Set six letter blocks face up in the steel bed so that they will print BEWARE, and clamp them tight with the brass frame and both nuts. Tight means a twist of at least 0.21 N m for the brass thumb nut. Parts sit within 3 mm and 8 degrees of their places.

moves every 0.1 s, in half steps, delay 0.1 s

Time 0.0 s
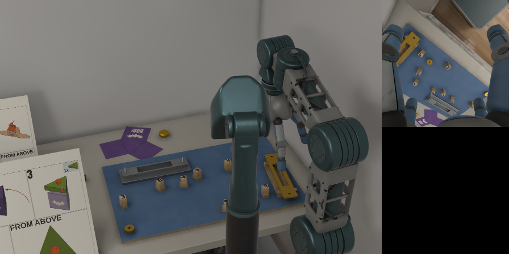C533 R550720566500600500402500481161t500407658i593500658m500593658r407500658e574674501

hold
B505500506
B516500521
R498502504 B529501539
B537502551
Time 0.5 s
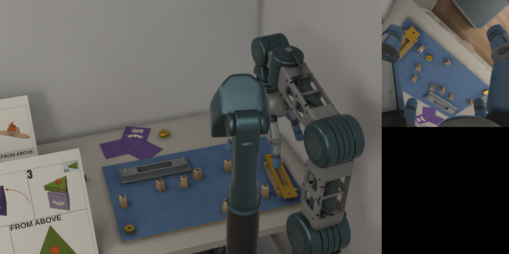C533 R544720570500600500403500477161t500407658i593500658m500593658r407500658e572674505

R496502502 B537502550
B530501538
B517500520
hold
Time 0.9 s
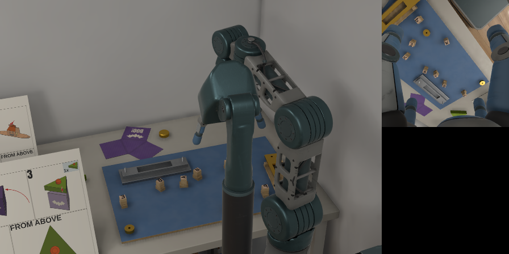C533 R524720582500600500407500464161t500407658i593500658m500593658r407500658e560674521

R505496497
hold
hold
hold
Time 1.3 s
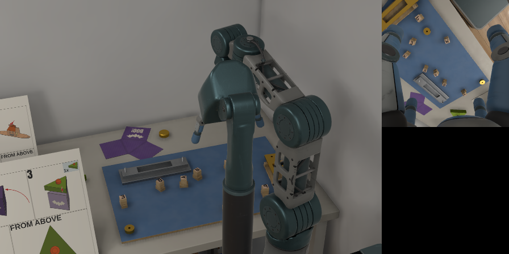C533 R524720582500600500407500464161t500407658i593500658m500593658r407500658e559674522

R500500498
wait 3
Ri503500499r497500499
Ri511500495r489500495
Ri518500490r482500490
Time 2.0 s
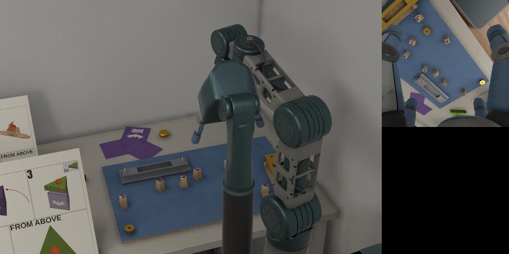C533 R524720582500600500407500464161t500407658i594500657m500593658r406500657e560674522

Ri523500486r477500486
Ri515500490r485500490
Ri513500490r487500490
Ri509500492r491500492
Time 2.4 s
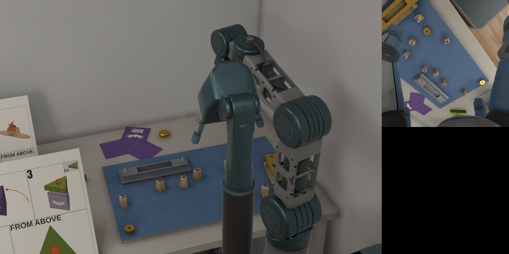C533 R524720582500600500407500464161t500407658i615500646m500593658r385500646e560674522

Ri507500494r493500494
Rt500501500m500499500
R502504502500504500500t500512500m500488500
R503512507500508500500
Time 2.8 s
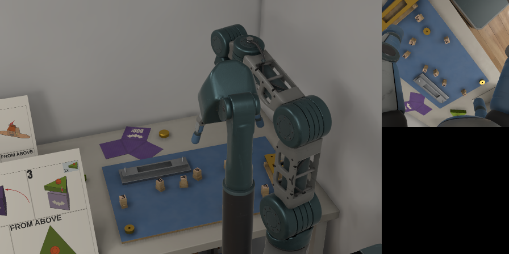C533 R524720582500600500407500464161t500407658i624500638m500593658r376500638e560674522

R506518511500512500500t500511500m500489500
R505522513500514500500t500511499m500490499
R508530518500520500500t500511500m500489500
R511542527500530500500t500511500m500489500
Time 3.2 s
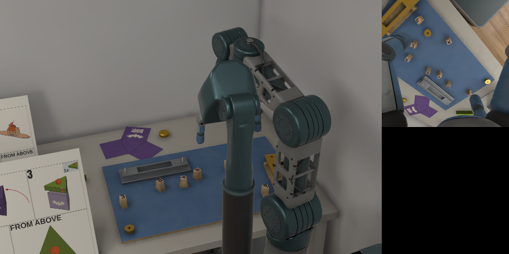C533 R525723584500600500404500471139t500422658i624500638m500579658r376500638e559674523

R512550531500536500500t500512500m500489500
R513554534502536500500t500511500m500489500
R515554534502538500500t500511500m500489500
R515558534500540500500t500512500m500489500
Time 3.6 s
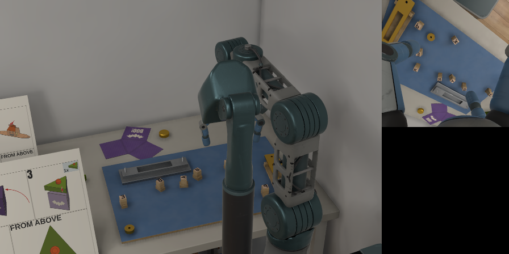C533 R527734590500600500400500495111t500437658i624500638m500566658r376500638e558674526

R514560538500540500500t500512500m500489500
R514560538502540500500t500512500m500488500
R517560536502542500500t500512500m500488500
R517560536502542500500t500512500m500488500
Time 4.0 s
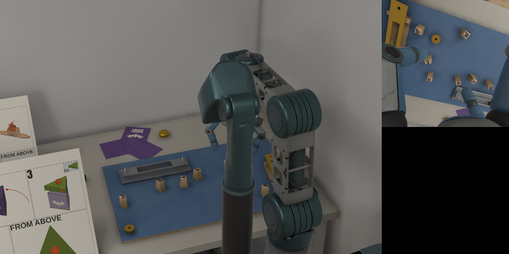C533 R530746598500600499403500525084t500451658i624500638m500554658r376500638e556674532

R515560536502540500500t500513500m500487500
R513558534500538500500t500513500m500487500
R511556533500536500500t500512500m500487500
R511558533502536500500t500506500m500487500
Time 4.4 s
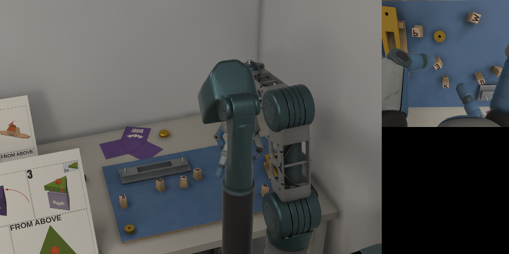C533 R534759606500600499415500553053t500467658i624500638m500539658r376500638e554676540

R511550527502530498500t500505498i499500501m500493498r501500501
R510534519502522498500t500515494i496500504m500479491r504500504
R507524514502516500500t500506498i499500501m500491497r501500501
R506520511502514500500t500510496i495500505m500483493r505500505
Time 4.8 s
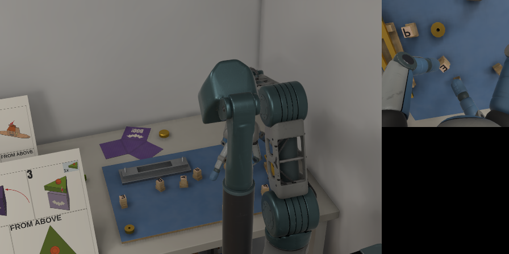C533 R536770612500600499429501570029t500477656i623500639m500525656r377500639e552678547

R504514509500508500500t500491503i502500498m500508504r498500498
Rt500492503
hold
hold
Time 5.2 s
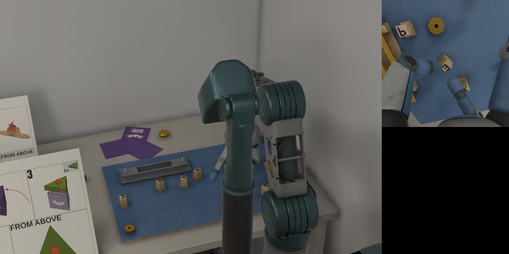C533 R537773613500600500434500575025t500477656i622500640m500521655r378500640e552679549

Rm500502501
R498502500
R498512500
R498524500500502500500
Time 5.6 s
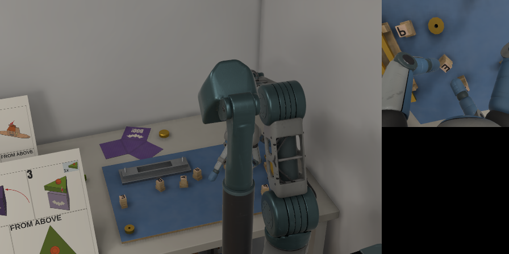C533 R536773613500600500433500575033t500475657i624500638m500526657r376500638e552679549

R500530500
R500530500
R500522500
R500514500t500504500m500495500
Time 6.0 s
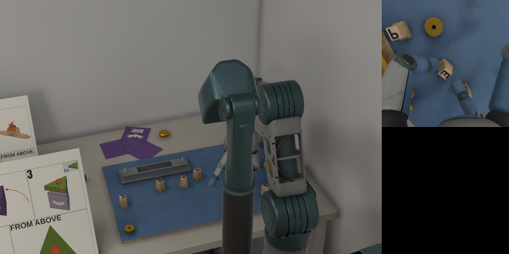C533 R536779613500600500434500575033t500474657i624500638m500526657r376500638e551680551

R500508500
Rt500504500m500495500
Rt500504500m500495500
Rt500504500m500495500
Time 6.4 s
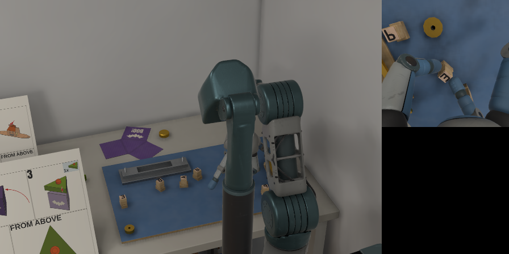C533 R536781613500600500434500575024t500479657i624500638m500521657r376500638e551680552

Rt500504500m500495500
Rt500504500m500495500
Rt500504500m500495500
Rt500501499m500497498
Ri498500502r502500502
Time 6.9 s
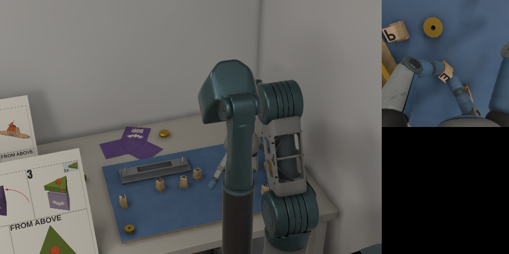C533 R536781613500600500434500575015t500483658i624500638m500517658r376500638e551680552

R500498500i497500503r503500503
R500484500
R495468503
R478448508500504500500i498500502r502500501
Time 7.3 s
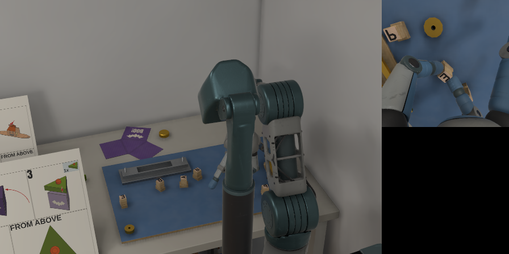C533 R536779613500600500434500575016t500482657i622500640m500517657r379500641e551680552

R454440513500510500500
R426454521500518500500r502500501
R402476526500522500500r504500503
R387492533500526500500
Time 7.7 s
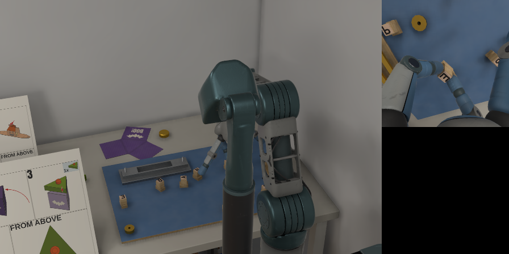C533 R527768616500600500440500580016t500482657i620500642m500516657r381500642e547679551

R380498534500528500500
R380502534500528500500
R382506534500526500500
R389518531502524500500
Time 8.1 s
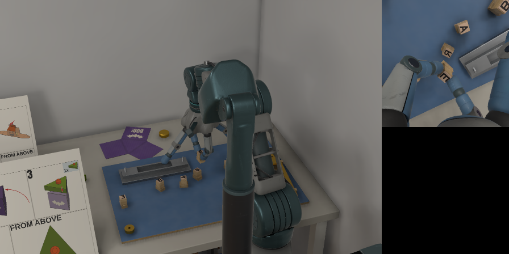C533 R502767623500600500457501590016t500482657i619500642m500516657r384500645e531685559

R404526526502522500500
R433526518502516502500
R461520512502510502500
R484512507
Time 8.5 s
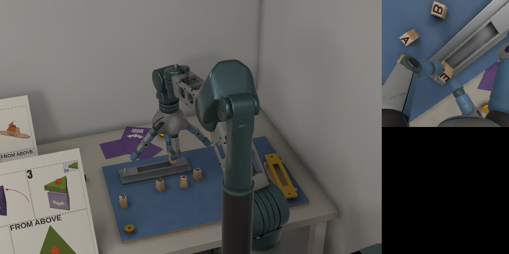C533 R482772628500600499472501596016t500482657i619500642m500516657r384500645e516693566

R495508503
hold
hold
hold
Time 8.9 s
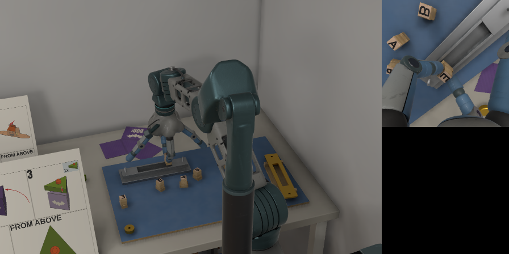C533 R480774629500600500474500597016t500482657i619500642m500516657r384500645e515695567

hold
R500502500500498500500
R500508500498498500500
R498512500497498497500
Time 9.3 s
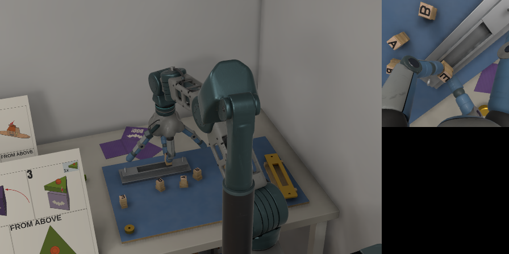C533 R480774629500600500473500596016t500482657i619500642m500516657r384500645e515695567

R498512500
R500510500
R502510500
R504512501
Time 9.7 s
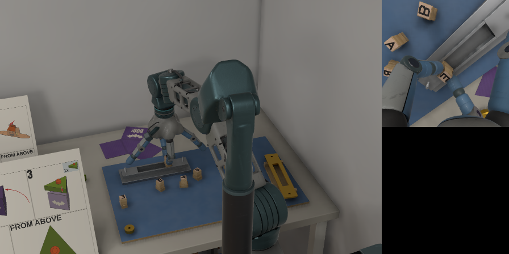C533 R480777629501600498472502596016t500482657i619500642m500516657r384500645e514696568

hold
Rt500502499m500499500
hold
R500500500
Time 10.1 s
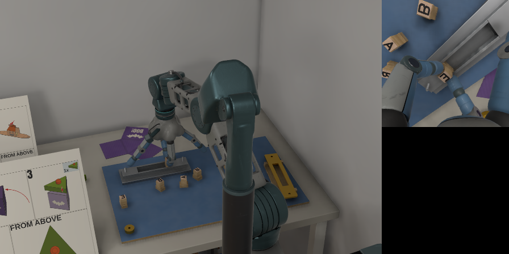C533 R480778629501600498472502596016t500482657i619500642m500517657r384500645e514696569

hold
Rt500501500
Rt500500501m500499500
Rt500498500m500502500
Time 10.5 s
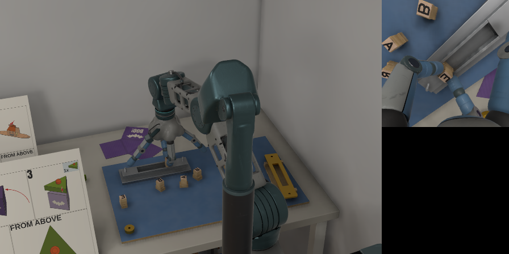C533 R480778629501600498472502596016t500483657i619500642m500517658r384500645e514696569

Rt500496500m500504500
hold
Rt500498500i501500499m500503500r498500498
Ri503500497r495500496
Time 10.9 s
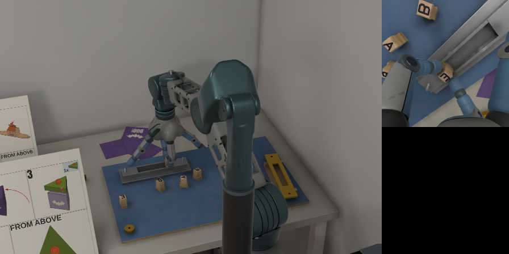C533 R480778629501600498472502596023t500479657i619500642m500521658r384500645e514696569

Rr494500495
R500496500t500499500i503500497
R500484500i502500498r496500497
R505474497500496500500t500498501i502500498m500502500r497500498
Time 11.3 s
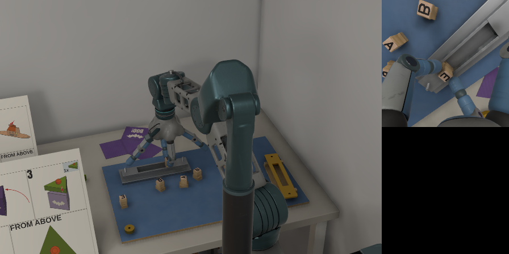C533 R480777629501600498472502596024t500478657i622500640m500522658r379500640e514696569

R517466489500490500500
R535468481500480500500t500496500m500504500r499500499
R559482472500468500500e555464471
R574498463502458502500
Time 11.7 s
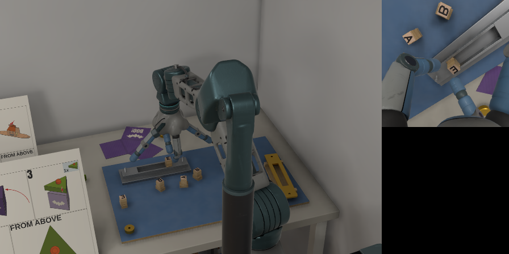C533 R485771626501600499462501592030t500475658i624500638m500524658r376500638e517692566

R578508460502456502500
R567510463500462500500
R547506473498474500500
R528502486498486500500
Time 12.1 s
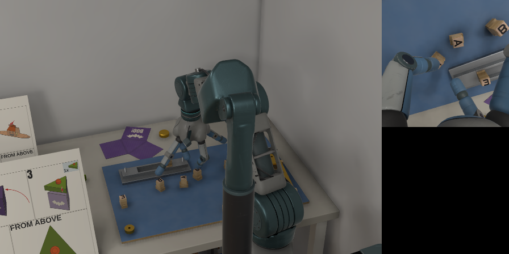C533 R500773619500600500437500577033t500474657i624500638m500526658r376500638e531685558

R511500494500494500500
hold
hold
R500512500
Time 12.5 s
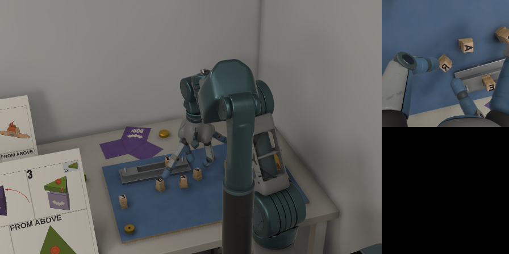C533 R503773617500600500433500575033t500474657i624500638m500526658r376500638e534683556

R500524500
R500532500
R500530500
R500522500
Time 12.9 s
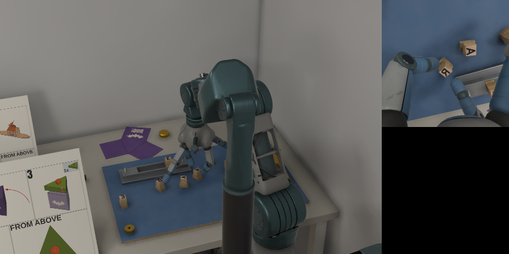C533 R503778617500600500434500575033t500474657i624500638m500526658r376500638e533684558

R500514500t500505500m500494500
R500508500
hold
Rt500505500m500494500
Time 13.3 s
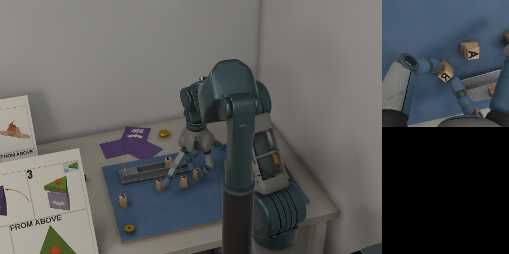C533 R503781617500600500434500575024t500478657i624500638m500521658r376500638e533685559

Rt500505500m500494500
Rt500505500m500494500
Rt500505500m500494500
Rt500502499i499500501m500496498r501500501
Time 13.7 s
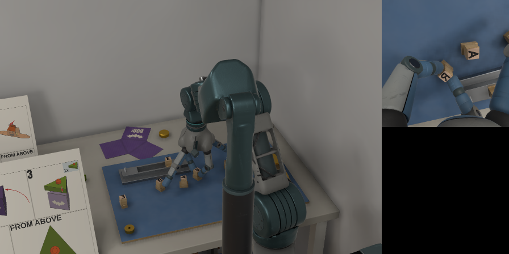C533 R503781617500600500434500575015t500482658i624500638m500517658r376500638e533685559

R500498500i496500503r502500502
R500486500i494500505r503500503
R496468501i494500505r503500503
R476448507
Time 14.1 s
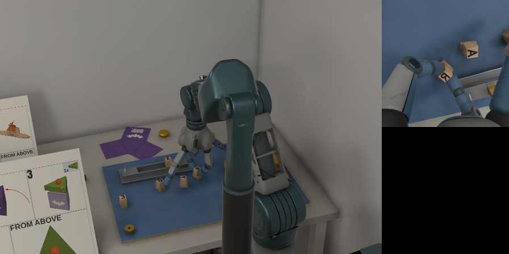C533 R503778617500600500434500575015t500482657i620500641m500516658r378500640e533685558

R452438516
R418454527500506500500
R396476535500516500500i499500501r501500501
R396494535500536500500
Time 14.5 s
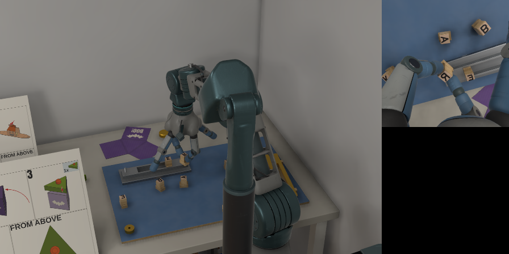C533 R490768621499600500436499577015t500482657i617500644m500516658r380500641e527686559

R414502531500552500500
R448514522500554500500
R479526512502544500500
R499526506502526500500
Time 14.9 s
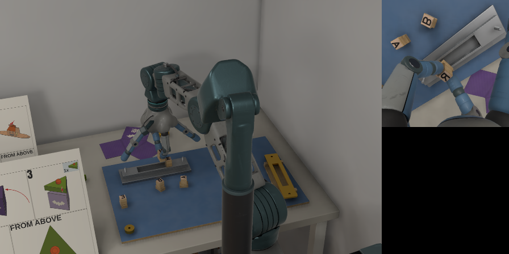C533 R475769627500600500466500594015t500482657i617500644m500516658r380500642e513694566

R505522503
R503516503
R502510500
hold
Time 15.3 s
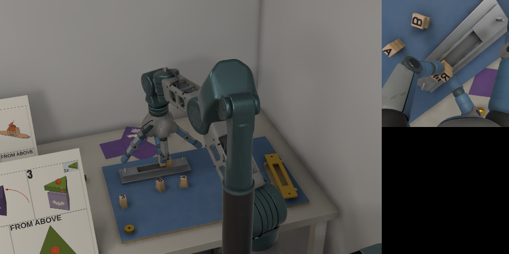C533 R475774628500600500473500596015t500482657i616500645m500516658r380500642e512695567

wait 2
R500502500
R500506500
R502510502500502500500
R502512502
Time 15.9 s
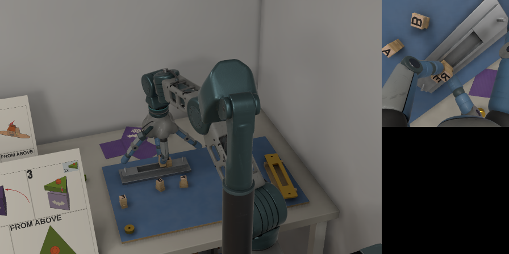C533 R475774627500600500473500596015t500482657i616500645m500516658r380500642e512695567

R502512500
R502512500
R502510500
R502508500
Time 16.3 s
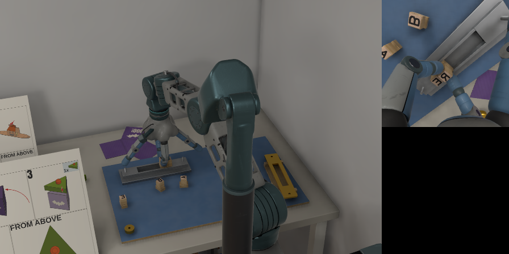C533 R476777628500600500474500597015t500482657i616500645m500516658r380500642e512696567

hold
hold
Ri499500500
Rt500501500m500499500
Rt500499500i501500500m500501500
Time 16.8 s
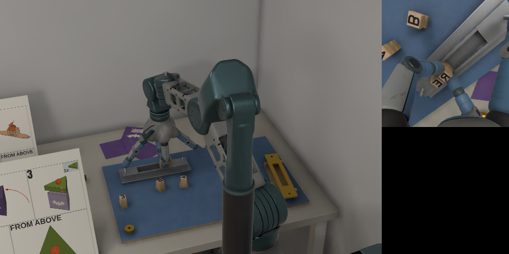C533 R476778628500600500474500597015t500482657i616500645m500516658r380500642e512696568

Rt500497500i501500500m500503500
Rt500495500m500505500
hold
Rt500498500i503500497m500504500r498500498
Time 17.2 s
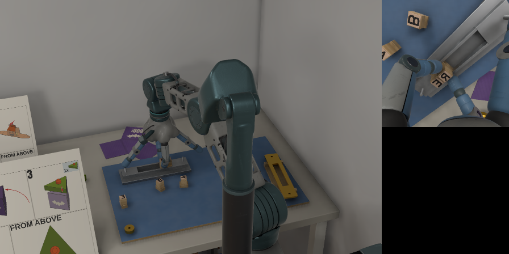C533 R476778628500600500474500597022t500479658i617500644m500520658r380500642e512696568

Ri505500496r497500497
Ri506500495r496500497
R500490500i505500496
R500474500t500499500m500501500r498500498
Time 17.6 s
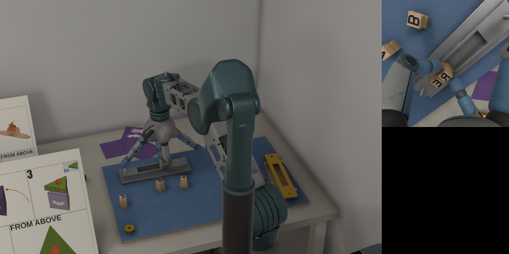C533 R476778628500600500474500597026t500477658i621500641m500523658r378500640e512696568

R500466500500512500500i502500498
R500464500498526500500t500498500m500502500
R500476500498546500500t500497500m500503500
R500490500500566500500
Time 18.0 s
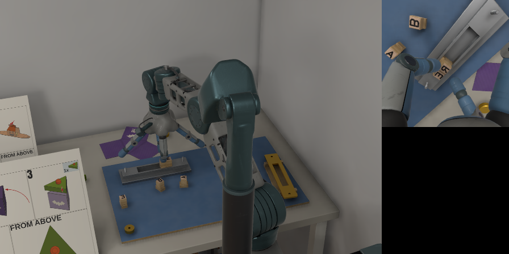C533 R476771628500600500487500599029t500476658i624500639m500524658r376500638e512695567

R500498500500578500500
R502500500500584500500
R505500495500588500500
R508500490500588500500m500500499
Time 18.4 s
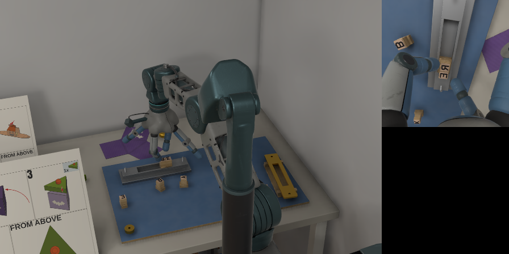C533 R476771628500600500544500590033t500474658i624500638m500526658r376500638e511694566

R522500472500588500500e518474475
R541502452500588500500
R558506433500582500500
R562510423500576500500
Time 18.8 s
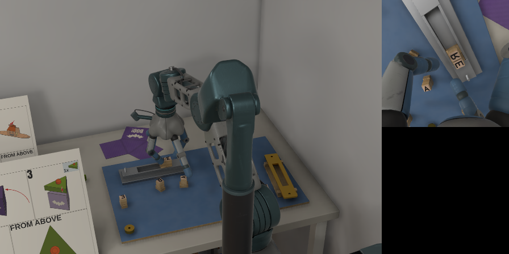C533 R482771620500600500590500545033t500474658i624500638m500526657r376500638e514688560

R551510435500558500500
R536504457498538500500
R519502479498520500500
R506500493
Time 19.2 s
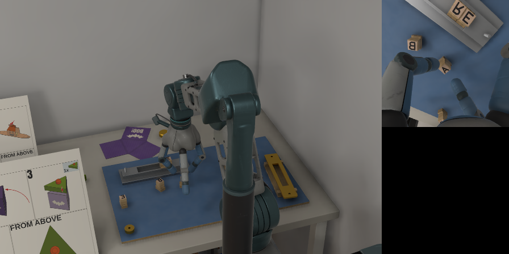C533 R492773609500600501600500508033t500474658i624500638m500526657r376500638e521680549

hold
hold
hold
R500512500498498500500
R500526498500496500500
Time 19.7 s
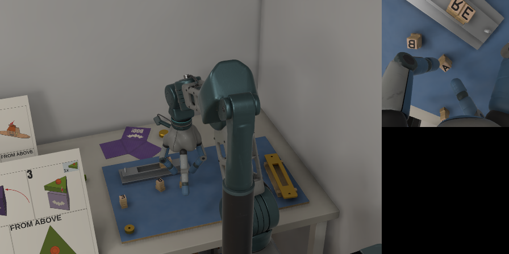C533 R492773608500600500600500507033t500474658i624500638m500526657r376500638e522680548

R500532500
R500530500
R500522500
R500516500t500505500m500496500
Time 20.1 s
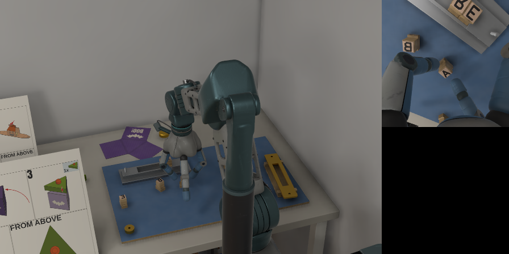C533 R492779608500600500600500509033t500474658i624500638m500526657r376500638e521681550

R500508498
Rt500505500m500496500
Rt500505500m500496500
Rt500505500m500496500
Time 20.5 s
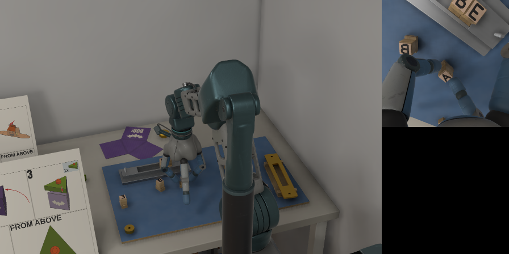C533 R492781608500600500600500508025t500479658i624500638m500522657r376500638e520681551

Rt500505500m500496500
Rt500506500m500496501
Rt500506500m500496501
Rt500502498m500497498
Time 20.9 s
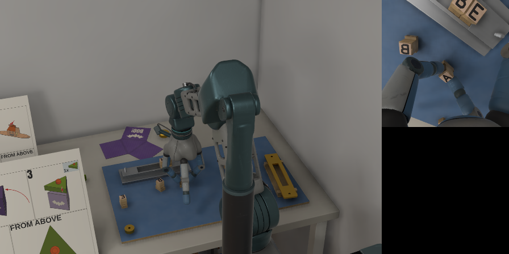C533 R492781608500600500600500508016t500484658i624500638m500519658r376500638e520681551

Rt500501498i498500502r502500502
R500500500i497500503r503500503
R500486500
R497470503500498500500
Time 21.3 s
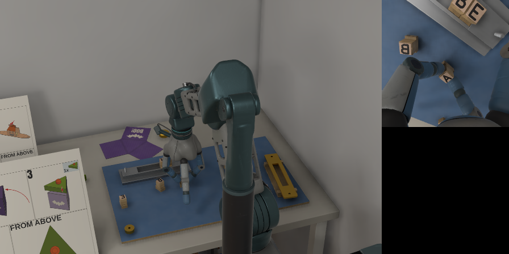C533 R492781608500600500600500508015t500484657i622500640m500519657r378500640e520681551

R483450513500486500500
R465438527500468500500i499500501r501500501
R439452546498448498500
R421474561498430498500
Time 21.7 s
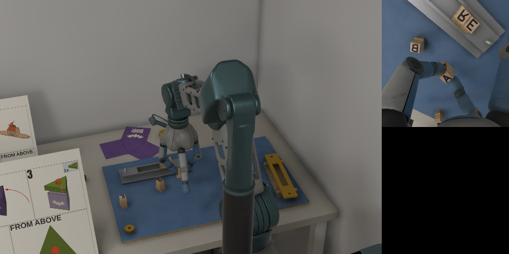C533 R489771611500600500598500520015t500484657i621500641m500518657r379500641e520681550

R419492564500418500500
R429498556500412500500
R453500537502412500500
R473502521502412500500
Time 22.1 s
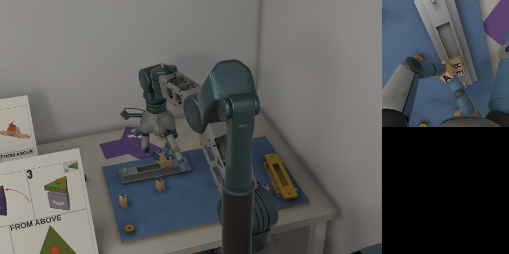C533 R473767623501600499572500569015t500484657i620500642m500518657r380500642e509692562

R492502510502412500500
R499504504500414500500
R502516500500420500500
R506526501500430500500
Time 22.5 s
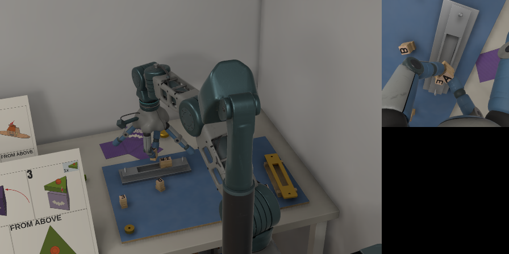C533 R469768626501600500515499599015t500484657i620500642m500518657r380500642e507695565

R508526502500448500500
R508520502500468500500
R504514501500486500500
R502510500500496500500
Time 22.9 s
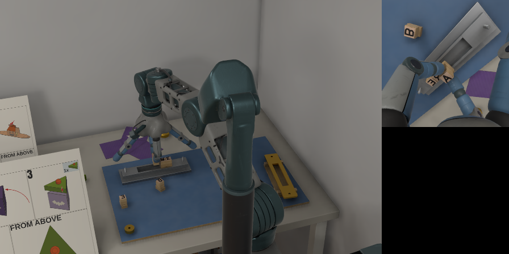C533 R471773626501600501475500597015t500484657i620500642m500518657r380500642e509696566

hold
hold
hold
R500502500
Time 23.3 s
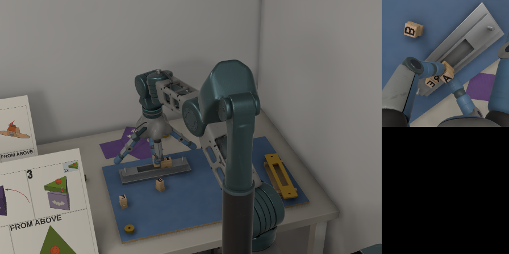C533 R471774626501600501474500596015t500484657i620500642m500518657r380500642e509696566

R502506498500500502500
R502510498
R504510499
R502512498
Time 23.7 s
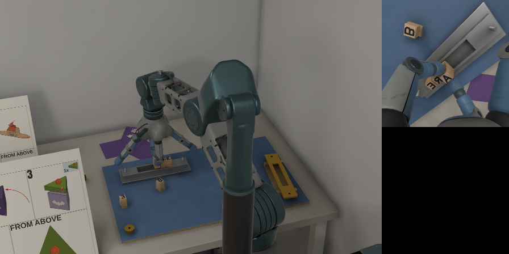C533 R471775626500600500473500596015t500484657i620500642m500518657r380500642e510696566

R502512500
R502510500
R502508500
hold
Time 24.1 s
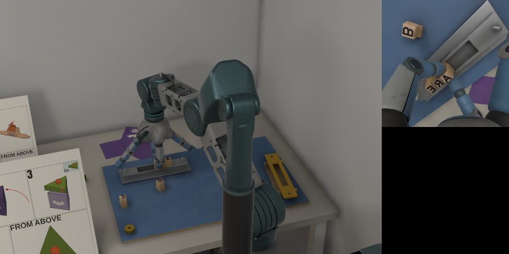C533 R472778626500600500474500596015t500484657i620500642m500518657r380500642e510696567

R500502500
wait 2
Rm500498499
Rt500501500m500499500
Rt500499500m500501500
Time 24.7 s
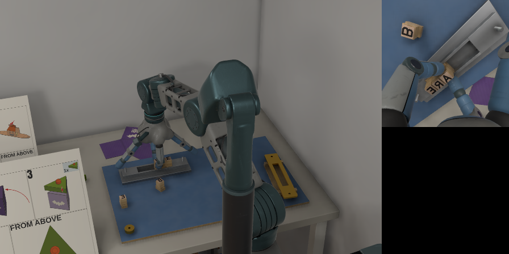C533 R472778626500600500474500596015t500484657i620500642m500519657r380500642e510696567

Rt500497500m500503500
Rt500496500m500503500
Rm500503500
Rt500496500i502500498m500501500r498500498
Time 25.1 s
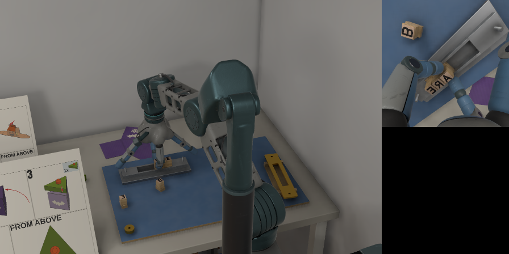C533 R472778626500600500474500596020t500482657i620500642m500521657r380500642e510696567

Ri503500497r497500497
R500498500i503500497r497500497
R500488500
R500474500500498500500t500498500i502500498m500501500r498500498
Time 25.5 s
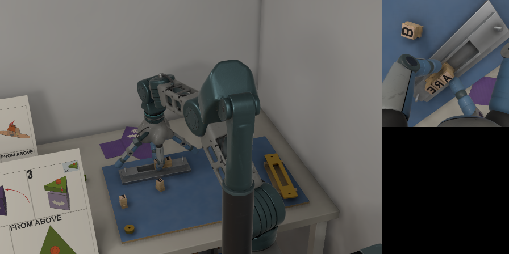C533 R472778626500600500474500596025t500478657i622500640m500522657r378500640e510696567

R508466493500486500500
R518464483500472500500t500496500m500504500
R541474464500452500500e547466473
R561490446498434500500t500498500
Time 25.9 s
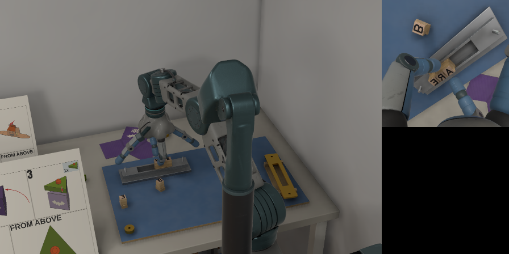C533 R473772625499600501464499593029t500476657i624500638m500523657r376500638e512693564

R581498429498420500500
R589500419498414500500
R592500415500414498500
R594500416500416498500
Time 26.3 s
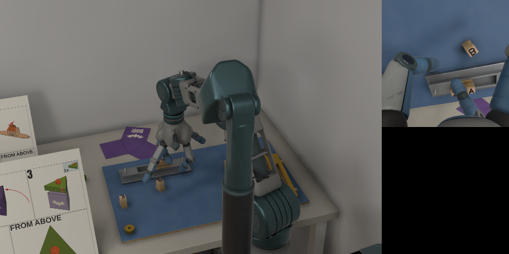C533 R489771611499600500420499560033t500474657i624500638m500526657r376500638e528683554

R594502414498428500500
R594502414496444499500
R589506419497466497500
R579510427498486498500
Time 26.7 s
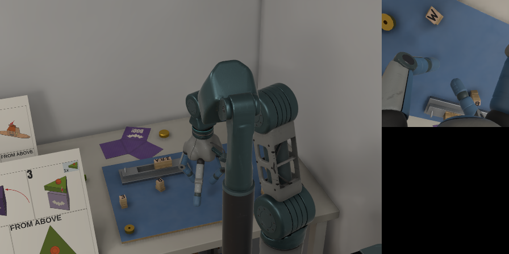C533 R509771593499600501401499511033t500474657i624500638m500526657r376500638e547676538

R561508446498496500500
R540504466
R518502483
R505500495
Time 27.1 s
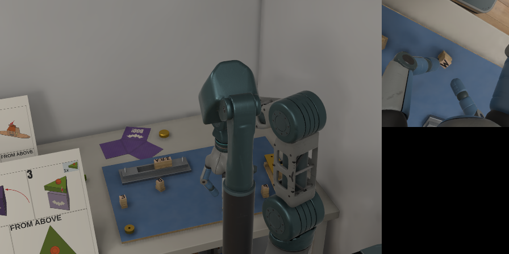C533 R523773581499600501400499503033t500474657i624500638m500526657r376500638e558674527

hold
hold
hold
R500512500
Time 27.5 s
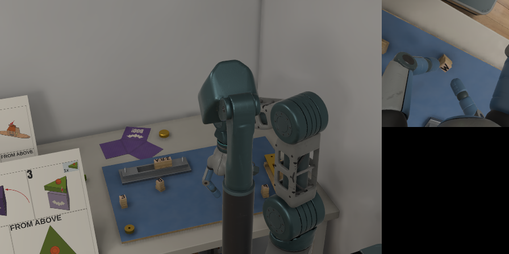C533 R524773580500600500400500504033t500474657i624500638m500526657r376500638e559674526

R500526500
R500532502
R500528502
R500522500
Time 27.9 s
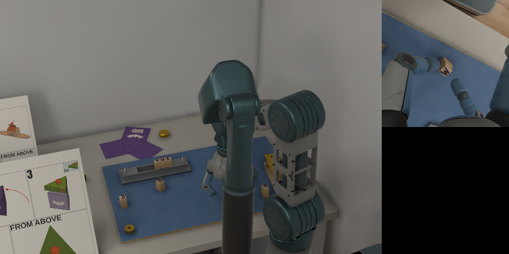C533 R523777580500600500400500504033t500474657i624500638m500526657r376500638e557674529

R500516498t500505500m500496500
hold
R500502500t500505500m500496500
Rt500505500m500496500
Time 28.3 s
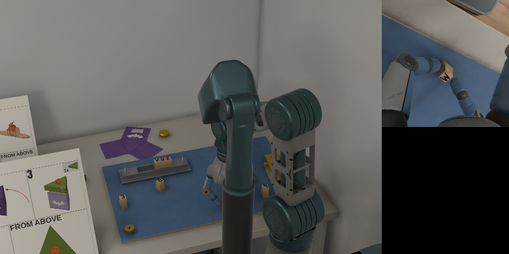C533 R523781580500600500400500504027t500477658i624500638m500524657r376500638e556675530

Rt500505500m500496500
Rt500505500m500496500
Rt500505500m500496500
Rt500505500m500496500
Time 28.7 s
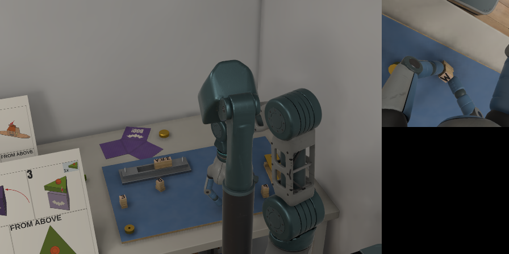C533 R523781580500600500400500504017t500483658i624500638m500519657r376500638e556675530

Rt500502499i500500501m500498499
Ri497500503m500497498r503500503
R500498500i495500505r505500504
R500488500i496500504r506500505
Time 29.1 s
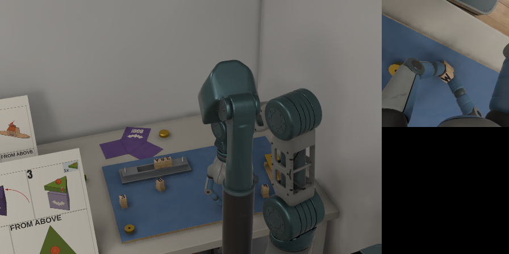C533 R524781580500600500400500504015t500485658i624500638m500519658r376500638e556675530

R496472501r505500504
R483452511
R468440524
R446452544m500498499r502500501
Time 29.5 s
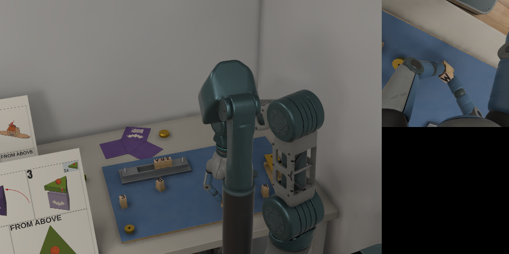C533 R522775581500600500400500504015t500484658i620500642m500518657r382500643e557674528

R426472558
R412490569
R407496572
R404500573502508500500
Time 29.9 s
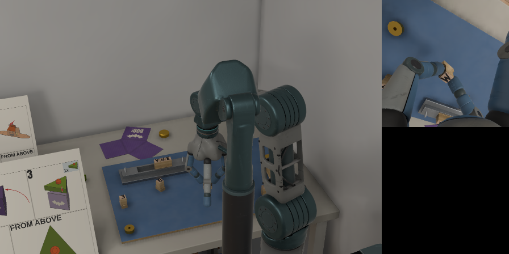C533 R508767592500600499400500504015t500484658i620500642m500519657r384500644e546676537

R404500573502518500500
R402502575502538500500
R402502575502556500500
R405502572502572500500
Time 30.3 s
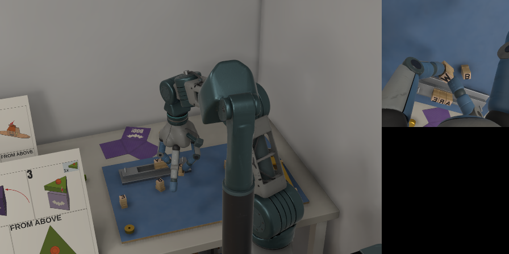C533 R487767608500600499402500518015t500484658i620500642m500519657r384500644e528682552

R412500567502580500500
R429502556504584501500
R450506542504584501500
R476516526503578503500
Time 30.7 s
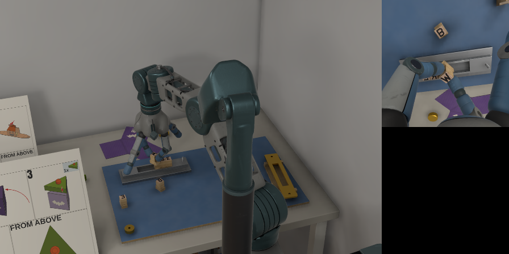C533 R469767621501600499426501568015t500484658i620500642m500519657r384500644e510694563

R495526513502568502500
R505526505502548500500
R505520503502530500500
R502512498
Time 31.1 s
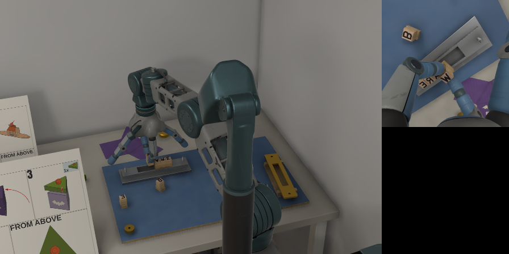C533 R466772625500600500467500595015t500484658i620500642m500519657r384500644e506697566

R502506500500504500500
R500504500500500500500
hold
hold
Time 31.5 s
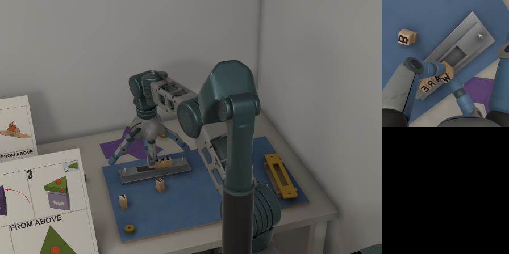C533 R467774625500600500474500596015t500484658i620500642m500519657r384500644e506697566

hold
R500502500
R502506498502498500500e512498501
R503510497503498503500e515494497
R506510499503500503500
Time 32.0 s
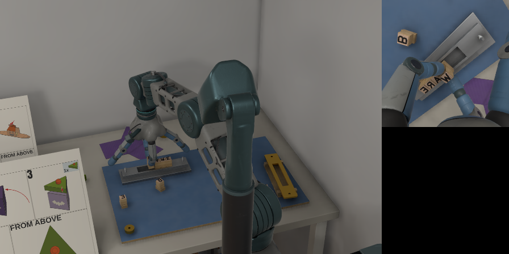C533 R466775625500600501473499596015t500484658i620500642m500519657r384500644e507697566

R502510500
R502510500
R504512501
R502510500
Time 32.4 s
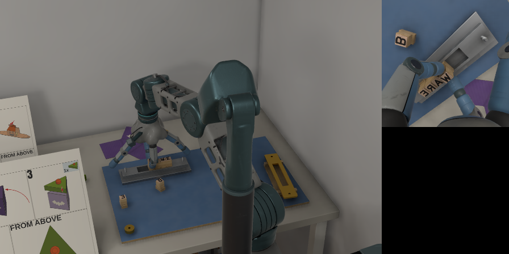C533 R467777625499600503473497596015t500484658i620500642m500519657r384500644e508696565

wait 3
Rm500499499
Rt500501500m500499500
Rt500498500m500502500
Rt500495500m500504500
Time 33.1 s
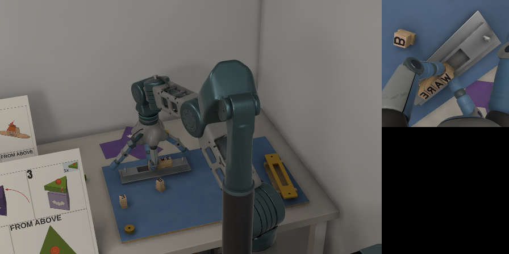C533 R467778625499600503473497596016t500484658i620500642m500519657r384500644e508696565

Rt500496500
Rt500495500i501500499m500501500r498500498
Ri503500498r495500496
Rt500498500i504500497r493500495
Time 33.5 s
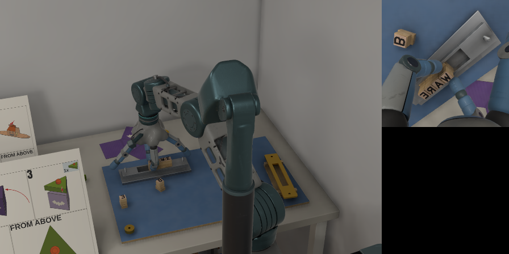C533 R467778625499600503473497596024t500479658i620500642m500522657r384500644e508696565

R502492500
R502478498500498500500r496500497
R500468498500490500500t500499500i502500498m500502500
R500464500500478500500i501500499
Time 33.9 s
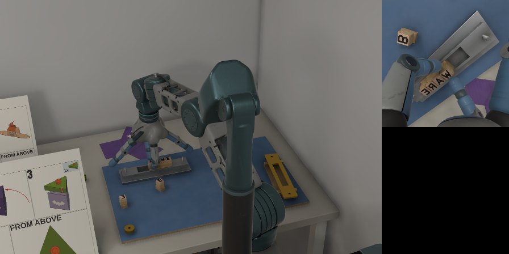C533 R468775625499600503471497596025t500478658i623500639m500522657r377500639e509696565

R500472500500458500500t500496500m500504500
R500486500500436500500t500497500
R500496500500420498500
R500500500498414498500
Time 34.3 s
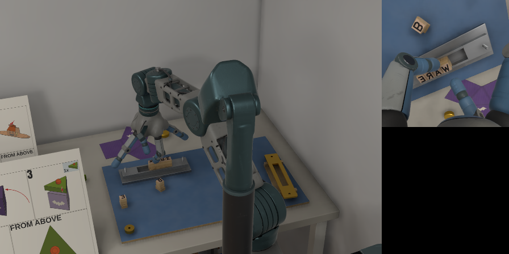C533 R468770625498600502438497579032t500474658i624500638m500525657r376500638e510695565

R500500500498410500500
R500500500500410500500
R500500500500410500500
R500500500500410498500
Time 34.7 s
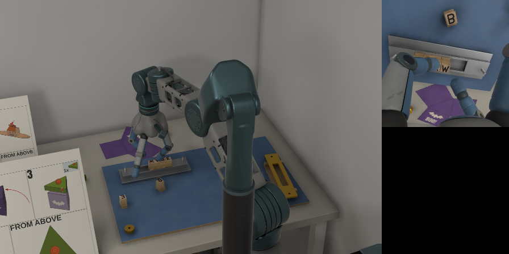C533 R467770625498600500403498524033t500474658i624500638m500526657r376500638e511697566

R500500500500410498500
R500500500500410498500
R499500496500410500500
R494500489500410500500
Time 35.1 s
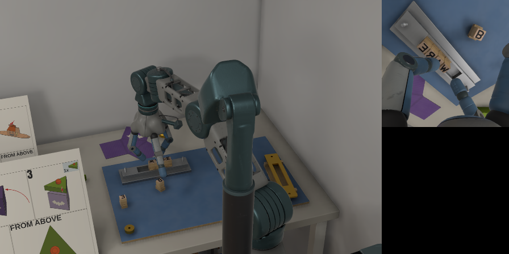C533 R467770624499600499409499458033t500474658i624500638m500526657r376500638e511699568

R484500470502410500500
R468500442502410500500e504488470
R455500415502410498500
R447502396500408498500
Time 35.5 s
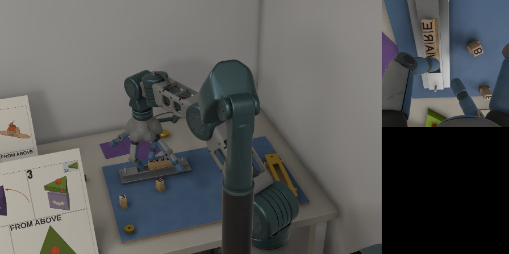C533 R463771616499600499455499411033t500474658i624500638m500526657r376500638e512698565

R442506391500412500500
R445510396500418500500
R455510413500432500500
R468506440500454500500
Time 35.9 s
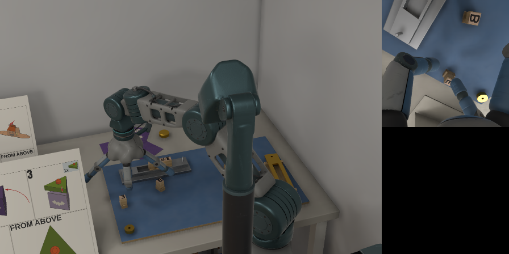C533 R451772593500600500517500401033t500474658i624500638m500526657r376500638e510693554

R482502468500474500500
R492500488
R499500496
hold
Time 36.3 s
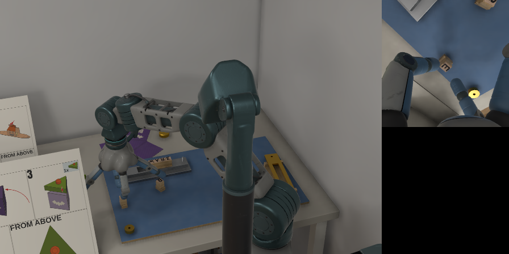C533 R448773587500600501533500406033t500474658i624500638m500526657r376500638e508692550

hold
hold
hold
R500512500
R500524500
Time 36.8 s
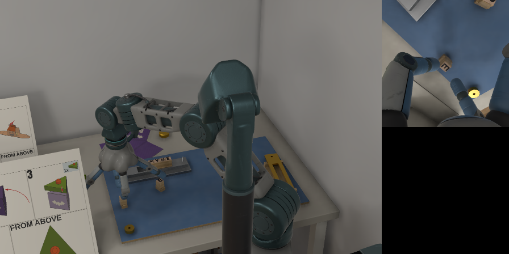C533 R448773587500600500533500406033t500474658i624500638m500526657r376500638e508692550

R500532500
R500530500
R502524500
R500516500500498500500t500505500m500496500
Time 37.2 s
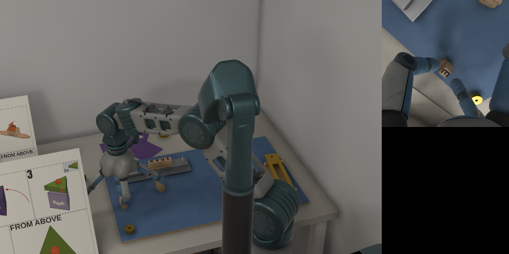C533 R448779587500600500533500406033t500474658i624500638m500526657r376500638e507694551

hold
Rt500506500m500496500
Rt500506500m500496500
Rt500506500m500496500
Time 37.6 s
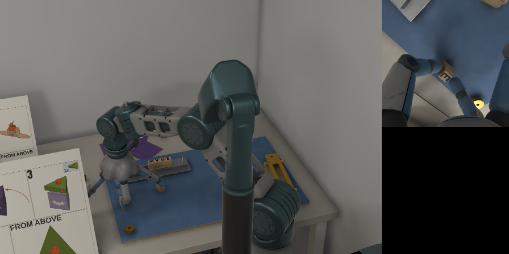C533 R448781587500600500534500406024t500479658i624500638m500522657r376500638e507694551

Rt500506500m500496500
Rt500506499m500495500
Rt500502499m500499499
R500498500t500502498i497500502m500497498r503500502
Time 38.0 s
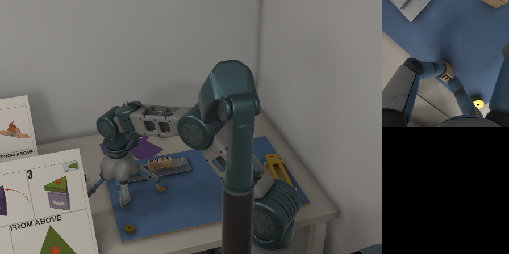C533 R448781587500600500534500406015t500485658i624500638m500519658r376500638e507694551

R502486500i496500503r505500504
R503468505500504500500i495500505r505500504
R509448523500518500500r502500502
R515438546500534500500i496500503r502500502
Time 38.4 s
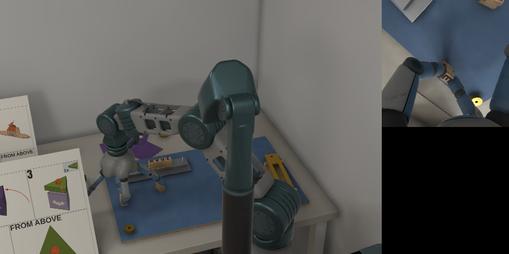C533 R448777587500600500533500405015t500485657i620500641m500519657r380500641e508693551

R526452577500556500500i498500501r502500502
R535474602498576500500
R541492615498586500500i499500501r502500502
R539500613500590500500
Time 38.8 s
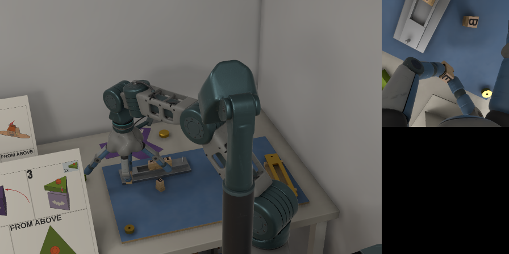C533 R453767602500600500494500400015t500485657i617500644m500519657r382500643e508694557

R532500589502590500500
R521500562502590500500r500500499
R511500533500590500500r498500498
R503500513500592500500r499500499e499504506
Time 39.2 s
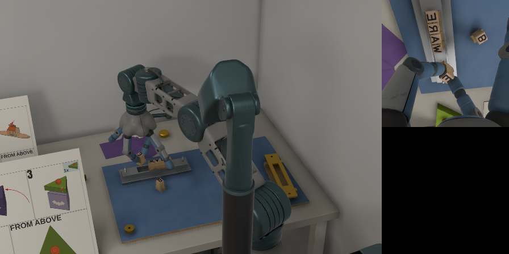C533 R460767622500600499433499425015t500485657i616500645m500519657r384500645e506700566

R500500502502590500500t500501500r501500501e498498498
R502500500502590500500
R500500500500590500500
R500500500500590500500
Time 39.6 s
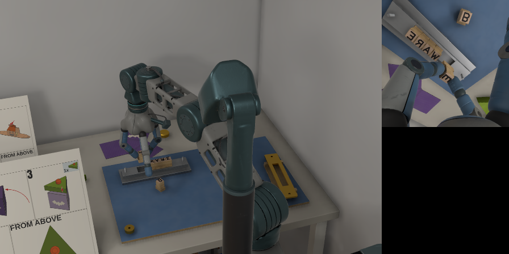C533 R461767623499600500401499484016t500484658i616500645m500519657r383500644e506700567

R500500498500590500500
R500498500500590500500
R500500500500590500500
R500504500500590500500
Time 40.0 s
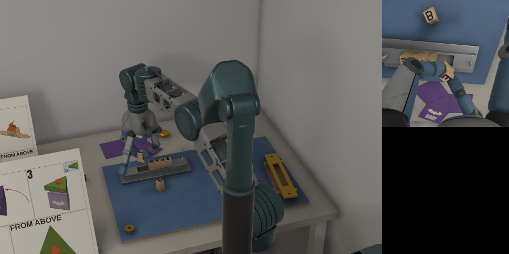C533 R461767623500600501413500549016t500484658i616500645m500519657r384500645e504699566

R504514501500584500500
R508524502500574502500
R510526502500556502500
R508522502500536500500
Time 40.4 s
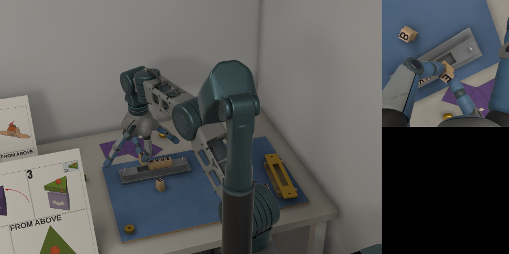C533 R461770624500600501457499590016t500484658i616500645m500519657r384500645e503698565

R502514500500516500500
R500508500
R502504500
hold
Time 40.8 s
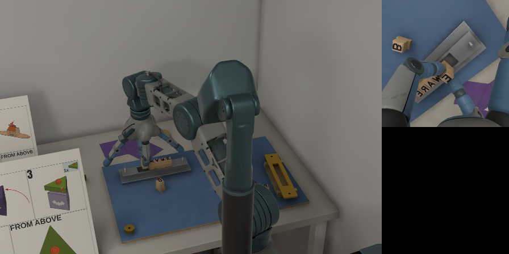C533 R462774624500600500473499596016t500484658i616500645m500519657r384500645e504698565

R498500500500500500500
hold
hold
R502500498504500501500
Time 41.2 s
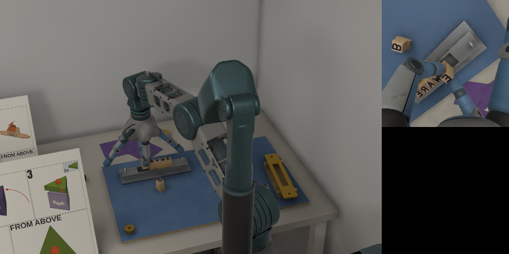C533 R462774624500600501473499596016t500484658i616500645m500519657r384500645e504698565

R505502497508502502500
R505504497508502502500
R502506498
R500510500
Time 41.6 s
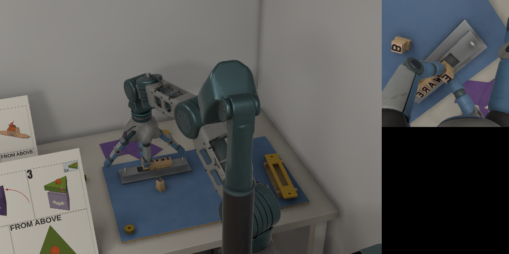C533 R463774623499600505474495596016t500484658i616500645m500519657r384500645e505695563

R500510500
R502512500
R502512500
R502512500
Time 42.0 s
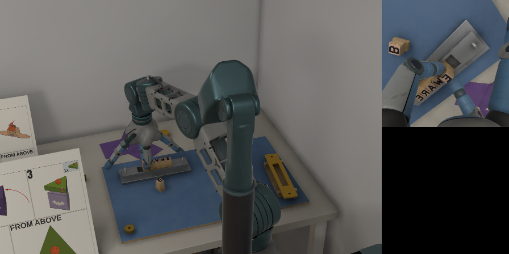C533 R463777623499600505474495596016t500484658i616500645m500519657r384500645e505696563

R502508500
hold
hold
Rt500502499m500498499
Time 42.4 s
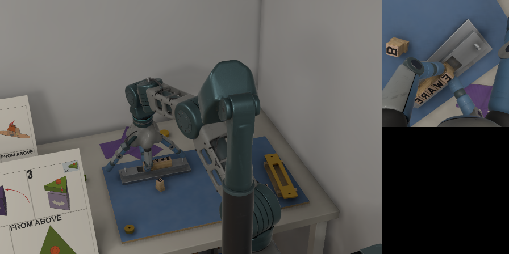C533 R463778624499600505474495596016t500484658i616500645m500519657r384500645e505696564

Rt500501500m500499500
Rt500499500m500501500
Rt500497500m500503500
Rt500496500m500504500
hold
Rt500496500i504500497m500501500r496500497
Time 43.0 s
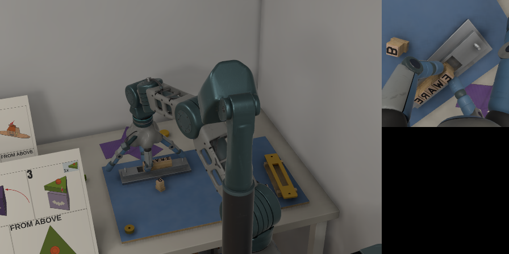C533 R463778624499600505474495596020t500482658i616500645m500521657r384500645e505696564

Ri506500495m500499500r494500495
Ri506500495m500499500r494500495
R500486500i504500496r496500496
R500472498500504500500t500498499i503500497m500501500r497500497
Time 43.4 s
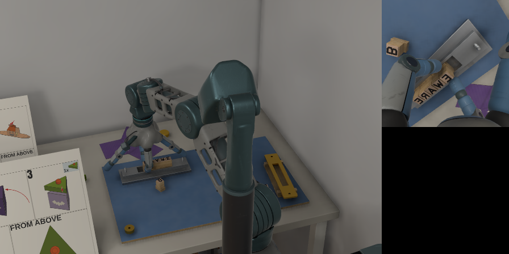C533 R463778624499600505474495596025t500478658i621500641m500522657r379500641e505696564

R500462498500516500500
R500464498500532500500t500496500m500504500
R500476500500552500500
R500490500498572500500
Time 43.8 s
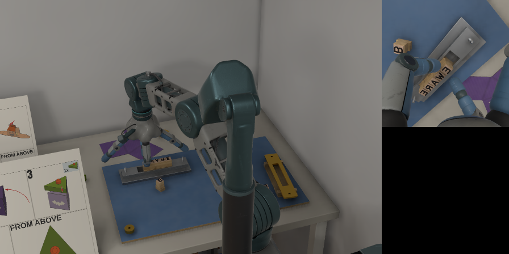C533 R463772623499600505486495599028t500476657i624500638m500523657r377500638e505694562

R500500500498584500500
R500502500498588500500
R500500500498590502500
R500500500498590502500
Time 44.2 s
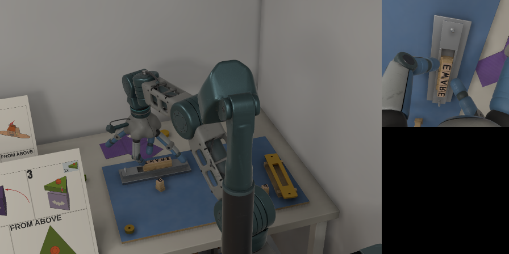C533 R463770623502600504543496590033t500474658i624500638m500526657r376500638e502695562

R502500502500590502500e499504506
R500500500500590502500
R502500498500590502500
R503500495500590502500
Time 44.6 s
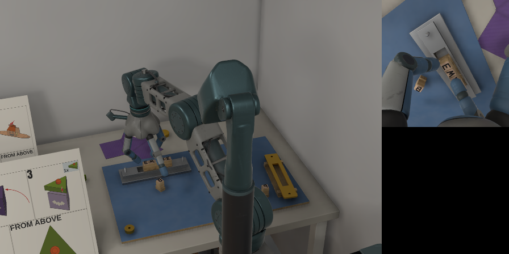C533 R463770623502600501590498544033t500474658i624500638m500526657r376500638e501696563

R513500478500590502500
R525502460500590502500
R538506437500584502500
R545510424500576502500
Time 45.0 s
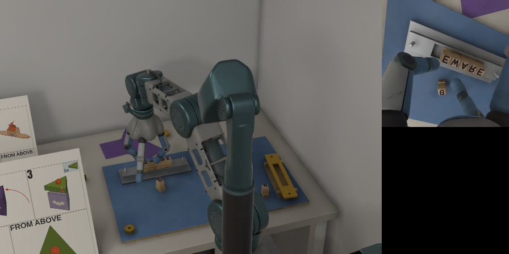C533 R466771619501600500598499479033t500474658i624500638m500526657r376500638e502691559

R539508433500558500500
R526504454500536500500
R513502478500516500500
R506500493498506500500
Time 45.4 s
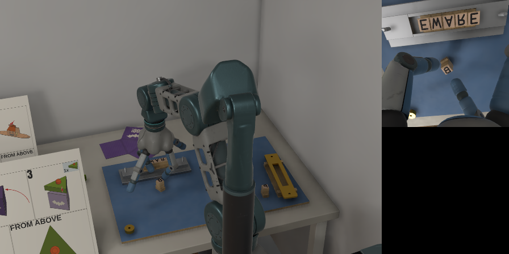C533 R474772606500600500579501439033t500474658i624500638m500526657r376500638e508682547

R502500500
hold
hold
R500512500500498500500
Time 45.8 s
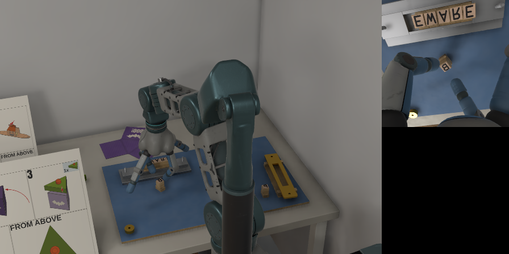C533 R474773605500600500578500437033t500474658i624500638m500526657r376500638e508682547

R500526500
R500532500500498500500
R500530500
R500522500
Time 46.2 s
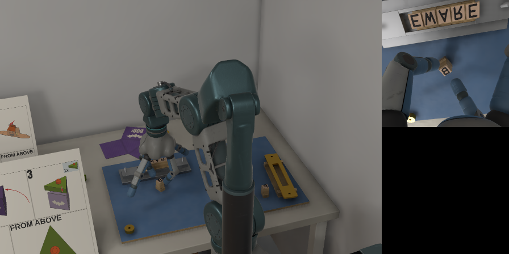C533 R474777605500600500578500438033t500474658i624500638m500526657r376500638e508683548

R500516500t500505500m500496500
hold
R500502500t500505500m500496500
Rt500505500m500495500
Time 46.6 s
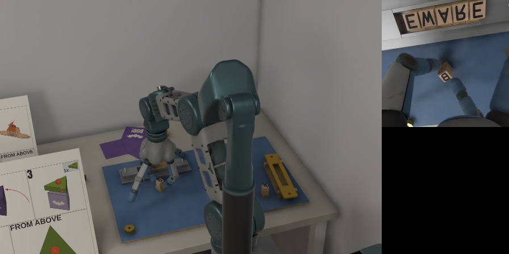C533 R474781605500600500579500438027t500477658i624500638m500524657r376500638e507684549

Rt500505500
Rt500505500m500496500
Rt500505500m500495500
Rm500495500
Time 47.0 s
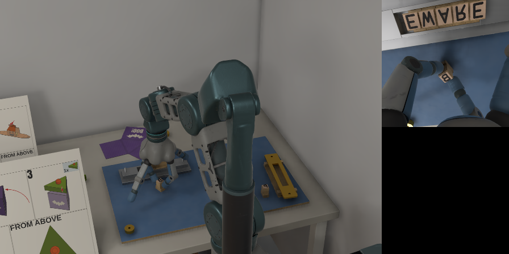C533 R474781605500600500579500438017t500483658i624500638m500519657r376500638e507684549

Rt500502498i499500501m500497498r501500501
Ri496500504r504500504
R500498500t500502498i495500504r505500504
R500486500i494500505r506500505
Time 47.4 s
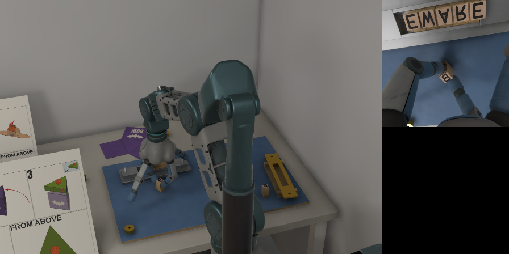C533 R474781605500600500579500438015t500484657i623500639m500518657r377500639e507684549

R498470502500496500500
R487452514500486500500
R471440529500472500500
R451452549500452498500
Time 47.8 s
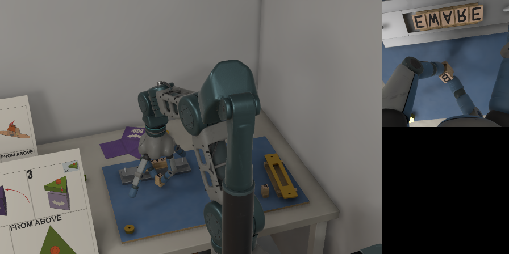C533 R473774606500600500581500442016t500484657i617500644m500518657r383500644e507683548

R435472564500432498500
R433490563500420500500
R446500552500416500500
R467502532500414500500
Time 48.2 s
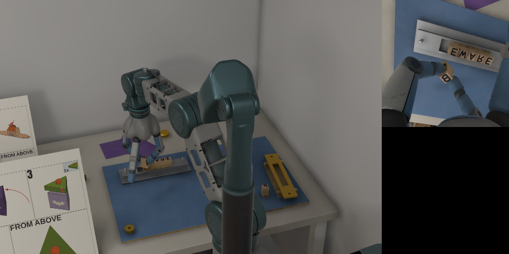C533 R461767618500600500599499483015t500484657i617500644m500518657r383500644e500692558

R484502517500414500500
R494500507500414502500
R500500502500414502500
R500500500502416500500
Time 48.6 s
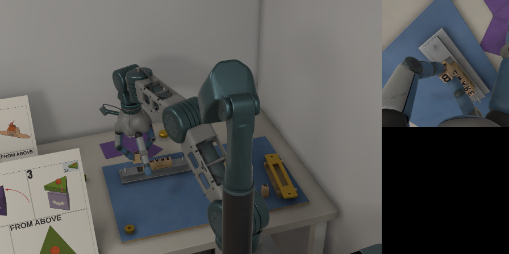C533 R456767622501600500589500545015t500484657i617500644m500518657r383500644e497699563

R500500498502416500500
R500498500500414500500
R502500502500414500500
R500502500500416500500
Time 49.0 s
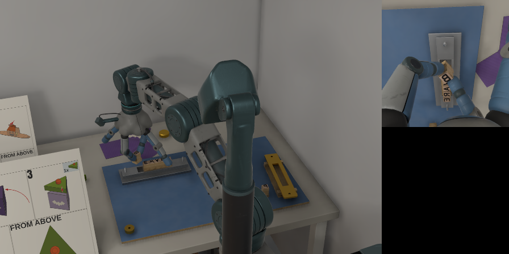C533 R457767622500600500545500589015t500484657i617500644m500518657r383500644e499698564

R500504498500416500500
R504514501500422500500
R507526504500432500500
R508526502500450500500
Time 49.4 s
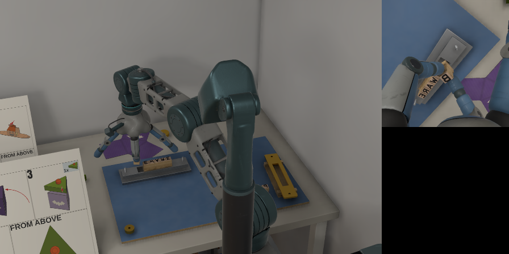C533 R457769622500600501485499599015t500484657i617500644m500518657r383500644e500699564

R506520501500470500500
R504514501500486500500
R502510500
hold
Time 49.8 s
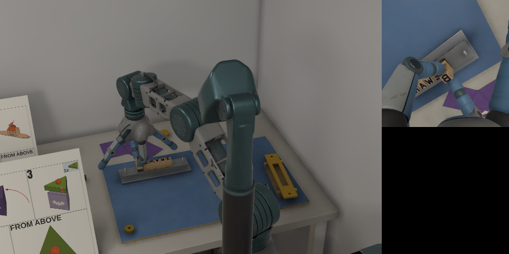C533 R458773623500600500460499591015t500484657i617500644m500518657r383500644e502699565

hold
R500500500500500500500
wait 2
R500500498502502500500e506500499
R503500497504506499500
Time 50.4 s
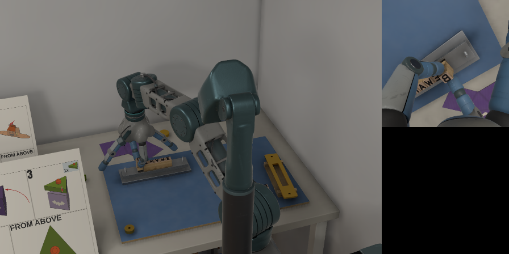C533 R458774623500600500459500591015t500484657i617500644m500518657r383500644e502700565

R505502497504506499500
R502506498
R502512500
R500512500
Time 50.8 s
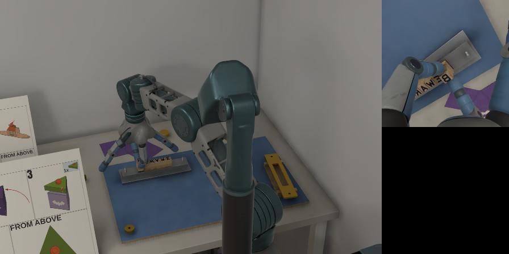C533 R459775622500600503462498593015t500484657i617500644m500518657r383500644e503699564

R498510500
R500510500
R500512500
hold
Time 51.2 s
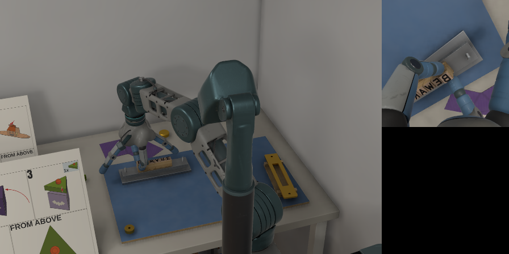C533 R459777622500600503462497593015t500484657i617500644m500518657r383500644e502699565

hold
hold
Rt500501500i499500501r501500501
Rm500499500
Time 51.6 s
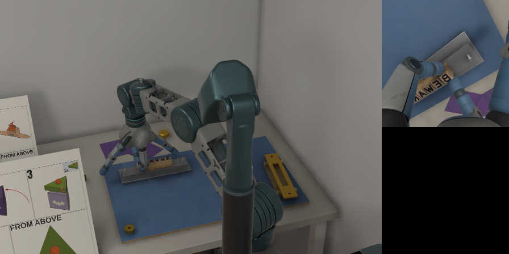C533 R458778622500600503462498593015t500484657i617500644m500518657r383500644e502699565

Rt500499500i500500499m500501500r500500499
Rt500497500i501500499m500503500r499500499
Ri501500499m500503500r499500499
Rt500496500
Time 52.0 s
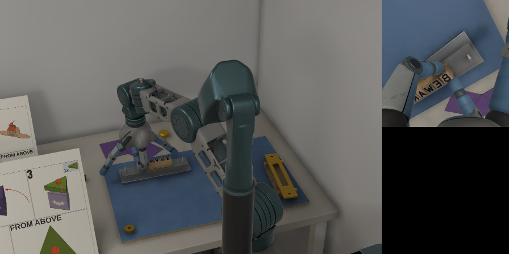C533 R458778622500600503462498593018t500483657i616500644m500520657r384500644e502699565

Ri503500498m500501500r497500498
Ri505500496r495500496
R500498500t500499500i505500496r495500496
R500484500t500499500i504500497r496500497
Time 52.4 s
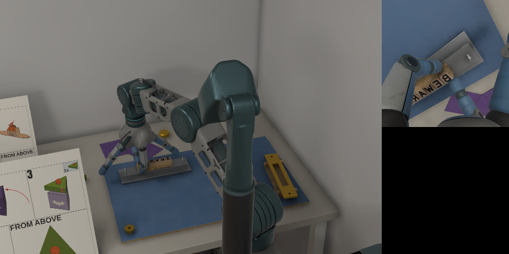C533 R458778622500600503462497593024t500479657i620500642m500522657r380500642e502699565

R500468498
R502458498i501500499r499500499
R502458498i501500499r499500499
R500472500
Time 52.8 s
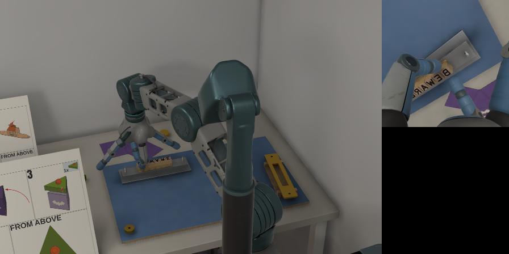C533 R459772622500600503462497593025t500478657i623500639m500522657r377500639e503698564

hold
hold
hold
hold
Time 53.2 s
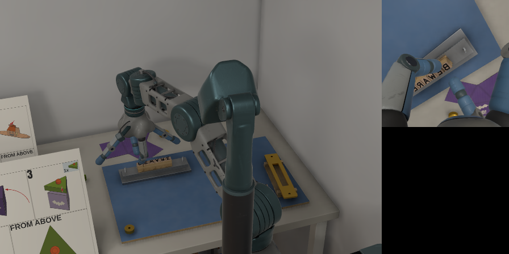C533 R459769622500600503462497593025t500478657i624500638m500522657r376500638e503697563

Rt500497501i499500501m500503502r501500501
Rt500482505i493500506m500519506r507500506
Rt500458506i482500513m500544507r518500513
Rt500440501i474500517m500561501r526500517
Rt500450496i476500514m500555495r524500514
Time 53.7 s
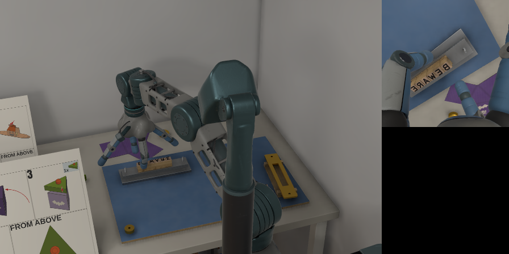C533 R458769622500600503462497593079t500450664i614500646m500548664r386500647e503698563

Rt500468493
hold
hold
hold
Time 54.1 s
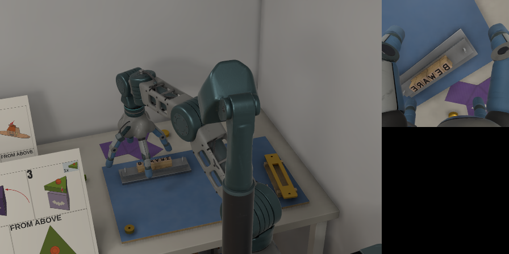C533 R458769622500600503462497593161t500408658i595500657m500592658r405500657e502698563

R515500499500498500500t500511500i488500500m500491499r512500500
R533502497500496500500t500512500i487500500m500489499r513500500
R562502495500492500500t500512500i489500500m500489500
R588502492500486500500t500511499i490500499m500489499r510500499
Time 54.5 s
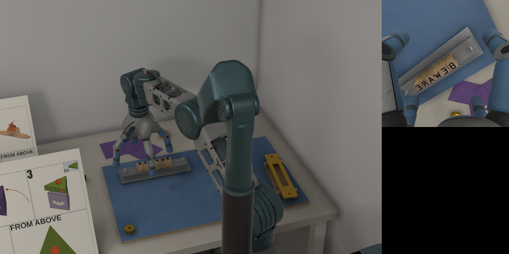C533 R463769622500600503460497592147t500418658i584500658m500584658r416500658e505696563

R608504491498484500500t500512500i489500500m500489500r511500500
R621504489498482500500t500512500i489500500m500489500r512500500
R623504488498482500500t500513500i488500500m500488500r512500500
R623504488498482500500t500512500i489500500m500488500r511500500
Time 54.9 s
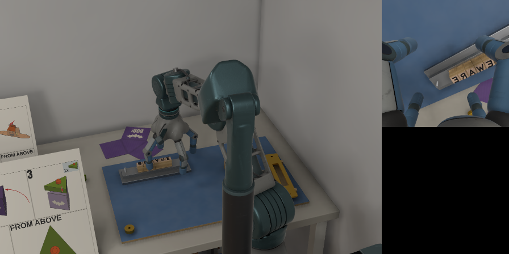C533 R487770620500600503449497586121t500432658i572500658m500572658r428500658e521687559

R623506490498482500500t500512500i489500500m500489500r512500500
R623506490498482500500t500512500i488500500m500488500r512500500
R623504490498482500500t500505500i488500500m500488500r512500500
R623504490498482500500t500505500i489500500m500490500r505500500e573490483
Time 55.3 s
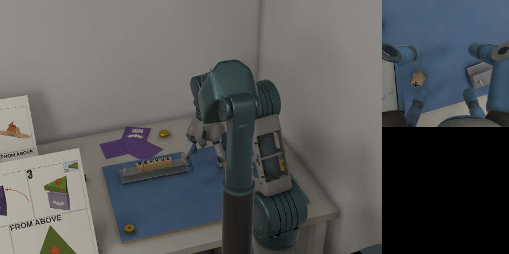C533 R513772618499600502438498578092t500447658i559500658m500558658r442500658e538682554

R623506488498482498500i495500500m500495500r505500500e571492483
R625506488498482498500t500502500
R623506490498482500500t500503499i497500499m500497499r505500499
R621508489498482500500t500502500r502500500
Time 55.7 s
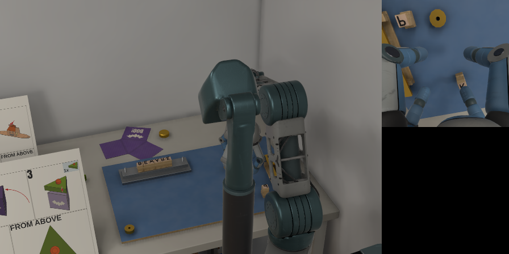C533 R539773615500600501427499569083t500450658i552500658m500551658r448500658e553680550

R613510490498482500500t500500501i499500500m500499500r502500500
R600512491498484498500t500499500
R571510495498490498500t500499500
R544506497500494498500
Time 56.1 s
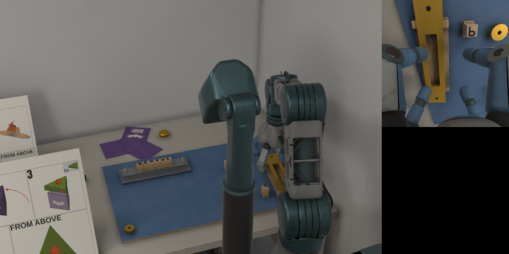C533 R562775614500600500419500559081t500450658i550500657m500550657r450500657e564680548

R521502498
R506500499500500500500
hold
hold
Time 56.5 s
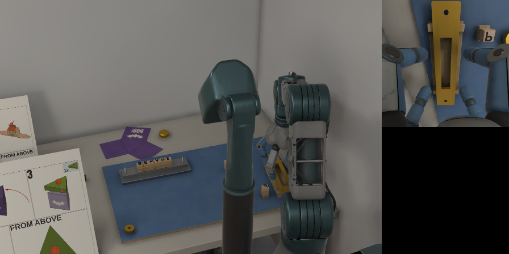C533 R566776613500600500418500558081t500450657i550500658m500550658r450500657e567680548

hold
R500510500
R500522500
R500528498
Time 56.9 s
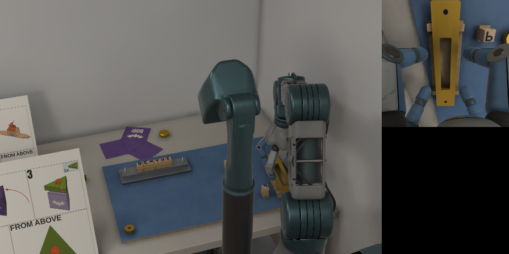C533 R566777614500600500418500558081t500450657i550500658m500550658r450500657e567680548

R498528498
R498522500
R500516502t500505500i495500500m500495500r505500500
R500508500
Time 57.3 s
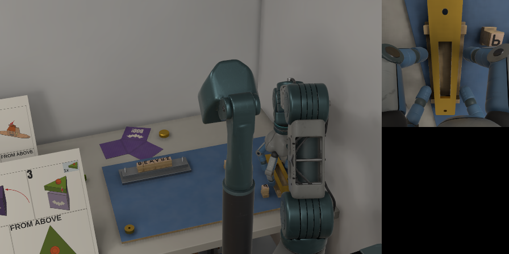C533 R566782613500600500418500558081t500450657i550500658m500550658r450500657e567681551

Rt500505500i495500500m500495500r505500500
Rt500505500i495500500m500495500r505500500
R500500500t500505500i495500500m500495500r505500500
Rt500505500i495500500m500495500r505500500
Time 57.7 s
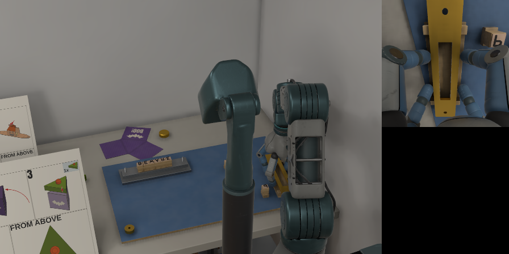C533 R566783613500600500418500558068t500457658i544500658m500544658r456500658e567681551

Rt500501500i495500500m500495500r505500500
Rt500501500i499500500m500499500r501500500
Rt500505499i493500498m500493498r507500498
Rt500510497i487500496m500487496r513500496
R500498500t500513496i482500494m500482494r518500494
R500486500
R496470501500502500500t500510497
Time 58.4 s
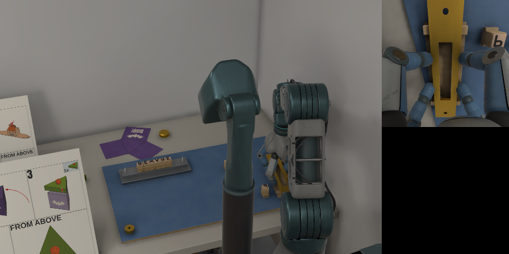C533 R566783613500600500418500558060t500461657i540500657m500540657r461500657e567681551

R479448504500508500500t500510497
R458438505500518500500
R428448509500532500500
R403470514500542500500
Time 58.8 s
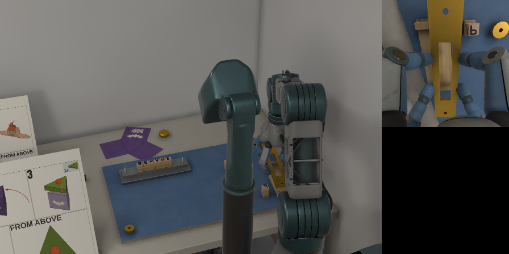C533 R560772614500600500424500565060t500461657i540500657m500540657r461500657e564679548

R384488516500548500500
R380494517500552500500
R378496517500554500500
R378498517500554502500
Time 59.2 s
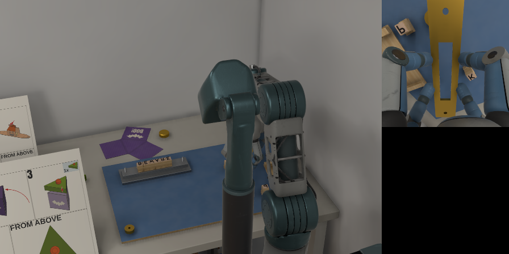C533 R535770617500600500453500588060t500461657i540500657m500540657r461500657e552679550

R378498517500554502500
R378496517500552500500
R378496517500552500500
R376498516502554500500
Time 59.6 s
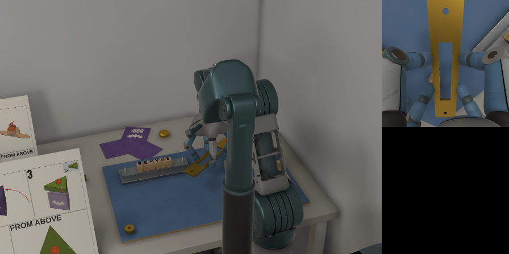C533 R509769621500600499491501600060t500461657i540500657m500540657r461500657e537682556

R378498517502554500500e429530528
R380500517502552500500e427536527
R388510515502548502500
R401520513502544502500
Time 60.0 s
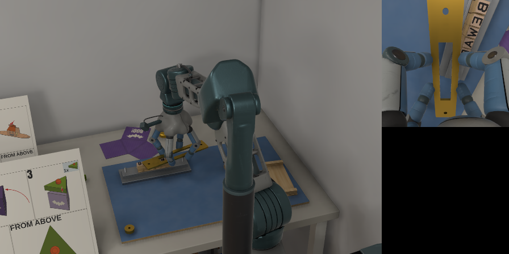C533 R483770624501600500530500595060t500461657i540500657m500540657r461500657e520689562

R428518509502532500500
R458510507502520500500
R483506502
R496504501
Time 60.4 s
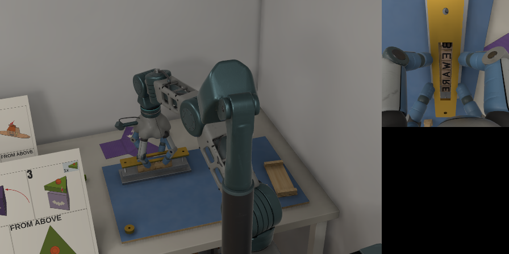C533 R469773626501600500549500587060t500461657i540500657m500540657r461500657e508696566

R500502500
hold
hold
hold
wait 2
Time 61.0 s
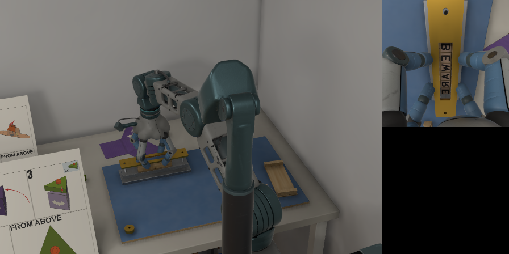C533 R469774626500600500549500587060t500461657i540500657m500540657r461500657e508696566

R500502500
R500508500
R500508500
R500506498
hold
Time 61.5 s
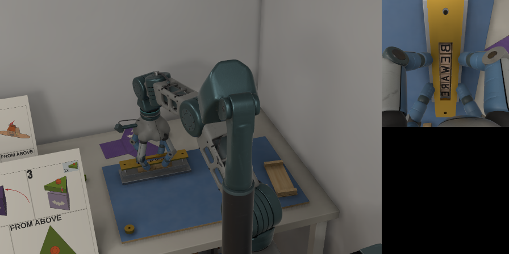C533 R469776626500600500549500587060t500461657i540500657m500540657r461500657e508697566

R500502500
hold
R502502500
hold
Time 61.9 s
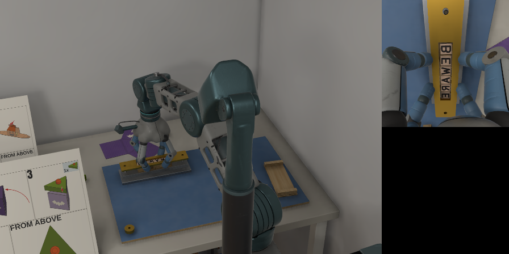C533 R469777626500600500549500587060t500461657i540500657m500540657r461500657e508697566

R500500500
R500502500
R500502500
R500502500
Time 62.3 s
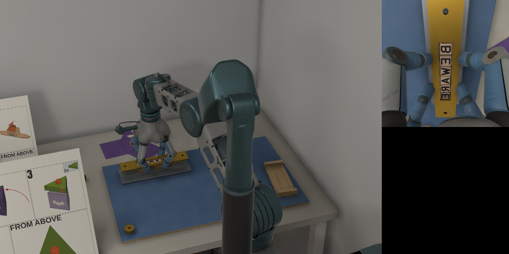C533 R469777626500600500549499587060t500461657i540500657m500540657r461500657e508697566

hold
R500502498
R500504498
R500506500
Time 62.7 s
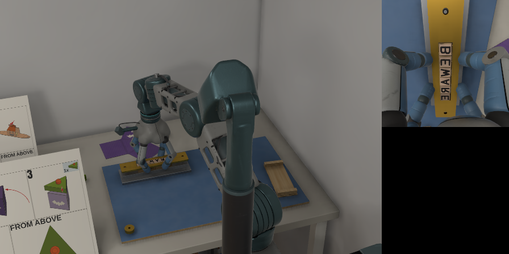C533 R469778626500600500549499587060t500461657i540500657m500540657r461500657e508697566

R500508500
R500508500
R502508500
R502506500
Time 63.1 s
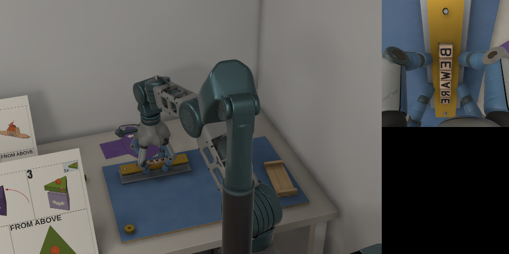C533 R469780626500600500549500587060t500461657i540500657m500540657r461500657e507697567

R500504500
R500504498
hold
R500500500
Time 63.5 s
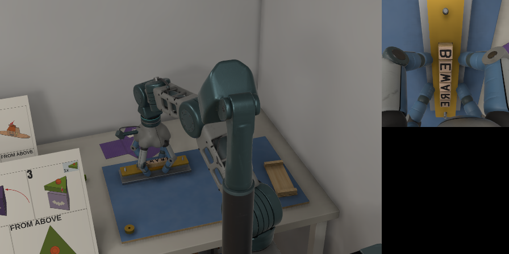C533 R469782626500600500549500587060t500461657i540500657m500540657r461500657e507698567

hold
hold
R500502500t500505499i492500498m500492498r508500498
Rt500501500i501500500m500501500r501500500
Rt500498500i502500500m500502500r498500500
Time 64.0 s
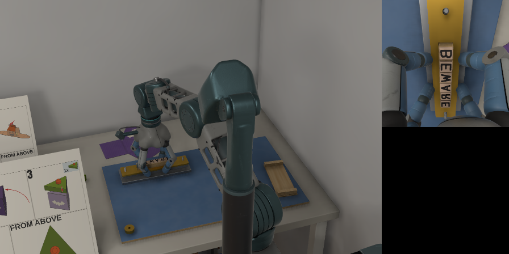C533 R469782626500600501549499587060t500461657i540500657m500540657r461500657e507698567

Rt500496500i504500500m500504500r496500500
Rt500494500i505500500m500505500r494500500
Rt500494500i506500500m500506500r494500500
Ri503500500m500503500
Rr498500500
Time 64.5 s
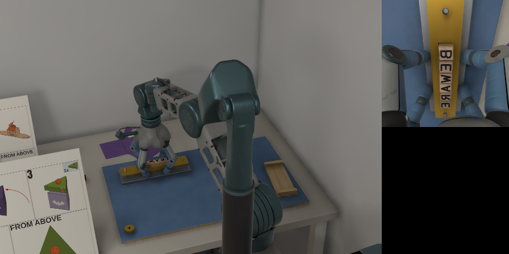C533 R469782626500600500549500587072t500455657i546500657m500546657r455500657e507698567

R500492500
R500476500
R500458500500490500500t500499500i502500500m500502500r499500500
R500446500500476500500
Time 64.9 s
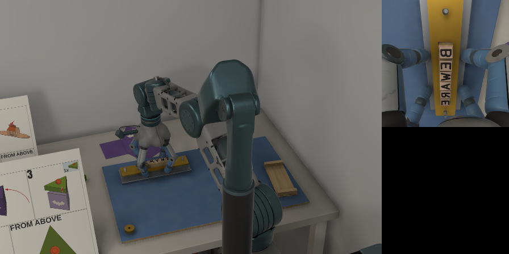C533 R469780626500600501549499587075t500453657i547500657m500547657r453500657e507697567

R500452500500456500500t500511500i489500500m500489500r511500500
R500472498500432500500
R501490496500418500500t500511500i489500500m500489500r512500500
R498498491500412500500t500507500i493500500m500493500r507500500
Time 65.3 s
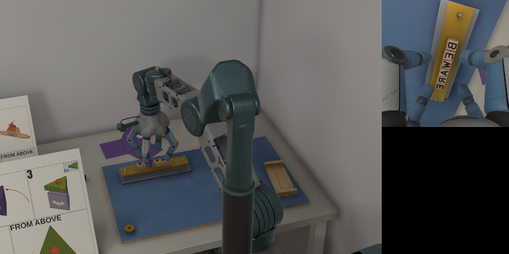C533 R469771626500600501519499598062t500460657i541500657m500541657r460500657e509695565

R493502474500410498500t500503499i495500499m500495499r505500499
R487504446500408498500t500503500i497500500m500496500r504500500
R482506414498408500500t500503500i496500500m500496500r504500500
R475508390498408500500t500503500i495500499m500496499r505500499
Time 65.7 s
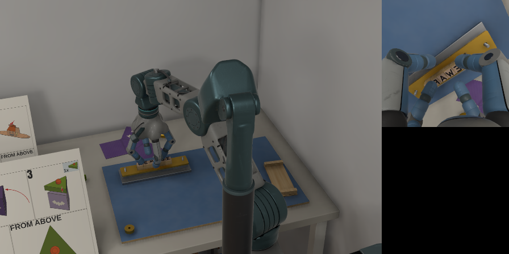C533 R468771620500600501454499589048t500466657i534500657m500534657r467500657e511693562

R473510378500410500500t500502501i498500501m500498501r501500501
R470510373500410500500t500503500i496500499m500495499r505500499e519470443
R472510373498408498500t500499501i501500501m500501501r499500501
R472510373498408498500t500499500i500500501m500501500
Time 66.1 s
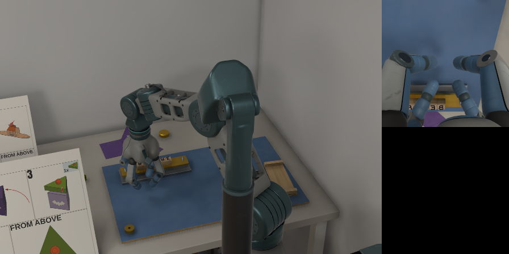C533 R462773595499600501408499540042t500470657i530500657m500530657r470500657e515685549

R471514377498412500500t500499500i501500501
R474518384498418500500
R481516408498434500500
R485510437498456500500
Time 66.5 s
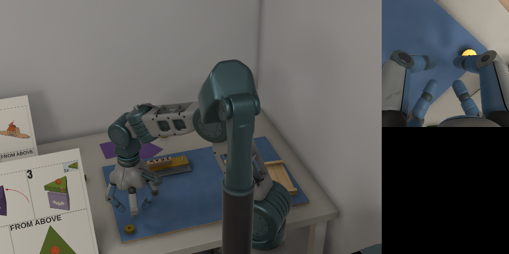C533 R457776569500600501403500476043t500469657i530500658m500531657r470500658e516681539

R493504466498476500500
R497500487
R498500498500498500500
hold
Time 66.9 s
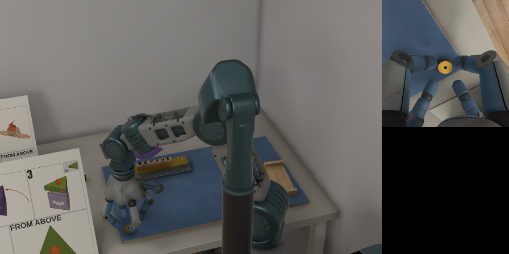C533 R455777559500600500411500455043t500469657i530500658m500531657r470500658e515680536

hold
R502508500
R502518500
R500524500
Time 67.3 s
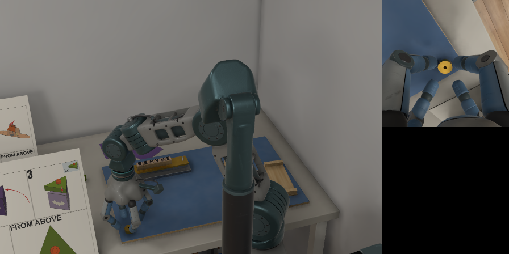C533 R455778560500600500411500455043t500469657i530500658m500531657r470500658e515680536

R500526500
R500524500
R500516500t500505500i494500500m500496500r505500500
R500508500
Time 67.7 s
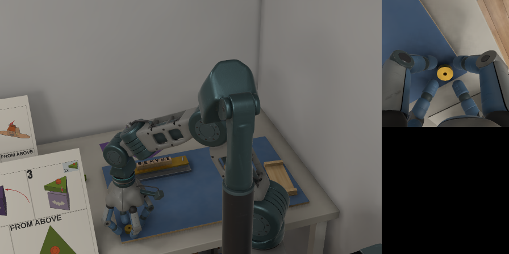C533 R455784560500600500411500455043t500469657i530500658m500531657r470500658e513682537

Rt500505500i494500500m500496500r505500500
Rt500505500i494500500m500496500r505500500
Rt500505500i494500500m500496500r505500500
Rt500505500i494500500m500496500r505500500
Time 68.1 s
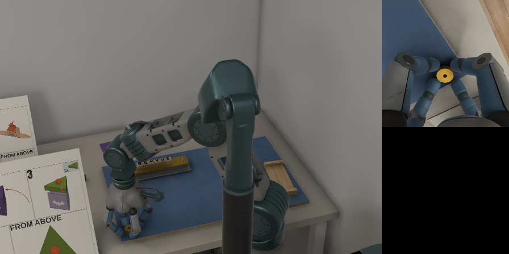C533 R455785560500600500411500455033t500475657i524500658m500527657r475500658e512682537

Rt500505500i494500500m500496501r506500500
Rt500500499i499500500m500496501r501500500
Rt500499500i500500499m500495500
Rt500502499i495500498m500498499r504500498
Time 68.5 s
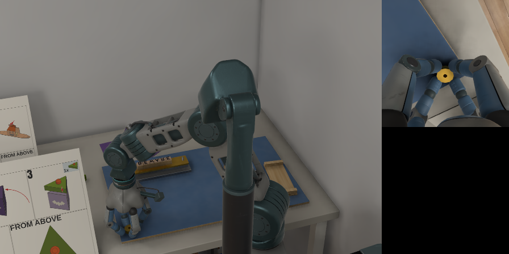C533 R455784560500600500411500455025t500479658i521500659m500522658r478500659e513682537

Rt500507498i489500496m500494497r510500496
Rt500512496i483500493m500488494r516500493
R500498500t500513494i479500490m500483491r520500490
R500484502
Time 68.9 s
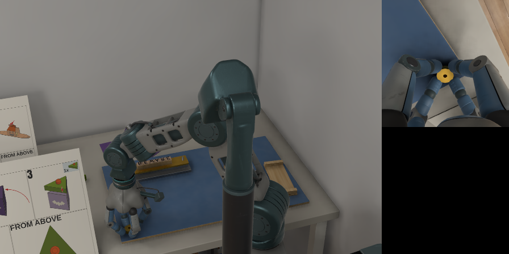C533 R455784560500600500411500455023t500479658i520500658m500521658r479500658e513682537

R499468506500496500500
R497448524500484500500r519500491
R494438546500468500500
R491452578500446500500
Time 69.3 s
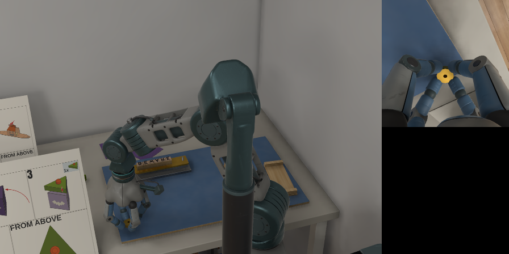C533 R455778562500600500413500451022t500480657i520500658m500521657r479500658e514681537

R487474606500426500500
R486492622500416500500
R485498626500412500500
R483500627502410500500
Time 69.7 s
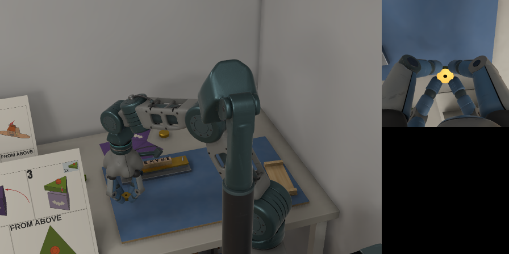C533 R452771582500600499447499415022t500480657i520500658m500521657r479500658e511685546

R483502627502410500500
R485506617502416500500
R486508603502424500500
R490508574502444500500
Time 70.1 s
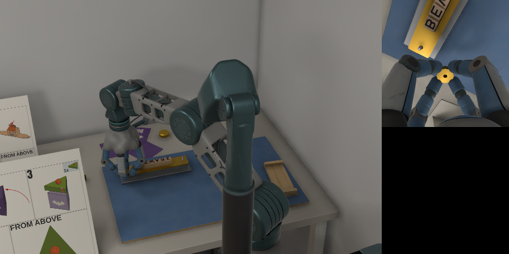C533 R449771608501600499508499400022t500480657i520500658m500521657r479500658e501698560

R493506543502466500500
R496504520503484503500
R497504505
R500502502502500500500
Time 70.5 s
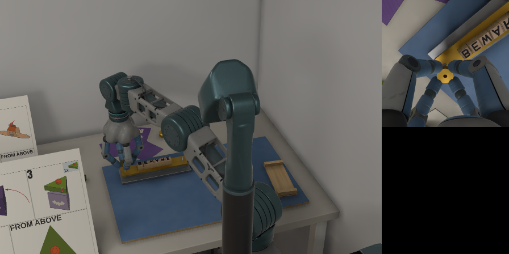C533 R447773619500600499537499407022t500480657i520500658m500521657r479500658e496707567

hold
hold
hold
hold
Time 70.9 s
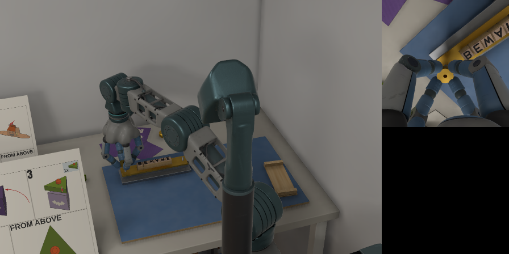C533 R447773620500600500537500407022t500480657i520500658m500521657r479500658e496707567

R500502500
R502506500
R504508501
R502506500
R500504500
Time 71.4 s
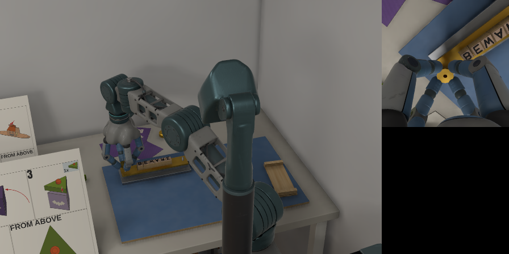C533 R447774620500600500537500407022t500480657i520500658m500521657r479500658e496707567

R500504500
R500504500
R500504500
R500504500
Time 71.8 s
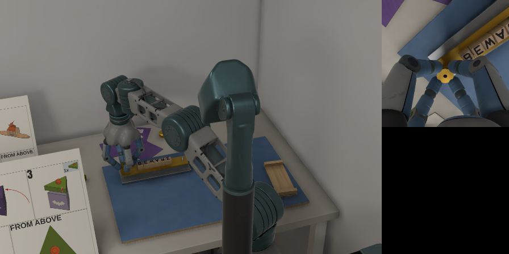C533 R447775620500600500537500407022t500480657i520500658m500521657r479500658e496708567

R500506500
R500506500
R500506500
R502506500
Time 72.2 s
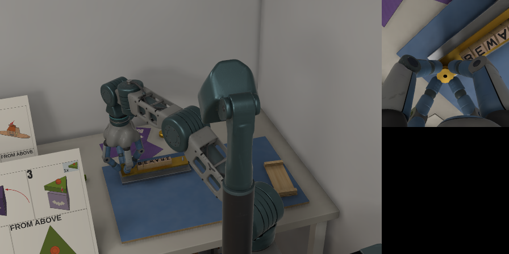C533 R447776620500600500537500407022t500480657i520500658m500521657r479500658e496708567

hold
hold
R500500498500548500500
R500500498500596500500
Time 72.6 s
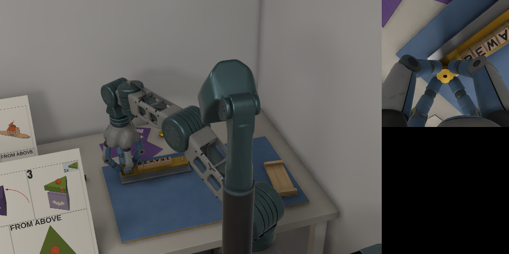C533 R447777620500600500537500407022t500480657i519500658m500520657r479500658e496708567

R500500498498616500500t500511495i480499490r519499491e498498500
R500500498498618500500i480499490r519499491
R500500498500618500500i480499490r519499491
R500500498500618500500i480499490r519499491
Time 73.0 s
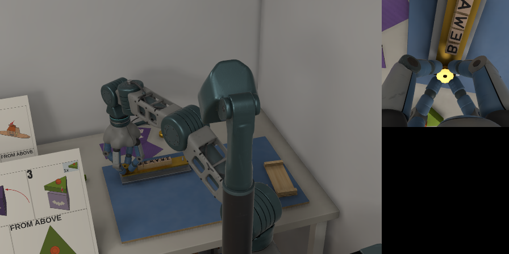C533 R447777620500600500462500408022t500480657i519500658m500520657r479500658e496707567

R500500498500618500500i480499490r519499491
R500500498500618500500i480499490r519499491
R500500498500618500500i480499490r519498491
R500500500498618500500i480498490r519498491
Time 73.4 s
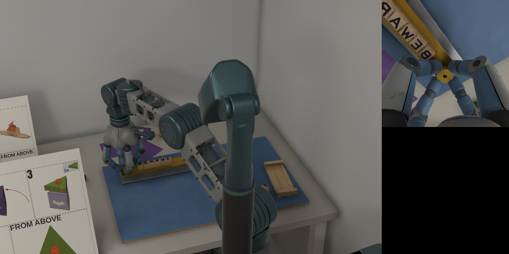C533 R447777619500600500405500470022t500480657i519500658m500520657r479500658e495704565

R500500500498618500500i480498490r519498491
R500500500500618500500i480498490r519498491
R500500498500618500500i480498490r519498491
R500500500500618500500i480498490r519498491
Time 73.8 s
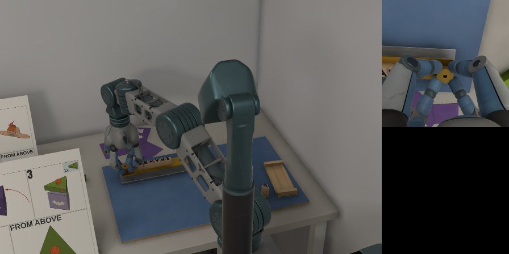C533 R447777619500600500416500554022t500480657i519500658m500521657r479500658e493704564

R500500500500618500500i480498490r519498491
R500500500500618500500i480498490r519498491
R500500500500616500500i480498490r519498491
R500500500500616500500i480498490r519498491
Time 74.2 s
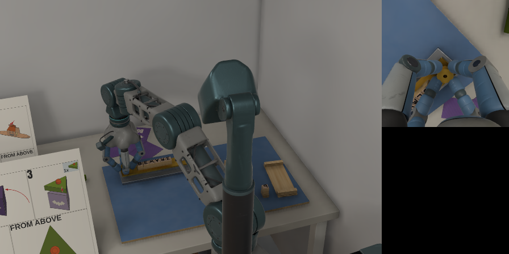C533 R447777620500600500487500599022t500480657i519500658m500521657r479500658e491703563

R500500500500618500500i480498489r519498490
R500500500500618500500i480498489r519498490e497498495
R500500500502618500500i480498489r519498490
R500500500502618500500i480498490r519498491
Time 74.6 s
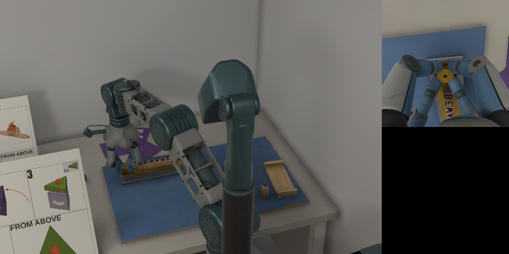C533 R447777620500600500567500574022t500480657i519500658m500521657r479500658e489703562

R500500500500618500500i480498490r519498491
R500500500500618500500i480498490r519498491
R500500500500618500500i480498490r519498491
R500500498500610500500i480498490r519498491
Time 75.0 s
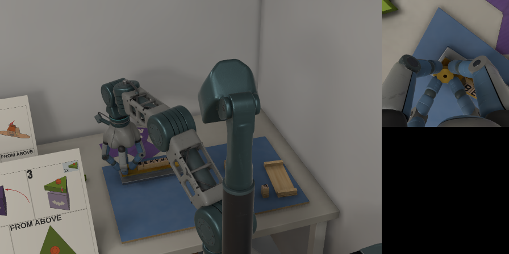C533 R447777620500600500600500497022t500480657i520500658m500521657r479500658e487703560

R500500500500568500500i480498489r519498490
R500500500500526500500i480498489r519498490
Ri480498489r519498490
Ri480498490r519498491
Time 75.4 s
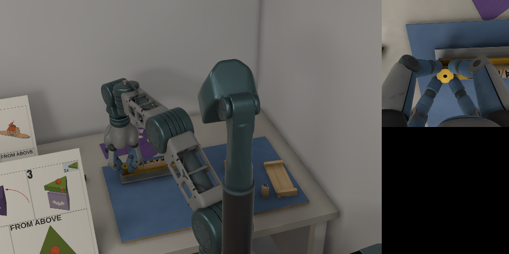C533 R447777620500600500585500447022t500480657i520500658m500521657r479500658e486704560

Ri480498490r519498491
R500500498500496500500t500506498i490499496m500492497r510499496
R500500498500490500500t500499500i500500499m500499500r500500499
R500498498500464500500t500498500i502500500m500502500r498500500
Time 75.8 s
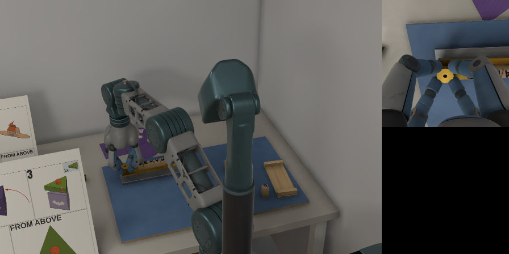C533 R447777620500600500586500448022t500479658i520500659m500521657r479500658e486704560

R500494498500424500500t500496500i504500500m500504500r496500500
R500492500500396500500m500504500r496500500
R500494500500386500500m500503500
R500498500500384500500i502500500m500500499
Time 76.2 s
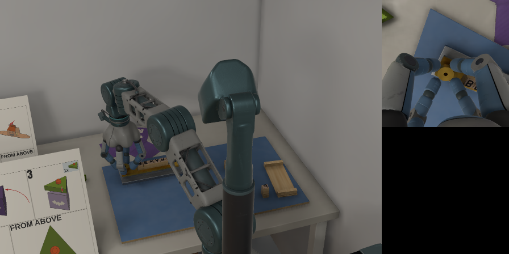C533 R447776619500600500600500504030t500475658i524500659m500525658r475500658e487703560

R500500500500384500500i502500499m500500499
R500500500500386500500i501500499m500499500
R502500500500386500500m500501501
R502500500498384500500r501500500
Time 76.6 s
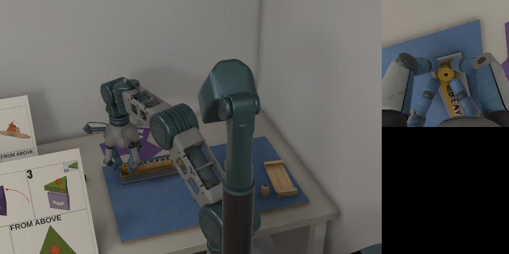C533 R447776619500600501563500578030t500475658i526500658m500525657r474500658e489702561

R500500500498384500500r501500499
R500500500500384500500
R500500500500386500500
R500500500500386500500
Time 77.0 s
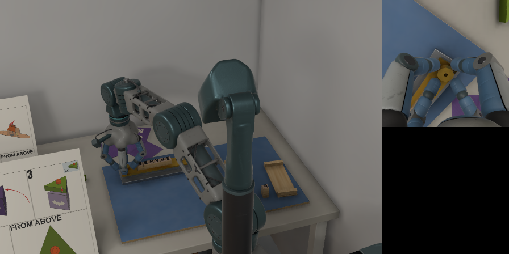C533 R447776619500600500482500598031t500475658i525500658m500525658r475500657e491702563

R500500500500384500500
R500500500500384500500
R502500500500386500500
R500500500500386500500
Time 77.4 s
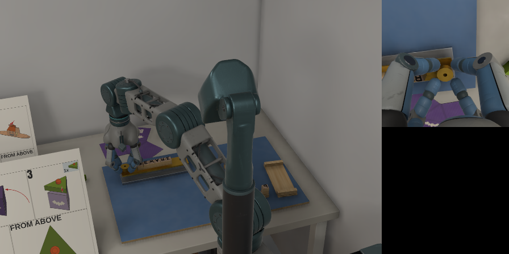C533 R447776619500600500414500551031t500475658i525500658m500525658r475500657e493703564

R500498500500384500500
R500500500500384500500
R500500500500386500500
R500500500500386500500
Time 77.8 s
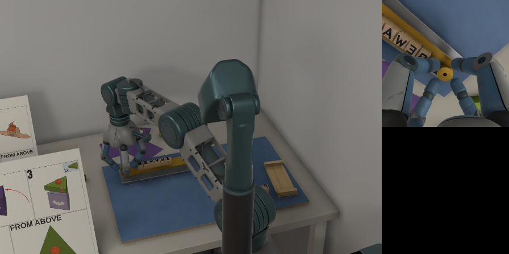C533 R447776620500600500405500469031t500475658i525500658m500525658r475500657e494704565

R500500500500384500500
R500502500500384500500
R500504500500384500500
R500504500502384500500
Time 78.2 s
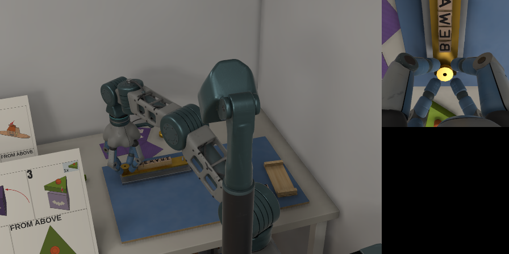C533 R447776620500600499460499408031t500475658i525500658m500525658r475500657e496706566

R500502500502386500500e507514504
R500500500500416500500t500506500i494500500m500494500r504500501
R502500500500472500500
R500500500500532500500t500506500i494500500m500494500r505500500
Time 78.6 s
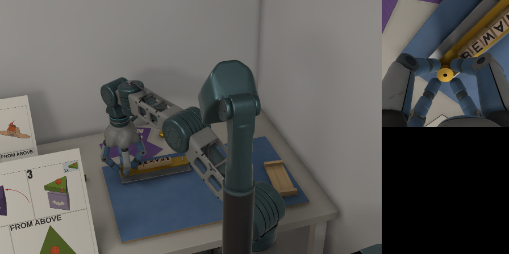C533 R447777620500600500527500404027t500478658i523500658m500523658r476500658e497709567

R500500498500582500500t500502499i498500499m500498499r502500499
R500502500500610500500t500507496i492500496m500492496r508500496
R500500500500618500500t500511494i486500493m500486493r513500493
R500500498500618500500t500513494i482500491m500482491r518500491
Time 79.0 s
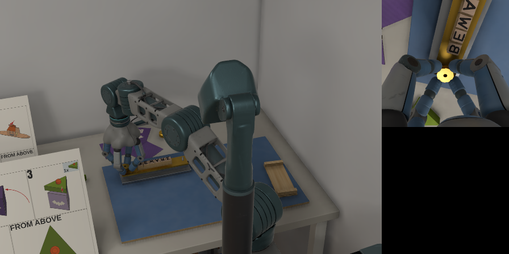C533 R447777620500600500467500406023t500479658i521500658m500521658r479500657e496707567

R500500498500618500500r517500492
R500498498500618500500r516500492
R500498500500618500500i484500492
R500498500500618500500
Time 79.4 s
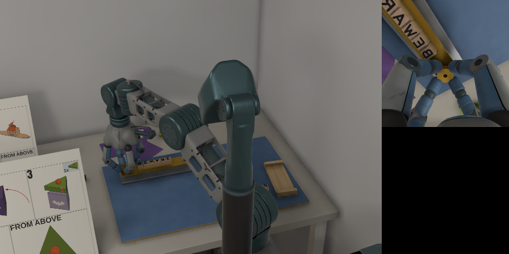C533 R447777620500600500407500464022t500480657i520500657m500521657r479500657e495705565

R500498500500618500500
R500498500500618500500
R500498500500618500500
R500498500500618502500
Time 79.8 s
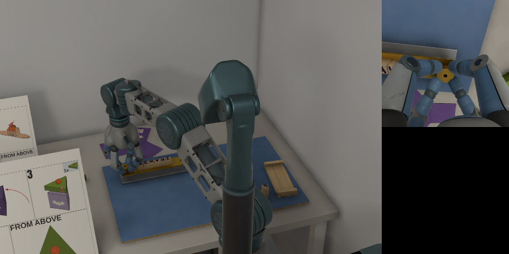C533 R447777620500600500413500548022t500480657i520500657m500521657r479500657e493704564

R500498500500618502500
R500498500500618500500
R500498500500618500500
R500498500500618500500
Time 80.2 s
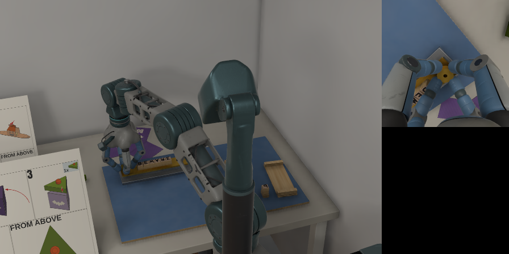C533 R447777620500600500481500598022t500480657i520500657m500521657r479500657e491703563

R500498498500618500500
R500498498500618500500
R500498498500618500500
R500498500500618500500
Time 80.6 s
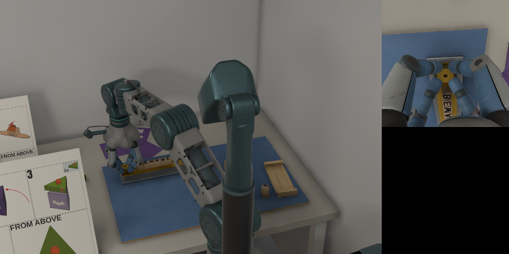C533 R447777620500600500563500578022t500480657i520500657m500521657r479500657e489703562

R500500498500618500500
R500498498500618500500
R500498498500618500500
R500498498500618500500
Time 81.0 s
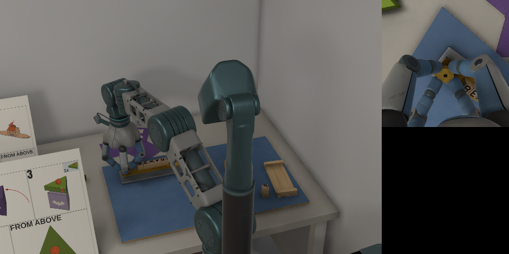C533 R447777620500600500600500502022t500480657i520500657m500521657r479500657e488703560

R500498498500618500500
R500498498500592500500
R500498498500544500500
hold
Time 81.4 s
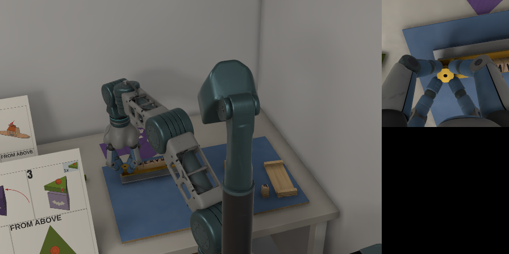C533 R447777620500600500576500435022t500480657i520500657m500521657r479500657e486704559

R500498498500500500500
hold
Rt500509496i487500494m500487494r512500495
R500498498500494500500t500503499i496500498m500495498r504500498
R500498498500482500500t500499500i501500500m500501500r499500500
R500496498500442500500t500497500i503500500m500503500r497500500
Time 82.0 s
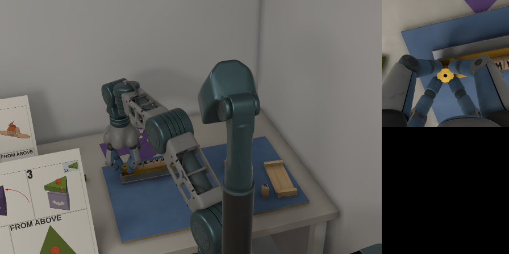C533 R447777620500600500576500435023t500479658i521500657m500521658r479500657e486704559

R500494500500404500500t500497500i503500500m500504500r496500500
R500494500500384500500
R500498500500382500500r499500500
R500500500500382500500t500499500
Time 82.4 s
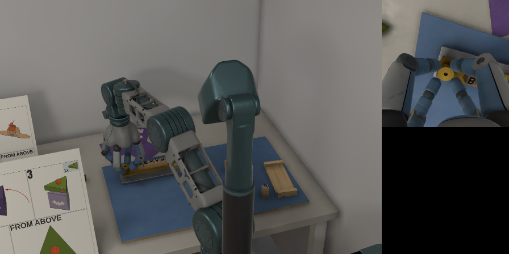C533 R447776619500600500599500489030t500476658i524500658m500524658r475500657e487703560

R502500500500380500500i501500500
R502500500500380500500
R500500500500382500500r499500501
R500500500500382500500
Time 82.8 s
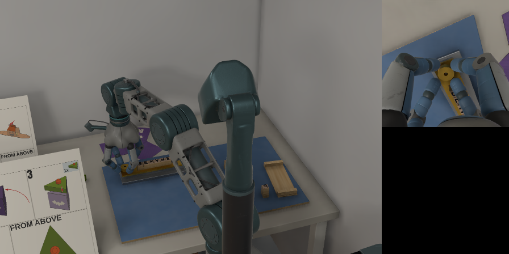C533 R447776619500600500572500570031t500475658i525500658m500525658r475500657e489702561

R500500500500382500500r499500500
R500500500500382500500
R500500500500382500500
R500500500500380500500
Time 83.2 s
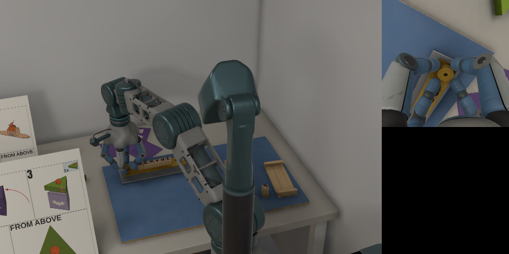C533 R447776619500600500493500600031t500475658i525500658m500525658r474500658e491703563

R500500500500380500500
R500500500500382498500
R500500500500382498500
R500500500500382500500
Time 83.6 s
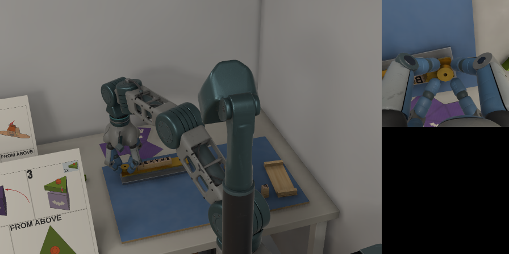C533 R447776620500600500418500558031t500475658i525500658m500525658r474500657e493703564

R502500500500382500500
R502500500500382500500
R498500498500382500500e510512508
R500500500500382500500
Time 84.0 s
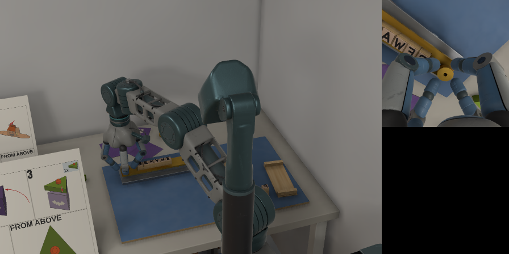C533 R447776620500600500403500474031t500475658i525500658m500525658r474500657e494705565

R502500500500382500500
R500502500500380500500
R498504500500380500500
R500504500500382500500
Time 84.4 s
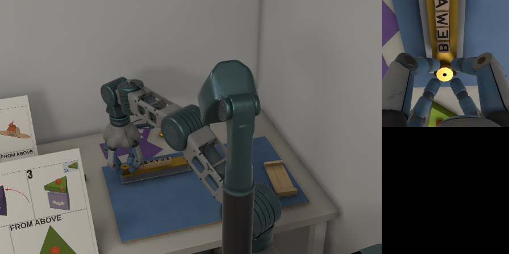C533 R447776619500600500458500409031t500475658i525500658m500525658r474500657e496707567

R500502500500392500500t500506500i494500500m500494500r505500500
hold
R500500500500502500500t500506499r505500500
R500500500500560500500t500500499i499500499r505500500
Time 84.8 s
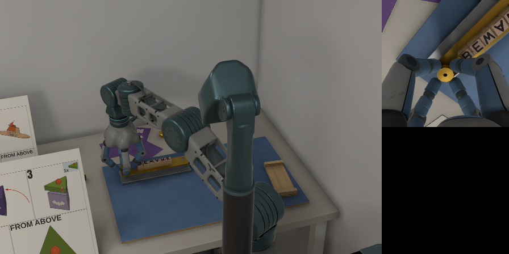C533 R447777620500600500526500404025t500478659i522500658m500522658r477500657e496709567

R500500500500598500500t500505498i494500498m500495498r503500499
R500500500500614500500t500510496i488500494m500488494r509500495
R502500500500618500500t500514494i482500491m500483491r515500492
R500500498500618500500t500514494i482500491m500482491r517500492e499492496
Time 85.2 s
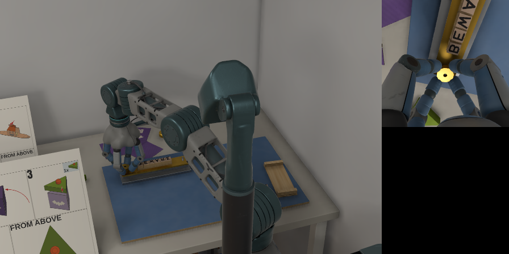C533 R447777620500600500467500406023t500479658i521500658m500521658r479500658e496707567

R500498500500618500500t500513494r516500492
R500498500500618500500
R500498498500618500500
R500498498500618500500
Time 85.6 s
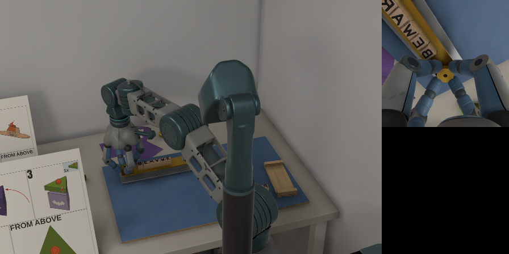C533 R447777620500600500406500465022t500480658i520500657m500520658r480500657e495705566

R500498500500618500500
R500498500500618500500
R500498498500618500500
R500498498500618500500
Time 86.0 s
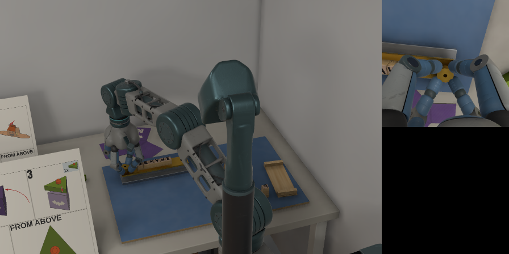C533 R447777620500600500413500549022t500480658i520500657m500520658r479500657e493704564

R500498500500618500500
R500498500500618500500
R500498498500618500500
R500498498500618502500
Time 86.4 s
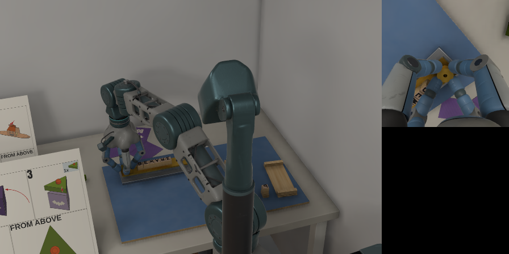C533 R447777620500600500482500598022t500480658i520500657m500520658r479500657e491703563

R500498498500618502500
R500498498500618500500
R500498500500618500500
R500498500500618500500
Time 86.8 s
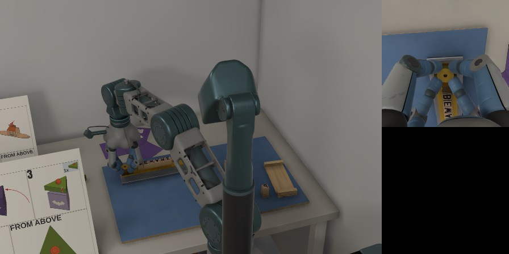C533 R447777620500600500563500577022t500480658i520500657m500520658r480500657e489703562

R500498498500618500500
R500498498500618500500
R500498500500618500500
R500498500500616500500
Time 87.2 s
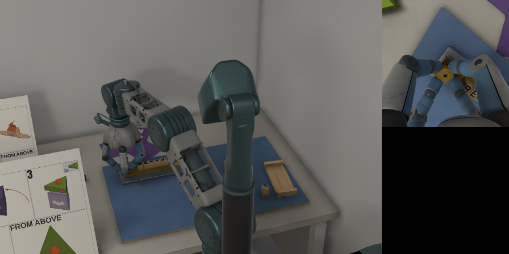C533 R447777620500600500600500501022t500480658i520500657m500520658r480500657e488703560

R500498500500610500500
R500498498500570500500
R500498498500526500500
hold
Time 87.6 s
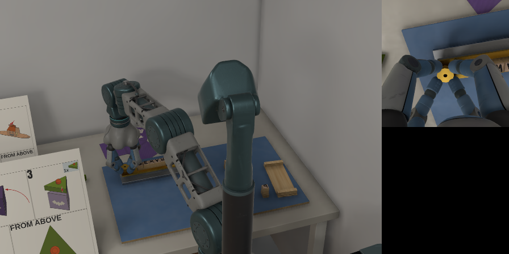C533 R447777620500600500575500434022t500480658i520500657m500520658r480500657e486704559

hold
R500498500500494500500t500509496i487500494m500486493r512500494
R500498500500482500500t500503499i496500498m500495498r504500498
R500496500500442500500t500499500i501500500m500501500r499500500
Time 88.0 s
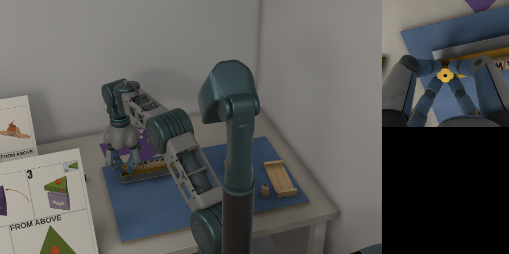C533 R447777620500600500575500434022t500480658i520500657m500520658r480500657e486704559

R500494500500404500500t500497500i503500500m500503500r497500500
R500494500500386500500t500496500i504500500m500504500r496500500
R500496498500382500500
R500500500500380500500t500498500
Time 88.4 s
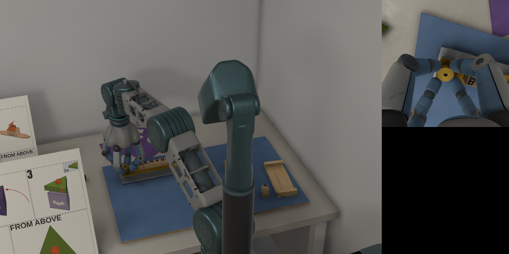C533 R447776620500600500599500488028t500477658i524500658m500523658r477500657e487704560

R502500500500380500500
R502500500500382500500
R500500500500382500500t500500499
R500500500500380500500
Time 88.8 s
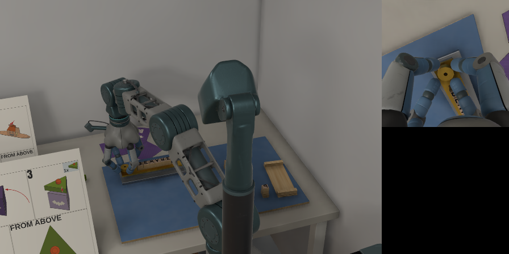C533 R447776619500600500572500569032t500475658i526500658m500525658r475500657e489703561

R500500500500380500500
R500500500500382500500
R500500500498382500500
R500500500498382500500
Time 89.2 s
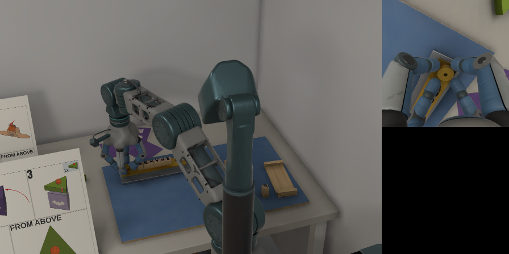C533 R447776619500600501493499600032t500475657i526500658m500525658r475500657e491703562

R502500500500382500500
R502498500500382500500
R500498500500380500500
R500500500500380500500
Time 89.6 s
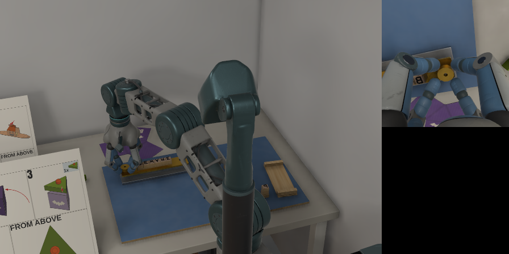C533 R447776619500600500419500558032t500475657i526500658m500525658r475500657e493704564

R500500500500382500500
R500500500500382500500
R500500500500382500500
R500500500500382500500e510512508
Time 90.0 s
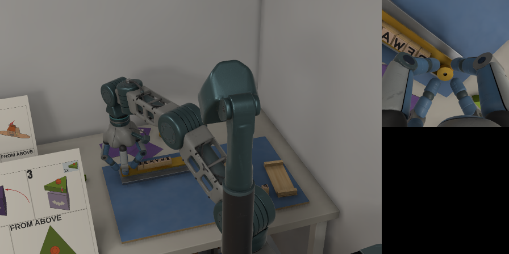C533 R447776620500600500403500475032t500475657i526500658m500525658r475500657e494705565

R500500500500382500500
R500504500500380500500
R500506500500380500500
R500504500500382500500
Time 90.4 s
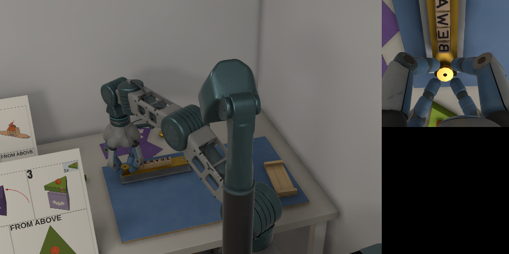C533 R447777620500600500458500409032t500475657i526500658m500525658r475500657e496707567

R502502500500392500500t500504500i494500499m500494499r505500500
hold
R500498500502502500500t500504500i495500500m500494500
R500498500500560500500t500501500i499500500m500499500r501500500
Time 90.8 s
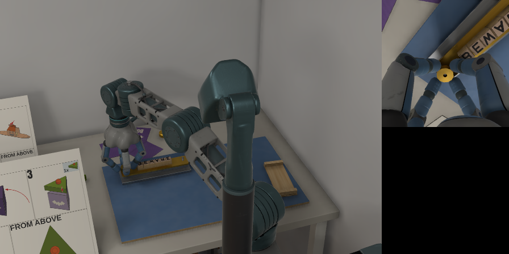C533 R447777620500600500526500404026t500477657i522500657m500522658r477500657e496709567

R500500500500598500500t500504498i494500497m500493497r507500497
R500500500500614500500t500508496i487500494m500487493r513500494
R500500500500618500500t500510495i484500492m500483491r517500492
R500500500500618500500
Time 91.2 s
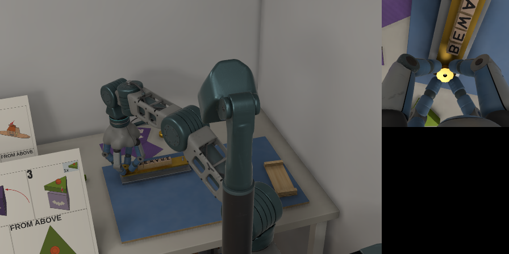C533 R447777619500600500467500406023t500478657i521500657m500520657r479500657e496707567

R500498500500618500500
R500498500500618500500r515500492e498496498
R500498500500618500500
R502498500500618500500
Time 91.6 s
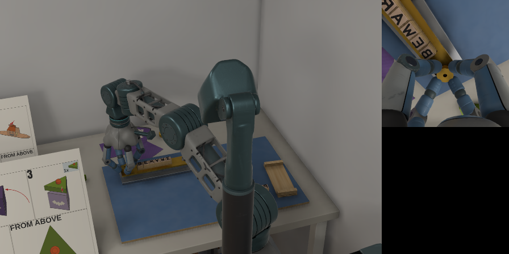C533 R447777620500600500406500465022t500479657i520500657m500520657r479500657e495705566

R500498500500618500500
R500498498500618500500
R500498498500618500500
R500498498500616500500
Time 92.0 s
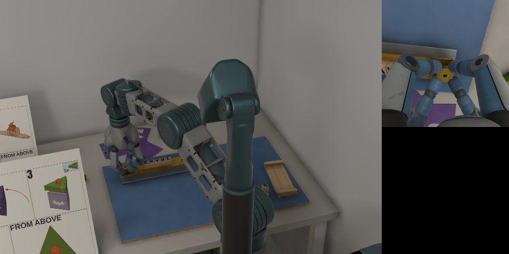C533 R447777620500600500413500549022t500479657i520500657m500520657r479500657e493704565

R500498498500616500500
R500498498500618500500
R500498498500618500500
R500498498500618500500
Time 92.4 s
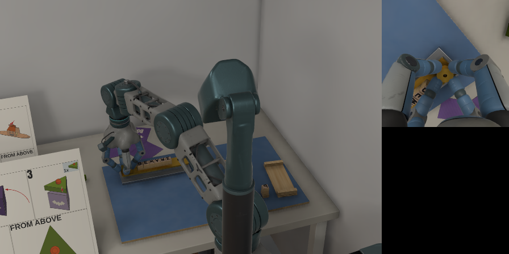C533 R447777620500600500481500598022t500479657i520500657m500520657r479500657e492703563

R500498498500618500500
R500498498500616500500
R500498498500616500500
R500498498500618500500
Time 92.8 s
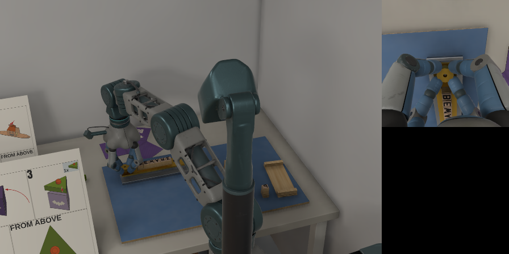C533 R447777620500600500563500578022t500479656i520500657m500520657r480500657e490703562

R500498498500618500500
R500498498500618500500
R500498498500618500500
R500498500500618500500
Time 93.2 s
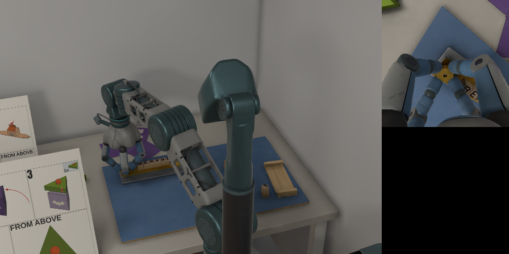C533 R447778620500600500600500502022t500479657i520500657m500520657r480500657e488703561

R498498500500608500500
R498498500502568500500
R500498500502526500500
hold
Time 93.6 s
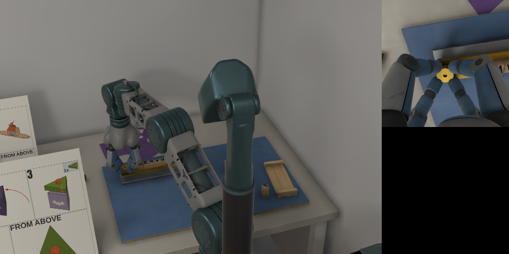C533 R447778620500600500577500436022t500479656i520500657m500520657r480500657e486704560

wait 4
R500496500
hold
hold
R500496500500494500500t500504498i492500496m500492496r508500496
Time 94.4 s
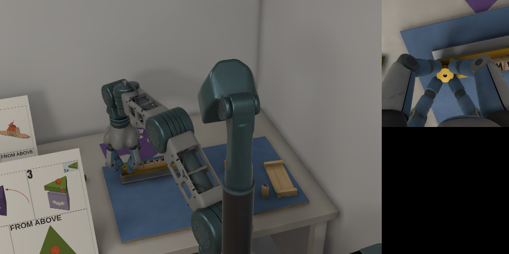C533 R447778620500600500575500434022t500479657i520500657m500520657r480500657e486703559

R500496500500482500500t500499500i501500500m500499500r501500500
R500494500500444500500t500498500i502500500m500502500r498500500
R500492500500406500500t500497500i503500500m500503500r497500500
R500494500500386500500t500498500
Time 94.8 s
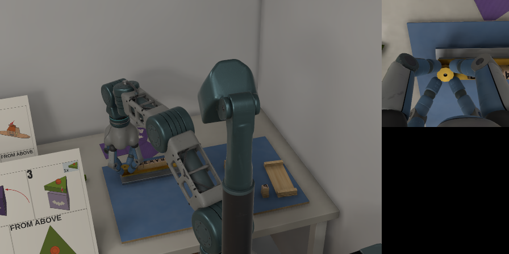C533 R447777620500600500591500458026t500477657i523500657m500522658r478500657e487703560

R500498500500382500500t500499500
R502500500500382500500i501500500m500502500r499500500
R502500500500382500500t500499500i501500500r499500500
R500500500498380500500i502500500m500502500r499500500
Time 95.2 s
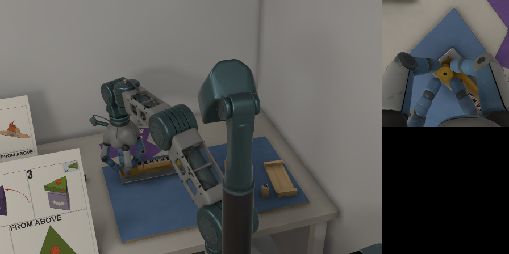C533 R447776620500600500591500542029t500476657i524500657m500524657r476500657e489702561

R500500500498380500500t500499501r499500500
R500502500500382500500
R500500500500382500500
R500500498500382500500
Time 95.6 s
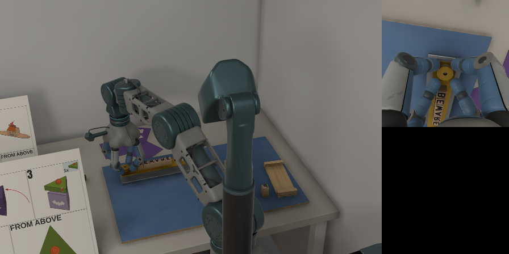C533 R447776620500600500525500597032t500474658i526500657m500525657r475500657e490703563

R500500500500382500500
R502500500500382500500
R500500500500382500500
R500500500500382500500
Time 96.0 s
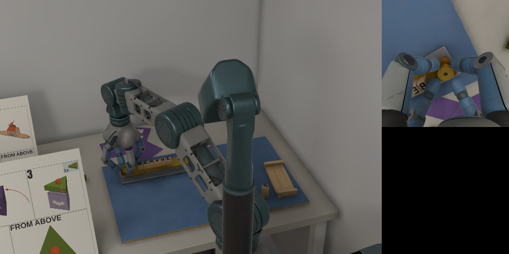C533 R447776620500600500442500581032t500475658i526500657m500526657r475500657e492703564

R500498500500382500500
R500500500500382500500
R500500500500382500500e510512508
R500500500500382500500
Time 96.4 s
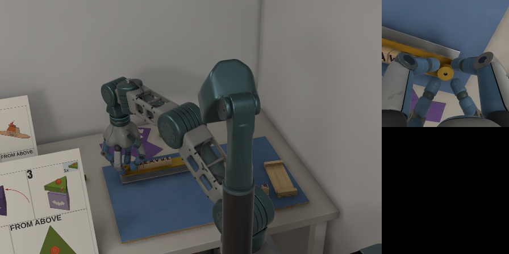C533 R447776620500600500400500508032t500475658i526500657m500526657r475500657e494704565

R502500500500382500500
R500500500500382500500
R500500498500382500500
R500502500500382500500
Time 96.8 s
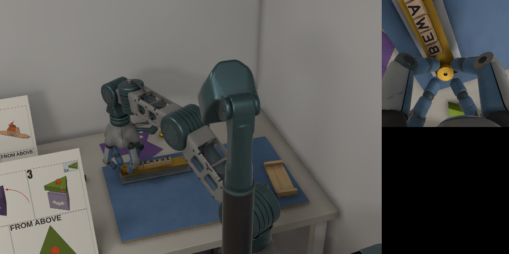C533 R447776620500600500430500428032t500475658i526500657m500526657r475500657e496706566

R500504500502382500500
R498504500502382500500
R500502500500392500500t500506500i496500500m500495500r504500500
hold
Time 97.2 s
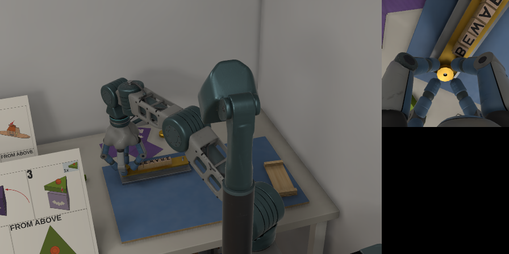C533 R447777619500600500509500400032t500475658i526500657m500526657r475500657e497708567

R500500500500502500500t500506500i496500500m500495500r504500500
R500500498500558500500t500500499i496500500m500499500r501500500
R500500500500596500500t500500499i498500500m500500499r499500500
R500500500500614500500t500509496i491500496m500489495r510500496
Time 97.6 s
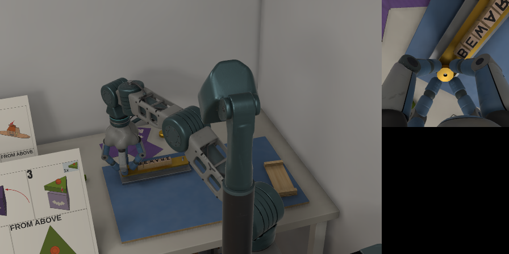C533 R447777620500600500497500400026t500478658i522500658m500523658r477500658e497708567

R500500500500616500500t500516493i482500490m500479489r520500490e496496499
R500500500500616500500t500520490i474500485m500472485r527500485
R500498500500616500500r525500486
R500498500500618500500
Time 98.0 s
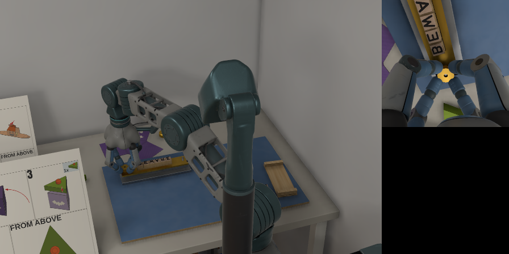C533 R447777620500600500423500436021t500481657i520500657m500521657r480500657e496707566

R500498500500618500500
R500498500500616500500
R500498500500616500500
R500498500500616500500
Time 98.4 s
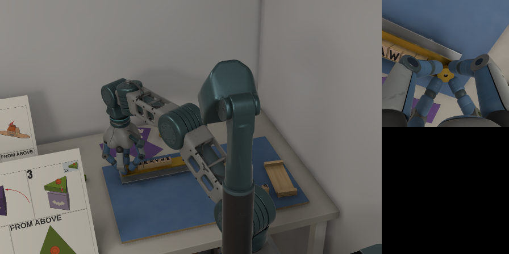C533 R447777620500600500402500517021t500481657i520500657m500521657r480500656e494705565

R500498500500616500500
R500498500500616500500
R500498500500616500500
R500498500500616500500
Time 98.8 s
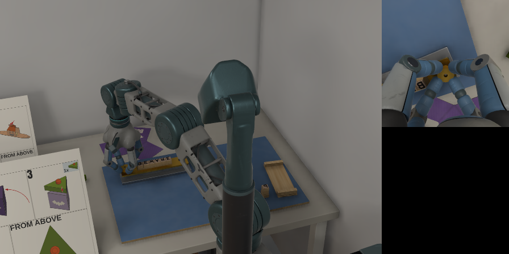C533 R447777619500600500449500586021t500481657i520500657m500521657r480500657e492703564

R500498502500608500500
R500498502500568500500
R500498500502526502500
hold
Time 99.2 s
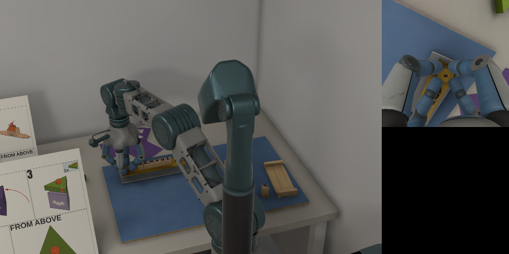C533 R447777619501600500509500600021t500481657i520500657m500520657r480500657e490703563

R502498500500500500500
hold
hold
R502498502500514500500
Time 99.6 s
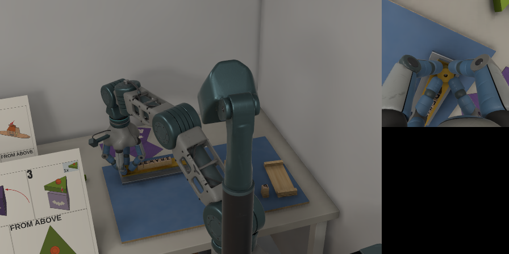C533 R447777619500600500509500600021t500481657i520500657m500521657r480500657e491703563

R500498502500530500500
R500498500500538500500m501474485
R500498500500538500500i476500486m501474485
R500498500500538500500m501474485
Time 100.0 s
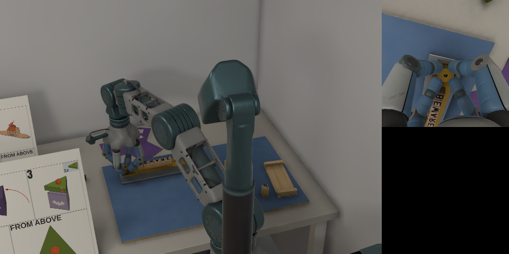C533 R447777619500600500530500595021t500481657i520500657m500521657r480500657e490703563

R502498500500538500500m501474485
R502498500500536500500m501474485
R502498500500536500500m502474485
R502498500500538500500m502474485
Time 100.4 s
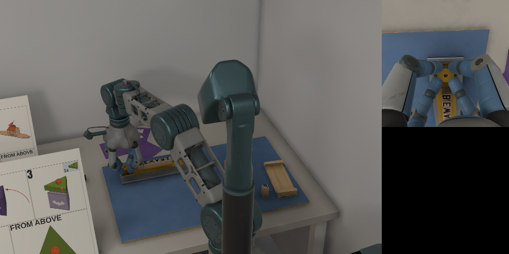C533 R447777620500600500555500584021t500481657i520500657m500521657r480500657e490703562

R502498500500538500500m502474485
R502498500500536500500m502474485
R502498500502536500500m502474485
R502498500502538500500m502474485
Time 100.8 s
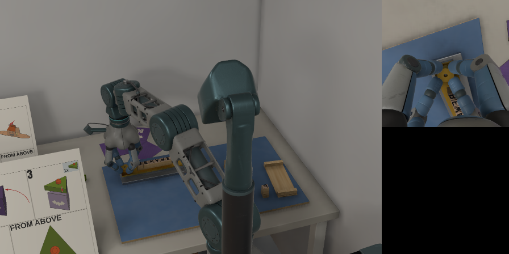C533 R447777620500600500575500566021t500481657i520500657m500520657r480500657e489703562

R502496500500538500500m502474485
R502498500500538500500m502474485
R502498500500538500500m502474485
R502496500500538500500m502474485
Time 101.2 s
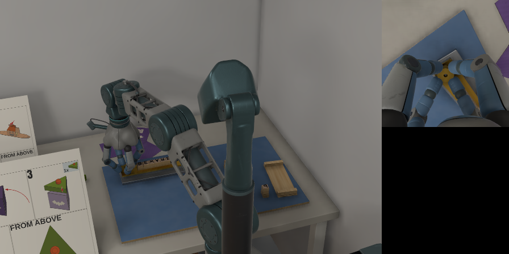C533 R447777620500600500591500542021t500481657i520500657m500521657r480500657e488703561

R502498500500536500500m502474485
R502498500500536500500m502474485
R502496500500538500500i476501487m502474485
R502498500500538500500m502474485
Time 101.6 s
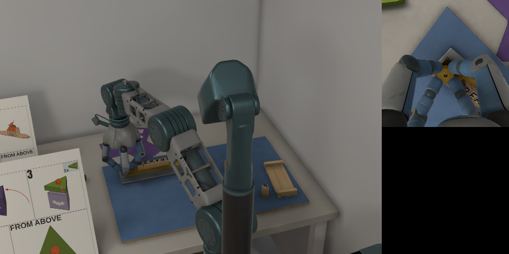C533 R447777620500600500599500517021t500481657i520500657m500520657r480500657e488703561

R502498500500536500500m502474485
R502496500500528500500m502474485
R502498500500520500500m503474485
R502498500500516500500m503474485r524501486
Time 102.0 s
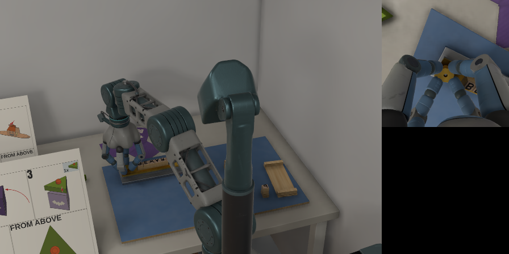C533 R447777620500600500600500494021t500481657i520500657m500521657r480500657e487704561

R502498500500514500500m503474485r524501486
R500500500500496500500m503474485r524501486
Rm503474485r524501486
Rt501518490m503474485r524501486
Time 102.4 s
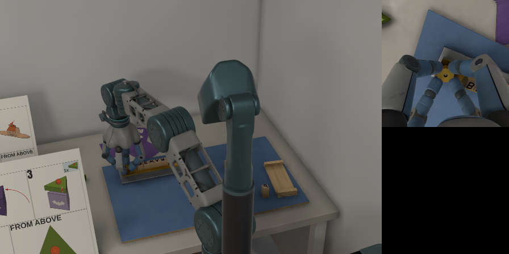C533 R447777620500600500600500492021t500481657i520500657m500521657r480500657e487704561

Rt501518490i477501487m503474485r524501486
Rt501518490i477501487m503474485r524501486
Rt500512494i484500492m502482491r516500492
Rt500503499i496500498m501496498r504500498
Rt500498500i502500500m500502500r498500500
Rt500496500i504500500m500504500r497500500
Rr497500500
hold
R500496500t500499500r499500500
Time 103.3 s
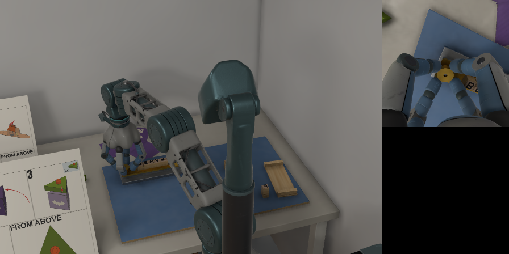C533 R447777620500600500600500492028t500477657i523500657m500524657r477500657e487704561

R500482500t500499500
R500470500500496500500t500497500i502500500m500502500r498500500
R500466498500482500500
R504472499500466500500t500494500i506500500m500505500r494500500
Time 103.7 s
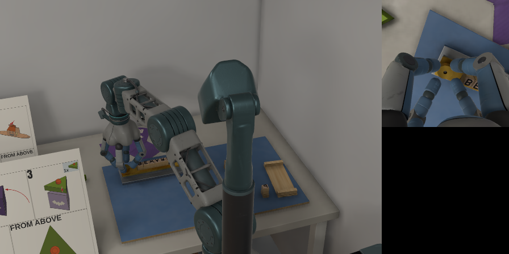C533 R447774620500600500600500493031t500475657i525500657m500525657r476500657e488703561

R519486496500446500500
R541498490500430500500
R570502480500420500500
R594504473500414500500
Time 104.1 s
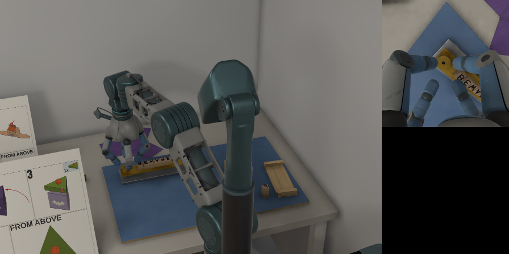C533 R451771619500600500595500530041t500470657i530500657m500530657r470500657e491699559

R609506470500412500500
R617506468498412500500
R620506465498414498500
R620506465498414498500
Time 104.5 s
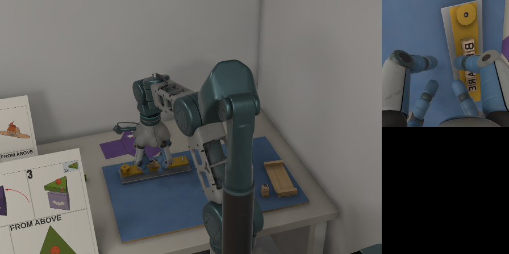C533 R473772613500600501559500581042t500469657i530500657m500530657r470500657e506685552

R620506466498414500500
R620508466498412500500
R622508467498412498500
R620506466498414498500
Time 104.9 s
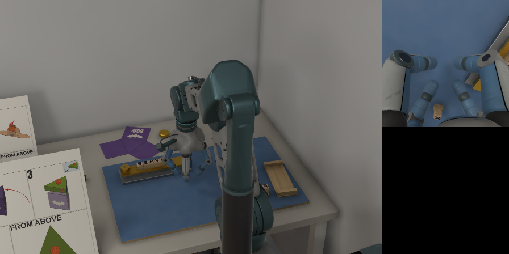C533 R499773606499600501498499600042t500469657i530500657m500530657r470500657e523678544

R619508468498414498500
R617510468498416498500
R609512470498422500500
R591514475498432500500
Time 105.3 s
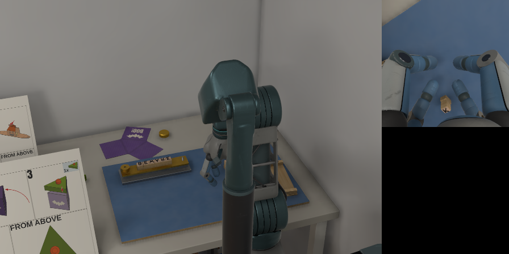C533 R524775599500600501439499580042t500469657i530500657m500530657r470500657e538675537

R563510483498452498500
R537504490498472498500
R515500495500488500500
R504500499500496500500
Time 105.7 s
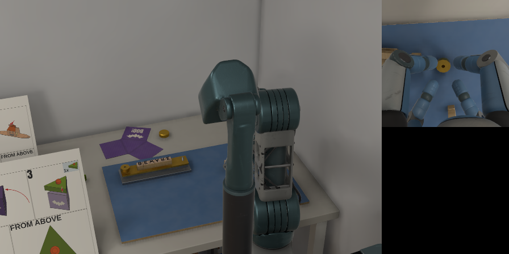C533 R539777595500600500414500552042t500469657i530500657m500530657r470500657e547675534

R500500500
hold
hold
hold
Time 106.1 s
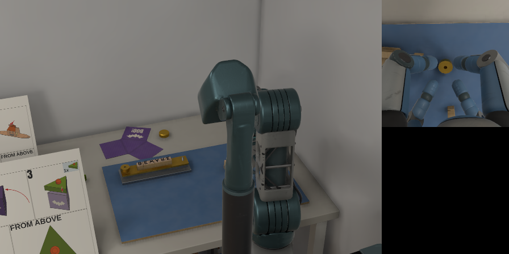C533 R540777595500600500413500550042t500469657i530500657m500530657r470500657e547675534

hold
R500502500
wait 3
R500508500
R500518500
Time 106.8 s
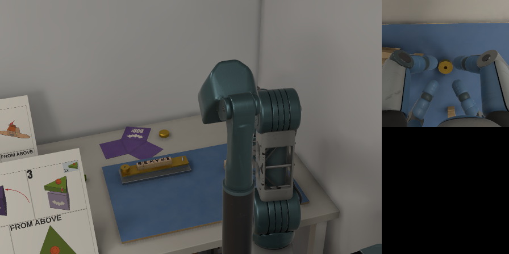C533 R540778595500600500414500550042t500469657i530500657m500530657r470500657e547675534

R500524500
R500526500
R500524500
R500516500t500504500i496500500m500496500r504500500
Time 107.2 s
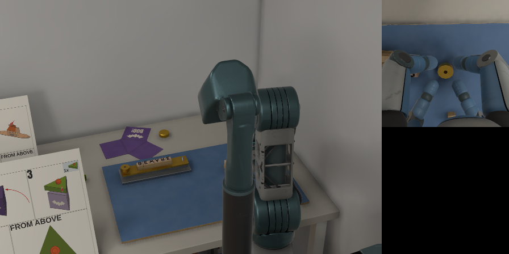C533 R540782595500600500414500550042t500469657i530500657m500530657r470500657e547675537

hold
R500502500t500504500m500496500
Rt500504500i496500500m500496500r504500500
Rt500504500m500496500r504500500
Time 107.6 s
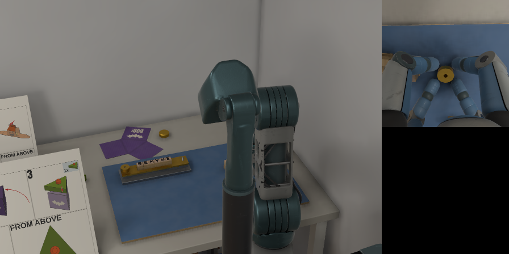C533 R540785595500600500414500550035t500473657i527500657m500527657r473500657e547675538

Rt500504500i496500500m500496500
Rt500504500i496500500m500496500r504500500
Rt500504500m500496500r504500500
Rt500502500i496500500m500500501
Rt500501500i500500501m500499500r499500500
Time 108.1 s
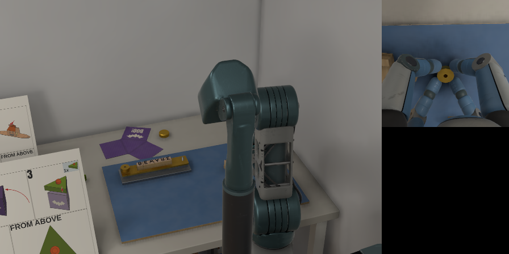C533 R539785595500600500414500550025t500478657i523500657m500522658r478500657e547675538

Rt500504498i494500497m500492496r506500497
Rt500508496i488500494m500485493r512500494
R500498500t500511495i484500492m500482491r516500492
R498484500t500510495
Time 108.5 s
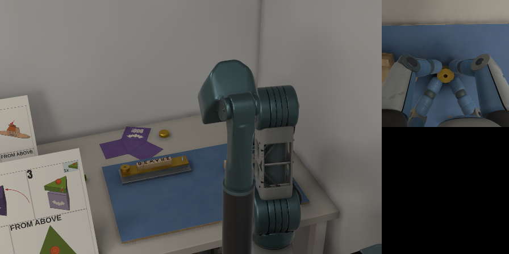C533 R539785595500600500414500550023t500479657i521500657m500521657r479500657e547675538

R495468503500496500500m500484492
R481448514500482500500
R463438531500466500500
R436452550500444500500
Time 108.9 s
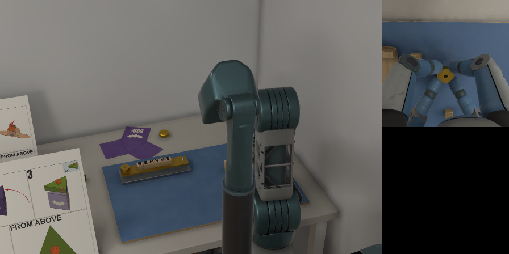C533 R538778596500600500411500545022t500480657i521500657m500521657r480500656e547675536

R414476567500426500500
R402492577500414500500
R397498580500410500500
R397498580500408500500
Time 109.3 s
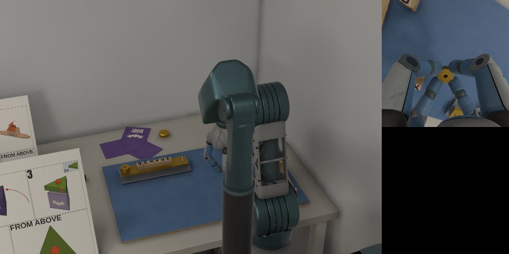C533 R521771609500600500400500497022t500480657i521500657m500521657r480500656e540677546

R397500580502408500500
R406500574502408500500
R419500562502410500500
R446500544502410502500
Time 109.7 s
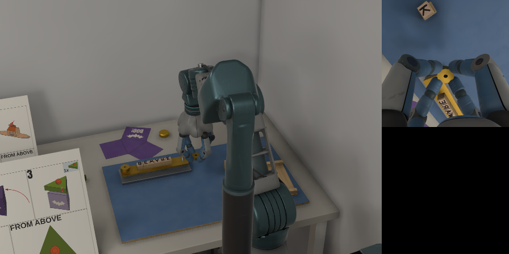C533 R500771625501600499424500434022t500480657i521500657m500521657r480500656e527687562

R468502526502410502500
R489506512502414502500
R497510503502424500500
R500506502502444500500
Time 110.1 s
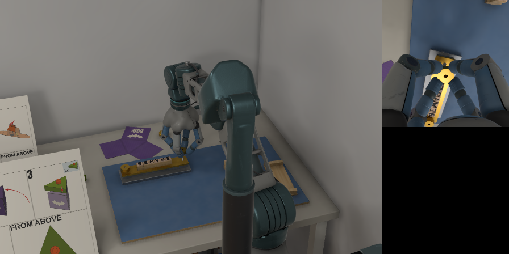C533 R491772632500600499480499402022t500480657i521500657m500521657r480500656e523694569

R500502500502466500500
R500502500502484502500
R500504500
R502504500500500500500
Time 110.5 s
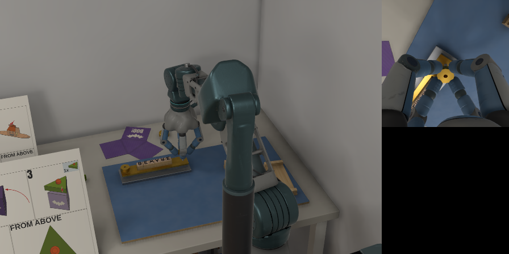C533 R491773632500600500510500400022t500480657i521500657m500521657r480500656e523694568

hold
hold
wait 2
R502504500
R502506500
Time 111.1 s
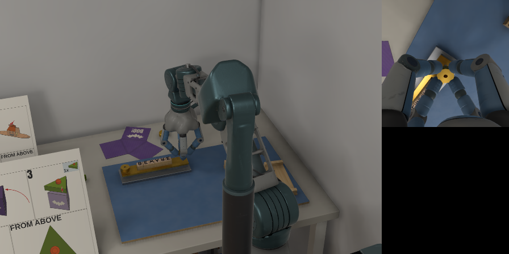C533 R491773632500600500510500400022t500480657i521500657m500521657r480500656e524694569

R502506500
R500506500
hold
R498504500
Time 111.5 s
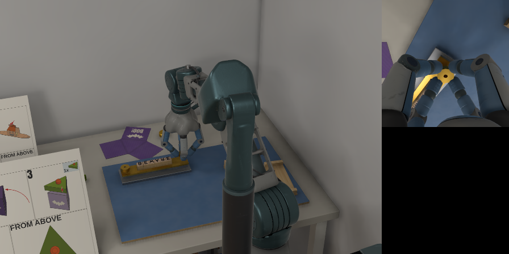C533 R492775632500600500510500400022t500480657i521500657m500521657r480500656e524695569

hold
R500504500
R500506500t500509496m500483492r514500494
R500508498
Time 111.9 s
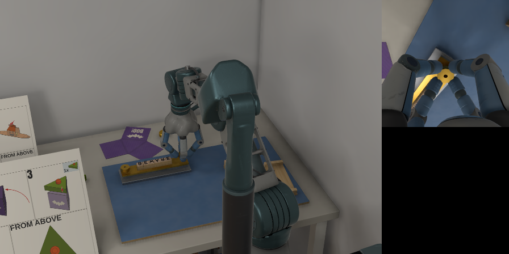C533 R491775632500600500510500400022t500480657i521500657m500521657r480500656e523695569

R500508498
R500504500
hold
hold
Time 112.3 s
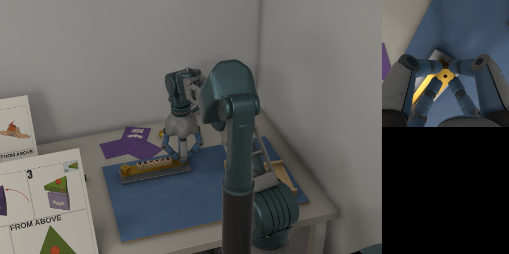C533 R491777632500600500510500400022t500480657i521500657m500520657r480500657e523695569

R504500501500548500500
R506500501500596500500
R506500501500616500500
R506500501500618500500
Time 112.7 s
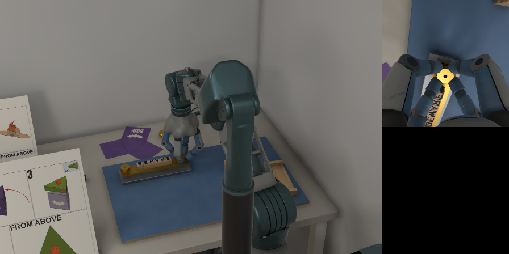C533 R491777632500600500466500406022t500480657i520500657m500520657r479500657e523695569

R504500501498618500500
R504500501498620500500
R504500501500620500500
R504500501500618500500
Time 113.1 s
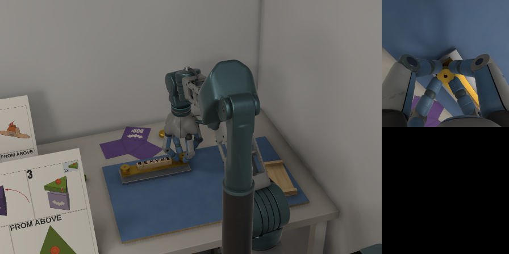C533 R492777632500600500406500465022t500480657i520500657m500521657r480500657e521694569

R504500501500618500500
R504500501498618500500
R504500501498618500500
R504500501500618500500
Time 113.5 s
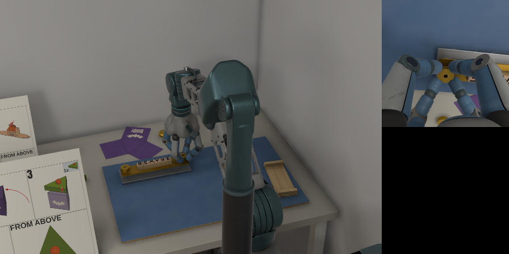C533 R492777632500600500413500549022t500480657i521500657m500521657r480500657e518693568

R504500501500618500500
R504500501500618500500
R504500501500618500500
R504500501500618500500
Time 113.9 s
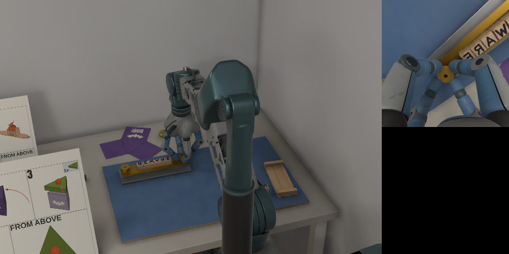C533 R492777632500600500481500598022t500480657i521500657m500521657r480500657e516693567

R504500501500618500500
R503500503500618500500
R503500503500618500500
R504500501500618500500
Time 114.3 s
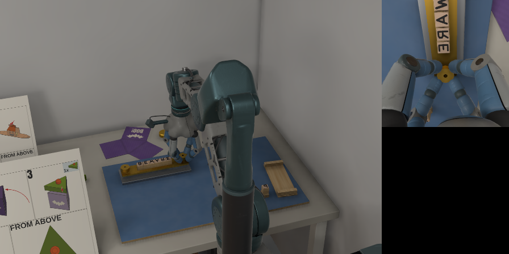C533 R492777632500600500562500578022t500480657i521500657m500520657r480500657e514693566

R504500501500618500500
R505500503500618500500
R505500503500618500500
R504500501500620500500
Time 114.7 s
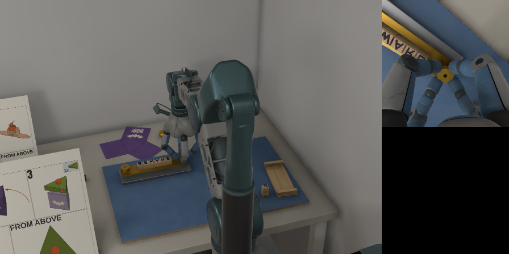C533 R492777632500600500600500503022t500479657i521500657m500520657r480500657e511694565

R504500501502620500500
R506500501502610500500
R505500503500570500500
hold
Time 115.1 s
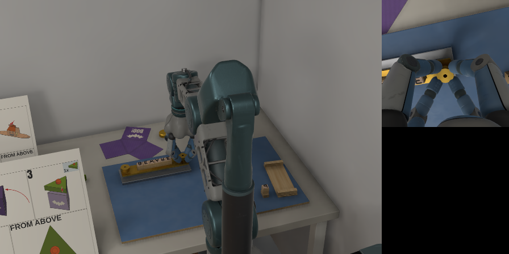C533 R492777632500600501572501430022t500479657i520500657m500520657r480500657e510694564

hold
hold
R500500500500500500500
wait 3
R504500501500494500500t500506498i491500496m500490495r509500496
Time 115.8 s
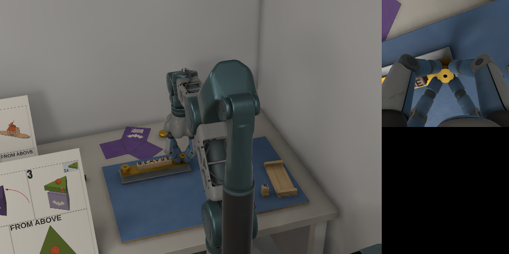C533 R492777632500600500568500426022t500480657i520500657m500520657r480500657e509695564

R506500501500482498500t500501499i498500499m500498499r502500499
R506494501500446498500t500498500i502500500m500502500r498500500
R506490501500408500500t500497500i503500500m500503500r497500500
R504492501500390500500
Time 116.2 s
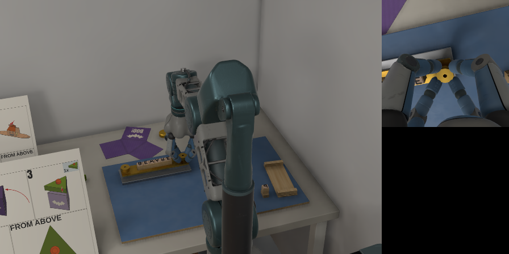C533 R492777632500600500580500440025t500478657i521500657m500521657r478500657e509695564

R502496500500384500500
R498500500500384500500t500501499
R500500500500386500500
R502500498500386500500t500501499
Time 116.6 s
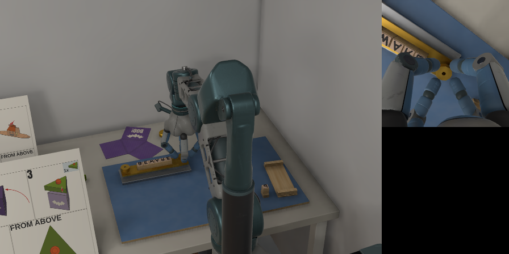C533 R492776632500600500598500519029t500475657i523500657m500523657r476500657e512693565

R500500500500386500500t500501499
R500500500498386500500t500502499
R500500500498386500500
R500500500500386500500t500501500
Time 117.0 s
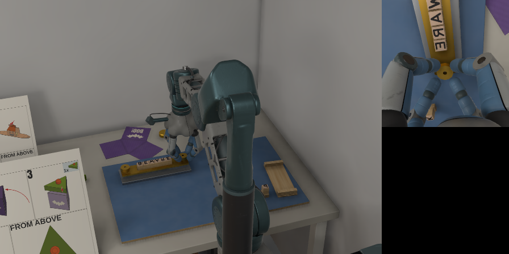C533 R492776632500600500551500586029t500476656i524500657m500523657r476500657e514693566

R502500500500386500500i499500500
R502500500500386500500
R500500500500386500500
R500500498500386500500i498500499
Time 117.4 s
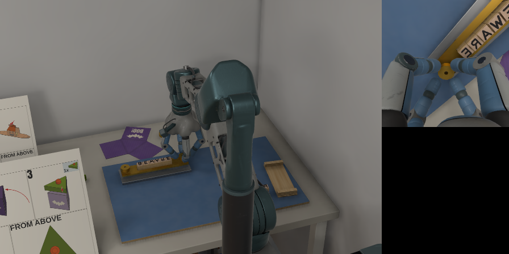C533 R492776632500600500470500595028t500477656i525500657m500523657r476500657e516693567

R500500498500386500500
R500500500500386500500i497500499
R500500500500386500500
R500500500500386500500
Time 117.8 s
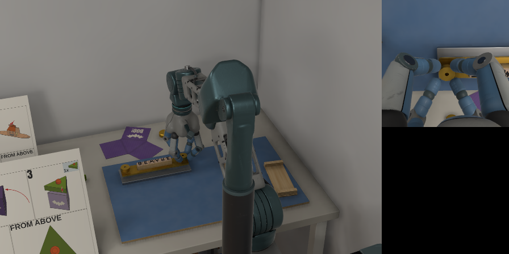C533 R492776632500600500409500541028t500477656i524500657m500524657r476500657e519693567

R502500500500386500500
R500500500500386498500
R500500500500386500500i500500499
R500502500500386500500i501500500m500498499
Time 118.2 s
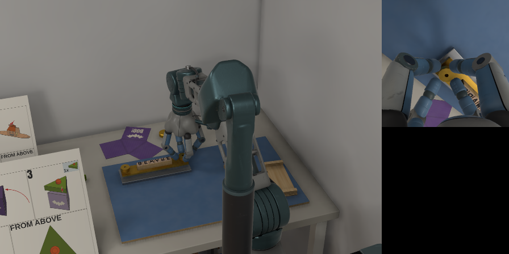C533 R492776632500600500409500459029t500477656i522500656m500525658r476500657e521694568

R502504500500386500500t500499500
R500504500500386500500
R500502500500396500500t500502501i498500501m500499500r501500500
Rm500501500r500500501
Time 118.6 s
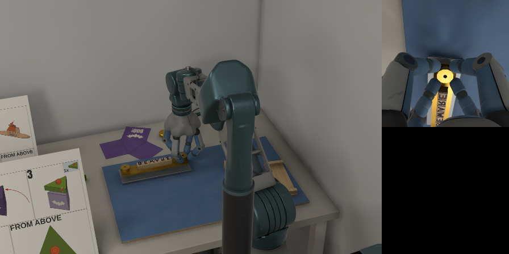C533 R492777632500600499470500405029t500476656i523500656m500524657r475500657e523695569

R500500500502502500500t500503501m500501500r500500501
R500500500502560500500t500504500i496500501r500500499
R500500500500598500500t500505500r500500499
R500500500500616500500t500503500i496500500
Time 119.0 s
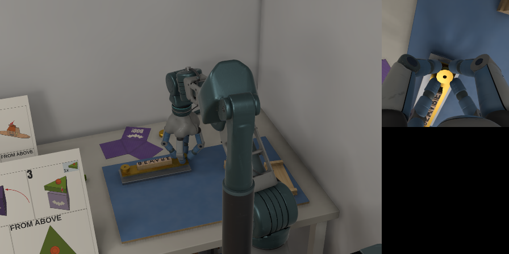C533 R492777632500600500476500403027t500479658i520500657m500525657r475500658e523695569

R500500500500618500500t500502499i496500498m500496499r505500499
R498500500500618500500t500505497i490500494m500488495r511500496
R498500500500618500500t500509495i484500491m500482492r517500493
R498498502500618500500t500509495i483500491m500482492
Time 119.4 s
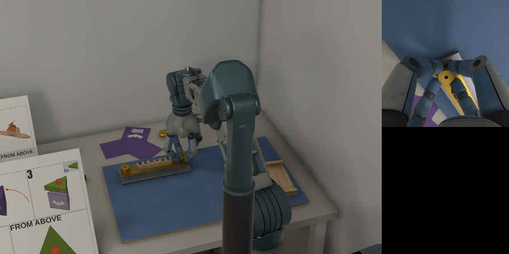C533 R492777632500600500411500455024t500482657i519500658m500525657r477500657e521694569

R500498502500618500500
R499498504502618500500i483501491
R499498504502618500500i483501491
R501498506500618500500i484501491
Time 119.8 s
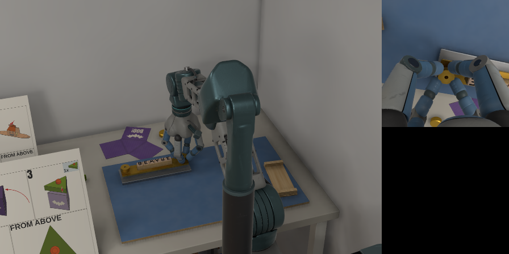C533 R492777632500600500408500539022t500483656i519500657m500523657r478500657e519693567

R501498506500618500500
R503498507502620500500
R503498507502620500500i483501491m501484492r514501493
R505498507502618500500i483501491m501484492r514501493
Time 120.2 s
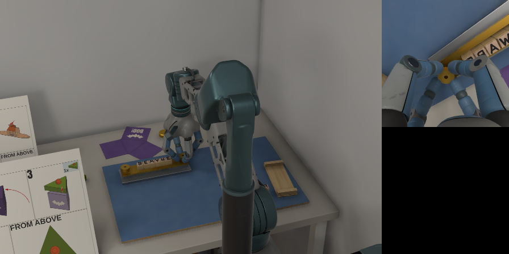C533 R491777631500600500470500595022t500482656i519500657m500523657r478500657e516693567

R507498506500618500500i483501491m501484492r514501493
R507498506500620500500i483501491m501484493r514501493
R507498504500620500500i483501491m502484492r514501493
R507498504502620500500i483501491m502484492r514501493
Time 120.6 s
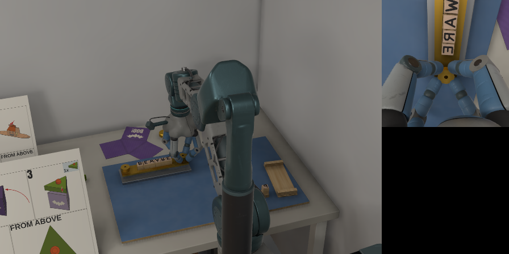C533 R491777632500600500553500585022t500482656i519500657m500523657r478500657e513693566

R510498502500620500500t500508496i483501491m502484492r514501493
R510498502500620500500i483501491m502484493r514501493
R510498500500618500500i483501491m502485492r514501493
R509498498500618500500i483501491m502485493r514501493
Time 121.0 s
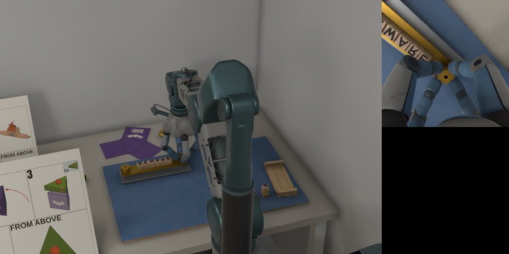C533 R491777632500600500599500513022t500482657i519500657m500523657r478500657e511694565

R509498498498620500500i483501491m502485493r514501494
R507498497498620500500i482501491m503485493r514501493
R507498497498610498500i483501491m503485493r514501493
R507498495500570498500i483501491m503485493r514501493
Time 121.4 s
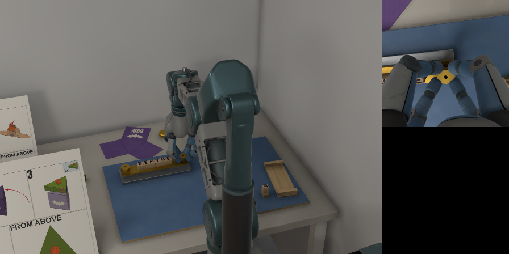C533 R491777633499600500574500432022t500482657i519500657m500523656r478500657e510695565

R505498495i483501491m503485493r515501493
Ri483501491m503485493r515501493
R505498497498500500500i483501491m503485493r515501493
Ri483501491m503485493r515501493
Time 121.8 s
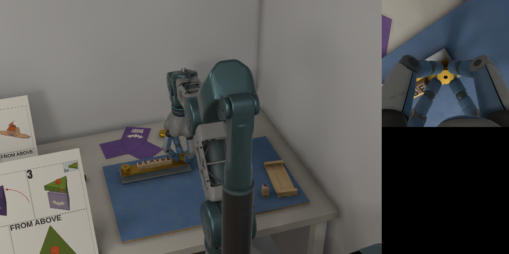C533 R492777633500600501549501413022t500482657i519500657m500523656r478500657e509695564

Rt501508496i483501491m503485493r515501493
R500498498500500500500t501508496i483501491m503485493r515501493
Rt501508496i483501491m503485493r515501493
Ri482501491m503485493
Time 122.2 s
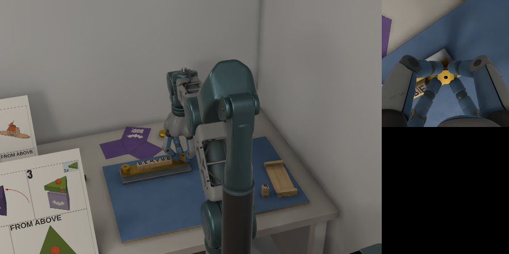C533 R492777633500600500549500413022t500482656i519500657m500523657r478500657e509696564

Rt501508497i482501491m503484493
R500500500500500500500t501508497i482501491m503484493
Rt501508497i483501491m503484493
Rt501507496i483501490m503484492r514501493
Rt501507496i483501490m503484492r514501493
R500498498500498500500t500505498i488501494m502488495r510501496
R503498497500492500500t500502500i496500499m501497499r503500499
R503496495498478500500t500499500i501500500m500502500r499500500
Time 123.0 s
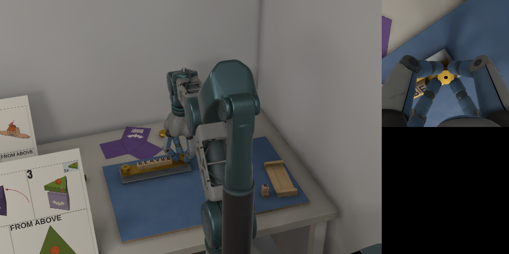C533 R492777633500600500550501413023t500482657i519500657m500523657r478500657e509696564

R503494495498438500500t500497500i503500500m500504500r497500500
R503494497500400500500r497500500
R500494498500384500500i502500499m500501500
R500498498500382500500t500501499i501500500m500498500
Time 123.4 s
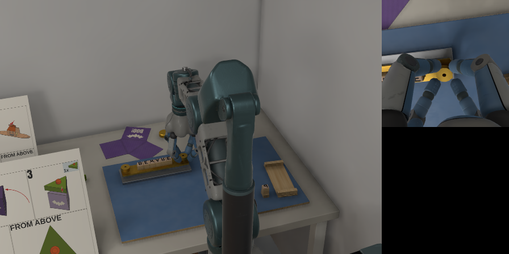C533 R492776632500600500586500450030t500477658i522500657m500526657r474500657e510695564

R502500500500380500500r502500500
R502500500500380500500
R502500500500382500500
R500500500500382500500
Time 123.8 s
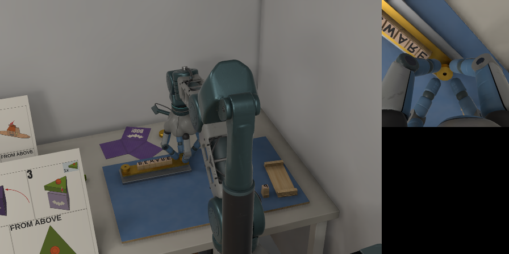C533 R492776632500600500594500535028t500477657i523500657m500524657r476500657e512693565

R502500500500382500500t500502499
R502500500500382500500
R502500500500382500500
R500500500500382500500
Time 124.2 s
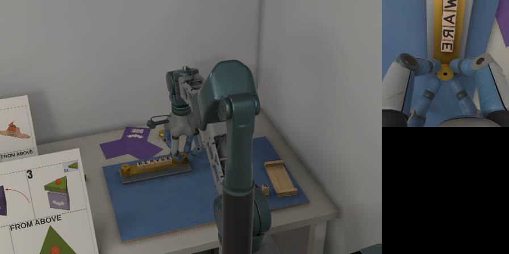C533 R492776632500600500534500594028t500478657i523500657m500524657r476500657e514693566

R500500500500382500500
R502500500500380500500i499500499
R502500500500380500500
R500500500500382500500
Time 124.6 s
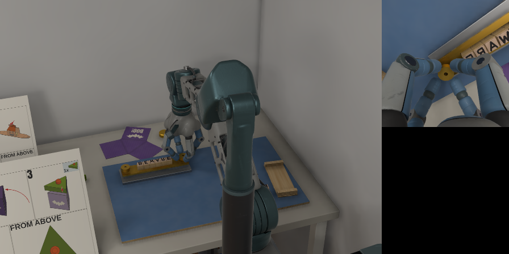C533 R492776632500600500449499586027t500478656i524500657m500524657r476500657e517692567

R500500500500382500500
R500500500500382498500i498500499
R500500500500382498500t500500501
R500500500500382500500
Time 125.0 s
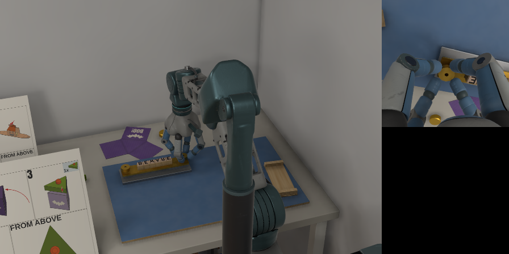C533 R492776632500600500401500516027t500479656i523500657m500524657r476500657e519693568

R500500500500380500500t500499500
R500500500500380500500i500500501
R500502500500382500500
R500504500500382500500t500498500i502500501
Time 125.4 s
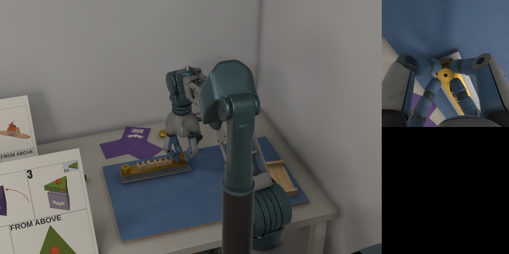C533 R492776632500600500425500434028t500478657i522500657m500524657r476500657e522694569

R500504500500382500500t500498501i502500500r499500500
R500502500500396500500t500503501i495500500m500496500
Ri495500500
R500498500500506500500t500505500
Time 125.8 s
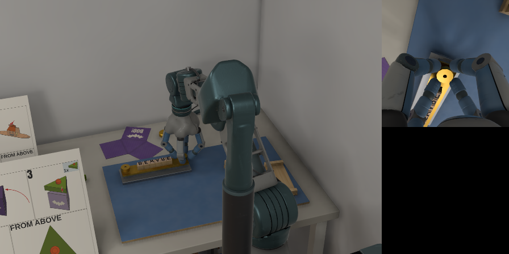C533 R492777632500600500492500400026t500478658i522500657m500523657r475500657e523695570

R500500500500564500500t500501500i499500500m500499500
R498500500500602500500t500505497i493500496m500493496r507500497
R498500500500616500500t500508495i487500493m500486493r513500494
R498500500500618500500t500511494i483500491m500482491r517500492
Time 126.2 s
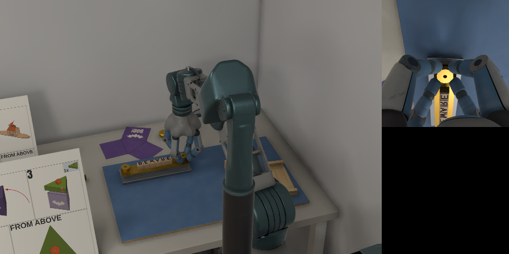C533 R492777632500600499445499417024t500480657i520500657m500523657r476500657e523695569

R500498502502618500500i484500492r515500494
R500498502502618500500t500509496r514500494
R500498502500618500500
R499498504500618500500
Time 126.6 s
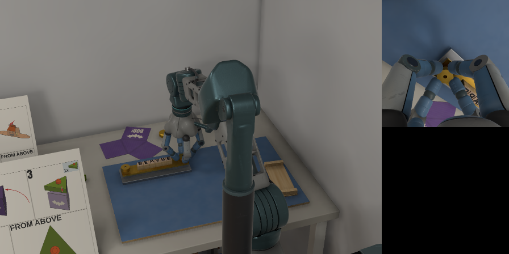C533 R492777632500600500401500488022t500481656i519500657m500522657r478500656e520693568

R501498504500618500500
R501498504500620500500
R501498504500620500500
R503498505500618500500
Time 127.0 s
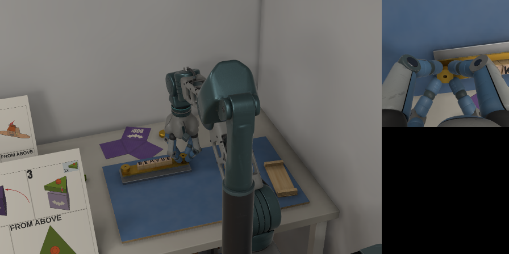C533 R492777632500600500427500569022t500481657i519500657m500522657r478500656e518693567

R503498503500618500500
R503498503500618500500
R505498503500620500500
R505498503500620500500
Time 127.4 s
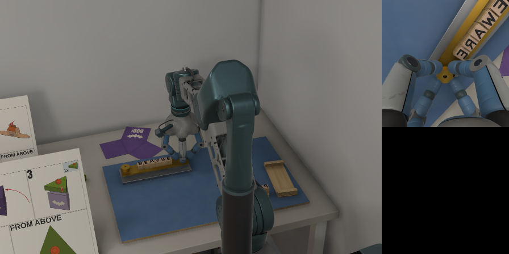C533 R491777632500600500505500600022t500481657i519500657m500522657r478500656e515693567

R506498501500618500500
R506498501500618498500
R506498499500620498500
R506498499500620500500
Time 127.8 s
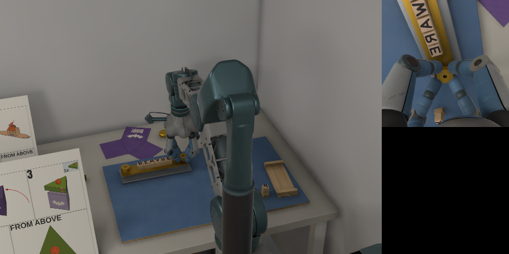C533 R491777632500600500580500560022t500481657i519500657m500522657r478500656e513693566

R506498499500618500500
R504498499500618500500
R505498497500618500500
R505498497500618500500
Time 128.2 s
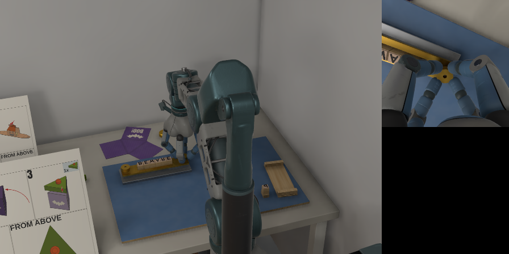C533 R492777633500600500597500478022t500480657i519500657m500521657r478500656e511694565

R503500497500618500500
R503498497500608500500
R502498498500566500500
Ri485501492m501484492r514501494
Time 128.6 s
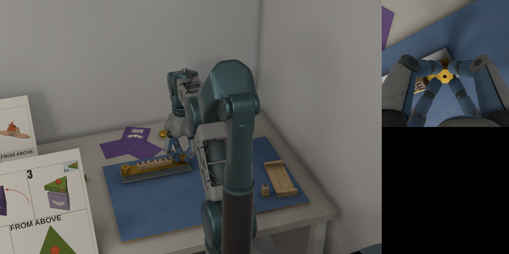C533 R492777633500600500552500415022t500480657i519500657m500521657r478500656e509695564

Ri485501492m501484492r514501494
R500498498498500500500i485501492m501484492r514501494
Ri485501492m501484492r514501493
Ri485501492m501484492r514501493
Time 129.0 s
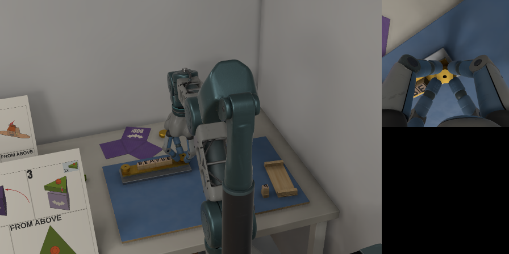C533 R492777633500600500548500413022t500481657i519500657m500521657r477500657e509696564

Rt500509496i486501493m501484492r513501494
R500498498500496500500t500504498i493501497m501492497r506501497
R500498498500490500500t500499500i501500500m500501500r499500500
R500498498500460500500t500498500i502500500m500502500r498500500
R500494498500418500500t500497500i503500500m500503500r497500500
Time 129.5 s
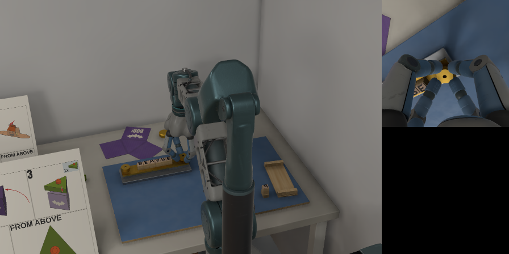C533 R492777633500600500551500414024t500480657i519500657m500522657r477500657e509696564

R500494498500390500500
R500496498500382500500m500501500r499500500
R500500500500380500500m500499500r502500500
R500500500500380500500
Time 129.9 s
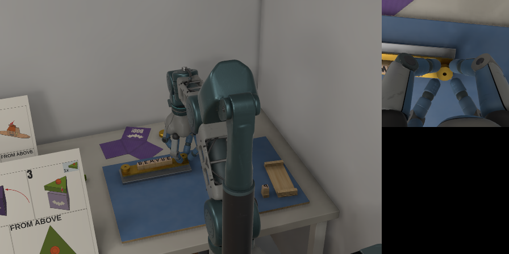C533 R492776632500600500595500469029t500476657i522500657m500525657r474500657e510694565

R500500500500382500500t500501500
R500500500500382500500
R502500500500382500500
R502500500500380500500i499500499
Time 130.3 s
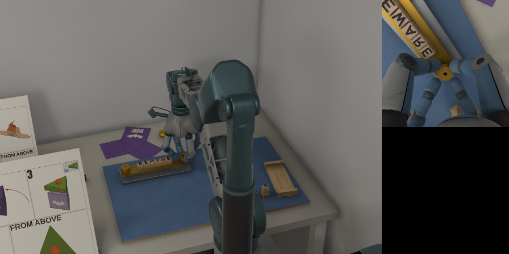C533 R492776632501600500585499553028t500477657i523500657m500524657r476500657e512693565

R500500500500380500500
R500500500498382500500
R502500500498382500500t500501499i498500499
R502500500500382500500
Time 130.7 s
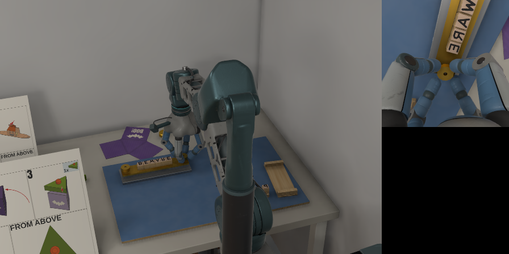C533 R492776632500600500513500599028t500477657i523500657m500523657r476500657e515693566

R500500498500382500500
R500500500500382500500
R500500500500380500500
R502500500500380500500
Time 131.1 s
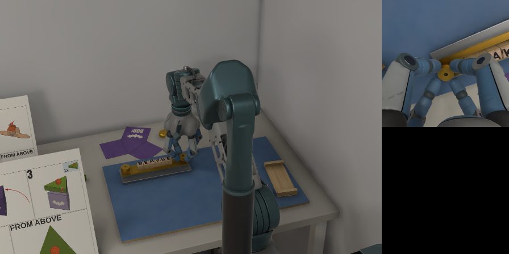C533 R492776632500600500432500573027t500478656i523500657m500524657r476500657e518693567

R502500500500382500500i498500500
R500500500500382500500
R500500500500382500500i498500500
R500500500500382500500t500499500
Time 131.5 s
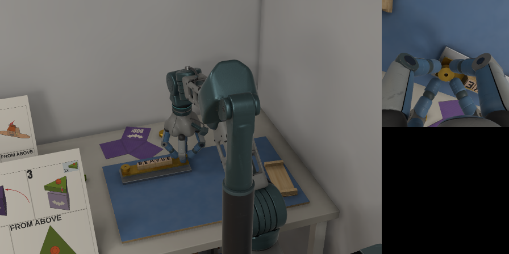C533 R492776632500600500400500494027t500478656i522500657m500524657r476500657e520693568

R500502500500380500500
R500504500500380500500m500500499
R500504500502382500500
R500502500502382500500t500498501m500500501r499500500
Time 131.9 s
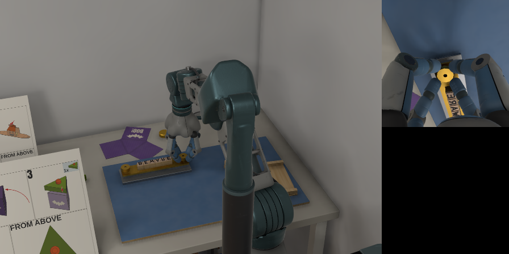C533 R492777632500600499441499419028t500477656i521500657m500524657r476500657e522694569

R500500500500418500500t500502501i501500501m500497501r499500501
R500500500500476500500r499500501
R500500500500538500500t500504500m500495500
R500498500500586500500t500505500m500499500
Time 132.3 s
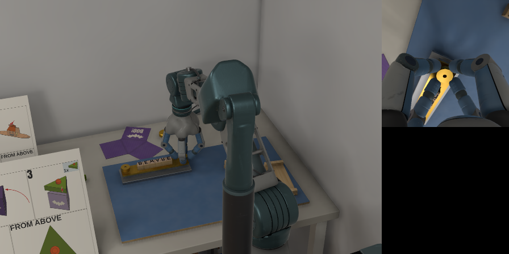C533 R492777632500600500493500400026t500478657i522500657m500522658r475500657e523695569

R500500500500612500500t500502499i495500498m500495498r505500498
R500500500500618500500t500506497i489500495m500488494r511500495
R498500500500618500500t500509495i483500492m500481490r517500492
R500500502500618500500m500481490
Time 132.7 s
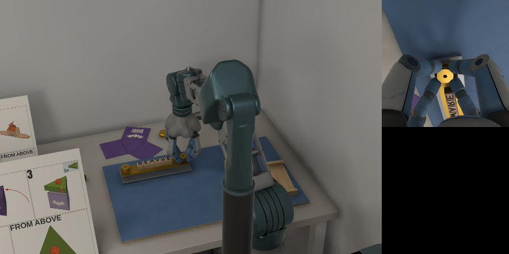C533 R492777632500600500428500431024t500479657i520500657m500522658r476500657e522694569

R500498502500618500500i486500493
R500498502500618500500m500483491
R501500504500618500500m500482491
R501498504500618500500
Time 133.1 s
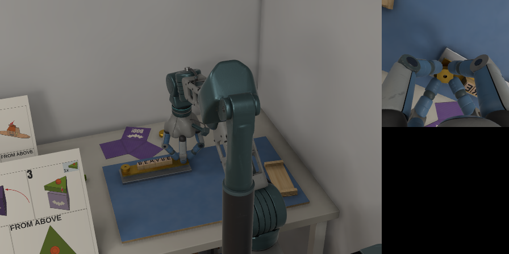C533 R492777632500600500400500510022t500480657i519500656m500521657r478500656e519693568

R501498504500618500500
R503500503500620500500
R503498503500620500500
R503498503500618500500
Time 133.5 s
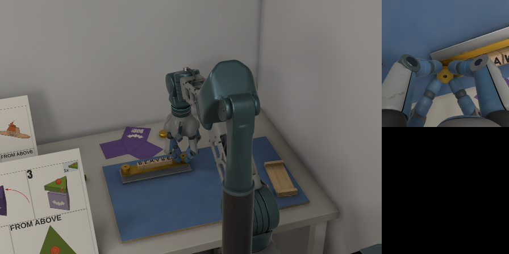C533 R492777632500600500443500582022t500480657i519500656m500521657r478500656e517693567

R503500503500618500500
R505498503500618500500t500509495r514501494
R506498501500618500500
R506500501500620500500
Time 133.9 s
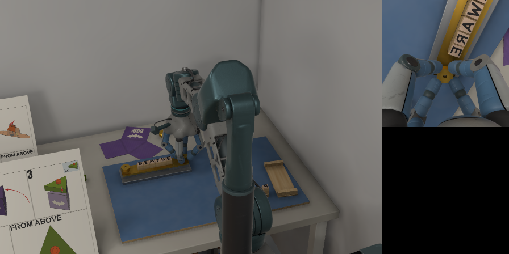C533 R491777632500600500526500596022t500480657i519500656m500521657r478500656e514693566

R506498499500620500500
R504498499500618500500
R504498499500618500500
R504498499500618500500
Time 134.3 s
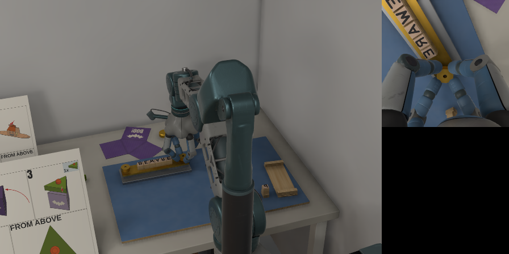C533 R491777632500600500591500542022t500480656i519500656m500521657r478500657e512694565

R504498499498618500500
R505498497498618500500
R503498497500620500500
R503498497500618500500
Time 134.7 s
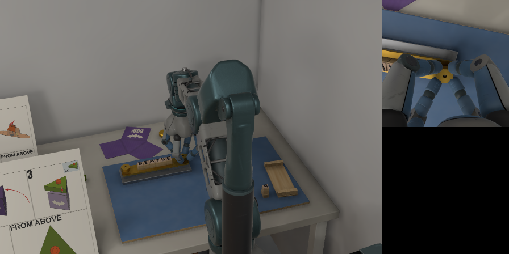C533 R492777633500600500591500458022t500480656i519500656m500521657r478500657e510695565

R502498498500588500500
R500498498500542500500
R500498498
hold
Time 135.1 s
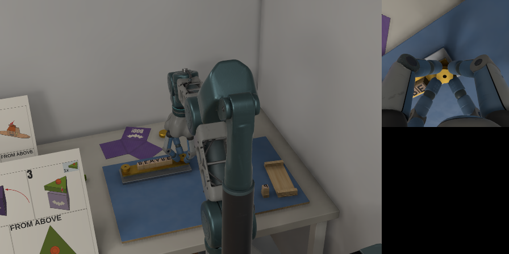C533 R492777632500600500549500413022t500480656i519500656m500521657r477500657e509695564

hold
R500498498500492500500t500506497i491501496m500487494r510501496
R500498498500480500500t500502499i497500499m500496498r503500499
R500496498500442498500t500499500i501500500m500501500r499500500
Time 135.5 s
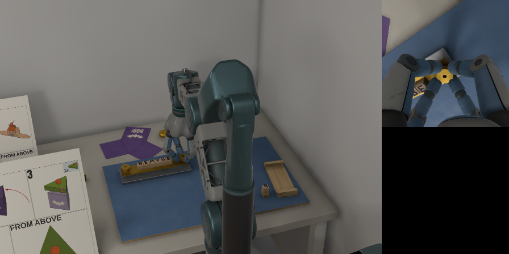C533 R492777632500600500550500413022t500479656i519500656m500521657r477500657e509695564

R500494498500404498500t500497500i503500500m500503500r497500500
R500494498500384500500m500503500
R500496500498380500500
R500500500498382500500r501500500
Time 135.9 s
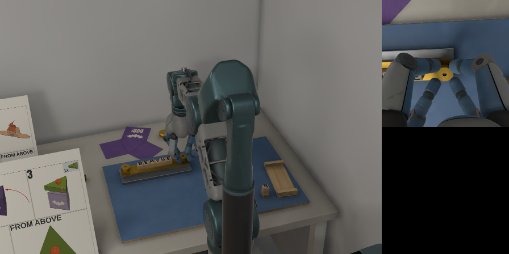C533 R492777632500600500590500457028t500476657i522500657m500523657r475500657e510694564

R500500500500382500500r501500500
R500500500500382500500i502500500m500502500
R500500500500382500500
R500500500500382500500m500501500
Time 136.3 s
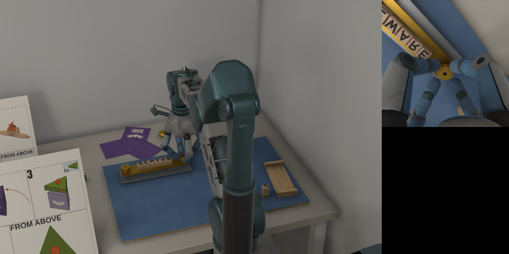C533 R492776632500600500591499541030t500476656i523500657m500525657r475500657e512693565

R502500500500382500500i501500500r499500500
R500500500498382500500t500499500i501500500
R500500500498382500500t500498501i502500501
R500500500500382500500m500501500
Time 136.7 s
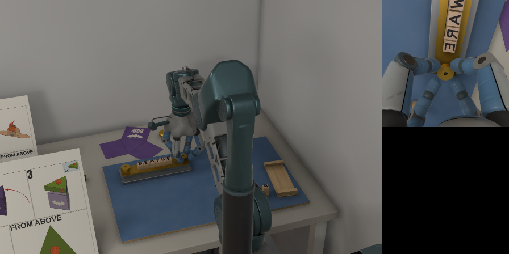C533 R492777632500600500527500596031t500476656i525500657m500526657r475500657e515693566

R500500500500382500500
R500500500500382500500r499500500
R500500500500382500500
R500498500500382500500
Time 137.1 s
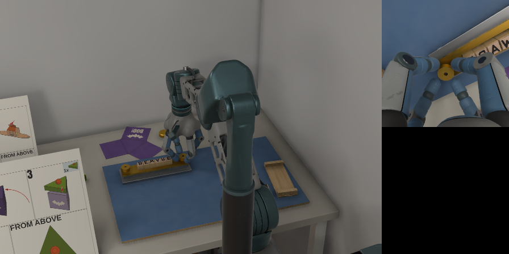C533 R492777632500600500443500582034t500474657i526500658m500527657r474500657e517693567

R500498500500382500500
R500500500500382500500
R502500500500382500500
R500500500500382500500
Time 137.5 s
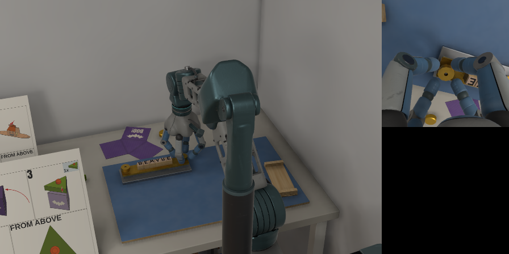C533 R492776632500600500400500509034t500474657i526500658m500527657r474500657e520693568

R500500500500382500500
R500504500500382498500
R500504500500382500500
R500504500500382500500
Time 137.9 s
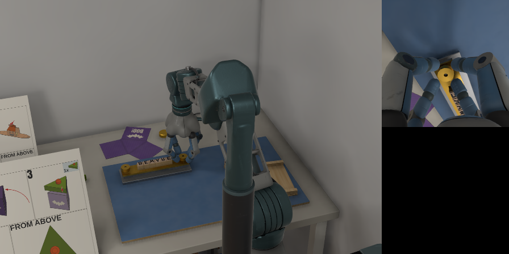C533 R492777632500600500429500430034t500474657i526500658m500527657r474500657e522694569

R502502500500392500500t500505500i495500500m500495500r504500500
hold
R500498500502500500500t500505500i494500500m500495500
R498500500502558500500t500505500i494500500m500495500r499500500
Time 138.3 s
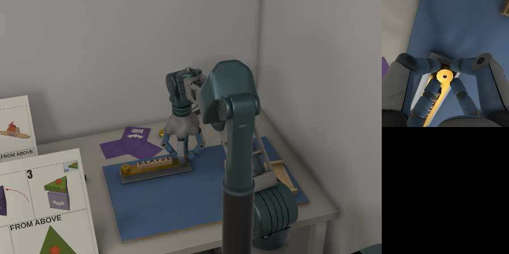C533 R492777632500600499491499400027t500477657i523500658m500524658r476500657e523695570

R500500500500598500500t500501500i495500500m500500499
R500500500500614500500t500503498i495500497m500494497r505500498
R498500500500616500500t500509495i485500492m500484492r516500494
R498500500500616500500t500516492i476500486m500474486r525500488
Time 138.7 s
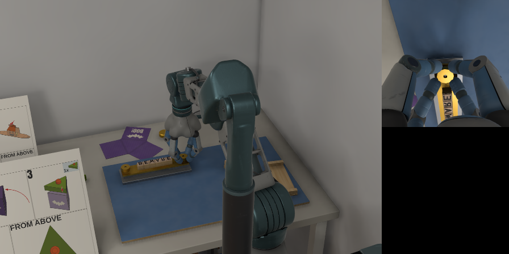C533 R492777632500600500436500423025t500480658i520500658m500523658r476500657e522694569

R500498502500616500500t500517491i474500484m500472484r525500486
R500498502500616500500i474500484
R500498502500616500500r524500487
R500498502500616500500m500473485
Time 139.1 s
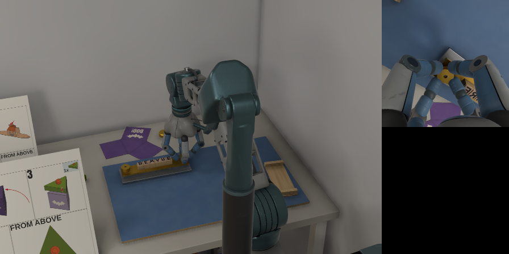C533 R492778632500600500400500497021t500481656i519500657m500521657r479500656e520693568

R502498502502618500500
R502498502502618500500
R501498504500616500500
R501498504500616500500
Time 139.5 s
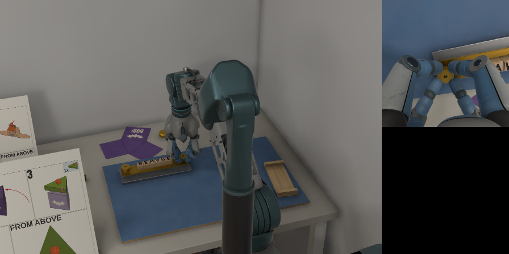C533 R492778632500600500433500574021t500481656i519500657m500521657r479500656e517693567

R503498503500618500500
R503498503500618500500
R503498503500608500500
R503498503502568500500
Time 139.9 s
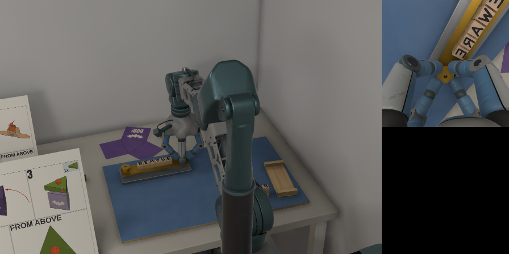C533 R491778632500600500512500599021t500481656i519500657m500521657r479500656e515693566

R506498501502526500500
R506498501500506500500
hold
hold
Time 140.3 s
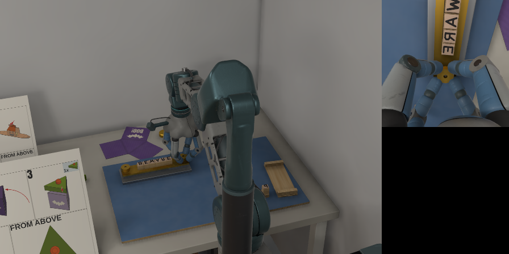C533 R491778632500600500542500591021t500481656i519500657m500521657r479500656e514693566

R506498501500514500500
R506498501500530500500
R506498501500536500500
R506498501500536500500t500515492i474501485m501473485r524501487
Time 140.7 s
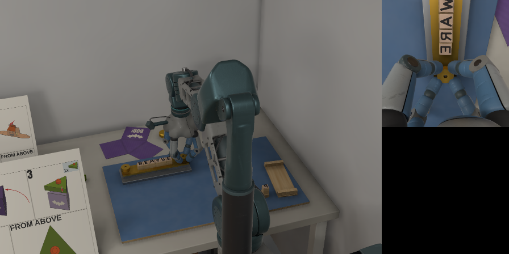C533 R491778632500600500551500586021t500481656i519500657m500521657r479500656e513693566

R506498501500538500500i474501485m501473485r524501487
R506498501500538500500i474501484m501473485r524501486
R506498501500538500500i474501484m502473485r524501486
R506498501500538500500i474501484m502474485r524501486
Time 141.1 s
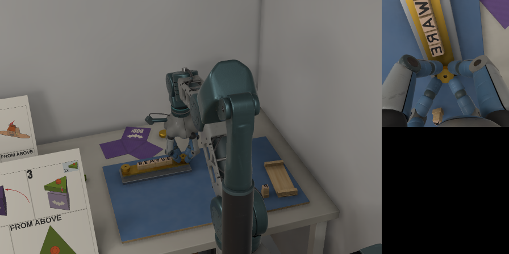C533 R491778632500600500573500569021t500481656i519500657m500521657r479500656e513693566

R506498499500536500500i474501484m502474485r524501486
R506498499500536500500i474501484m502474485r524501486
R506498499500538500500i474501484m502474485r524501487
R504496499500538500500i474501484m502474485r524501487
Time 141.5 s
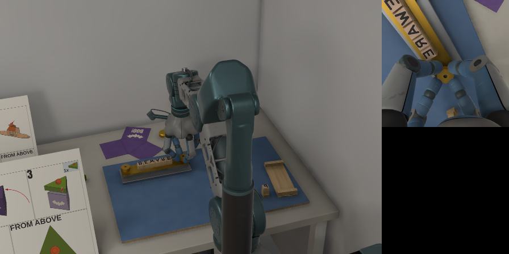C533 R491778632500600500588500547021t500481656i519500657m500521657r479500656e512694565

R504496499500538500500i474501484m502474485r524501487
R504498499500536500500i474501484m502474485r524501487
R504498499498536500500i474501484m502474485r524501486
R504498499498536500500i474501484m502474485r524501486
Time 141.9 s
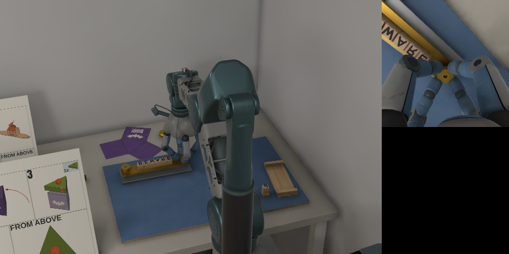C533 R491778632500600500598500521021t500481656i519500657m500521657r479500656e512694565

R504498499500538500500i474501484m502474485r524501486
R504496499500538500500i474501484m502474485r524501486
R504496499500536500500i474501484m502474485r524501486
R504498499500536500500i474501484m502474485r524501486
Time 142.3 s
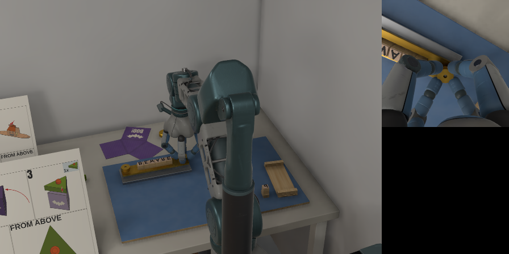C533 R492778632500600500600500493021t500481657i519500657m500521657r479500656e511694565

R504498499500538500500i474501484m503474485r524501486
R504498499498538500500i474501484m503474485r524501486
R504496499498536500500i474501484m503474485r524501486
R503496497500536500500i474501484m503474485r524501486
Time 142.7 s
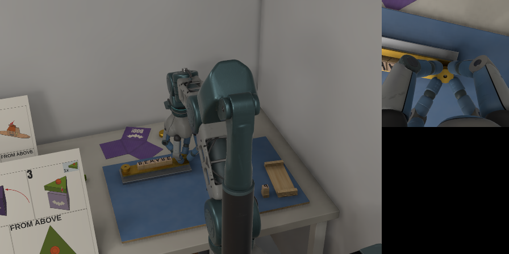C533 R492778633500600500594500467021t500481657i519500657m500521657r479500656e510695565

R503498497500538498500t501515492i474501484m503474485r524501486
R503498497500538498500t501515492i474501484m503474485r524501486
R502496498500536500500t501515492i474501484m503474485r524501486
R502496498500536500500t501515492i474501484m503474485r524501486
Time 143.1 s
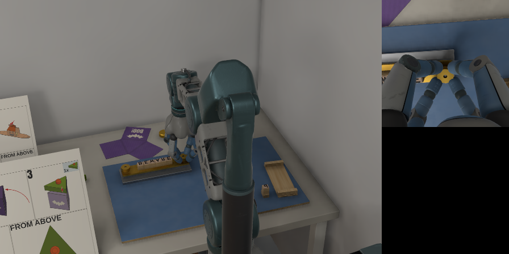C533 R492778633500600500582500442021t500481657i519500657m500521657r479500656e510695564

R502498498500538500500t501515492i474501484m503474485r524501486
R502498498500536500500t501515492i474501484m503474485r524501486
R502496498500528500500t501515492i474501484m503474485r524501486
R502496498500520500500t501515492i474501484m503474485r524501486
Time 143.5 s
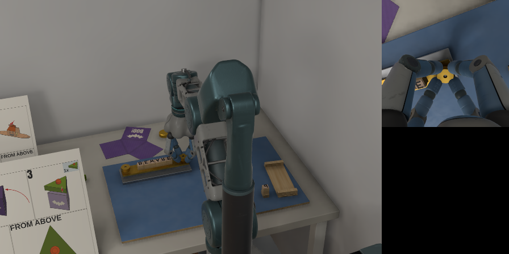C533 R492778633500600500564500423021t500481657i519500657m500521657r479500656e509695564

R502496498500514500500t501515492i474501484m503474485r524501486
R502496498500512500500t501515492i474501484m503474485r524501486
R500500498500496500500t501515492i474501484m503474485r524501486
Rt501515492i474501484m503474485r524501486
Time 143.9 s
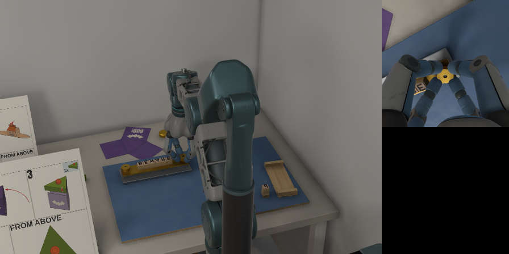C533 R492778633500600500555500416021t500481657i519500657m500521657r479500656e509695564

Ri474501484m503473485r524501487
Ri474501484m503473485r524501487
Rt501515493i474501484m503473485r524501487
Rt500508497i486501493m502486494r513501494
Rt500500499i501500500m500501500r500500499
Rt500498500i502500500m500502500r498500500
Rt500497500i503500500m500503500r497500500
Rt500498500
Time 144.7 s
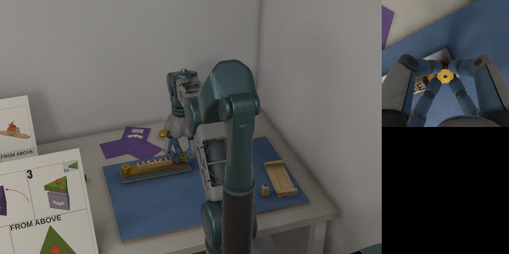C533 R492778632500600500558500419025t500479657i521500658m500523657r477500657e509695564

hold
Rr501500500
Rr502500500
R500490502
R500476500
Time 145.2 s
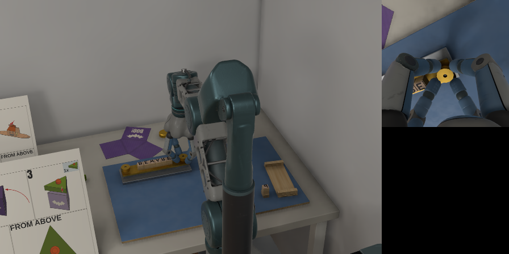C533 R492778632500600500558500419029t500477657i522500657m500525657r476500657e509695564

R503460497
R504446489t500499500i502500500r499500500
R507430477t500487501i513500500m500511500r488500501
R510414461t500475501i525500500m500523500r475500501
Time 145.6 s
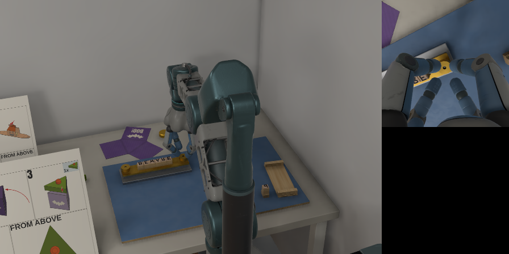C533 R492770631500600501558500419029t500477657i523500657m500525657r477500657e510693562

R512406452t500477500i524500500m500523500r476500500
R513404450t500485500r483500500
R512420455
R509446469t500498500
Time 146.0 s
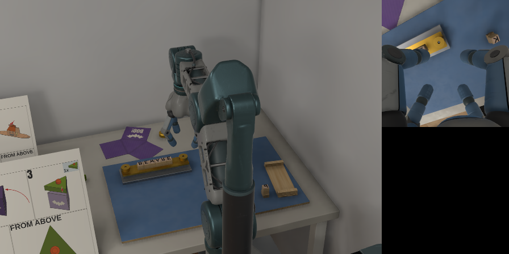C533 R495751622500600501558501419075t500452657i547500658m500547658r453500657e512685551

R503470484
hold
R500498498
hold
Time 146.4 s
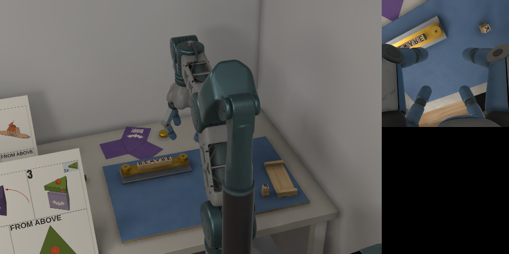C533 R496743618500600501558501419080t500450658i549500657m500549658r451500658e513682548

R500500500
hold
hold
hold
hold
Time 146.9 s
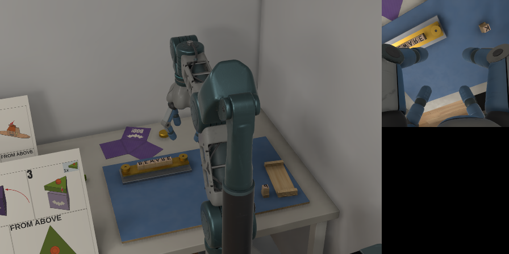C533 R496743618500600500558500419080t500450658i549500657m500549658r451500658e513682548

hold
hold
hold
hold
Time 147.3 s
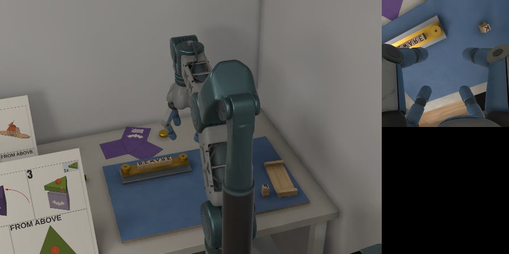C533 R496743618500600500558500419080t500450658i549500657m500549658r451500658e513682548

hold
hold
hold
hold
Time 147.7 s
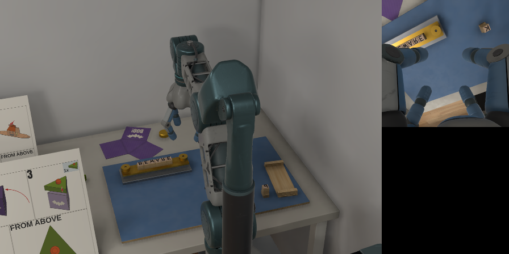C533 R496743618500600500558500419080t500450658i549500657m500549658r451500658e513682548

done
